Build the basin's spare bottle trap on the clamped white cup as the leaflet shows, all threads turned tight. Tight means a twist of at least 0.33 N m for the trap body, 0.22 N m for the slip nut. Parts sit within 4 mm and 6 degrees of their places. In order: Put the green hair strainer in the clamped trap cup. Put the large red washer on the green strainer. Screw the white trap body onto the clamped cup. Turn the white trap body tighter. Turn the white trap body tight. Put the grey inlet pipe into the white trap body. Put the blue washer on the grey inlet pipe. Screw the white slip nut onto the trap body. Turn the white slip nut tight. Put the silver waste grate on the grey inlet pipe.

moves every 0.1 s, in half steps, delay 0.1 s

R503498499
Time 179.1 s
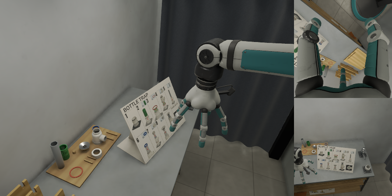C533 R546604378500600500437500422158t500410647i585472647m553573647r447573647l415472647e622534310

R503494499
R503482499e500484500
R503468499e500466500
R504456500e500458500
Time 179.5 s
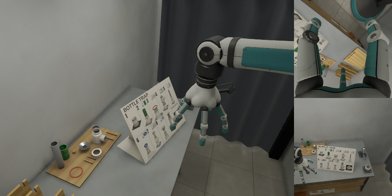C533 R546601378500600500437500422158t500410647i585472647m553573647r447573647l415472647e622533310

R504448500e500460500
R503452499e500460500
R503456499e500460500
R502460501e500460500
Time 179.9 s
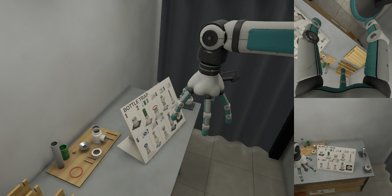C533 R546591377500600500437500422158t500410647i585472647m553573647r447573647l415472647e622524310

R502458501e500460500
R503458499e500460500
R503458499e500460500
R504460500e500460500
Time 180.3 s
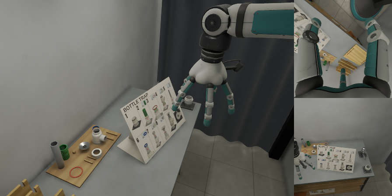C533 R546582378500600500437500422158t500410647i585472647m553573647r447573647l415472647e622515310

R504468500e500460500
R503482499e500470500
hold
hold
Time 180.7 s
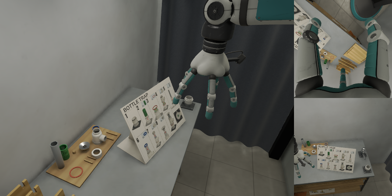C533 R546577378500600500437500422158t500410647i585472647m553573647r447573647l415472647e622507310

hold
hold
R504498500
B502499500
B508498500
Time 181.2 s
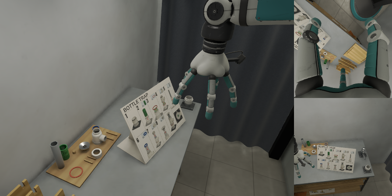C533 R546577378500600500437500422158t500410647i585472647m553573647r447573647l415472647e622507310

B516496500
B523494500
B530492500
B536491500
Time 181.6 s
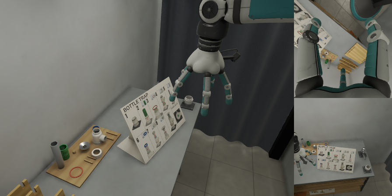C533 R543577382500600500437500422158t500410647i585472647m553573647r447573647l415472647e619506316

B541489500
B545488500
B549487499
B551487499
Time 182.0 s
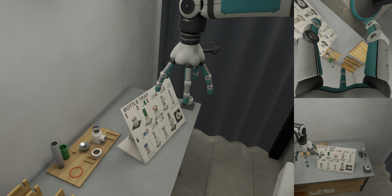C533 R532577398500600500437500422158t500410647i585472647m553573647r447573647l415472647e608507331

B552487500
B551487500
B550487500
B547487500
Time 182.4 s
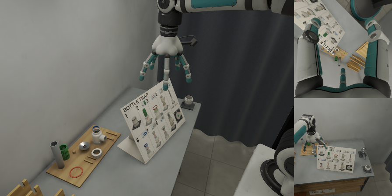C533 R518577417500600500437500423158t500410647i585472647m553573647r447573647l415472647e594507350

B543488500
B538490500
B533492500
B526493500
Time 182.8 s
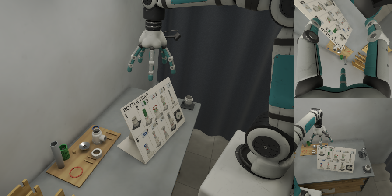C533 R506577434500600500437500422158t500410647i585472647m553573647r447573647l415472647e582506366

B519495500
B511497500
hold
hold
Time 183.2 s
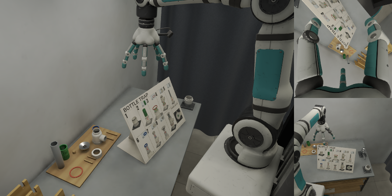C533 R500577441500600500437500422158t500410647i585472647m553573647r447573647l415472647e577506373

hold
hold
hold
hold
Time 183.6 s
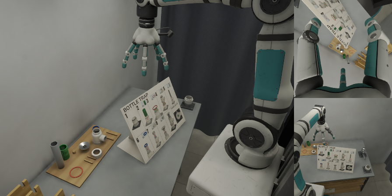C533 R501577441500600500437500423158t500410647i585472647m553573647r447573647l415472647e577506373

hold
R503500499
R493504496t500504500i496501500m498497500r502497500l504501500
R480512490500506500500t500507500i493502500m496494500r504494500l507502500
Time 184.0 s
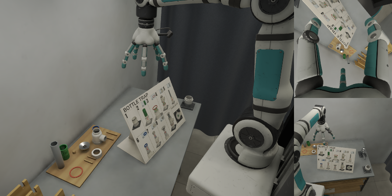C533 R500577441500600500437500423158t500410647i585472647m553573647r447573647l415472647e576507374

R459526482500522500500t500510500i491503500m494492500r506492500l509503500
R441538473500540500500t500510500i490503500m494491500r506491500l510503500
R427546466500560500500t500509500i490504500m494491500r506491500l510503500
R416550465501576503500t500506500i490504500m494491500r506491500l510504500
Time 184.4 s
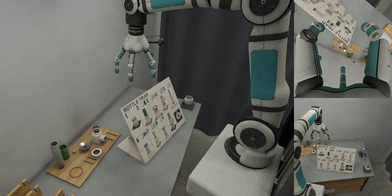C533 R489584436501600500421501439140t500422647i574476647m546563647r454563647l426476647e571508376

R414554464501582503500t500505500i490504500m493491500r507491500l510504500
R415554462499582502500t500505500i490503500m493491500r507491500l510504500
R414554461499584502500t500507500i489503500m493492500r507491500l510503500
R412556460501586503500t500508500i496501500m498497500r502497500l504501500
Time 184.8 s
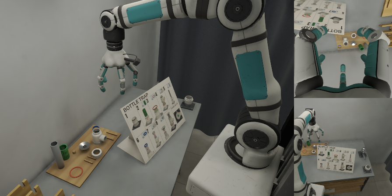C533 R469596428501600500400501497118t500429647i562480647m538552647r462552647l438480647e559512380

R411556462501586503500t500508500i496501500m498497500r502497500l504501500
R411556462499586502500i499500500m500499500r500499500l501500500
R411558462499588502500t500506499i485505498m491487498r510487498l515505498
R409558460501588503500t500499500i498501500m499499500r501499500l502501500
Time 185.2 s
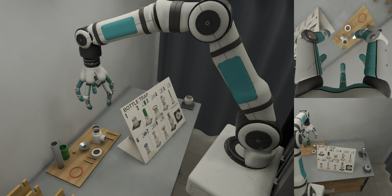C533 R449610419501600500420501560106t500438647i558481647m536549647r464549647l442481647e542520382

R408558459501588503500t500501500
R414556464501584503500t500502500i505498500m503504500r497505500l496498500
R423552469501574503500t500503500i503499500m502502500r498503500l497499500
R440544475501554503500
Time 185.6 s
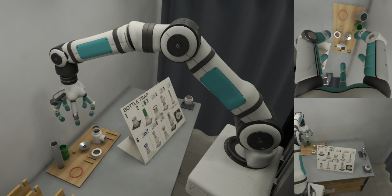C533 R428623410501600500473500596102t500440647i555482647m534547647r466547647l445482647e525534382

R456536480499532502500
R472524488499516502500
R484514495501506503500
R494504499
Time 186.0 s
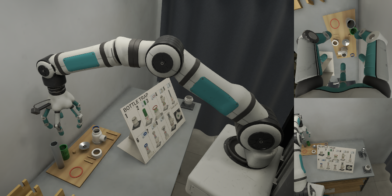C533 R419631406501600500495500600102t500441647i556482647m535547647r465548647l444482647e516546382

R501500498
hold
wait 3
R504496500
R506494501
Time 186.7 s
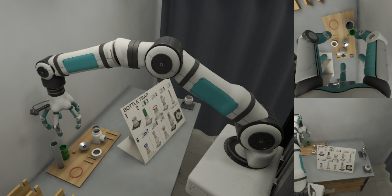C533 R418631406500600500495500600102t500441647i556482647m535547647r465548647l444482647e515547381

hold
hold
hold
R501504503499500502500t500503500i497501500m498498500r501498500l503501500
R497510505499498506500t500505500i495502500m497496500r503496500l505501500
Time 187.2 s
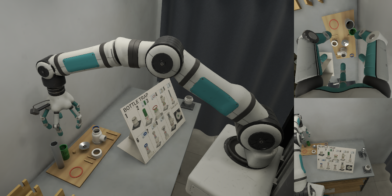C533 R418631406500600500495500600102t500441647i556482647m535547647r465548647l444482647e516546381

R494516510500496512500t500505500
R490522513500496519500t500505500i495502500m497496500r503496500l505502500
R490526513501496522500t500504500i496501500m497496500r503496500l505502500
R489526514501494522500t500504499i494502499m496495499r503495499l506502499
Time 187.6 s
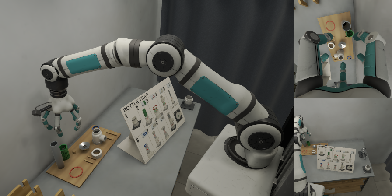C533 R416635408492600500493500600092t500446647i551484647m532544647r468544647l449483647e517545382

R490524513500494519500t500512498i484505497m490487497r510486497l516505497
R492522509499496516500t500501500i499500500m499499500r501499500l501500500
R496526507501498510500m502502501l497499501
R500538504
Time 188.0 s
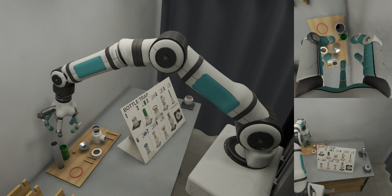C533 R413641410478598499489498599072t500455646i541487645m525535645r475535645l459487645e518543384

R499552502499500502500
R502560501r499501500
R504556500m500501500
R504548500
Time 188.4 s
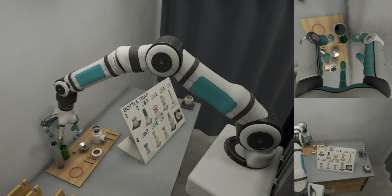C533 R412652411476597499489498599084t500450647i547485647m530540647r471540647l453484647e516548385

R503532499
R503518499
hold
R504500500
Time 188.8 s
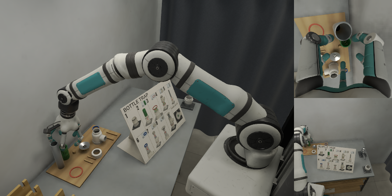C533 R412661411476597499489498599084t500450647i547485647m529541647r471540647l452484647e514551386

hold
hold
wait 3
R502506501
R500516500
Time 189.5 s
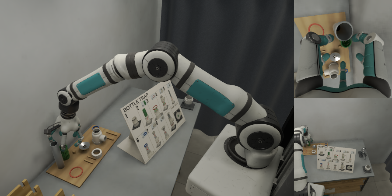C533 R412661411476597499489498599084t500450647i547485647m529541647r471540647l452484647e514551386

R498528499
R498536499502500501500
R501540498
R503536499
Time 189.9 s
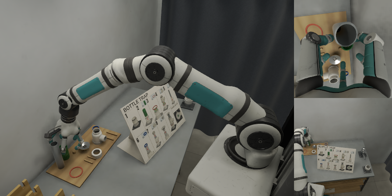C533 R411667411476597499489498599084t500450647i547485647m529541647r471540647l452484647e512555386

R504526500
R502512501
R503504499
hold
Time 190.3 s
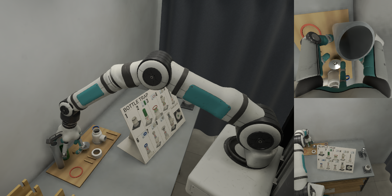C533 R411674411476597500489498599084t500450647i547485647m529541647r471540647l452484647e510559386

hold
Rt500502500i498501500m499498500r501499500l502501500
Rt500505500i495502500m497495500r503496500l505502500
Rt500509500i492503500m495493500r505493500l508503500
Rt500511500i490503500m493491500r506491500l511503500
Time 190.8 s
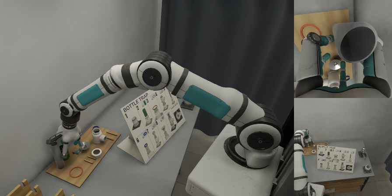C533 R411674410476597500489498599079t500453647i545486647m528538647r472539647l455485647e510559386

Rt500511500i489503500m493491500r507490500l511504500
Rt500511500i489504500m493490500r507490500l512504500
Rt500511500i489504500m493490500r507490500l512504500
Rt500511500i488504500m493490500r507490500l512504500
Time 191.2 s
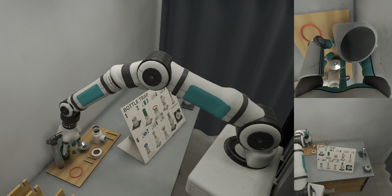C533 R411674410476597500489498599052t500467647i533489647m520528647r480528647l468490647e510559386

Rt500502499i498501499m498498499r502498499l503501499
Rt500505498i492502497m495493497r505494497l508502497
Rt500508496i489503495m493490494r507491495l511503494
Rt500510496i486504494m491487493r508489494l514504493
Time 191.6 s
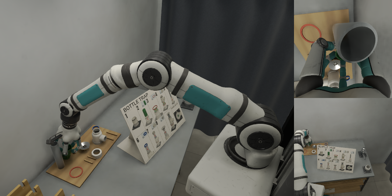C533 R411674410476597500489498599038t500473646i526492646m516522646r484522646l475492646e510559386

Rt500510496i486505494m491487493r508489494l514505493
hold
Rt500506498i491504496m494492496r505493497l509503497
hold
hold
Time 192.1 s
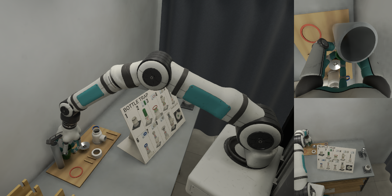C533 R411674410476597500489498599036t500474646i525492646m515521646r485521645l476492646e510559386

R502488501l509503496
R502476501
R504458500
R504444500
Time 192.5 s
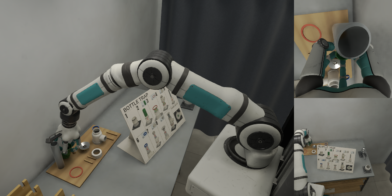C533 R411672411476597500489498599036t500474646i525492646m515522646r484521646l476492646e510558386

R504438500
R510440504
R515440509
R519440514
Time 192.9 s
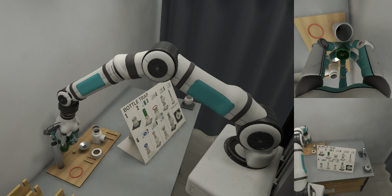C533 R412659411476597500489497599036t500474646i525492646m515522646r484521646l476492646e514550385

R517446515
R513456513
R510470511m495491496r506493496l509504496
R507482507
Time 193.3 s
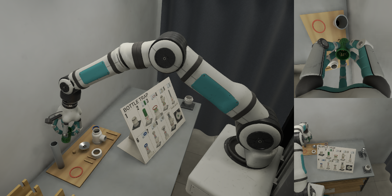C533 R415648414476597500489498599036t500474646i525492646m515522646r484521646l476492646e519544386

R506490501
hold
hold
hold
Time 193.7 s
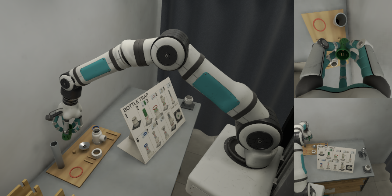C533 R416646414476597500489498599036t500474646i525492646m515522646r485521646l476492646e520542386

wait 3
R512492507
R523484516
R542478531
R559472546
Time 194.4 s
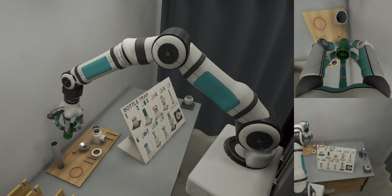C533 R418645416476597500489497599036t500474646i525492646m515522646r485521646l476492646e521541386

R577468562
R588466575t500507497m495490495r506492496l510503495
R591468584t500508497i490504496m494490495l511504495
R590468586t500509496i488505495m493488494r508490495l512504494
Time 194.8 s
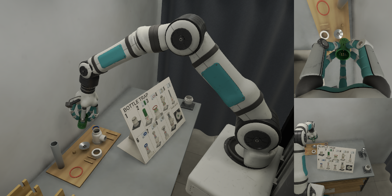C533 R433638429475597500489497599036t500474646i525492646m515521646r485521646l476492646e531531390

R586468589t500507496i490504495m494490495r507492495l511504495
R585468590t500507497r506492496l510503496
R584470592t500506497i491504496m494491496r505493496l509503496
R584468592r505492496
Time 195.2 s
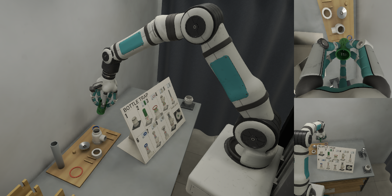C533 R452632449475597499489498599036t500475646i525492646m516521646r485521646l476493646e542525396

R581468593
R580468594t500507497i490505495m494490495r506492496
R582470595500500496500i491504496m494491495r505493496
R582470595500500493500i490504495m494490495r506492496
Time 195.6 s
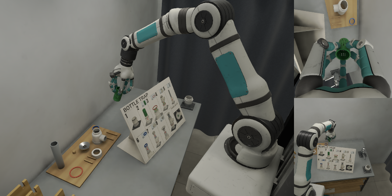C533 R470625470475597499489498599036t500475646i525492646m516522646r485521646l476492646e551524403

R582472593499500490500
R583472591499500490500t500508497i489505495m493489494r507491495l511504495
R586476589501500491500t500507497i490505496m494490495r506492496l510503496
R589478588501500491500t500508497i489505495m493489494r507491495l511504495
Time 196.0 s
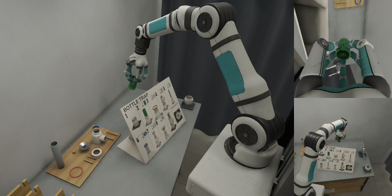C533 R489619491482598498488500599036t500475646i525492646m515521646r485521646l476492646e555527412

R594482584499500490500t500507497i490504496m494490495r506492496l510503496
R596488580499500490500t500508497i489505495m493489495r507491495l511504495
R600496574501500491500t500509496i487505493m492488493r508490494l512504494
R604504567501500491500t500508496i489505494m493489494r507491495l511503495
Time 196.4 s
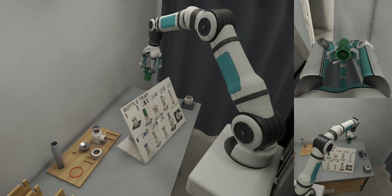C533 R509615510488599498488501599036t500475646i525492646m515521646r485521646l476492646e560533422

R609512560501500491500t500507497i490505495m494490495r506492496l509503496
R611522552501500491500
R613532542501500491500t500506497i491504496r505493496
R611540533501500491500
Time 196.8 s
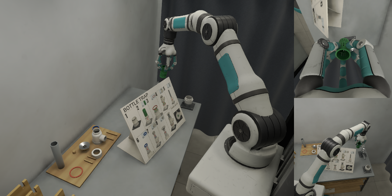C533 R533618524495600497488502599036t500475646i525492646m515522646r485521646l476493646e567539430

R610550523499500490500
R607560517499500490500t500507497i490505495r506491495l510503495
R600570510501500491500t500506497i491504496r505493496l509503496
R592576503501500491500t500507497i490505495r506492496l510503495
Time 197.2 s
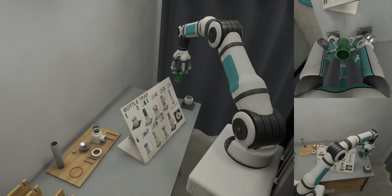C533 R558630531501600496488504599036t500475646i525492646m515522646r485521646l476492646e575544435

R577578498500500493500t500508497i488505495m493488494r507490495l512504495
R557574495500500496500t500510496i487506494m492487493r508489494l513504494
R534566495
R518554494
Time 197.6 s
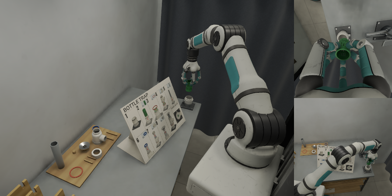C533 R576648532506600496488505599036t500475646i525492646m515521646r485521645l476492646e581548439

R508536495t500508496i489505494m493489494r507491495l511504495
R502520497t500506498i491504496m494491496r506493497l508503497
R499508497
Rl508503496
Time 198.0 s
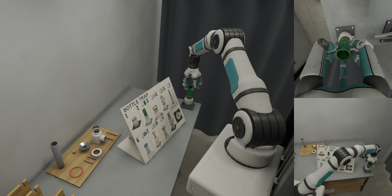C533 R578657531506600496488504599036t500475646i525492646m515522646r485521646l476493646e582552441

Rt500506497l509503496
hold
hold
hold
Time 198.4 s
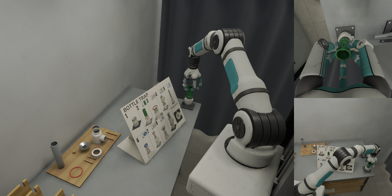C533 R578657531506600496488504599036t500475646i525492646m515522647r485521646l476493646e582552441

R499498494
hold
hold
hold
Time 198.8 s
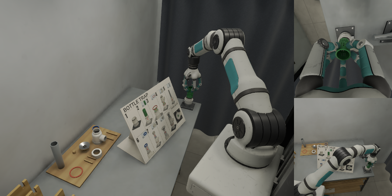C533 R578657531506600496488504599036t500475646i525492646m515522647r485521646l476493646e582552441

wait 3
R498498499
R499500502
R499504502
R500506500
R499508497
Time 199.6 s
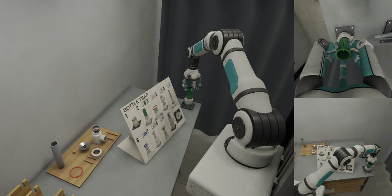C533 R577659532506600496488504599036t500475646i525492646m515522647r485521646l476493646e581553441

R499508497
R499508497m495490495r506492495l508503496
R501506498
R502504497
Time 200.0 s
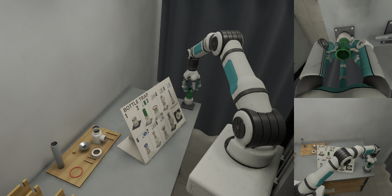C533 R577661532506600496488504599036t500475646i525492646m516522646r485521646l476493646e581554442

hold
R499498497
hold
hold
R500508496
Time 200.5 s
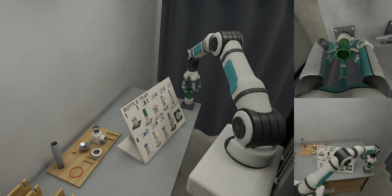C533 R577662532506600496488504599036t500475646i525492646m516521646r485521645l476493646e581554442

R500518496
R501530498
R501538498
R499532497
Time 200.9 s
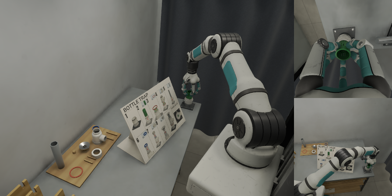C533 R577667532506600496488504599036t500475646i525492646m516521646r485521645l476493646e581557443

R499518497
hold
hold
hold
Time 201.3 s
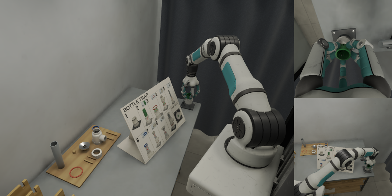C533 R577671532506600496488504599036t500475646i525492646m516521646r485521645l476493646e581560445

Rt500503499i495503498m497495498r503496499l504501499
Rt500501500i499500500m500499500r500499500l501500500
Rt500499500i501500500m500501500r500501500l499500500
Rm501501500
Rt500499499i501500499r500501499l499500499
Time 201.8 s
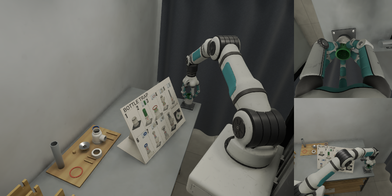C533 R577671532506600496488504599038t500474646i526492647m516523647r484522646l475492646e581559445

Rt500499500r499501500l499500500
Rt500496500i504499500m502503500r497503500l496499500
Rt500497500i503499500m502502500r498502500l497499500
Rt500497500m502502500l497499500
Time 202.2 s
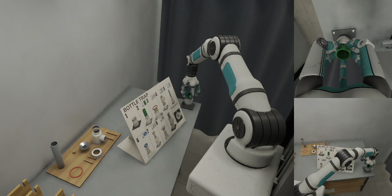C533 R577671532506600496488504599041t500472646i528491646m517524647r484523646l474492646e581559445

Rt500498500r499501500l498499500
Rm501501500l498499501
Ri501499501r499501501
Rt500499501
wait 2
R499486497t500498500i501500500m501501500r499502500l498499500
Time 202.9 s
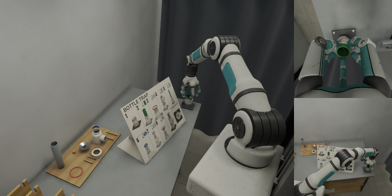C533 R577671532506600496488504599049t500468647i531490647m519526647r481526647l469490647e581559445

R499472494
R496454483
R489444465
R478440437
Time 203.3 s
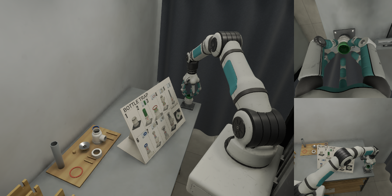C533 R577664529506600497488504599052t500466647i532490647m520527647r480528647l468490647e581555443

R467442412
R462448394
R460458386
R458464385
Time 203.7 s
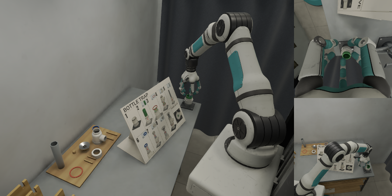C533 R569653510506600497488503599052t500466647i532490647m520527647r480528647l468490647e579536429

R458466385498498499500
R457470384497492501500
R455472383499486502500
R452476383499482502500
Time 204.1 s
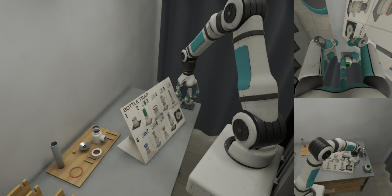C533 R559646484506600498484503599052t500466647i532490647m520527647r480528647l468490647e576520412

R451478385496482502500
R447480388496482502500
R443482390498480503500
R439484389498480503500
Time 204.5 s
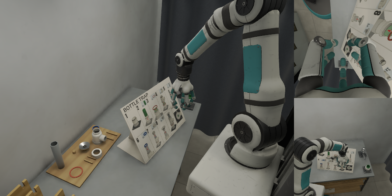C533 R548641459506600498470503595052t500466647i532490647m520527647r480528647l468490647e575511393

R435488392498480503500
R430490396499480502500
R425494400497482501500
R421498404496482502500
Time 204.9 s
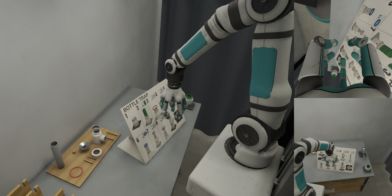C533 R533639435505600499456503590052t500466647i532490647m520527647r480528647l468490647e577507379

R415500410498480503500
R409504416498480503500
R403508421498480503500
R397512427498480503500
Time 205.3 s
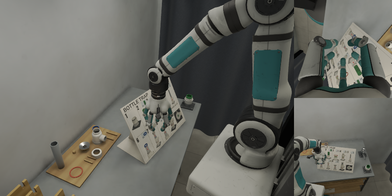C533 R514640415504600499443503582052t500466647i532490647m520527647r480528647l468490647e573507374

R393516434498482503500
R390522442498482503500
R388526450498480503500
R385528457498480503500
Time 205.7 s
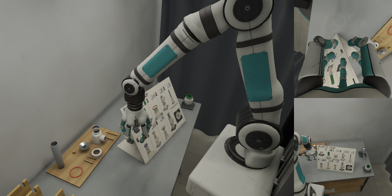C533 R490644401503600500432503573052t500466647i532490647m520527647r480528647l468490647e560511375

R385532462500480504500
R385538469500480504500
R384542475500480504500
R383546480500480504500
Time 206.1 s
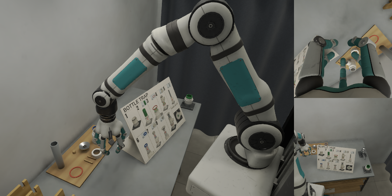C533 R464652393502600500421502562052t500466647i532490647m520527647r480528647l468490647e540520375

R386550483500482504500
R389556490500482504500
R395562494501482503500
R412566498501486503500
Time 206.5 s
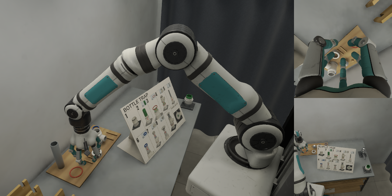C533 R439664390501600500413501550052t500466647i532490647m520527647r480528647l468490647e521537376

R432566500501490503500
R454560502
R475552503
R492538502
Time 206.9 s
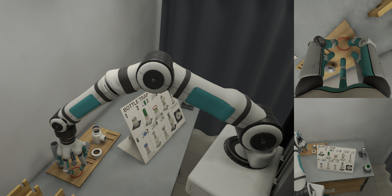C533 R426677390501600501411501545052t500466647i532490647m520527647r480528647l468490647e509555376

R499524502
R502510501499498502500
hold
hold
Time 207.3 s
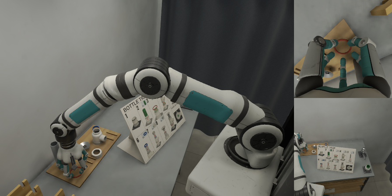C533 R425682390500600500410500544052t500466647i532490647m520527647r480528647l468490647e507560376

hold
hold
hold
R503498502
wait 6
R503508502
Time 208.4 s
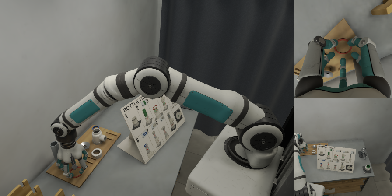C533 R425682390500600500410500544052t500466647i532490647m520527647r480528647l468490647e507560377

R504518500
R504520500
R503516499
hold
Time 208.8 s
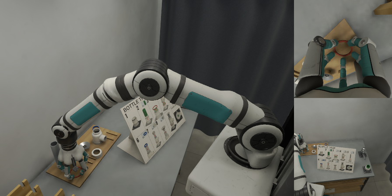C533 R425686390500600500410500544052t500466647i532490647m520527647r480528647l468490647e506562377

R503500499
Rt500502500m498499500r501498500l502501500
Rt500506500m497496500r503495500l505502500
hold
Rt500505500m500500499r503495500l506502500
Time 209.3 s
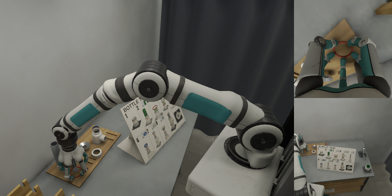C533 R425687390500600500410500544050t500467647i532490647m519526647r481526647l468489647e506563377

Rt500506500r500500499l501500500
Rt500501499i498501499m498498499r502498499l503501499
Rt500504498i493502498m495493498r504494497l508502497
Rt500505497i491503497m494491497r506492497l509503496
Rm494492497
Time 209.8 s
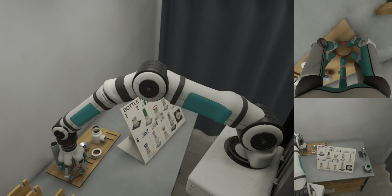C533 R425686390500600500410500544044t500472646i530490646m518525646r483524647l471491647e506563377

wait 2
R504492500
R507476500
R518450502
R535432500
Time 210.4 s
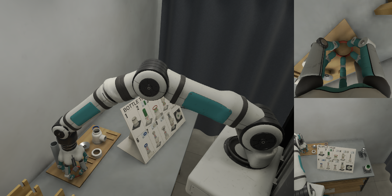C533 R425684390500600500410500544043t500472646i530490646m518525647r483524647l472491647e507561377

R562422503
R587422507
R601426511
R608434512
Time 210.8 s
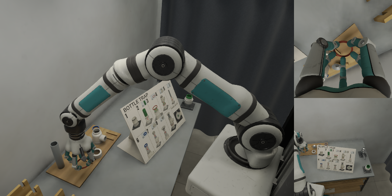C533 R438669391499600500410499544043t500472646i530490646m518525647r483524647l472491647e517542376

R611440514
R613444518
R616450522
R617454528
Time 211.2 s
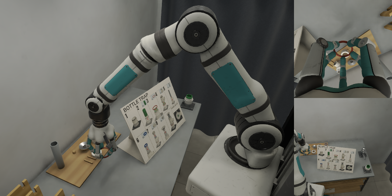C533 R462655394499600500410499544043t500472646i530490646m518525647r483524647l472491647e536523376

R617458532
R616460536
R615464543
R612468550
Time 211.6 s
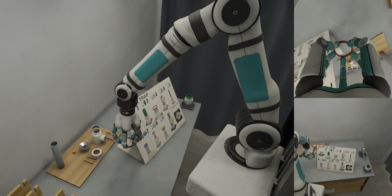C533 R487646401499600500410499544043t500472646i530490646m518525647r483524647l472491647e556512375

R610472558
R608476564
R603482573
R598486581
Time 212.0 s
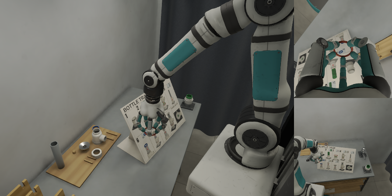C533 R511640413499600500410499544043t500472646i530490646m518525647r483524647l472491647e574507373

R593490590
R587496596
R578500602
R573504606
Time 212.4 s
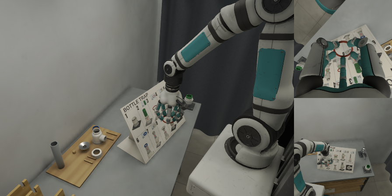C533 R531638432499600499410499544043t500472646i530490646m518525647r483524647l472491647e579506374

R565506611
R562510613
R559512614
R555514616
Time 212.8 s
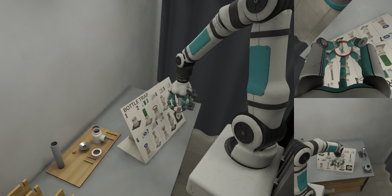C533 R546639456499600499410500544043t500472646i530490646m518525647r483524647l472491647e578509387

R552516617
R550520618
R548522617
R545524617
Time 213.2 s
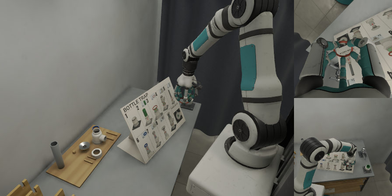C533 R557643481499600499410500544043t500472646i530490646m518525647r483524647l472491647e577516405

R545526617
R546528615
R546532613
R544536607
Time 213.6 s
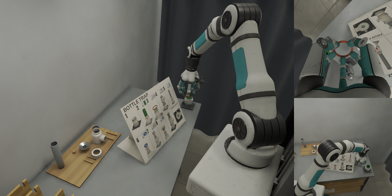C533 R567649507500600499410500544043t500472646i530490646m518525647r483524647l472491647e579529423

R540540595
R534542578
R524544552
R514544530
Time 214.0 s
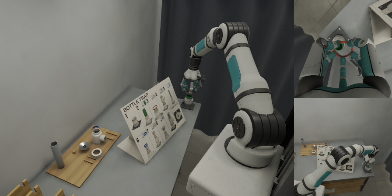C533 R576658528500600499410500544043t500472646i530490646m518525647r483524647l472491647e583547438

R504534512
R502520501
R501508498
hold
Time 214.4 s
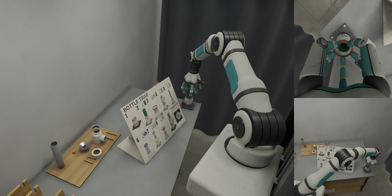C533 R577665532500600499410500544043t500472646i530490646m518525647r483524647l472491647e583554442

hold
R499498497
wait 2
R498496496
R499496494
hold
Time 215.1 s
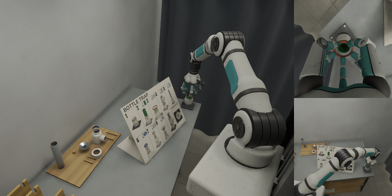C533 R577666532500600500410500544043t500472646i530490646m518525647r483524647l472491647e583555442

hold
R499498497
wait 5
R499500497
R499502497
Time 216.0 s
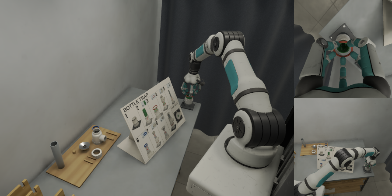C533 R577666532500600500410500544043t500472646i530490646m518525647r483524647l472491647e583554442

R502504497
R502506497
R499508497
R499508497
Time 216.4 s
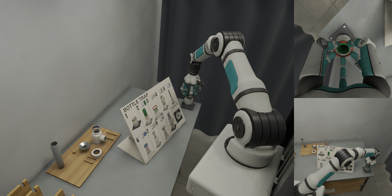C533 R577668532500600500410500544043t500472646i530490646m518525647r483524647l472491647e583555443

R499508497
R501510498
R501510498
R501508498
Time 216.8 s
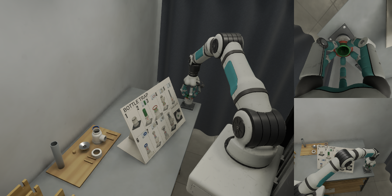C533 R577670532500600500410500544043t500472646i530490646m518525647r483524647l472491647e583557443

R499506497
R499508497
R499506497
hold
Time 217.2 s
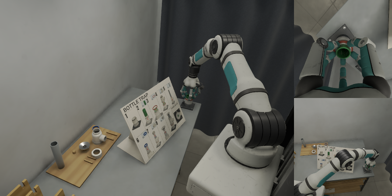C533 R577673532500600500410500544043t500472646i530490646m518525647r483524647l472491647e583558444

hold
Rt500504498i494502498m495494497r504494497l507502497
Rt500499499i498501499m498498498r501499498l502501498
Rt500493500i503499500m502503499r497504499l495499499
Rt500492500i505498500m504505500r496506500l493498500
Rt500492501i506498501m504506501r495506501l493498501
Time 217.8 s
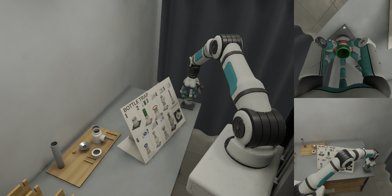C533 R577673532500600500410500544047t500468646i531490646m519525646r482525646l470490646e583558444

R502496497i504499501r497504501
Rt500499500i501500500m501502500l498499500
hold
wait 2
R499486497
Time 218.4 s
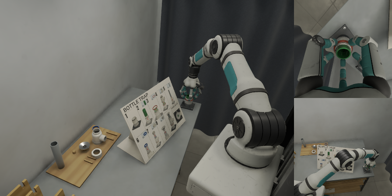C533 R577673532500600500410500544058t500463646i535489646m522530646r478530647l464488646e583558444

R499470497t500498500i503499500m501502500r499502500l498500500
R496446500t500496500i504499500m502503500r498503500l497499500
R487426502
R465410507
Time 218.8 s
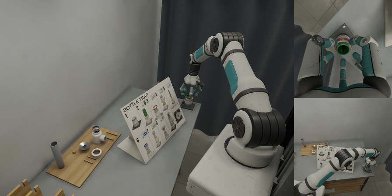C533 R577666532500600500410500544061t500461646i537488646m523531646r477531647l463488646e583555442

R442404514500502500500
R420412519500504500500
R404426518500504500500
R391442513500508500500
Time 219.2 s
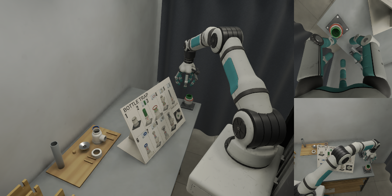C533 R565647535500600500411500545065t500459646i539488646m524533647r476533647l461487646e578550440

R385454504500512500500
R381468490499512502500
R382480479499512502500
R383490465502512501500
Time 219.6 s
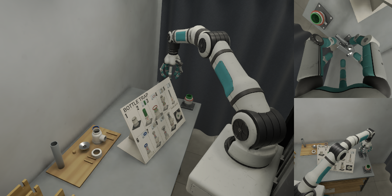C533 R539637537500600500415500552066t500459646i539488646m524533647r476533647l461487646e567555440

R386498453502512501500
R391504440500512500500
R397512431500512500500
R404516424501512503500
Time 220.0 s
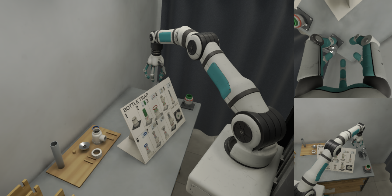C533 R514636527501600500420500560066t500459646i539488646m524533647r476533647l461487646e555555436

R410516417499512502500
R415518413499512502500
R418522407500512500500
R422522405500512500500
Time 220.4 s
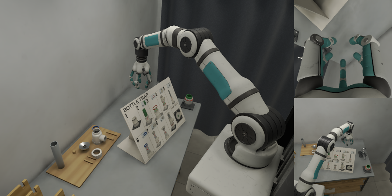C533 R493641509500600500426500567066t500459646i539488646m524533647r476533647l461487646e546549427

R425522404499512502500
R428522404499512502500
R429522402500512500500
R430520400500512500500
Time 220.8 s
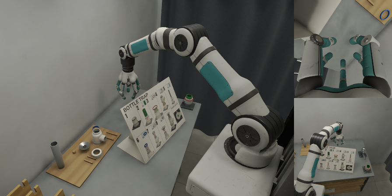C533 R475646488500600500433500574066t500459646i539488646m524533647r476533647l461487646e539545418

R430522400499512502500
R430522400499510502500
R432522401499508502500
R434524405
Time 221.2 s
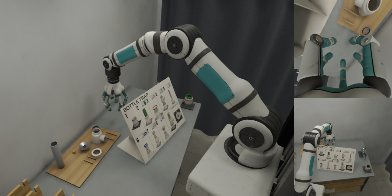C533 R459651466500600501440500580066t500459646i539488646m524533647r476533647l461487646e531544409

R435524411
R444522423
R455522439
R470526458
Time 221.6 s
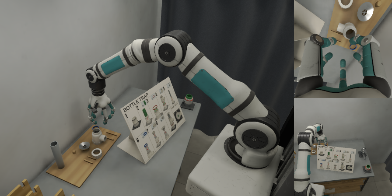C533 R444657446500600501441500581066t500459646i539488646m524533647r476533647l461487646e523547401

R481526474
R493522489
R499516497
R503510499
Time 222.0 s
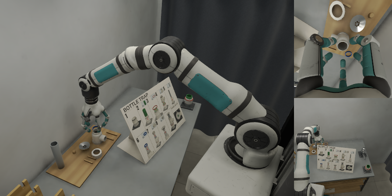C533 R439663439500600500441500581066t500459646i539488646m524533647r476533647l461487646e519551399

R503502499500500500500
hold
hold
hold
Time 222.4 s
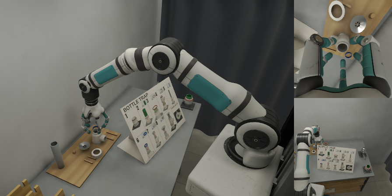C533 R439665439500600500441500581066t500459646i539488646m524533647r476533647l461487646e518552399

R503496502
R505496503
hold
hold
R504498500
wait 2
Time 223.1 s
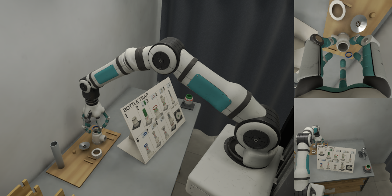C533 R439665440500600500441500581066t500459646i539488646m524533647r476533647l461487646e519552399

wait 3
R502510501500504500500
R502526501500508500500
R503542499500508500500
R503548499
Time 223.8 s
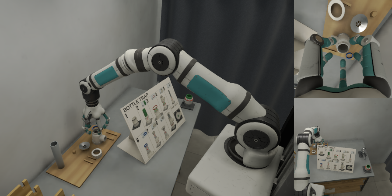C533 R439668440500600500444500583066t500459646i539488646m524533647r476533647l461487646e518554399

R503538499499502502500
R503524499
hold
R504500500
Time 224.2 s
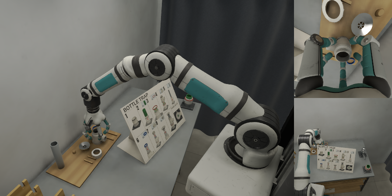C533 R439676440500600500446500584066t500459646i539488646m524533647r476533647l461487646e516558400

Rt500501500i499500500m499499500r501498500l501500500
Rt500504500i495501500m497496500r503495500l504501500
R502498501t500508500i492502500m495493500r505493500l508503500
Rt500510500i490503500m494491500r503496500l510503500
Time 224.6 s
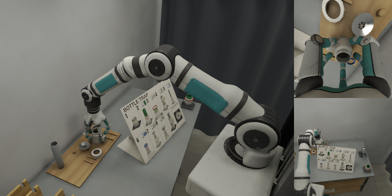C533 R439677440500600500446500584061t500461646i536488647m523531647r478530647l463488646e516558400

Rt500504500i495502500m497496500r504495500l504502500
Rt500504500i495502500m497496500r503496500l505502500
Rt500503499i495502498m497496498r504495498l505502498
Rt500509496i487504494m492489494r508489494l513504494
Rt500514494i480506490m488483490r512483490l520506490
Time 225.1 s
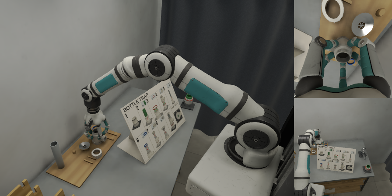C533 R439677440500600500446500584049t500468647i531490647m519526647r481526647l469490647e516558400

Rt500515493i480507490m487483490r513483490l521506490
Rm488484491
Rt500514494i481506491r512484491
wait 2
R503486499
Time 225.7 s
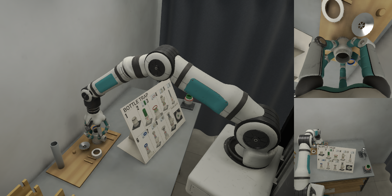C533 R439677440500600500446500584046t500469646i529490646m518525646r481525646l470491646e516558401

R505470503
R518454516
R537444532500498500500
R557440556500490500500
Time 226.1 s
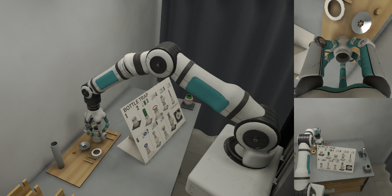C533 R440671441500600500446500584046t500469646i529490646m518525646r481525646l470491646e518555400

R570442576500482500500
R575446588501472498500
R574450593501462498500i481505491m489484491l521504490
R575452596500458500500
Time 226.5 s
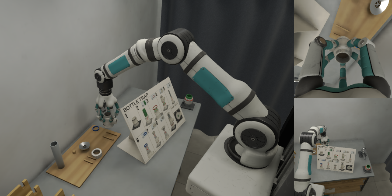C533 R454659457500600500435499576046t500469646i529490646m518525646r481525646l470491646e527545406

R575452596500458500500
R574452597501458498500
R574452597501456498500
R574454597500456500500
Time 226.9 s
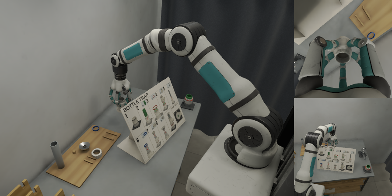C533 R470648478500600500414500551046t500469646i529490646m518525646r481525646l470490646e537542414

R574456597500458500500
R575456596501458498500
R579456593501458498500
R585460587500458500500
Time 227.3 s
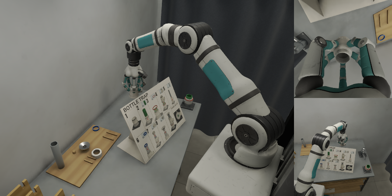C533 R487639500500600500402500520046t500469646i529490646m518525646r481525646l470490646e545544422

R590462583502458501500
R597468579503456499500
R604472571501456498500
R610482561500458500500
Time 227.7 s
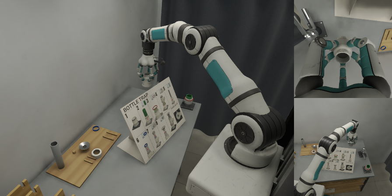C533 R507631520500600500401500486046t500469646i529490646m518525646r481525646l470490646e553548431

R616490553500458500500m490484492l522503490
R621500540503458499500
R624510527503458499500
R624522513501458498500
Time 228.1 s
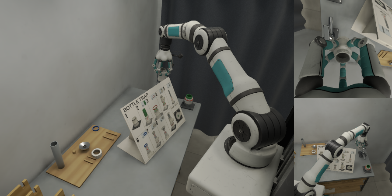C533 R532629532499600500411499455046t500468646i529490646m518525646r481525646l470490646e564550436

R622534505501458498500
R619544498500458500500
R610552493500460500500
R593560490501472498500
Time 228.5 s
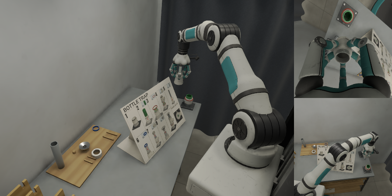C533 R559637534499600500430499429046t500468646i529490646m518524646r481525646l470490646e576547437

R574562487501482498500
R548560487
R526552492
R509536496
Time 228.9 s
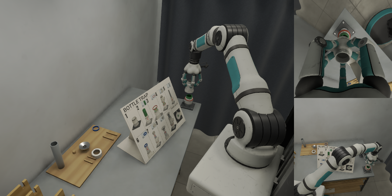C533 R576651532500600499442499419046t500468646i529490646m518524646r481525646l470490646e583548439

R502522497
R500508496
hold
hold
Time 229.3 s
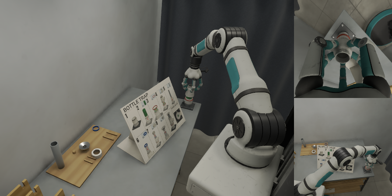C533 R577657532500600500442500419046t500468646i529490646m518524646r481525646l470490646e583550440

Rt500515493i481504491r511484491l523502489
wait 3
R498496496
hold
R498498496
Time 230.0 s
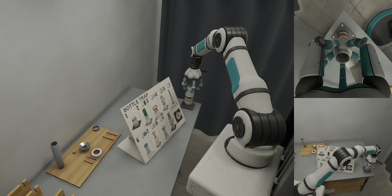C533 R577657532500600500441500419046t500468646i529490646m518524646r481524646l470490646e583550440

Rm491485493r512485492
hold
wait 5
R500500496
R500504496
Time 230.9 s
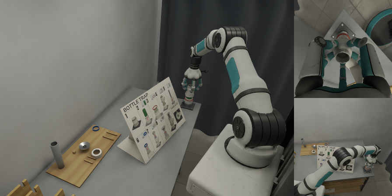C533 R577657532500600500441500419046t500468646i529490646m518524646r481524646l470490646e583550440

R500506496
R501506498
R501506498
R499506497
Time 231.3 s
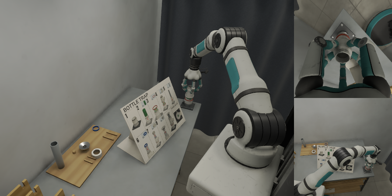C533 R577659531500600500441500419046t500468646i529490646m518524646r481524646l470490646e583551440

R499508497
R499508497
R500506496
R500506496
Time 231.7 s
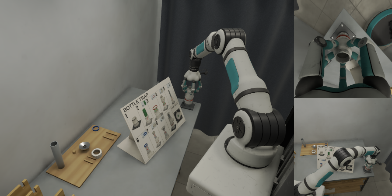C533 R577661532500600500441500419046t500468646i529490646m518524646r481524646l470490646e583552441

R499506497i480504491m490486493r511486492l523501489
R499498497
hold
hold
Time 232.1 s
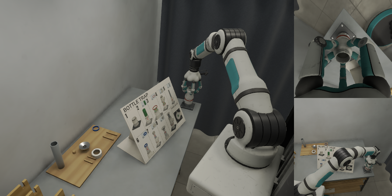C533 R577661531500600500441500419046t500468646i529489646m518524646r482524646l470490646e583552441

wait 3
R499492497
R499488497
hold
hold
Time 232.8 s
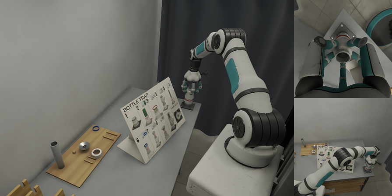C533 R577661531500600500441500419046t500468646i529489646m518524646r482524646l470490646e583552441

hold
hold
hold
Ri480505491r510486492l523500489
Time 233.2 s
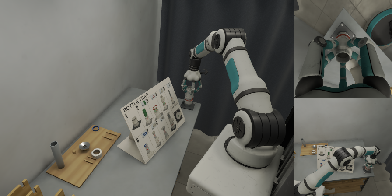C533 R577660531500600500442500419046t500468646i529489646m518524646r482524646l470490646e583551441

hold
R502498497
hold
hold
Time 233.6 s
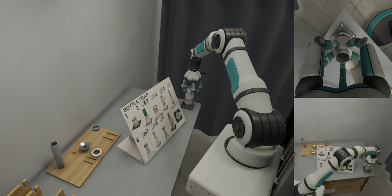C533 R577660531500600500441500419046t500468646i529490646m518524646r481524646l470490646e583551441

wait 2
R501502498
R501504498
R501506498
R501504498
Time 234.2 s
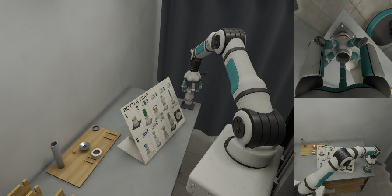C533 R577661531500600500442500419046t500468646i529490646m518525646r482524646l470490646e583552441

R501498498
hold
hold
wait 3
R501498498500542500500
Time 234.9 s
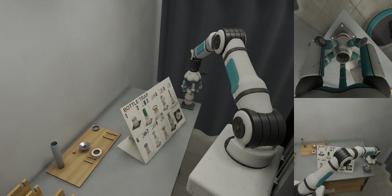C533 R577661531500600500442500419046t500468646i529490646m518524646r481524646l470490646e583552441

R501498498500586500500i479504490m492486493r510487493l524499489
R501498498500600500500
R501498498500602500500
R501498498500602500500
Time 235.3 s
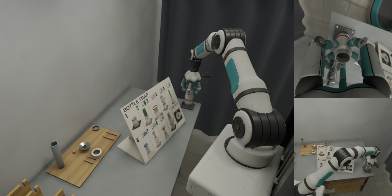C533 R577662531500600500409500458046t500468646i529490646m518524646r482524646l470490646e583552441

R502498497500600500500
R502498497500600500500
R502498497500602500500
R502498497500602500500
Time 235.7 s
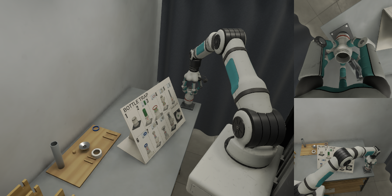C533 R577662532500600500406500534046t500468646i529490646m518524646r482524646l470490646e583552441

R502498497500600500500
R502498497500600500500
R500498496500602500500
R500498496499602502500
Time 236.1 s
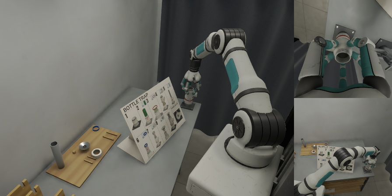C533 R577662532500600500457500590046t500468646i529490646m518524646r482524646l470490646e583552441

R500498496499600502500
R500498496500600500500
R500498496500600500500
R500498496500600500500
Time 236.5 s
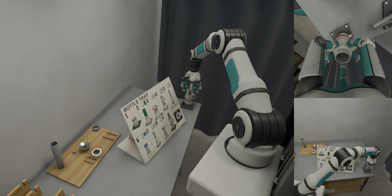C533 R577662532500600500533500595046t500468646i529490646m518524646r482524646l470490646e583552441

R500498496500602500500
R500498496502602501500
R500498496502600501500
R499498497500600500500i480504491l524498489
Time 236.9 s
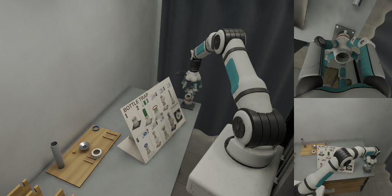C533 R577662532500600500590500544046t500468646i529489646m518524646r482524646l470490646e583552441

R499498497500602500500
R499498497502602501500
R499498497502600501500
R499498497500600500500i479504491m491487494r509487494
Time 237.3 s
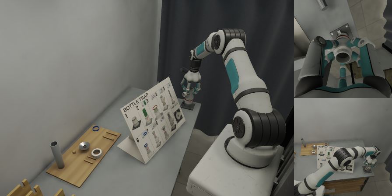C533 R577662531500600500595500469046t500468646i529489646m518524646r482524646l470490646e583552441

R499498497500602500500
R499498497500602500500
R499496497500580500500t500509497i488502496m495493497r505493497l513501495
R499494497502540501500t500501500i499500500m500499500r501499500l501500500
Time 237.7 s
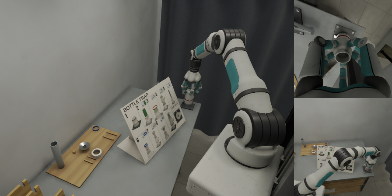C533 R577662531500600500545500411046t500468646i529489646m518524646r481524646l470490646e583552441

R499490497t500499500i501500500m501500500r500501500l499500500
R499480497
R501476498500480500500t500499499i500500499m500501499r499500499l499500499
R501484498500440500500i500500499r499500499
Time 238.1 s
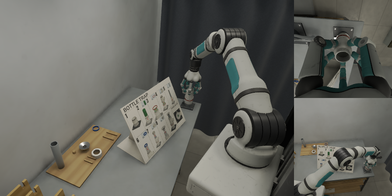C533 R577660531500600500529500404050t500466646i531489647m520526647r481526647l468490646e583551441

R501496498501410498500t500497500i504499500m502504500r497503500l497499500
R499500497501400498500r497504501l497499501
R499498497500398500500t500498501i504499501m502504501l497499501
R500496496500398500500t500498501
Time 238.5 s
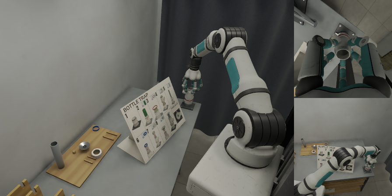C533 R577659532500600500578500437054t500464646i533488646m521528646r479528646l467489646e583550440

R502498497500398500500
R501498498500398500500r500501500
R501498498500398500500
R499498497500400500500
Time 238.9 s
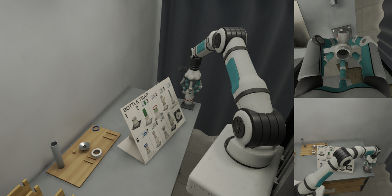C533 R577659532500600500599500511058t500463647i535488647m522530647r478529647l465489646e583550440

R499498497500400500500
R499496497500398500500
R500496496500398500500
R499498497500398500500
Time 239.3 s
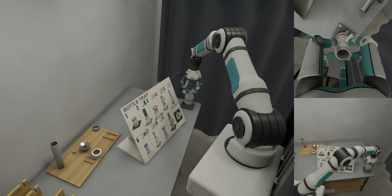C533 R577659532500600500563500578058t500463647i535488647m522530647r478530647l465489646e583551440

R501498498500398500500
R501498498500400500500
R500498496502400501500
R500498496502398501500
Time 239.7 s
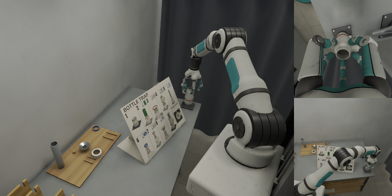C533 R577659532500600500489500599058t500463647i535488647m522530647r478530647l465489646e583551440

R501496498501398498500
R501496498501398498500
R499498497500400500500
R499498497500400500500
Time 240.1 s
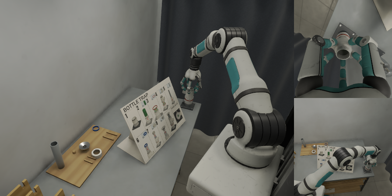C533 R577659532500600500422500563058t500463647i535488647m522530647r478530647l465489646e583550440

R499496497500398500500
R499496497500398500500
R501498498501398498500
R502500497501408498500
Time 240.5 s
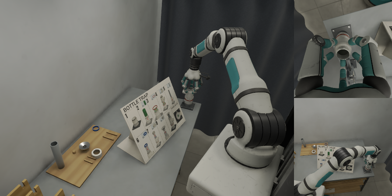C533 R577659532500600500401500490058t500463647i535488647m522530647r478530647l465489646e583551440

R500502496500440500500
R499504497502470501500t500503500i498501500m499498500r502498500l502501500
R499512497502488501500t500505500i495502500m497496500r504495500l504501500
R500514496t500505500l505501500
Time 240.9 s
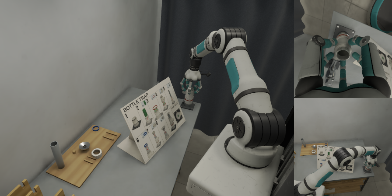C533 R577660532500600500417500444058t500463647i535488647m521530647r478530647l465489647e583551440

R501508498t500505500i495502500m497496500r503495500l505501500
R501500498t500501500i496502500m497496500r501499500l502501500
Rt500505498i493502497m496494497r505493497l506502498
Rt500510496i486505494m491488494r510486493l514505494
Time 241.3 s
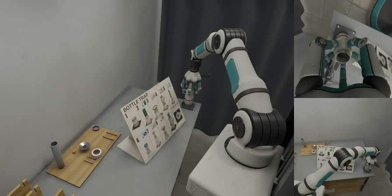C533 R577662531500600500418500443049t500467647i530490647m519526647r481527648l469490647e583552441

Rt500516493i479507489m487482489r514480488l521507489
Ri480507490l520507490
R499498497500514500500
R499498497500554500500t500514494m488484491
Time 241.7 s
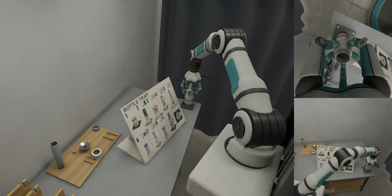C533 R577662531500600500417500444046t500469646i529490646m518525646r482526646l470490646e583552441

R501498498500588500500r512481490l519507491
R501498498500600500500
R501498498500604500500
R501498498500604500500
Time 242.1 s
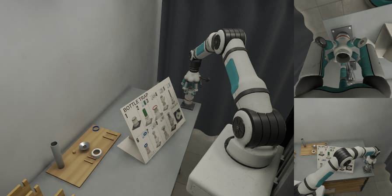C533 R577662532500600500400500506046t500469646i529490646m518525646r483526646l470490646e583552441

R501498498500604500500i481507491m487484491r511480490
R501498498500604500500
R501498498500604500500
R501498498499604502500
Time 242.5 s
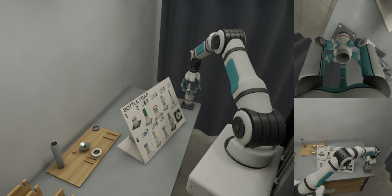C533 R577662532500600500435500576046t500469646i529490646m518525646r483526646l470490646e583552441

R502498497502604501500
R502498497500604500500
R501498498500602500500
R502498497500604500500r510479490l519508491
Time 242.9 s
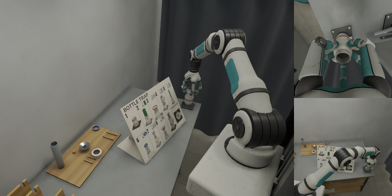C533 R577662532500600500509500600046t500469646i529490646m518525646r482526646l470490646e583552441

R500498496502604501500
R500498496502604501500
R500498496499604502500
R502498497499604502500
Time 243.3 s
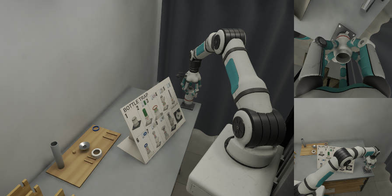C533 R577662532500600500578500563046t500469646i529490646m518525646r482526647l470490646e583552441

R500498496500604500500
R500498496500602500500
R500498496500602500500
R500498496500604500500
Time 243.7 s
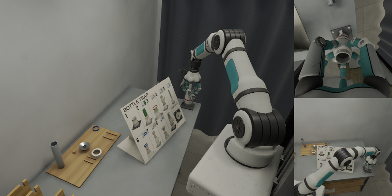C533 R577663532500600500599500488046t500469646i529490646m518525646r482526646l470490646e583552441

R499498497500604500500
R499498497500604500500
R499498497502604501500
R499496497502596501500t500511496i486505494m490488494r508484493l514507494
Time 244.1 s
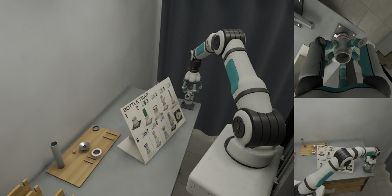C533 R577663532500600500561500421046t500469646i529490646m518525646r482526647l470490646e583553441

R499496497500560500500t500504499i495502498m497496498r502494498l505502498
R499492497t500499500i501500500m500501500r500501500l499500500
R499482497
R499476497500492500500m500501500r500501500
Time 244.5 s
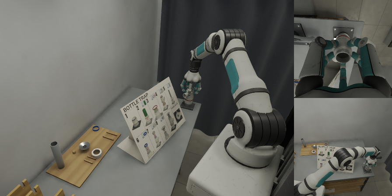C533 R577662532500600500528500404049t500467647i531490646m519526646r481527647l469489646e583552441

R500480496500456500500t500499500i500500499r499500500l499500500
R500492496500418500500t500497500i503499500m502502500r498502500l497499500
R501498498500402500500t500496500i505498500m503503500r497503500l496499500
R501500498500400500500t500496500m503503500
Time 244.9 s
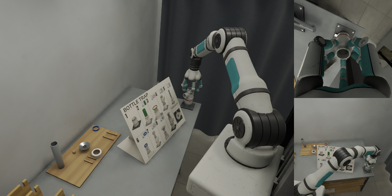C533 R577659531500600500565500424052t500466646i532490646m519527646r480528647l467489646e583551440

R501500498502398501500
R499498497502398501500
R500496496501398498500
R500496496501398498500
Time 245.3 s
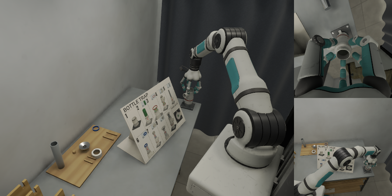C533 R577659532500600500600500493058t500463646i535488646m522530646r479530647l465489646e583551440

R501498498500400500500
R501498498500400500500
R499498497500398500500
R499496497500398500500
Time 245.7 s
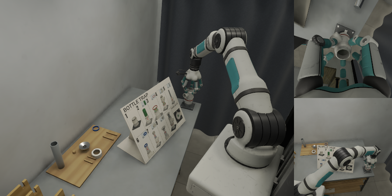C533 R577660532500600500576500565059t500463646i535488646m522530646r479530647l465489646e583551440

R499496497500398500500
R501498498500400500500
R501498498500400500500
R500498496500398500500
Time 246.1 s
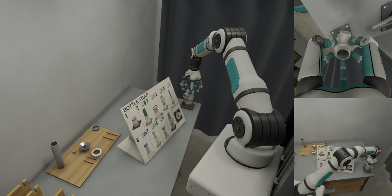C533 R577659532500600500508500600059t500463646i535488646m522530646r479530647l465489646e583551440

R500498496500398500500
R499496497501398498500
R501498498501398498500
R499498497500400500500
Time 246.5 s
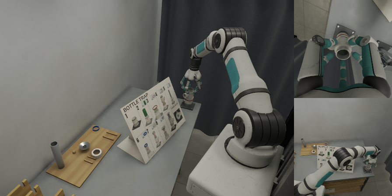C533 R577659532500600500435500576059t500463646i535488646m522530646r479530647l465489646e583551440

R499498497500400500500
R501496498500398500500
R502496497500398500500
R500498496500400500500
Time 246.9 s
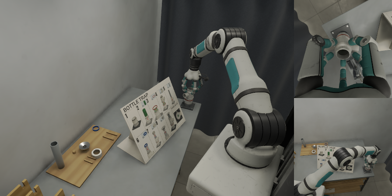C533 R577659532500600500400500508059t500463646i535488646m522530646r479530647l465489646e583551441

R499498497502402501500
R499500497502426501500
R501502498500458500500t500501500m499499500r501498499
R501510498500482500500t500504500i497501500m497497500r503495499l503501500
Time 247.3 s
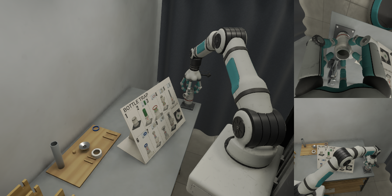C533 R577660531499600500415500448059t500463646i535488646m522530646r479530647l465489646e583551440

R499516497t500505500m497496500r503495500l504501501
R500512496t500505500i496501500m497496500
R500502496501500498500t500505500i496501500m497496500r502496500l504501500
Rt500499500i497501501m500501500r500501500l505502500
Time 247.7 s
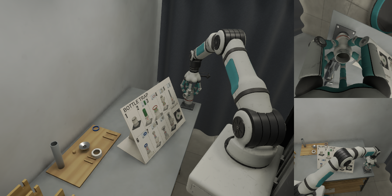C533 R577663532500600500417500444050t500467647i532489646m519527647r481526647l468489647e583552441

Rt500499500i496502501m501500500l501501500
Rt500504499i498501500m498496499r503497499l504501499
Rt500510496i490504495m492489495r508489495l512504494
R499498497500502500500t500516494i482506491m487483491r513482491l520506491
R499498497500536500500t500520491i476508487m483478486r517477486l527509486
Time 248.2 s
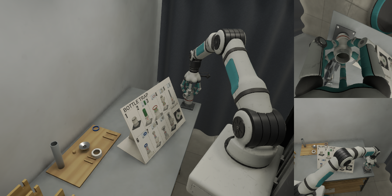C533 R577663531500600500417500444048t500469646i530490646m519525647r481526647l470490647e583552441

R501496498500578500500t500520491i475509486m482477485r518476485l527509485
R501496498500598500500
R499496497502602501500t500519491i476508487m482479486r517477486l526508486
R499496497502604501500t500518491r516478486l525507487
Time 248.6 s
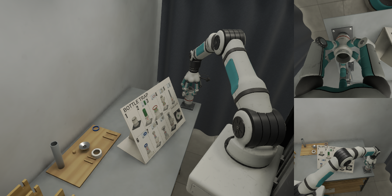C533 R577663532500600500400500499046t500470646i529490646m520524646r482525646l471491646e583553441

R499496497500604500500t500518492i477508488
R499496497500604500500
R499496497500604500500
R501496498500604500500
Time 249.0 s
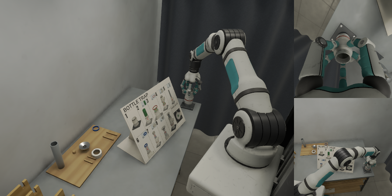C533 R577663531500600500430500571046t500470646i529490646m520524646r482525646l471491646e583552441

R501496498500602500500m481480487r516478487l524507488
R499496497502602501500
R499496497502604501500
R501496498500604500500i478508489m481481487r516479487
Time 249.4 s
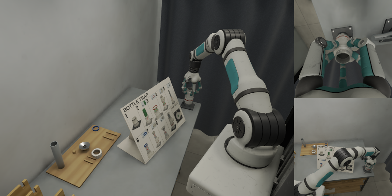C533 R577663531500600500501500600046t500470646i529490646m519524646r481525646l471491646e583552441

R501496498500604500500
R501496498500604500500
R501496498500604500500
R502496497502602501500
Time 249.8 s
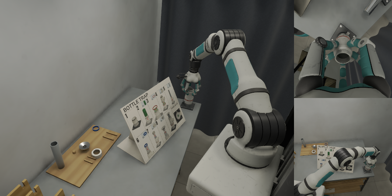C533 R577663532500600500573500569046t500470646i529490646m519524646r481525646l471490646e583553442

R500496496502602501500
R501496498500604500500
R501496498500604500500
R500496496500604500500t500517492i479507489m481482487r517480487l523507488
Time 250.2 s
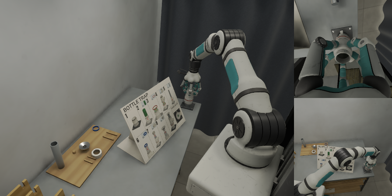C533 R577663532500600500600500496046t500470646i529491646m519525646r481525646l471490646e583553442

R500496496500604500500
R500496496500604500500
R500496496502602501500
R500496496500602500500i479507490m482481487l523506489
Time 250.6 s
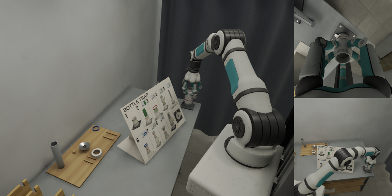C533 R577663532500600500567500426046t500470646i529490646m519525646r481525646l471490646e583553442

R499496497500576500500t500508497i490503496m490491495r508490495l511503496
R499494497500534500500t500500499i500501500m500500501r500500501l500501500
R500486496t500499500i501500500m500501500r499500500l499500500
R499476497m500501500r499500500
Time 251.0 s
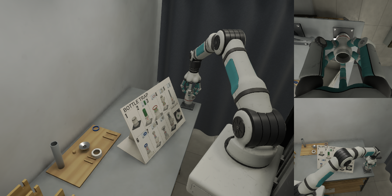C533 R577663532500600500529500404049t500468646i530490647m520525647r481526647l469490647e583553441

R499476497500472500500t500500499i500500499m500501499r500500499l500500499
R500488496500430500500t500499499i501500499m501501499r500501499l499500499
R502498497500406500500t500495500i504499500m503504500r498504500l495498500
R501500498500400500500m502504500
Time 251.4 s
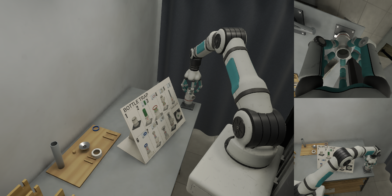C533 R577660531500600500560500420050t500467646i531490646m520527646r480526646l469490646e583551441

R501500498500398500500i504499501
R499498497502398501500r499502500
R499496497502398501500
R500496496500398500500
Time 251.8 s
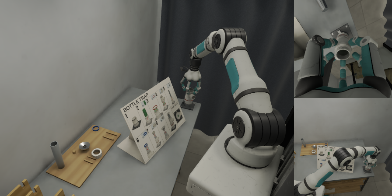C533 R577660532500600500599500485058t500463646i535489646m522530647r478530647l465488646e583551441

R502498497500398500500
R501498498500400500500
R499498497501400498500
R499498497501398498500
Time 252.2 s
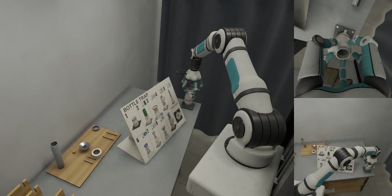C533 R577660532500600500581500559058t500463646i535489647m522530647r478530647l464488646e583551441

R499498497500398500500
R501498498500398500500
R501496498500400500500
R500496496500400500500
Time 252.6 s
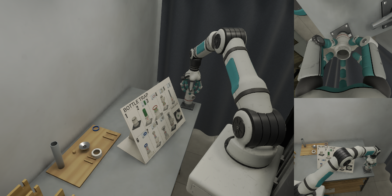C533 R577660532500600500515500599058t500463646i535489647m522530647r478530647l464488646e583551441

R500498496500398500500
R499498497500398500500
R501498498500398500500
R499498497500398500500
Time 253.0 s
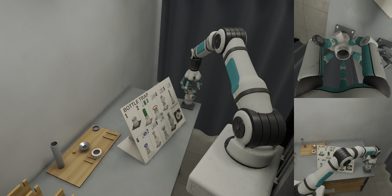C533 R577660532500600500441500580058t500463646i535489647m522530647r478530647l464488646e583551441

R499496497500400500500
R499496497501400498500
R501498498503398499500
R499498497500398500500
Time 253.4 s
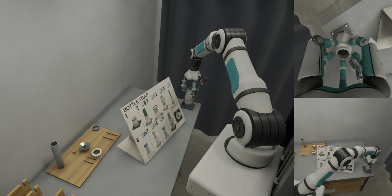C533 R577660532500600500401500515058t500463646i535489647m522530647r478530647l464488646e583551441

R500496496500400500500
R500498496500414500500
R501502498500446500500
R501508498500474500500t500502501i497501500m498498500r502497500l503501500
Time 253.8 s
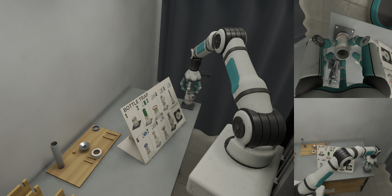C533 R577660531500600500414500449058t500463646i535489647m522530647r478530647l464488646e583551441

R499514497t500505501i494502500m496495500r504494500l506502500
R500514496502498501500t500509500i491503500m494492500r506492500l509503500
Rt500506500i495501500m497496500r503496500l504502500
Rt500502499i498501499m500499499r501499499l501500499
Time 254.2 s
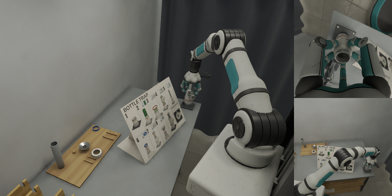C533 R577663532499600500418500443049t500468647i531490647m519526647r481526647l469490647e583552441

Rt500511495i485505493m491487493r510487493l515505493
Rt500522489i471510484m483475484r518475483l529509484
Rt500530483i461513474m477467475r524467473l538512475
Ri463514474
R499496497500520500500r523468475
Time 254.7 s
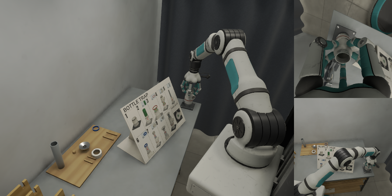C533 R577663532500600500418500443045t500469646i529489646m518525646r482525646l471491646e583552441

R499496497500560500500t500528484i464515475
R499496497500588500500
R499496497500598500500
R499496497500598500500
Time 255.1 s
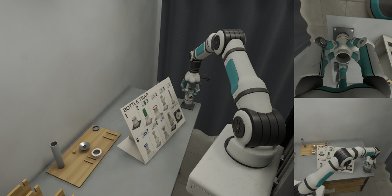C533 R577663532500600500402500479045t500470646i529489646m517525646r482525646l471491645e583553442

R499496497500598500500
R499496497502600501500
R499496497502600501500i464516474
R499496497500598500500
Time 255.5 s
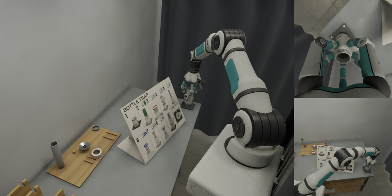C533 R577664532500600500415500552045t500470646i529489646m517525646r482525646l471491645e583553441

R499496497500598500500
R499496497500598500500
R501496498500598500500i465517474
R501496498500600500500
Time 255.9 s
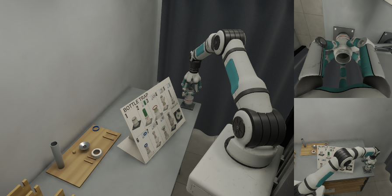C533 R577664532500600500474500597045t500470646i529489646m517525646r482525646l471491645e583553442

R501496498502600501500
R499496497502598501500
R499496497500598500500
R501496498500600500500
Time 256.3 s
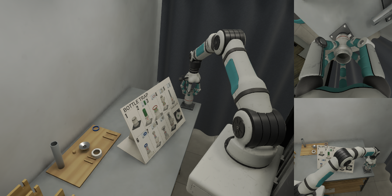C533 R577664531500600500548500588045t500470646i529489646m517526646r482525646l471491645e583553441

R501496498500600500500
R501496498502586501500i465518475m479467475l536511477
R501496498502562501500
R501496498500544500500
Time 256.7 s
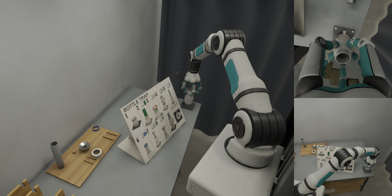C533 R577664532500600500594500534045t500470646i529489646m517526646r482525646l471491645e583553442

R501496498500538500500
R501496498502538501500
R502496497502538501500
R501496498500538500500t500527485i465519474m479466475
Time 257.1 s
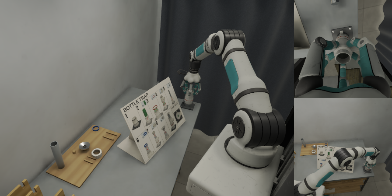C533 R577664532500600500600500502045t500470646i529489646m518525646r482525646l471491645e583553442

R501496498500538500500
R501496498500538500500i465521474m478468475r520466475l536509477
R501498498500540500500i465523474m476469475l536507478
R501498498500536500500i466525473m474470475r517465476l536504478
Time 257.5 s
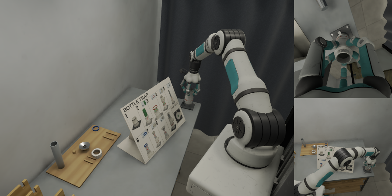C533 R577664531500600500597500475045t500470646i529486646m521523646r486527646l471494645e583553442

R501496498500526500500i467528473m472471475r515463476l537500478
R501496498500520500500i468531473m470473475r512462476l538498478
R503496499500518500500i469532472r511461475l538496477
R501498498500498500500i469533472m469474474l539495477
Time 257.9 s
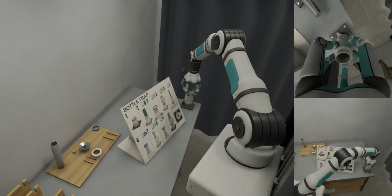C533 R577664531500600501590501457045t500470646i527483646m523521646r488528645l471497645e583553441

Ri470535472m468474474r510460475l539494477
hold
Ri470535471l539495476
Rm469474474r511460475l540494476
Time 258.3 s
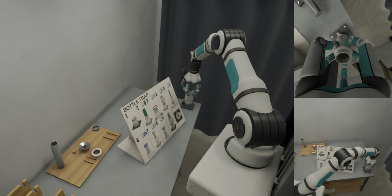C533 R577664532500600501592501461045t500470646i527484646m521522646r486527645l470495645e583553442

Rt500523488i469530474m472476479r514465478l537499479
Rt500510496i483512491m488489494r505484494l516498494
R499496497t500499500i500500501m500500501r501500500l500501500
Ri501500500m500501500r499500500l500499500
Ri501500500m500501500r499500500l500499500
Rt500500499i501500499
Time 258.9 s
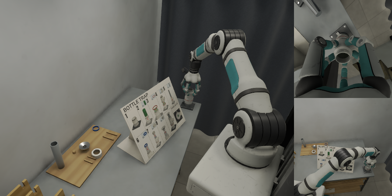C533 R577664532500600500591500459049t500468646i528483647m523523647r486529646l468495646e583553442

Rt500498499i502500499m500502499r498500499l499498499
Rt500495500i506500500m501505500r495503500l496496500
Rt500494501i507502500m500507500r493503500l495494500
Rt500496501i506503501r493502501l496495501
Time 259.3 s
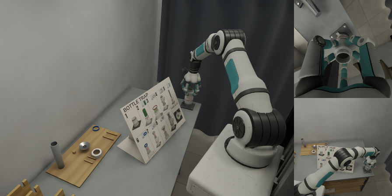C533 R577664532500600500591500458053t500466645i531483646m523525646r484530646l467494645e583553441

Ri503504501
Ri502503500m499501500r498499500
Ri501504500
R502498497i502505500
hold
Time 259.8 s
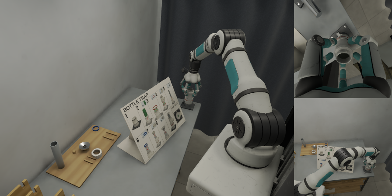C533 R577664532500600501591501458061t500462646i536485647m523531646r477531646l463489646e583553441

Ri502506500
R502488497
R502476497i501506500l501500500
R502456497t500504500i496505499m498497500r502497500l504501500
R499442497i494500500m497497500r504494500
R481436500t500504500m497497500r503497500l504501500
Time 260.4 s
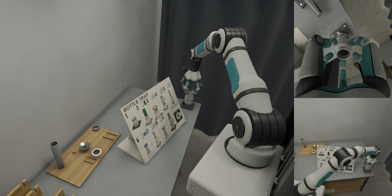C533 R577659531500600501591501458060t500463646i537491647m522530646r478531646l464489646e583550440

R459438505t500504500i495500500m497497500r503496500l504501500
R431438509t500504500i495501500m498496500r503496500l504501500
R408440509t500504500m498496500l504501500
R392444504500494500500t500502499i497501499m499498499r501498499l503501499
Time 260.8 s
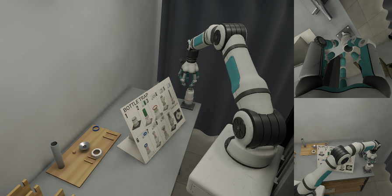C533 R568645533500600501591501458048t500468646i531490647m519527646r481526646l469490646e579547438

R385450500500486500500t500508497i488504495m493490495r507491495l512504495
R382456493500476500500t500501500i499500500m499499500r500499500l501500500
R382462486500470500500t500503499i494502498m497496498r503495498l505501498
R382466474500466500500t500496502i505498503m503505503r497504503l495498503
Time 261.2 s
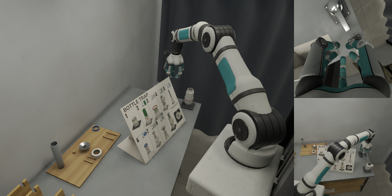C533 R543634534500600501595500468034t500474645i523493644m515520644r486520644l477493644e568549437

R383470465502464501500t500498502m502503502l497499502
R386476456501464503500i504499502
R390480446499464502500
R394486435500466500500
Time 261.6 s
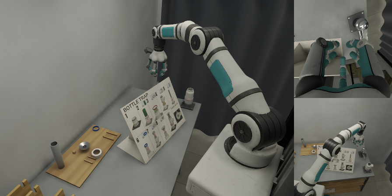C533 R516628527500600501600500495042t500471647i527491647m517523646r483523646l473491646e557550434

R400490426500466500500t500500499
R405496418500464500500
R410498414500464500500
R416502408499464502500
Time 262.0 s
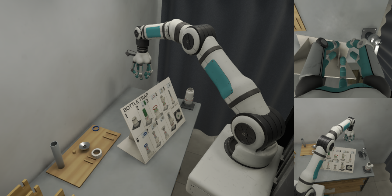C533 R493627511500600501598499522042t500471646i527491647m517524647r483523647l473491647e548546426

R420504406499466502500
R423506403500466500500
R425508400500464500500
R429508398499464502500
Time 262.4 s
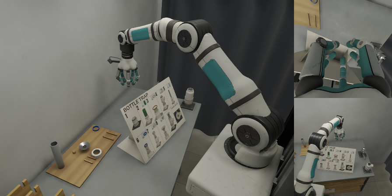C533 R475628490500600501588499547042t500471646i527491647m517524647r483523647l473491647e541540416

R432510397499466502500
R432510397500466500500
R432512397500464500500
R434512398498464499500
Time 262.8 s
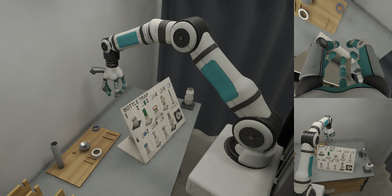C533 R458630467500600502572499570042t500471646i527491647m517524647r483523647l473491647e535537406

R434512398498466499500
R434514398499466502500
R433514400499464502500
R430512400499464502500
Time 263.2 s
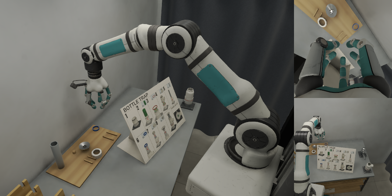C533 R443634444500600501550499586042t500471646i527491647m517524647r483523647l473491647e528538397

R428514399500464500500
R429514402500466500500
R427514405499468502500
R428514411499474502500
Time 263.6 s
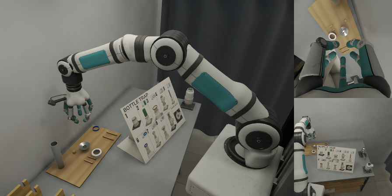C533 R426637422500600501525498597042t500471646i527491647m517524647r483523647l473491647e518545388

R433514419499482502500
R440514433
R450512448500498500500
R465514465
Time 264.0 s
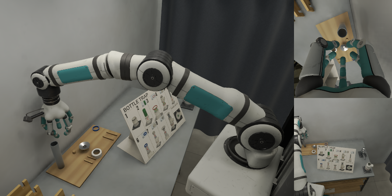C533 R410641403500600501511499599042t500471646i527491647m517524647r483523647l473491647e509559381

R480516478499500502500
R492516490
R499514497
R503510499
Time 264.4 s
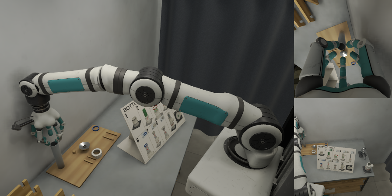C533 R404645398500600501510499599042t500471646i527491647m517524647r483523647l473491647e504569379

hold
hold
hold
hold
R506498501
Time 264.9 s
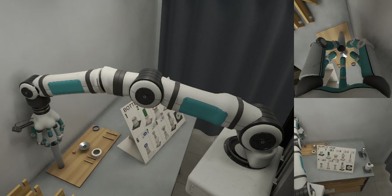C533 R404646398500600501510499599042t500471646i527491647m517524647r483523647l473491647e504570379

R508496503
hold
hold
hold
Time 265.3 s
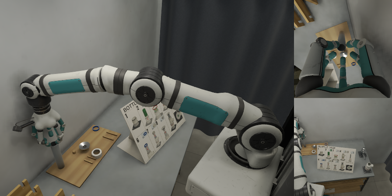C533 R404646398500600501510499599042t500471646i527491647m517524647r483523647l473491647e504569379

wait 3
R506506499
R508516498
R509532496498498499500
R508542495
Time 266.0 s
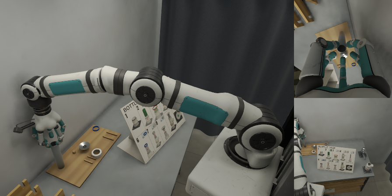C533 R405648398500600501510499599042t500471646i527491647m517524647r483523647l473491647e504569379

R506544499
R506536499
R506526499
R503514499
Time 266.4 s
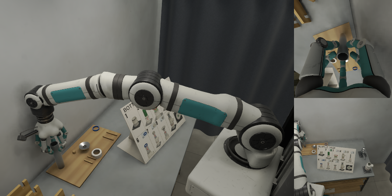C533 R405658397500600500509500600042t500471646i527491647m517524647r483523647l473491647e504572379

R503504499
R504500500
hold
Rt500501500i498501500m499499500r501498500l502501500
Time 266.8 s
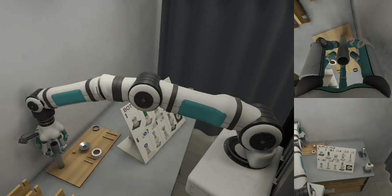C533 R405660397500600500509500600042t500471646i527491647m517524647r483523647l473491647e503573379

Rt500504500i495502500m497496500r503496500l505502500
Rt500508500i491503500m495493500r505493500l508503500
Rt500510501i495501500m494491500r503496500l505501500
Rt500504501i494502500m497496500r503495500l505501500
Rt500500499i497501499m499499499r502498499l502500499
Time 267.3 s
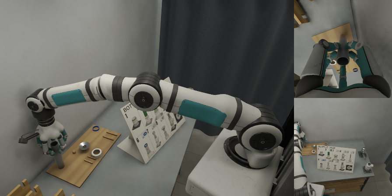C533 R405660397500600500509500600030t500478647i522493647m514519647r486519647l478493647e503573379

Rt500505496i490503495m495493495r506492495l509503495
Rt500510494i484505491m491488492r510487492l515505492
Rt500513493i481506488m489485489r512484489l519506489
Ri481506489m489485490r511485490l518506490
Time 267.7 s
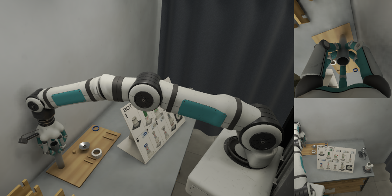C533 R405660397500600500509500600027t500478646i520494647m513517646r487517647l479493646e503573379

Rt500512494m490486491
hold
hold
R503484499
R504468500
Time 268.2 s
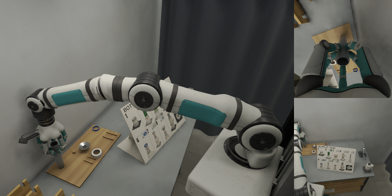C533 R405660397500600500509500600026t500479646i520494646m512517646r487517646l480493646e503573379

R504446500
R510428504
R524414517
R545410535
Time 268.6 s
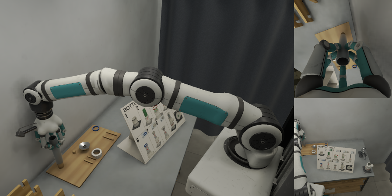C533 R406650398500600500509500600026t500479646i520494646m512517646r487517646l480493646e505568379

R561408549m491485491
R575410558
R582416562
R586420562
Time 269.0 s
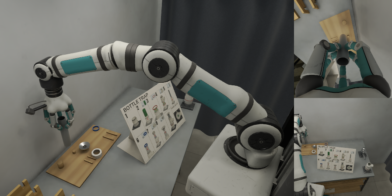C533 R418630408500600500509500600026t500479646i520494646m512517646r487517646l480493646e515547382

R589426565
R591428566
R593432567
R596436566
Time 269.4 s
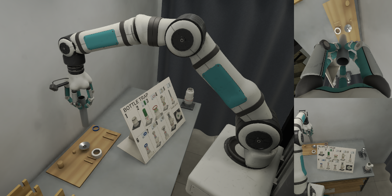C533 R437614422499600500509500600026t500479646i520493646m512517646r487517646l480493646e531530386

R598440565
R598442565
R600448566
R603454569
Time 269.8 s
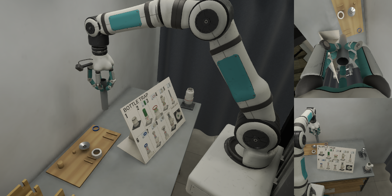C533 R458600436499600500509500600026t500479646i520493646m512517646r487517646l480493646e546519387

R605460570
R606464568
R608472569m492486491
R609478572
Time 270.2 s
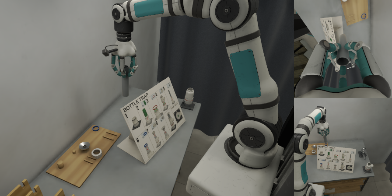C533 R481592451500600500509500600026t500479646i520493646m512517646r487517646l480493646e559514387

R607486573
R607494573
R606500575
R605508577
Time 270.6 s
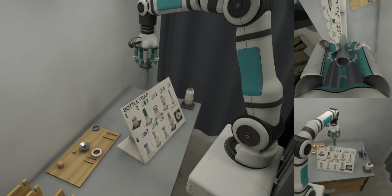C533 R504589468500600500509500600026t500479646i520493646m513517646r487517646l480493646e568511389

R605516577
R603520577
R600524578
R597530579
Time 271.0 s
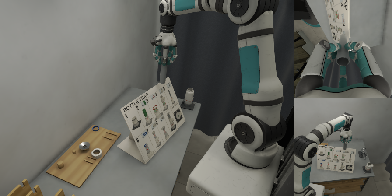C533 R527592485500600500509500600026t500479646i520493646m513517646r487517646l480493646e572513395

R596534580
R593536581
R592540580
R587544580
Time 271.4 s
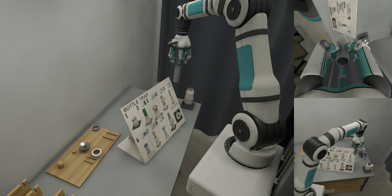C533 R549600503500600499509501600026t500479646i520493646m513517646r487517646l480493646e576518407

R585550579
R581554578
R570554569
R559554557
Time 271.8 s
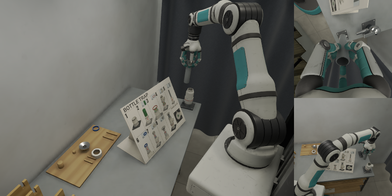C533 R568611522500600499509501600026t500479646i520493646m513517646r487517646l480493646e581529423

R541550540
R524546522
R509534508
R500520500
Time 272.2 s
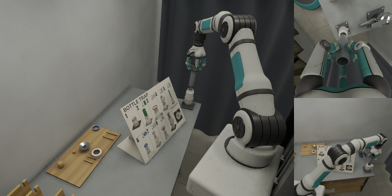C533 R578623532500600499509501600026t500479646i520493646m513517646r487517646l480493646e584538432

R499508497
Rm492486492r512485490
hold
hold
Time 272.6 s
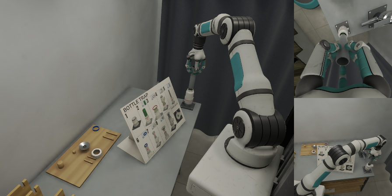C533 R578626532500600500509500600026t500479646i520493646m513517646r487517646l480493646e584539433

hold
hold
R497498493
R495498492
hold
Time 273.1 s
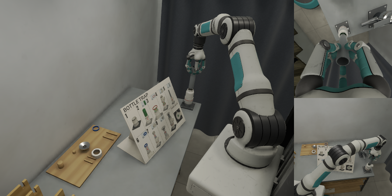C533 R578626532500600500509500600026t500479646i520493646m513517646r488517646l480494646e584539433

hold
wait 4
R499498497
R499502497i482507489m491487492r511485490
R499504497501500498500
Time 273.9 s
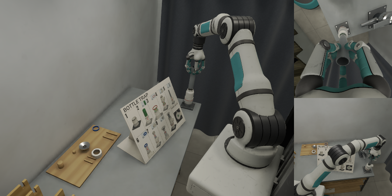C533 R577626532500600500509500600026t500479646i520493646m513517646r488517646l480494646e584539433

R501506498
R501506498
R502506497
R500506496
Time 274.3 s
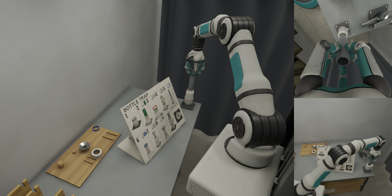C533 R577628532501600500509500600026t500479646i520494646m513517646r488517646l480494646e583540433

R500506496
R499506497
R499504497
R499502497
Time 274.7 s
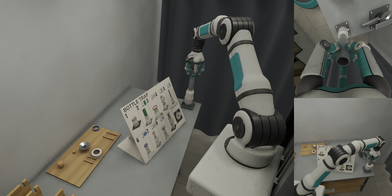C533 R577630532501600500509500600026t500479646i520494646m513517646r488517646l480494646e583540433

hold
hold
hold
R502510497
R502524497
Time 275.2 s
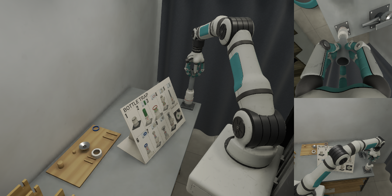C533 R577631532501600500509500600026t500479646i520494646m513517646r488517646l480494646e583540434

R499538497
R499548497
R500554496
R501552498
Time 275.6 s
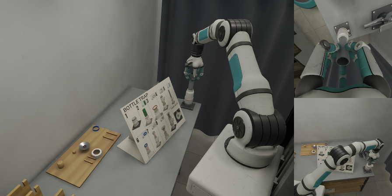C533 R577639532501600500509500600026t500479646i520494646m513517646r488517646l480494646e583543436

R499552497
R500548496
R500534496
R502520497
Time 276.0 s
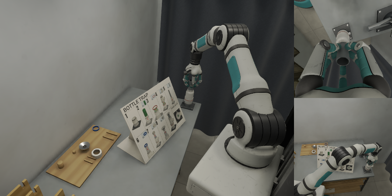C533 R577651532501600500509500600026t500479646i520494646m513517646r488517646l480494646e583547438

R501508498
hold
R499498497
hold
Rt500509496i486505493m494490495r508488493l513504494
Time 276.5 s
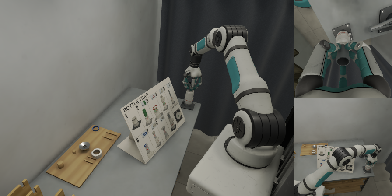C533 R577654532501600500509500600026t500479646i520494646m513517646r488517646l480494646e583548439

Rt500503499i495502498m498496499r503496498l505501498
Rt500499500i501500500m500501500r500501500l499500500
hold
Rt500499499m500501499r500501499
Ri500500499m501500499r500500499l499500499
Rt500497500i503499500m502502500r498502500l497499500
Rt500497500m502503500r498503500
Ri503499500m502502500
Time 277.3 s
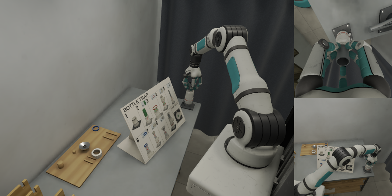C533 R577654532501600500509500600033t500476646i523493647m514520646r486520646l477493646e583549439

Rt500499500i503499500l498499500
Rt500499501i502499500m501501500r499501500
Rt500499501
Rm500501501
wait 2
R499484497
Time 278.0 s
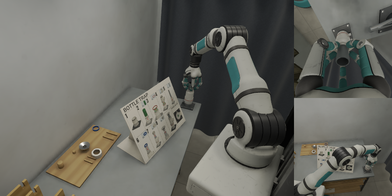C533 R577654532501600500509500600039t500473647i526492647m516522647r484522646l474492646e583549439

R499470497
R499454497
R499442497t500498500i501499500m501501500r499502500l498499500
R494442499t500494500i505498500m503504500r497504500l495498500
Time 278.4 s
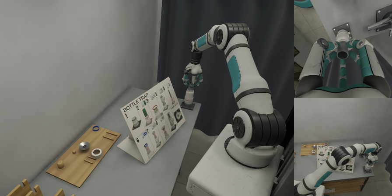C533 R577647532501600500509500600039t500473647i526492647m516522647r484522646l474492646e583546438

R482452503t500491500i508497500m505507500r495507500l492497500
R453464511t500492500i508498500m505507500r495507500l492498500
R426474518
R401484519
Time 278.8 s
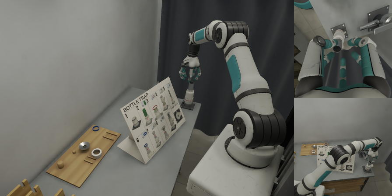C533 R570638534501600500509500600055t500464647i533489647m521528647r479528646l467489646e581544436

R386490517
R380500508500502500500
R378506500
R380512489
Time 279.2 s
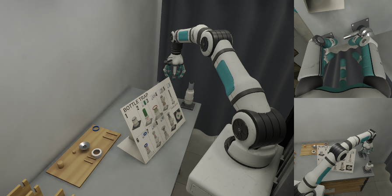C533 R544637537501600500510500599058t500463647i535489647m522530647r478530646l465489646e570553440

R382518479
R384522466501500503500
R388524457
R394526444
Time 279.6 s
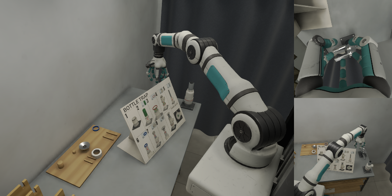C533 R517642532501600500511500599058t500463647i535489647m522530647r478530646l465489646e558561440

R399530435502502501500
R405530430
R409530423
R413530420499500502500
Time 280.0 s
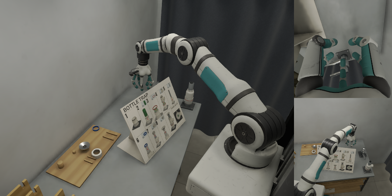C533 R495649518501600501511499599058t500463647i535489647m522530647r478530646l465489646e547560434

R415530417
R416532415
R419532415
R419532415500502500500
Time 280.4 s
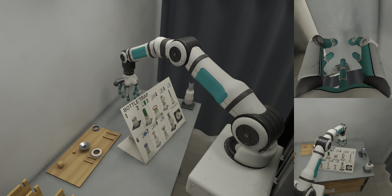C533 R475656499501600500512500599058t500463647i535489647m522530647r478530646l465489646e538558426

R418532416
R417532418
R416532420499500502500
R416534422
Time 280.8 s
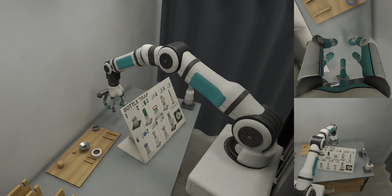C533 R456664481501600500513500599058t500463647i535489647m522530647r478530646l465489646e528561419

R418536428
R426536440
R440536453
R459536468501502503500
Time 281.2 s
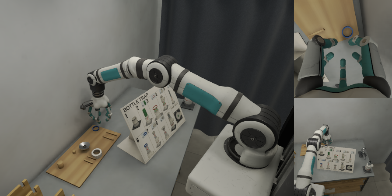C533 R438672466501600500513500599058t500463647i535489647m522530647r478530646l465489646e518572413

R475534480
R489526491
R498518499
R503508502
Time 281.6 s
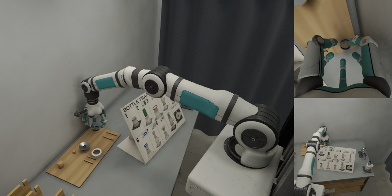C533 R433680462500600500514500599058t500463647i535489647m522530647r478530646l465489646e514582410

R504502500
hold
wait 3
R506498501
R508498503
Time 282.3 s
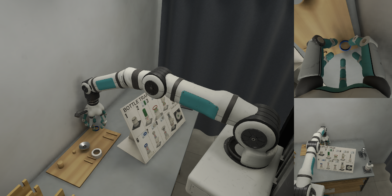C533 R433681462500600500513500599058t500463647i535489647m522530647r478530646l465489646e514583411

hold
hold
hold
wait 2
R503508499
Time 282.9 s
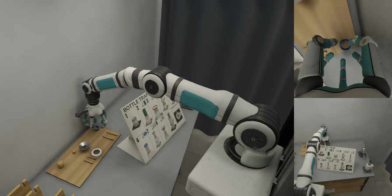C533 R434681463500600500513500599058t500463647i535489647m522530647r478530646l465489646e514582411

R502518497
R502520497
R503516499
R503508499
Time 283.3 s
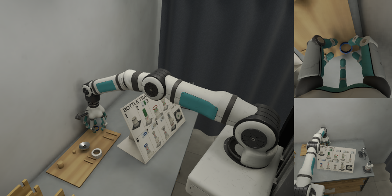C533 R433685462500600500513500599058t500463647i535489647m522530647r478530646l465489646e514585411

hold
hold
Rt500503500i496501500m497497500r502498500l503501500
Rt500507500i493502500m495494500r504495500l506502500
Rt500510500i490503500m494491500r506492500l509503500
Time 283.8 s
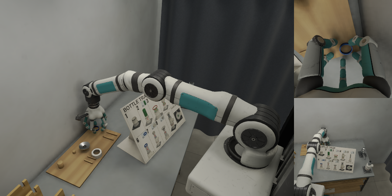C533 R433686462500600500513500599056t500464647i534489647m521529647r479529646l466489646e514586411

Rt500511500i489503500m493490500r507491500l511503500
Rt500511500i488504499m493490499r507490500l511503500
Rt500511500i502500499m501500499r507490500l511503500
Rt500500499i498501498m498497498r501499499l501500499
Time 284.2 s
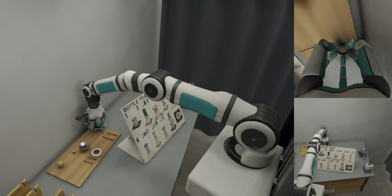C533 R433685462500600500513500599031t500477647i522493647m513519647r486520647l477493647e514586411

Rt500505497i490503496m494491496r504494496l507502496
Rt500505497i487504497m492489496r504494496l507502496
Rt500504500i492503499m495493499r502496499l504502499
Rt500503499i492503497m496493497r503496498l505502498
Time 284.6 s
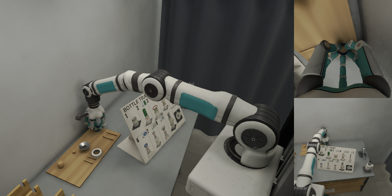C533 R433685462500600500513500599024t500481646i520493646m512517646r488516646l480493646e514586411

Rt500504498m496493496l506503497
Ri491503496m495492496r505495497l507503497
R506496499
R506484499
R513470506i493503496m496493496r504496497l506502497
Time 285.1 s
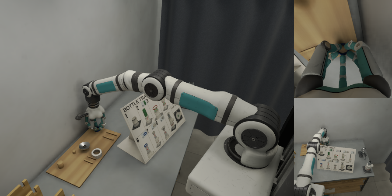C533 R433685462500600500513500599024t500481646i520493647m511517647r487516646l480493646e514585411

R526460516t500503499i494503497m497494497r503497498l505502498
R548456529
R569452548
R584454561
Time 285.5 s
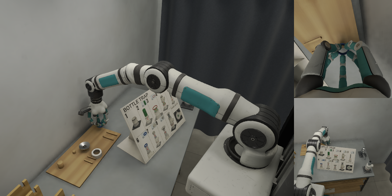C533 R439678466500600500513500599024t500481646i519493647m511516647r487516646l479493647e517575412

R591458570
R592460576
R590460579
R589462581
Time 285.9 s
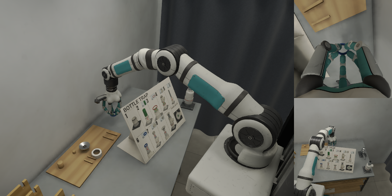C533 R458668481500600500513500599024t500481646i519493647m511516647r487516646l479493647e527562419

R587464580
R586462581
R588464582
R589464581
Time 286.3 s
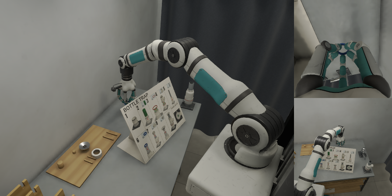C533 R477660499500600500513500599024t500481646i519493647m511516647r487516646l479493647e537558426

R588464578
R590464575
R595464570
R598464565
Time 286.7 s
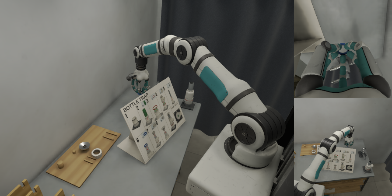C533 R497653517500600500513500599024t500481646i519493647m511516647r487516646l479493647e547559433

R603464559
R606464549
R611464541
R616466529
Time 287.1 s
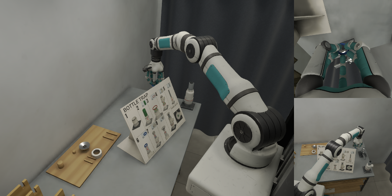C533 R519645531500600500513500599024t500481646i519493647m511516647r487516646l479493647e557559439

R618470519
R620472508
R620476499
R615480493
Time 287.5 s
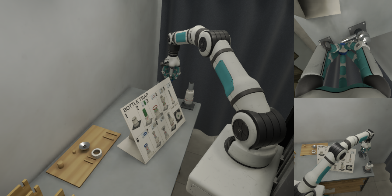C533 R546639536500600500513500599024t500481646i519493647m511516647r487516646l479493647e570552439

R604484487
R590490483
R573494484
R552500485
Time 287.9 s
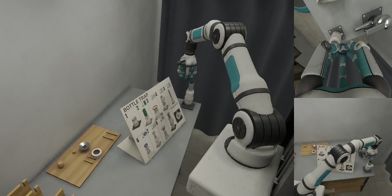C533 R569636534499600500513500599024t500481646i519493647m511516647r487516646l479493647e580544436

R532506489
R519510493
R508514495
R500512496
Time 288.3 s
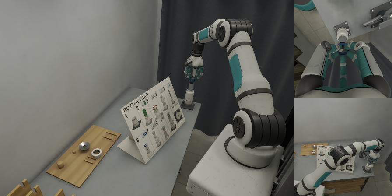C533 R577637532500600500513500599024t500481646i519493647m511516647r487516646l479493647e584543435

hold
hold
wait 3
R498496496
hold
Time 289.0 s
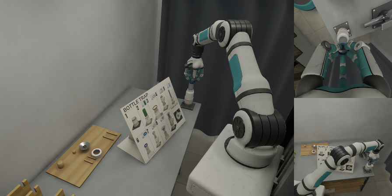C533 R578639532500600500513500599024t500481646i519493647m511516647r487516646l479493647e584543436

hold
R499498497
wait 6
R500502496
R500506496
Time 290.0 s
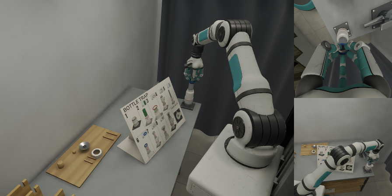C533 R577639532500600500513500599024t500481646i519493647m511516647r487516646l479493647e583543436

R502506497
R502508497
R500508496
R499508497
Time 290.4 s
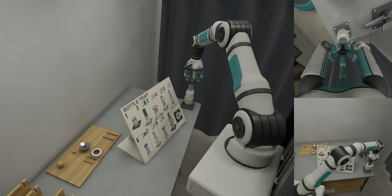C533 R577642532500600500513500599024t500481646i519493647m511516647r487516646l479493647e584543436

R499508497
R499506497
hold
hold
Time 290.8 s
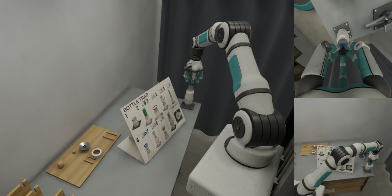C533 R577643532500600500513500599024t500481646i519493647m511516647r487516646l479493647e583544436

hold
Rt500502499i495502498m497495498l504502498
Rt500498500i499501499m500499499r500500499l501500499
Rt500495500i504499499m503503499r498503500l497499499
Rt500493501i505499500m504505500r497505501l496499500
Ri506499500m504505500l496499500
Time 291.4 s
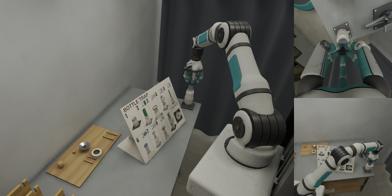C533 R577643532500600500513500599027t500478646i520493646m512517646r487517646l479493646e583544436

Ri503499501
Rt500499500
hold
R502504497
R502516497
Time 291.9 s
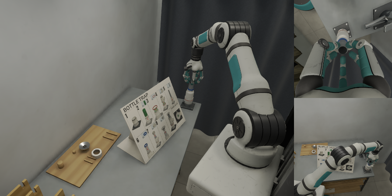C533 R577643532500600500513500599036t500474647i525492647m515521646r485521647l475492646e583544436

R500528496
R500536496
R499536497
R499528497
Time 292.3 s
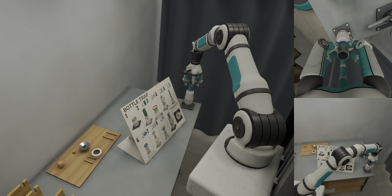C533 R577651532500600500513500599037t500474647i525492647m515521646r485521647l475492646e583546438

R499514497
hold
hold
hold
hold
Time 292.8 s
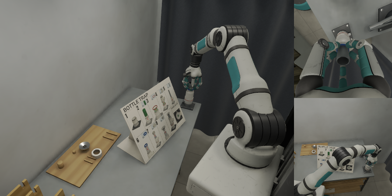C533 R577654532500600500513500599037t500474647i525492647m515521646r485521647l475492646e583548439

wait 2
R502486497
R502470497t500499500i502500500m501501501r499501500l499500501
R501446498t500495500i505499500m503504501r497504500l495498501
R498428496t500492500i508498500m505507500r495507500l492497500
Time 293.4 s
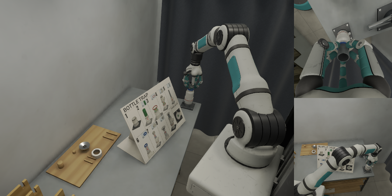C533 R577650531500600500513500599038t500473647i525492647m516522647r484522647l475492647e583547438

R486418484t500489500i510497500m506509500r494509500l490497500
R472414469
R451418451m503504500
R431426436t500499500
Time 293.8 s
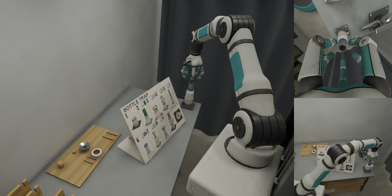C533 R573632527500600501514500599058t500462647i535489647m521530647r479530647l465489647e582538432

R418436431
R411448426
R407458426
R404466427497498501500
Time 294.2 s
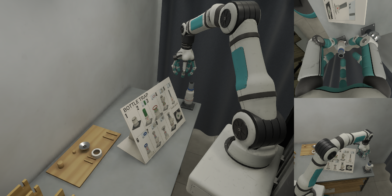C533 R554619512500600501513499599060t500462647i536488647m522531647r478531647l464489647e577526419

R401472427497490501500
R400478426500480500500
R399482428500466500500
R399486428499452502500
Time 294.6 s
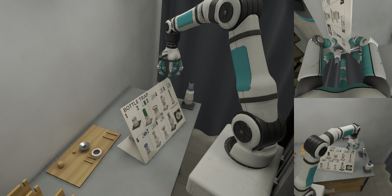C533 R532614496501600501502499600060t500462647i536488647m522531647r478531647l464489647e570519408

R398492430499446502500
R399496431499444502500
R398502433497444501500
R397506431497444501500
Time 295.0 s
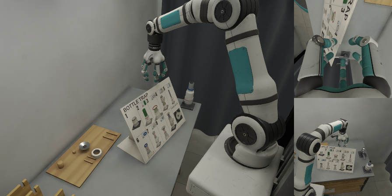C533 R508612480500600500461500592060t500462647i536488647m522531647r478531647l464489647e564517401

R398510430499444502500
R400512429501444503500
R403516428500444500500
R403522428500444500500
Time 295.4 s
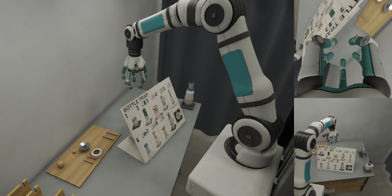C533 R485615465500600500426500567060t500462647i536488647m522531647r478531647l464489647e555519397

R406528428499444502500
R411534424499444502500
R416540422499444502500
R422546421499444502500
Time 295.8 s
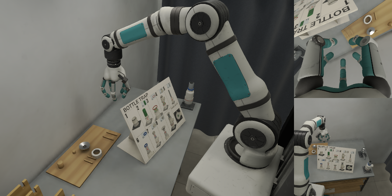C533 R464622448501600500404501529060t500462647i536488647m522531647r478531647l464489647e544524395

R430556419499444502500
R439566420499444502500
R453578424499444502500
R465590427501444503500
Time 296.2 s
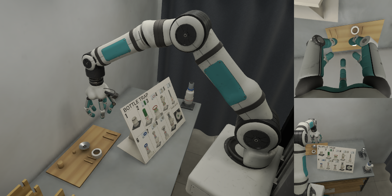C533 R448636430501600500401501485060t500462647i536488647m522531647r478531647l464489647e533530391

R478600437501444503500
R488604450499446502500
R497600467499458502500
R501590479499470502500
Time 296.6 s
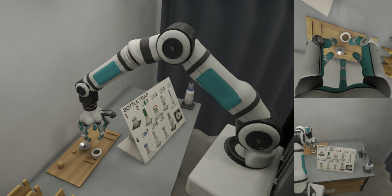C533 R443659417501600500416501446060t500462647i536488647m522531647r478531647l464489647e524538388

R503572488500482500500
R503556495500492500500
R504538498
R504522500
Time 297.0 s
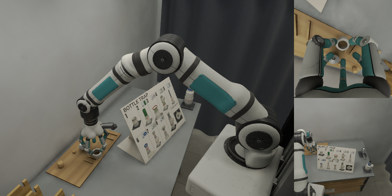C533 R443675415501600500423501437060t500462647i536488647m522531647r478531647l464489647e518547388

hold
hold
R503498499
hold
hold
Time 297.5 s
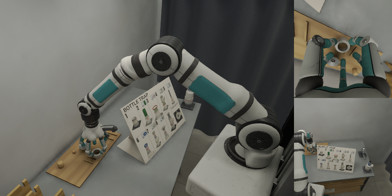C533 R443677415501600500423500437060t500462647i536488647m522531647r478531647l464489647e517548389

hold
R503498502
R505498503
hold
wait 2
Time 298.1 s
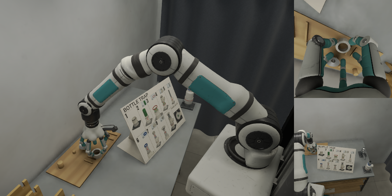C533 R444677415501600500423500437060t500462647i536488647m522531647r478531647l464489647e517548389

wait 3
R502506501
R502514501
R503524499
R503528499
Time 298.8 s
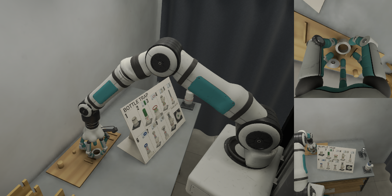C533 R443680415501600500423500437060t500462647i536488647m522531647r478531647l464489647e516549389

R502522501
R502512501
R502504501
R503500499
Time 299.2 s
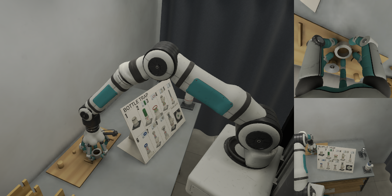C533 R443684415501600500423500437060t500462647i536488647m522531647r478531647l464489647e514553390

hold
Rt500504500i496501500m498497500r502496500l504501500
Rt500508500i492502500m496494500r504493500l508502500
Rt500511500m494491500r506491500l506502500
Rt500506500i494502500m497495500r504495500l506502500
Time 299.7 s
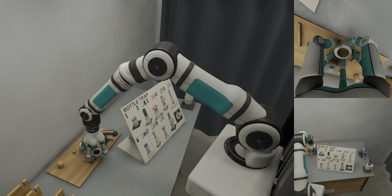C533 R443684415501600500423500437054t500465647i533489647m521529647r479528647l467489647e514553390

Ri495502500m497495500l505502500
Rt500506497i492503496m495494496r505493496l508503496
Rt500512494i485505492m490487492r510486492l515505492
Rt500515493i481506490m488483490r513482490l519506490
Rt500515493i480506490m487483490r513482489l519506490
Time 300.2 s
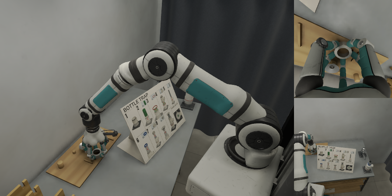C533 R443684415501600500423500437044t500471646i528491646m518524646r482524647l472491646e514553390

Ri480507490m487483490r514482489l520506490
Rt500515493
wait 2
R502486501
R506470499
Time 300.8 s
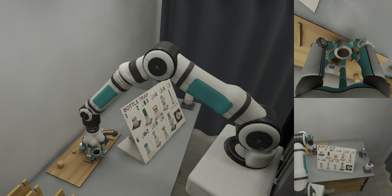C533 R443684415501600500423500437043t500471646i528491646m518524646r482524646l472491646e514553390

R515450488
R530436474
R550424460
R568418450500500500500
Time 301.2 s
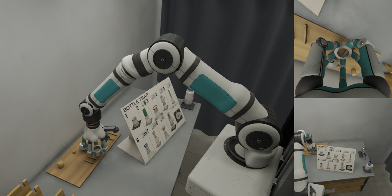C533 R446675413500600500423500437043t500471646i528491646m518524646r482524646l472491646e519544387

R580416451
R588420456
R596426466498496499500
R602430479498492499500
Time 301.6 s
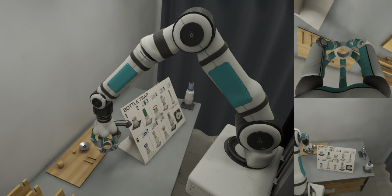C533 R463657402499600501423500437043t500471646i528491646m518524646r482524646l472491646e535525380

R608436501499488497500
R610442521499482497500
R609452541499478497500
R604460560501478498500m486483489l519506491
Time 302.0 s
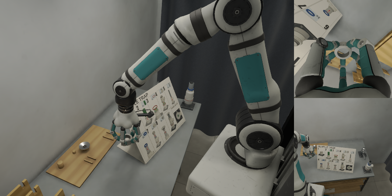C533 R486643401499600500429500430043t500471646i528491646m518524646r482524646l472491646e557512375

R598470577501478498500
R592476587499478497500
R585482595499478497500
R579488600501478498500
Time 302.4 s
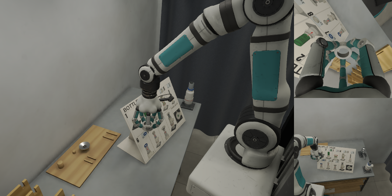C533 R507636417499600500442499419043t500471646i528491646m518524646r482524646l472491646e572507374

R576492606501478498500
R572492608501478498500
R570494611501478498500
R567498612503478499500
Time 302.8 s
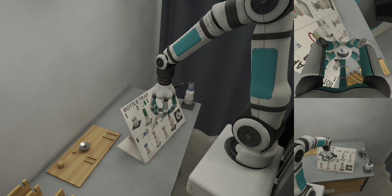C533 R523634439499600499456499410043t500471646i528491646m518524646r482524646l472491646e575507379

R566500614503478499500
R566498614501478498500
R564500613501480498500
R564502613503480499500
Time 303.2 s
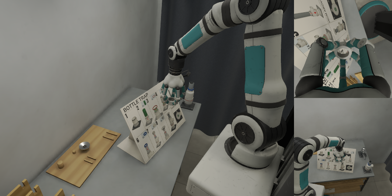C533 R538633463499600499472499404043t500471646i528491646m518524646r482524646l472491646e575511390

R563500614503484499500
R563500612501492498500
R563502612501496498500
R566502611m486484490r515483489
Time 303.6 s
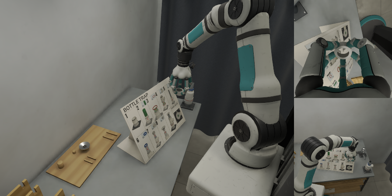C533 R551634488500600499483499401043t500471646i528491646m518524646r482524646l472491646e576517406

R565502608503500499500
R564502605
R561502596
R555502586
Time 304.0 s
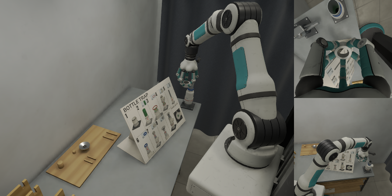C533 R565634513500600499483499401043t500471646i528491646m518524646r482524646l472491646e579528422

R547502569
R537504554
R524506534
R515510518
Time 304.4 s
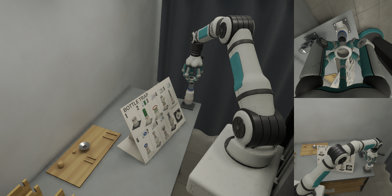C533 R575635529500600499484499401043t500471646i528491646m518524646r482524646l472491646e583540433

R507512507
R503514499
hold
hold
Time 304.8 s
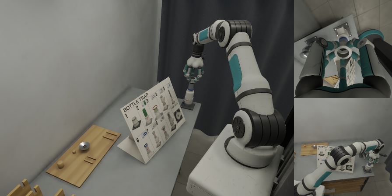C533 R578639532500600500483500401043t500471646i528491646m518524646r482524646l472491646e584543436

hold
hold
R499498497
R499498494
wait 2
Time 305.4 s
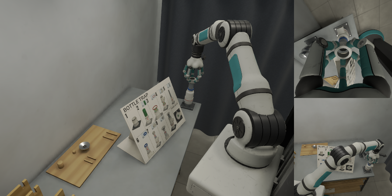C533 R577639532500600500483500401043t500471646i528491646m518524646r482524646l472491646e584543436

R499496497
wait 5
R499500497
R499502497
R502504497
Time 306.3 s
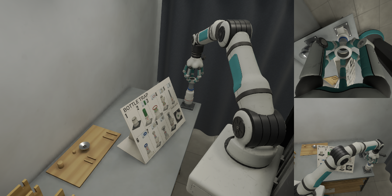C533 R577639532500600500483500401043t500471646i528491646m518524646r482524646l472491646e583543436

R502506497
R499508497
R499510497
R500510496
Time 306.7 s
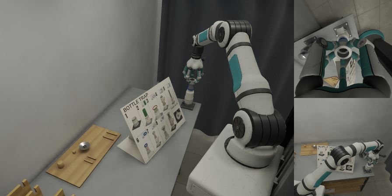C533 R577641532500600500483500401043t500471646i528491646m518524646r482524646l472491646e583544436

R500508496
R501508498
R501510498
R499508497m485484490l518507492
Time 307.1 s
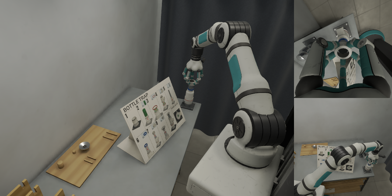C533 R577644532500600500483500401043t500471646i528491646m518524646r482524646l472491646e583544437

R499508497
R500508496
R500508496
R501508498
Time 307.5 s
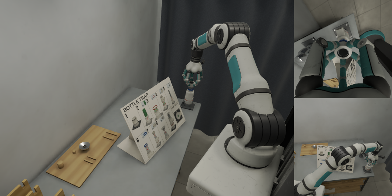C533 R577646532500600500483500401043t500472646i528491646m517524646r482524646l472491646e583545437

R501508498
R500508496
R500510496
R499510497
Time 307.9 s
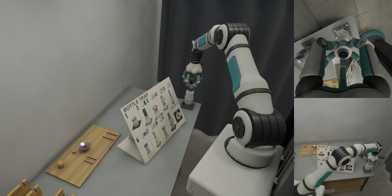C533 R577648532500600500483500401043t500472646i528491646m517524646r482524646l472491646e583546438

R499508497
R499508497
R501508498
R501508498
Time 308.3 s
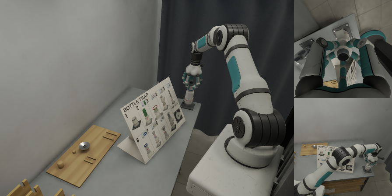C533 R577651532500600500483500401043t500472646i528491646m517524646r482524646l472491646e583547438

R500508496
R500508496
R499508497
R499506497
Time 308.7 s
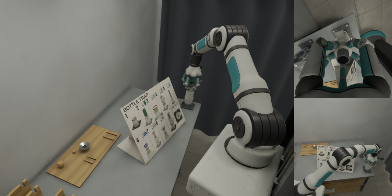C533 R577654532500600500483500401043t500472646i528491646m517524646r482524646l472491646e583548439

R501498498
Ri481507491
hold
hold
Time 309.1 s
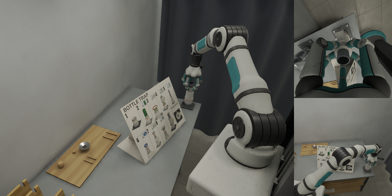C533 R577654532500600500483500401043t500472646i528491646m517524646r482524646l472492646e583549439

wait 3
R499498497500508500500
R499498497500544500500
R500498496500580500500
R500498496500598500500
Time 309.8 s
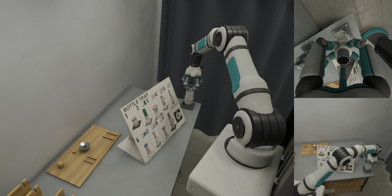C533 R577654532500600500469500405043t500472646i528491646m518524646r482524646l472492646e583549439

R499498497500602500500
R499498497500600500500
R499498497500600500500
R499498497500602500500
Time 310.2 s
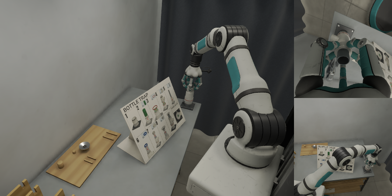C533 R577654532500600500412500452043t500472646i528491646m518524646r482524646l472492646e583548439

R499498497500602500500r515482488l519506491
R499498497500600500500
R499498497500600500500
R498498499500602500500
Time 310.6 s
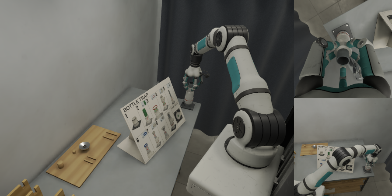C533 R577654532500600500404500528043t500472646i528491646m518524646r482524646l472491646e583548439

R498498499500602500500
R500498500500600500500
R501498498502600501500
R501498498502602501500
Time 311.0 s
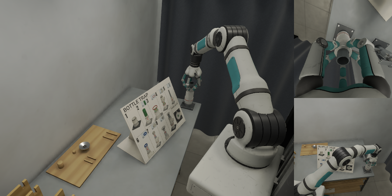C533 R577654532500600499451501587043t500471646i528491646m518524646r483524646l472491646e583549439

R500498500500602500500
R500498500500600500500
R500498500502600501500
R501498498502602501500
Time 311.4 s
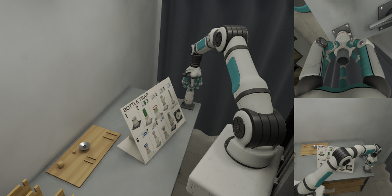C533 R577654531500600500527500596043t500471646i528491646m518524646r483524646l472491646e583549439

R501498498500602500500
R500498500500600500500
R501498498500600500500
R501498498500602500500
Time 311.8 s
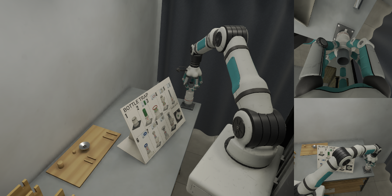C533 R577654532500600500587500550043t500471646i527491646m517524646r482524646l472491646e583549439

R501498498500602500500
R501498498501600498500
R501498498501600498500
R501498498502602501500i482508491m484484489l519506491
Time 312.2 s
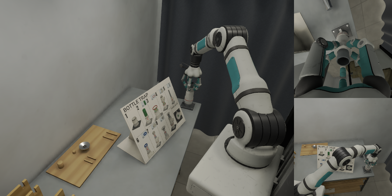C533 R577654532500600500597500474043t500472646i528491646m517524646r482524646l472491646e583549439

R501498498502602501500
R501498498500602500500
R501498498500590500500t500511495i487505494m489488493r511487492l514504494
R502496497500552500500t500503499i496501499m497496499r503496499l504501499
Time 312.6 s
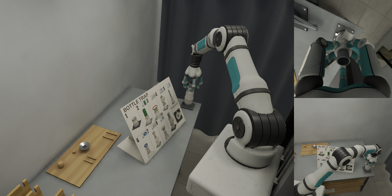C533 R577654532500600500550500414043t500472646i528491646m517524646r482524646l472491646e583549439

R502494497500518500500t500499500i500499500m501500500r500500501l499500500
Ri501500500r500501500
R499496497500490500500t500499499m500501499
R499496497500452500500i501500500r500500499l500500499
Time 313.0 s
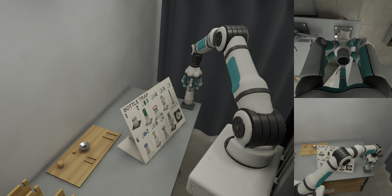C533 R577654532500600500528500404047t500470647i529490647m519525647r481526647l470491647e583548439

R499496497500414500500t500497499i503499499m502503499r499502499l498499499
R500498496500400500500t500497500i504499499m502503500r498503499l497499499
R499498497500400500500i503499500
R501498498502400501500m501500500r499501500l498500500
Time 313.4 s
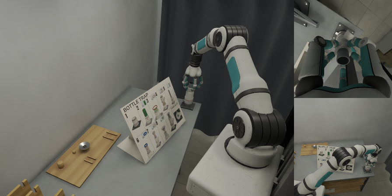C533 R577654532500600500574500433051t500467646i531490646m519528646r480527646l469490646e583549439

R501498498502398501500m500500501
R500496496500398500500t500499501
R499496497500400500500
R499498497500400500500l500499501
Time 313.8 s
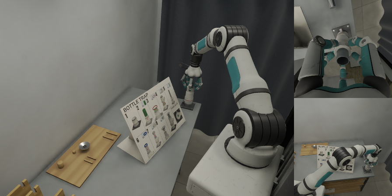C533 R577654532500600500600500504054t500466646i533490646m520528647r479528646l467490646e583548439

R502498497500400500500
R502498497500400500500
R499498497502398501500
R499498497502398501500
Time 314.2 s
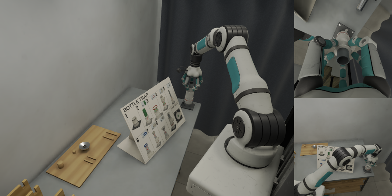C533 R577654532500600500568500573054t500465647i533490646m520528647r479528646l467489647e583548439

R499496497500400500500
R501496498501400498500
R501498498501398498500
R500498496500398500500
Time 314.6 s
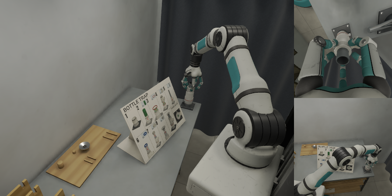C533 R577654532500600500497500600054t500465647i533490646m520528647r479528646l467489647e583548439

R499498497500400500500
R499496497500400500500
R499496497500400500500
R499498497500400500500
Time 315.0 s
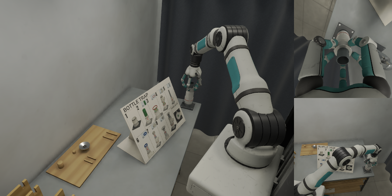C533 R577654532500600500428500569054t500465647i533490646m520528647r479528646l467489647e583548439

R502498497500398500500
R502498497500398500500
R499498497500400500500
R499498497503400499500
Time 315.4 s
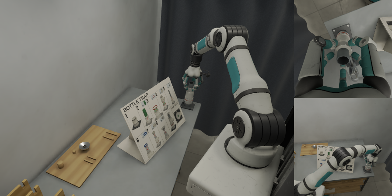C533 R577654532500600499400500498054t500465647i533490646m520528647r479528646l467489647e583549439

R499498497502400501500
R500496496500400500500
R501496498500398500500
R501498498500398500500
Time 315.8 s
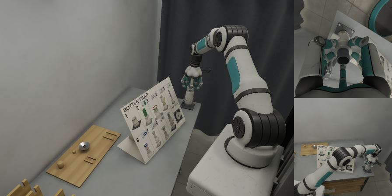C533 R577654532500600500430500429054t500465647i533490646m520528647r479528646l467489647e583548439

R500500496500412500500t500503500i498500501m499497500r501499501l503501500
R500500496502452501500t500506500i496501501m497495500r503497501l505502500
R499500497502486501500i495501500r503497500l505502500
Rt500506500i494502500m496495500r504495500l505502500
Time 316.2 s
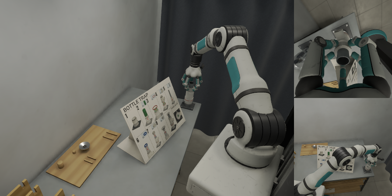C533 R577654532500600500483500401050t500468647i532490647m519526647r480528647l469490647e583549439

Rt500502499i497501499m499498499r502497499l502501499
Rt500507497i490503496m493491495r506492496l509503496
Rt500513494i483506492m489484491r510486492l517505492
Rt500516492i479507489m486481488r513482489l521507489
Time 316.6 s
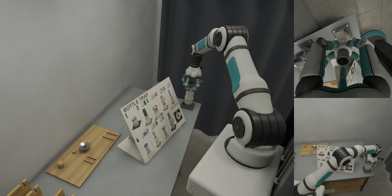C533 R577654532500600500484500401045t500471647i528491647m518525647r482525647l472491647e583549439

Rm486481489r512483490
R501496498500514500500t500515493
R499496497500552500500
R499496497500588500500
R499496497500602500500
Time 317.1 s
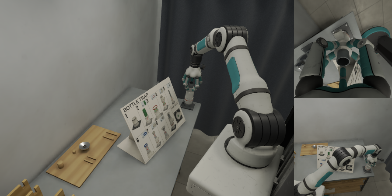C533 R577654532500600500466500406043t500472646i528491646m518524646r482524646l472491646e583549439

R499496497500602500500
R499496497500602500500
R499496497500604500500
R499496497500604500500
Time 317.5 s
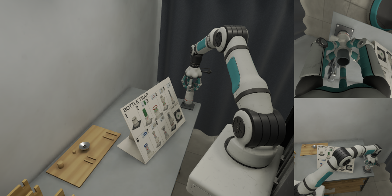C533 R577655532500600500410500457043t500472646i528491646m518524646r482524646l472491646e583549439

R499496497500602500500
R499496497500602500500
R499496497500602500500
R500496500500604500500
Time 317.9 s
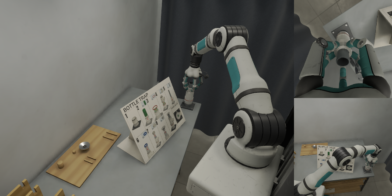C533 R577655532500600500406500535043t500471646i528491646m518524646r482524646l472491646e583549439

R500496500500604500500
R500496500500602500500
R501496498500602500500
R501496498502604501500
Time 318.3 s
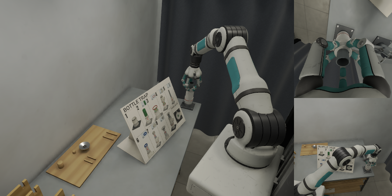C533 R577655532500600499459501591043t500471646i528490646m518524646r483524646l472491646e583549439

R501496498502604501500
R501496498500602500500i481508490m485483489r513484491l520506490
R500496500500602500500
R501496498500604500500
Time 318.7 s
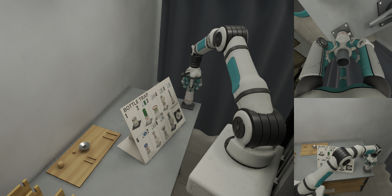C533 R577655531500600500536500593043t500471646i528491646m518524646r482524646l472491646e583549439

R501496498500604500500
R501496498500602500500
R501496498502602501500
R501496498503604499500
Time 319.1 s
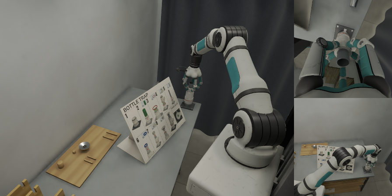C533 R577655532500600499592500540043t500471646i528491646m517524646r482524646l472491646e583549440

R501496498500604500500
R501496498500602500500
R501496498500602500500
R501496498500602500500m487481489
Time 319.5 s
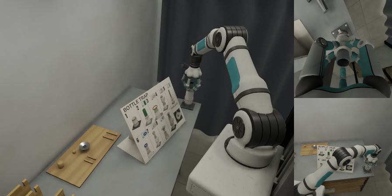C533 R577655532500600500593500462043t500471646i528491646m517524646r482524646l472491646e583549439

R501496498500602500500
R502496497500600500500t500513494i483506492m489484491r512486492l517505492
R502494497501568498500t500505498i493503497m495493497r505494497l507502497
R499492497501526498500t500499500i500501500m499500500r499500500l500499500
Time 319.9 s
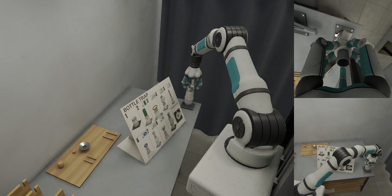C533 R577655532500600499539500408043t500471646i528491646m518524646r482524646l472491646e583549440

Ri501500500m500501500
R501494498502498501500t500499500r499500500l499500500
R500494496500464500500i501500500m500500499r500500499
R500496496500424500500t500498500i502499500m501501500r500501500l498500500
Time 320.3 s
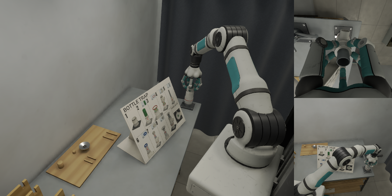C533 R577655532500600500529500404047t500470646i529491647m519526647r480526647l471490647e583549439

R499498497500404500500t500497500i503499500m502503500r499503500l497499500
R501500498500400500500t500497499l497499499
R499498497500398500500m501501500r499502500l499500500
R500498496500398500500t500499500i501499500
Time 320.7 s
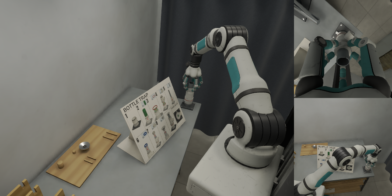C533 R577654532500600500582500443052t500467646i532490647m520528647r480528647l468489646e583549439

R500498496500400500500l500500501
R501498498500400500500t500499501
R501498498500398500500i501500500l499500500
R500498496500398500500
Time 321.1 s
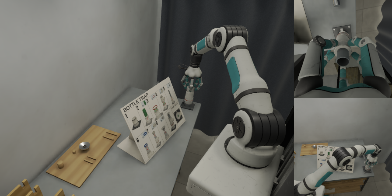C533 R577654532500600500599500517054t500466646i532489647m520528647r479528647l467489647e583549439

R500498496500400500500
R499496497500400500500
R499496497500400500500
R499498497500400500500
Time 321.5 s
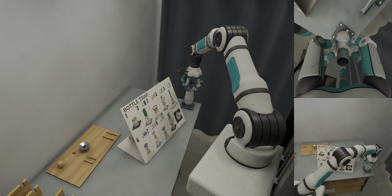C533 R577654532500600500558500581054t500465647i533489647m520528647r479528647l467489647e583549439

R501498498500398500500
R501498498500398500500
R499498497500400500500
R499496497500400500500
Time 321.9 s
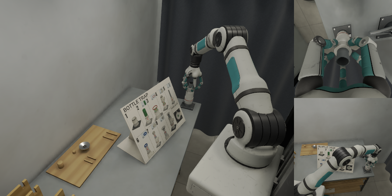C533 R577654532500600500484500599054t500465647i533489647m520528647r479528647l467489647e583549439

R500496496500398500500
R502498497500398500500
R501498498500400500500
R499498497500400500500
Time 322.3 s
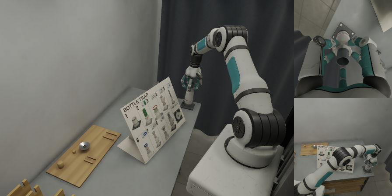C533 R577654532500600500419500558054t500465647i533489647m520528647r479528647l467489647e583549439

R499498497502400501500
R499496497502400501500
R500496496500398500500
R500498496501398498500
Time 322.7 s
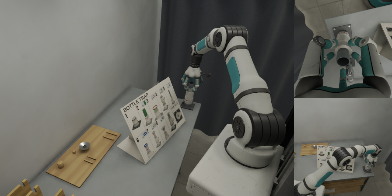C533 R577654532499600500401500485054t500465647i533489647m520528647r479528647l467489647e583549439

R501498498501400498500
R501496498500400500500
R499498497500400500500
R499498497500404500500t500502500i498500500m499499500r501499500l502500500
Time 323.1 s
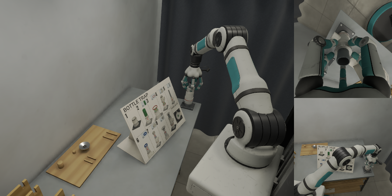C533 R577654532500600500440500420054t500465647i533489647m520528647r479528647l467489647e583549439

R499498497500438500500t500505500i495502500m497496500r503496500l505501500
R502500497502478501500t500505500
Rt500505500i495502500m497496500r503496500l505502500
R499498497500500500500t500505500i495501500m500499500r503496500l505502500
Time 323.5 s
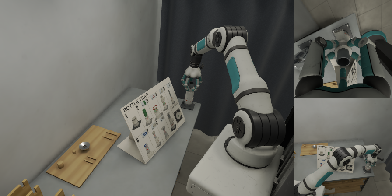C533 R577655532500600500483500401048t500469647i530490647m518526647r481526647l470490647e583549439

Rt500505498i493502497m496493497r505494497l507503497
Rt500510495i485505493m490486493r509488493l515505493
Rt500514492i479507488m486481488r513483489l520506489
Rt500514493i479507489m487482489r512483490
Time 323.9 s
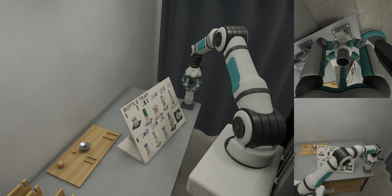C533 R577655532500600500483500401044t500471647i528491647m518525647r482525647l472491647e583549439

R501498498500506500500t500516492i477508487m486480487r514481488l522507488
R501496498500540500500t500522488i469511481m481473481r519474482l530510482
R501496498500578500500t500524487i467512479m480471479r520473480l532510480
R499496497502596501500
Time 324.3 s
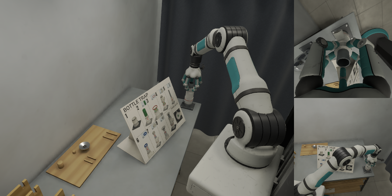C533 R577655532500600500471500404043t500472646i528491646m517524646r483524646l473491646e583549440

R499496497502600501500i467512478r520472479l532510479
R499496497500602500500
R499496497500602500500
R499496497500602500500
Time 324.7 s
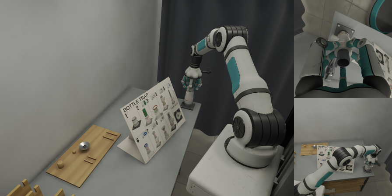C533 R577655532500600500413500451042t500472646i527491646m517524646r483524646l473491646e583549439

R499496497500602500500m479471478r520473480
R499496497500600500500
R499496497500600500500
R499496497500602500500i467513478
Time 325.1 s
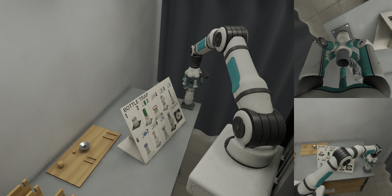C533 R577655532500600500404500526042t500472646i527491646m517524646r483524646l473491646e583549439

R499496497500602500500
R498496499500600500500
R500496500500600500500
R500496500502602501500
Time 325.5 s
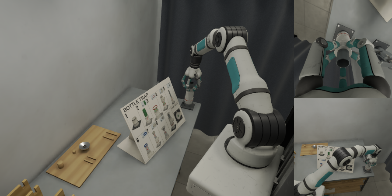C533 R577655531500600499450501587042t500472646i527491646m517524646r483523646l473491646e583549440

R500496500502602501500
R500496500500600500500
R500496500500600500500
R500496500500602500500
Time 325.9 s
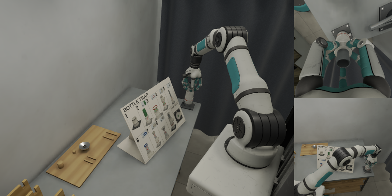C533 R577656531500600500525500597042t500472646i527491646m517524646r483523646l473491646e583549440

R501496498500602500500
R501496498501600498500i467513478m481470479l532511479
R501496498501600498500
R501496498502602501500
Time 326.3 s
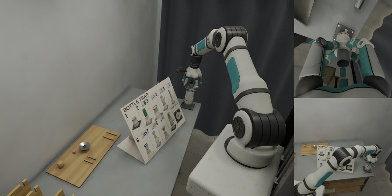C533 R577656531500600500586500551042t500472646i527491646m517524646r483523646l473491646e583549440

R501496498502602501500
R501496498500600500500
R501496498500600500500
R501496498500602500500
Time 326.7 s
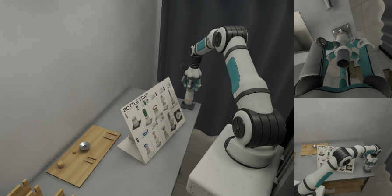C533 R577656532500600500597500476042t500472646i527491646m517524646r483524646l473491646e583549440

R501496498500602500500
R501496498500600500500
R501496498500594500500t500518491i474511485m485476485r516479486l525508486
R501494498500558500500t500506497i491504496m494491496r506492496l509503496
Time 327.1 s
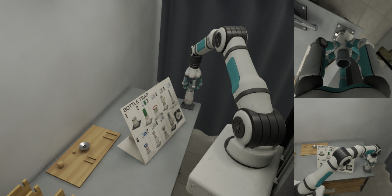C533 R577656532500600500552500415042t500472646i527491646m517524646r483524646l473491646e583549440

R502492497500520500500t500499500i500500501m500500501r500500501l500500501
Ri501500500m500501500r499500500l499500500
R501494498502492501500r500500499
R499494497502456501500t500500499i500500499m500500499r500500499l500500499
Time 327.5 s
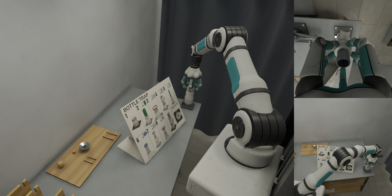C533 R577655532500600499528500404046t500470646i529490647m518526647r481525647l471491647e583549440

R500496496501418498500t500497499i502499499m502501499r500502499l499499499
R500498496501402498500t500497500l498499499
R499500497500400500500t500497500l499500499
R501498498500398500500t500499500
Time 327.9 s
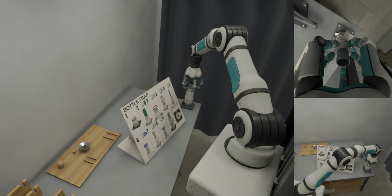C533 R577655532500600500572500431050t500468645i530490646m519527646r481527646l469490646e583549439

R500498496500398500500i501500500l499500500
R500498496500400500500r499500500
R499498497500400500500t500500501i501500501l499500501
R501496498500400500500t500499501i501500501r499500501
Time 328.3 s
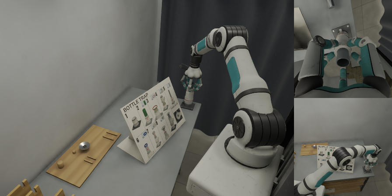C533 R577655532500600500600500502051t500467645i531489646m520527646r481527646l468490646e583549439

R499496497500400500500i501500501m501501501r499501501l499500501
R499498497500400500500i501500500
R499498497500398500500
R501498498500402500500i499500500m500499500r501499500l501500500
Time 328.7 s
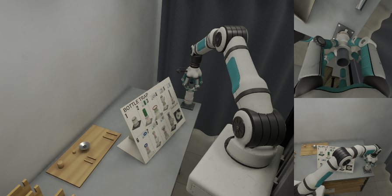C533 R577655532500600500570500571053t500466646i533489647m520528647r479528647l467489647e583549439

R502498497500434500500t500504500i495502500m497496500r503496500l505501500
R500502496500474500500t500507500i492503500m495493500r505494500l508502500
Rt500510500i493502500m494492500r504494500l505502500
Rt500499500i500500499m497495500r503496500l501500500
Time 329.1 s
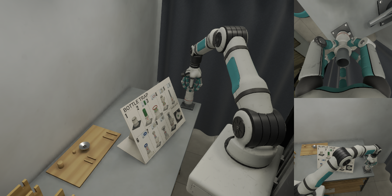C533 R577655532500600500528500596047t500468647i530491647m519525647r481525647l470490647e583549440

Rt500508496i487504494m492489494r508489494l514504494
R501500498t500519490i473509485m484477484r517477484l529509484
Rt500530483i461512474m477468473r523468473l539513473
Rt500529483i462512474l539513473
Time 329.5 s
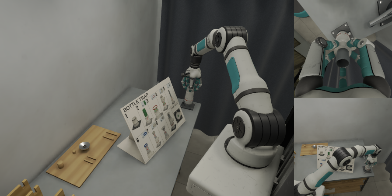C533 R577656532500600500528500596043t500470646i528491646m517523647r483523647l472490647e583549440

hold
R499496497500504500500l538511474
R499496497500536500500
R499496497502576501500
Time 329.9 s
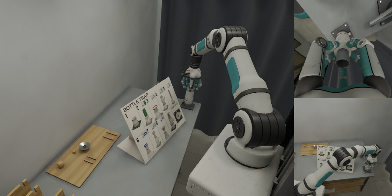C533 R577656532500600499533501595041t500471646i527491646m517522646r484523646l472492646e583550440

R499496497503598499500
R499496497500602500500
R499496497500602500500m477470474l539510473
R501496498500602500500
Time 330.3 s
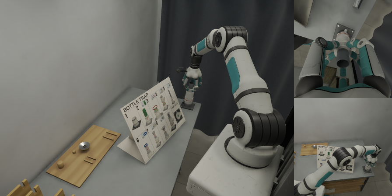C533 R577656532500600500588500548041t500471646i527491646m517522646r483523646l472492646e583549440

R499496497500588500500
R499496497500562500500
R499496497500544500500
R499496497502538501500
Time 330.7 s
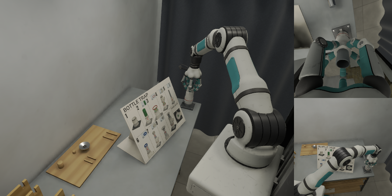C533 R577656532500600499600500492041t500471646i527491646m516523646r483523646l472491646e583549440

R499496497502538501500
R499496497500538500500
R499496497500538500500
R499496497500538500500
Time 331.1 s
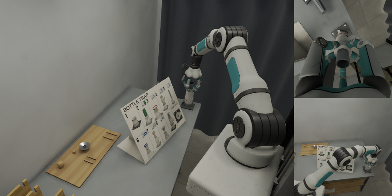C533 R577656532500600500593500463041t500471646i527491646m517522646r484523646l472492646e583549440

R500496500500538500500r520467474l539508473
R500496500500538500500
R501496498500534500500i464515475m474472474r518466474
R500496500500524500500i465516475l540505474
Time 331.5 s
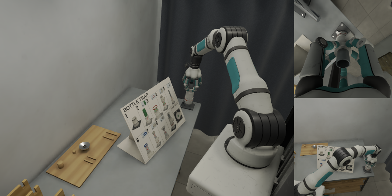C533 R577656532500600500579500439041t500471646i526488646m520520646r486525646l472493646e583550440

R501498498500492500500i465518475m472474474r515464475l540503474
hold
hold
hold
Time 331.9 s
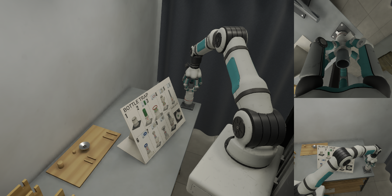C533 R577656532500600499580500441041t500471645i526489646m518521646r485524646l472491646e583550440

Rt500527485i466517476m473473475r516464474
Rt500517492i477511488m483482487r511476487l526505487
R499496497t500503499i496502499m497497499r502495499l505501499
Rt500499500i501500500m501500500r500501500l500501500
Rl500500499
Rt500500499m500500499r500500499l500500499
Rt500499499i500500499m499500499r499499499l500499499
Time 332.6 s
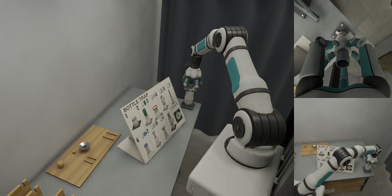C533 R577656532500600499580500440046t500469646i528488646m520523647r484527647l470491647e583550440

Rt500497500i503499500m501502500r498501500l498498500
Rt500497500i503499500m501502500r498501500l498498500
Rt500498500m501502500r498501500
Rt500501500l498500500
Rt500500501i502501500m500503500r498501500
Rt500499501i502501500m500503500r498501500l499500500
Rm500503500
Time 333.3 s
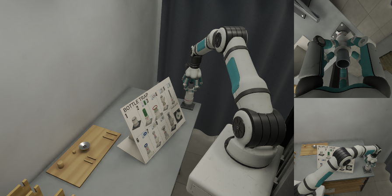C533 R577656532500600499580500440051t500467646i531488646m521526646r482528646l467489646e583550440

hold
Rt500499500i501501500r499500500
R500494496
R500482496
R501462498
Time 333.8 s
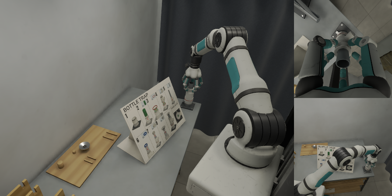C533 R577656532500600499580500440055t500465646i533489646m521528647r480529647l467489647e583549440

R501438498
R496420495t500497500i503499500m501503500r498502500l497499500
R481412488t500495500i505498500m503504500r497504500l495498500
R462410479500496500500
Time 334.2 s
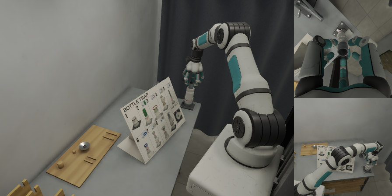C533 R577643531500600500580500440056t500464646i534489646m521529647r479529647l466489647e583544436

R436414467500488500500
R414420456500480500500
R399432450500472500500
R394444447500468500500
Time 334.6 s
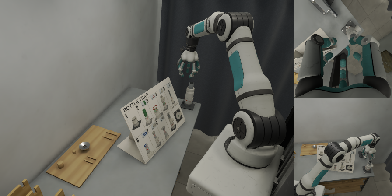C533 R563625525500600500585500447064t500460646i538487646m524532647r477532647l462488647e578534428

R391456444499464502500
R390466442497464501500
R390476439498464499500
R388486438500464500500
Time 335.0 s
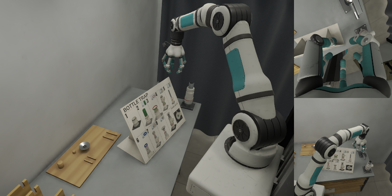C533 R539615513500600500596500471065t500460646i538487646m524532647r477533647l462487647e570528419

R386496437499464502500
R389504436499464502500
R393514434499464502500
R395522430499464502500
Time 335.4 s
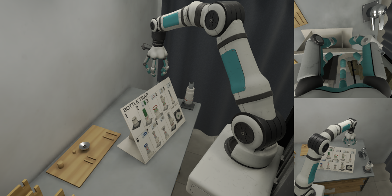C533 R514614499501600500600499499065t500460646i538487646m524532647r477533647l462487647e561526413

R396528429499464502500
R400534429501464503500
R404540427501464503500
R405544425499464502500
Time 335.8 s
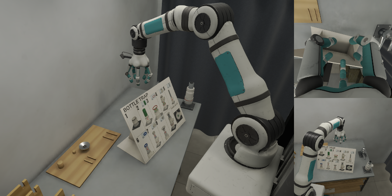C533 R490621484500600500596500527065t500460646i538487646m524532647r477533647l462487647e551527408

R408546424500464500500
R411548424500464500500
R415552421499464502500
R416554422499464502500
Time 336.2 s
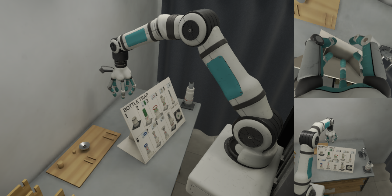C533 R469631467501600500585499553065t500460646i538487646m524532647r477533647l462487647e540532405

R419554422499464502500
R422556421501464503500
R423558419501464503500
R424562421499464502500
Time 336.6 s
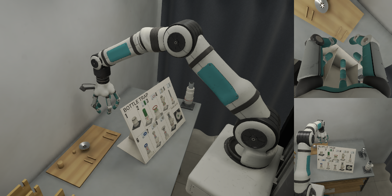C533 R450644449501600500567500575065t500460646i538487646m524532647r477533647l462487647e529539400

R426566422499466502500
R433568426499470502500
R445566438499480502500
R459564451501488503500
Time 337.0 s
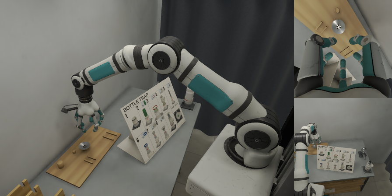C533 R433659432501600500545500589065t500460646i538487646m524532647r477533647l462487647e517552395

R475560468
R488548485
R498532496
R503518499
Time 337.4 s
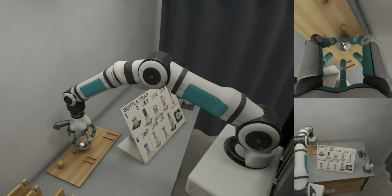C533 R426673424500600500540500592065t500460646i538487646m524532647r477533647l462487647e511562392

hold
hold
hold
hold
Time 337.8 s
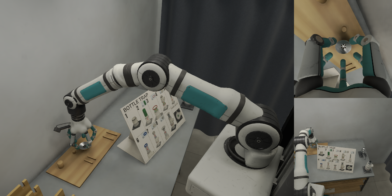C533 R426675424500600500540500592065t500460646i538487646m524532647r477533647l462487647e510563392

hold
R505498503
hold
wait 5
R503504502
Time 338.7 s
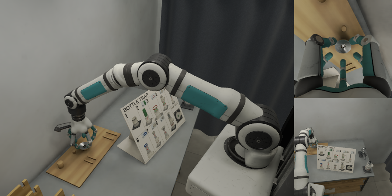C533 R426676424500600500540500592065t500460646i538487646m524532647r477533647l462487647e510563393

R503512502
R504522500
R504526500
R502520501
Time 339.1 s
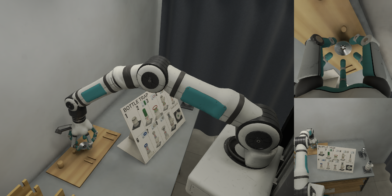C533 R426680424500600500540500592065t500460646i538487646m524532647r477533647l462487647e510565393

R502510501
R503504499
hold
Rt500501500i499501500m499499500r501499500l502501500
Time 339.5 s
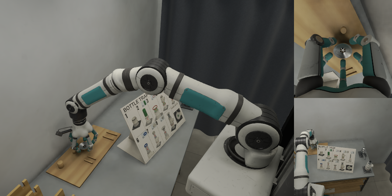C533 R426682424500600500540500592065t500460646i538487646m524532647r477533647l462487647e509568393

Rt500505500i496502500m497496500r503496500l505502500
Rt500508500i492503500m495493500r505493500l508503500
Rt500510500i490503500m494492500r506492500
Rt500503499i495501499m497496499r503496499l505502499
Rt500506498i492502497m494493497r505493497l510503497
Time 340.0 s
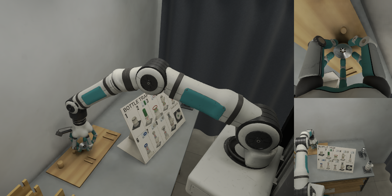C533 R426682424500600500540500592051t500467647i532490647m520527647r480527647l467490647e509568393

Rt500508496i489503495m493490495r507490495l513504495
hold
hold
R504484500i490504496r506492496l512503495
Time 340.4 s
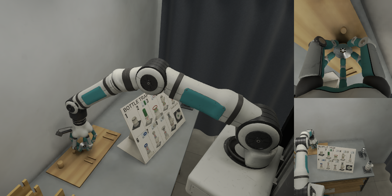C533 R426682424500600500540500592048t500468646i531490646m519526646r482526646l469491646e509568393

R506470501
R519450514
R536436529
R557428549
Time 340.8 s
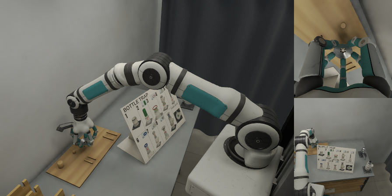C533 R429674427500600500540500592048t500468646i531490646m519526646r482526646l469491646e511563393

R575430565
R582434576
R583438582
R581442585499500497500r505491496l512502495
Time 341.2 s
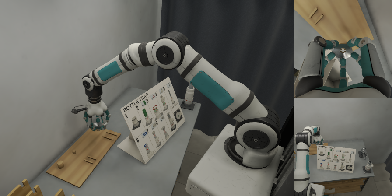C533 R445660442499600500540500592048t500468646i531490646m519526646r482526646l469491646e521547398

R579442586
R577444588
R576444589
R576444589
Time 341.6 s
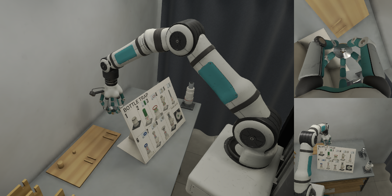C533 R462647461500600500540501592048t500468646i531490646m519526646r482525646l469490646e533539405

R575442591
R576444589
R576444589
R579446589
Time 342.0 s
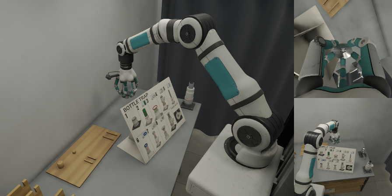C533 R478635481500600499540501592048t500468646i531490646m519526646r482525646l469490646e542535411

R580448587
R584452585
R588454582
R595460578
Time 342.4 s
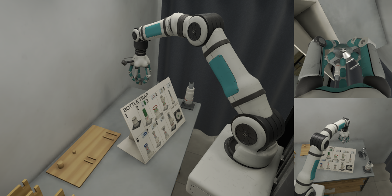C533 R496624501500600499540501592048t500468646i531490646m519526646r481525646l469490646e550535418

R601466572m495490496l512502496
R607472566
R610480561
R616490553
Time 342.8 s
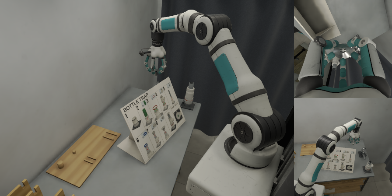C533 R519617517500600499540501592048t500468646i531490646m519526646r482525646l469490646e559537425

R620500546
R622508538
R622516531
R621524525
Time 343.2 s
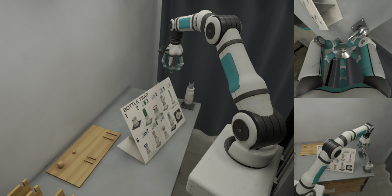C533 R546619527500600499540501592048t500468646i531490646m519526646r482525646l469490646e570538430

R617532520
R605540513
R587544507
R562546503
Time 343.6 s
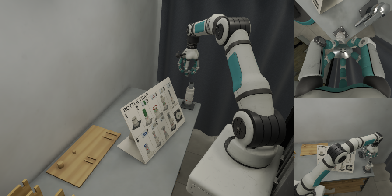C533 R570627532500600499540501592048t500468646i531490646m519526646r482525646l469490646e580540433

R538542500
R518532497
R504520498
R499508497
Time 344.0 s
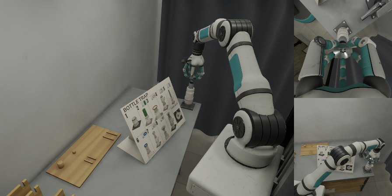C533 R578636532500600499540501592048t500468646i531490646m519526646r482525646l469490646e584542435

hold
Rr506493497
hold
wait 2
R499496494
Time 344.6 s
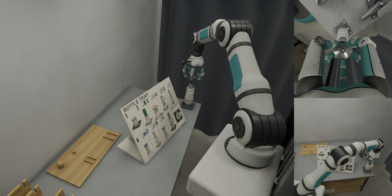C533 R578637532500600499540500592048t500468646i531490646m519526646r482526646l469490646e584543435

R497496493
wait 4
Rr505492496l512501495
hold
hold
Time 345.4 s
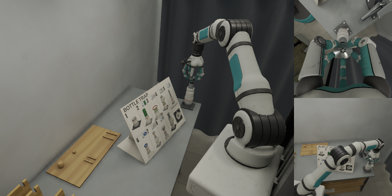C533 R577637532500600500540500592048t500468646i531490646m519526646r482526646l469490646e584542435

R500500496
R500502496
R500504496
R499506497
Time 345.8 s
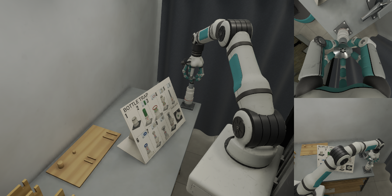C533 R577637532500600500540500592048t500468646i531490646m519526646r482525646l469490646e584542435

R499508497
R499506497
R500506496
R501508498
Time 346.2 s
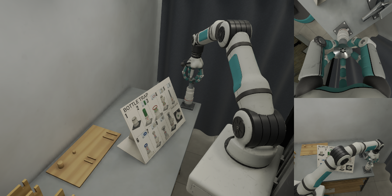C533 R577639532500600499540501592048t500468646i531490646m519526646r482525646l469490646e583543436

R501508498
R499508497
R500508496
R500508496
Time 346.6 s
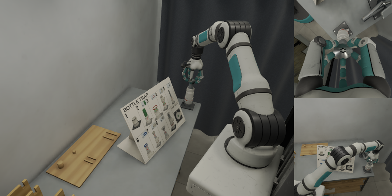C533 R577642532500600500540500592048t500468646i531490646m519526646r482525646l469490646e583544436

Ri490503496m495489495r504493497l512502496
R499500497
hold
hold
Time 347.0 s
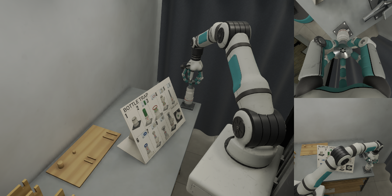C533 R577643532500600500540500592048t500467646i531490646m519525646r482525646l469490646e583544437

Rt500506498i493503497m497493497r503495498l509502497
Rt500502499i497501499m499498499r501498499l503501499
Rt500499500i501500500m500501500r500501500l499500500
hold
Rt500499500i501500500m501500500r499501500
Rt500499500i501500500m501500500l499499500
Rt500497500i503499500m502502500r498502500l497499500
hold
Rm502503500r498502500l498499500
Rt500499500r498502500
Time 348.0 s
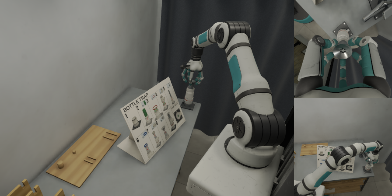C533 R577643532500600499540500592056t500463646i535488646m522528646r479528646l465488646e583544437

Ri501500500m501502500r499502500l499500500
Rt500499500l499500500
Ri501500500
Rm500501500l499500500
Rr499501500
R501496498
R501488498
R500476496t500497500i503499500m501502500r498502500l498499500
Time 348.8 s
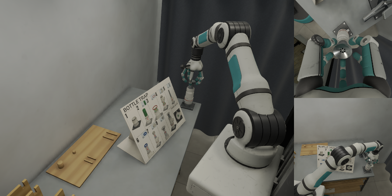C533 R577643532500600499540500592061t500462646i536488646m523531646r477531646l463488646e583544437

R501458487t500494500i506498500m503505500r497505500l494498500
R503444476t500491500i509497500m505508500r495508500l491497500
R502436466t500490500i510497500m506509500r494508500l490497500
R502436459
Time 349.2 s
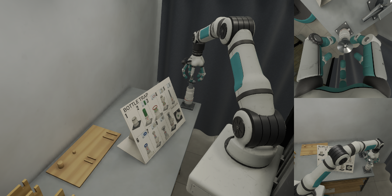C533 R578633529500600500540500592074t500455646i542486646m526536646r474536646l457486647e584539433

R503446462
R503458469
R502472478
R501482487
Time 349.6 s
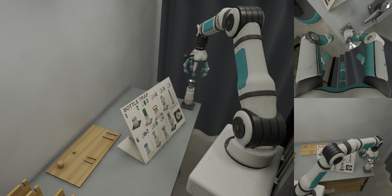C533 R578623521500600500540500592085t500450646i548484646m529541646r470540646l452485647e584530425

hold
R500496496
hold
hold
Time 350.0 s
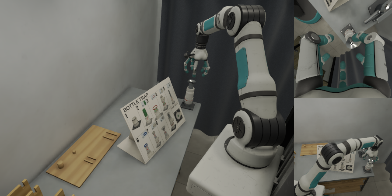C533 R578621520500600500540500592085t500450646i548484646m530541646r470540646l452484647e584529423

hold
hold
hold
hold
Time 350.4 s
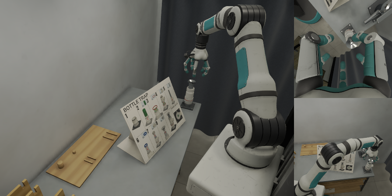C533 R578621520500600500540500592085t500450646i548484646m530541646r470540646l452484647e584529423

hold
hold
hold
hold
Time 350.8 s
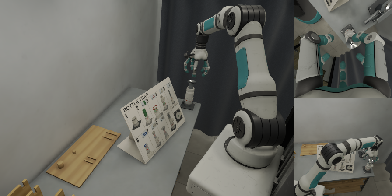C533 R578621520500600500540500592085t500450646i548484646m530541646r470540646l452484647e584529423

done
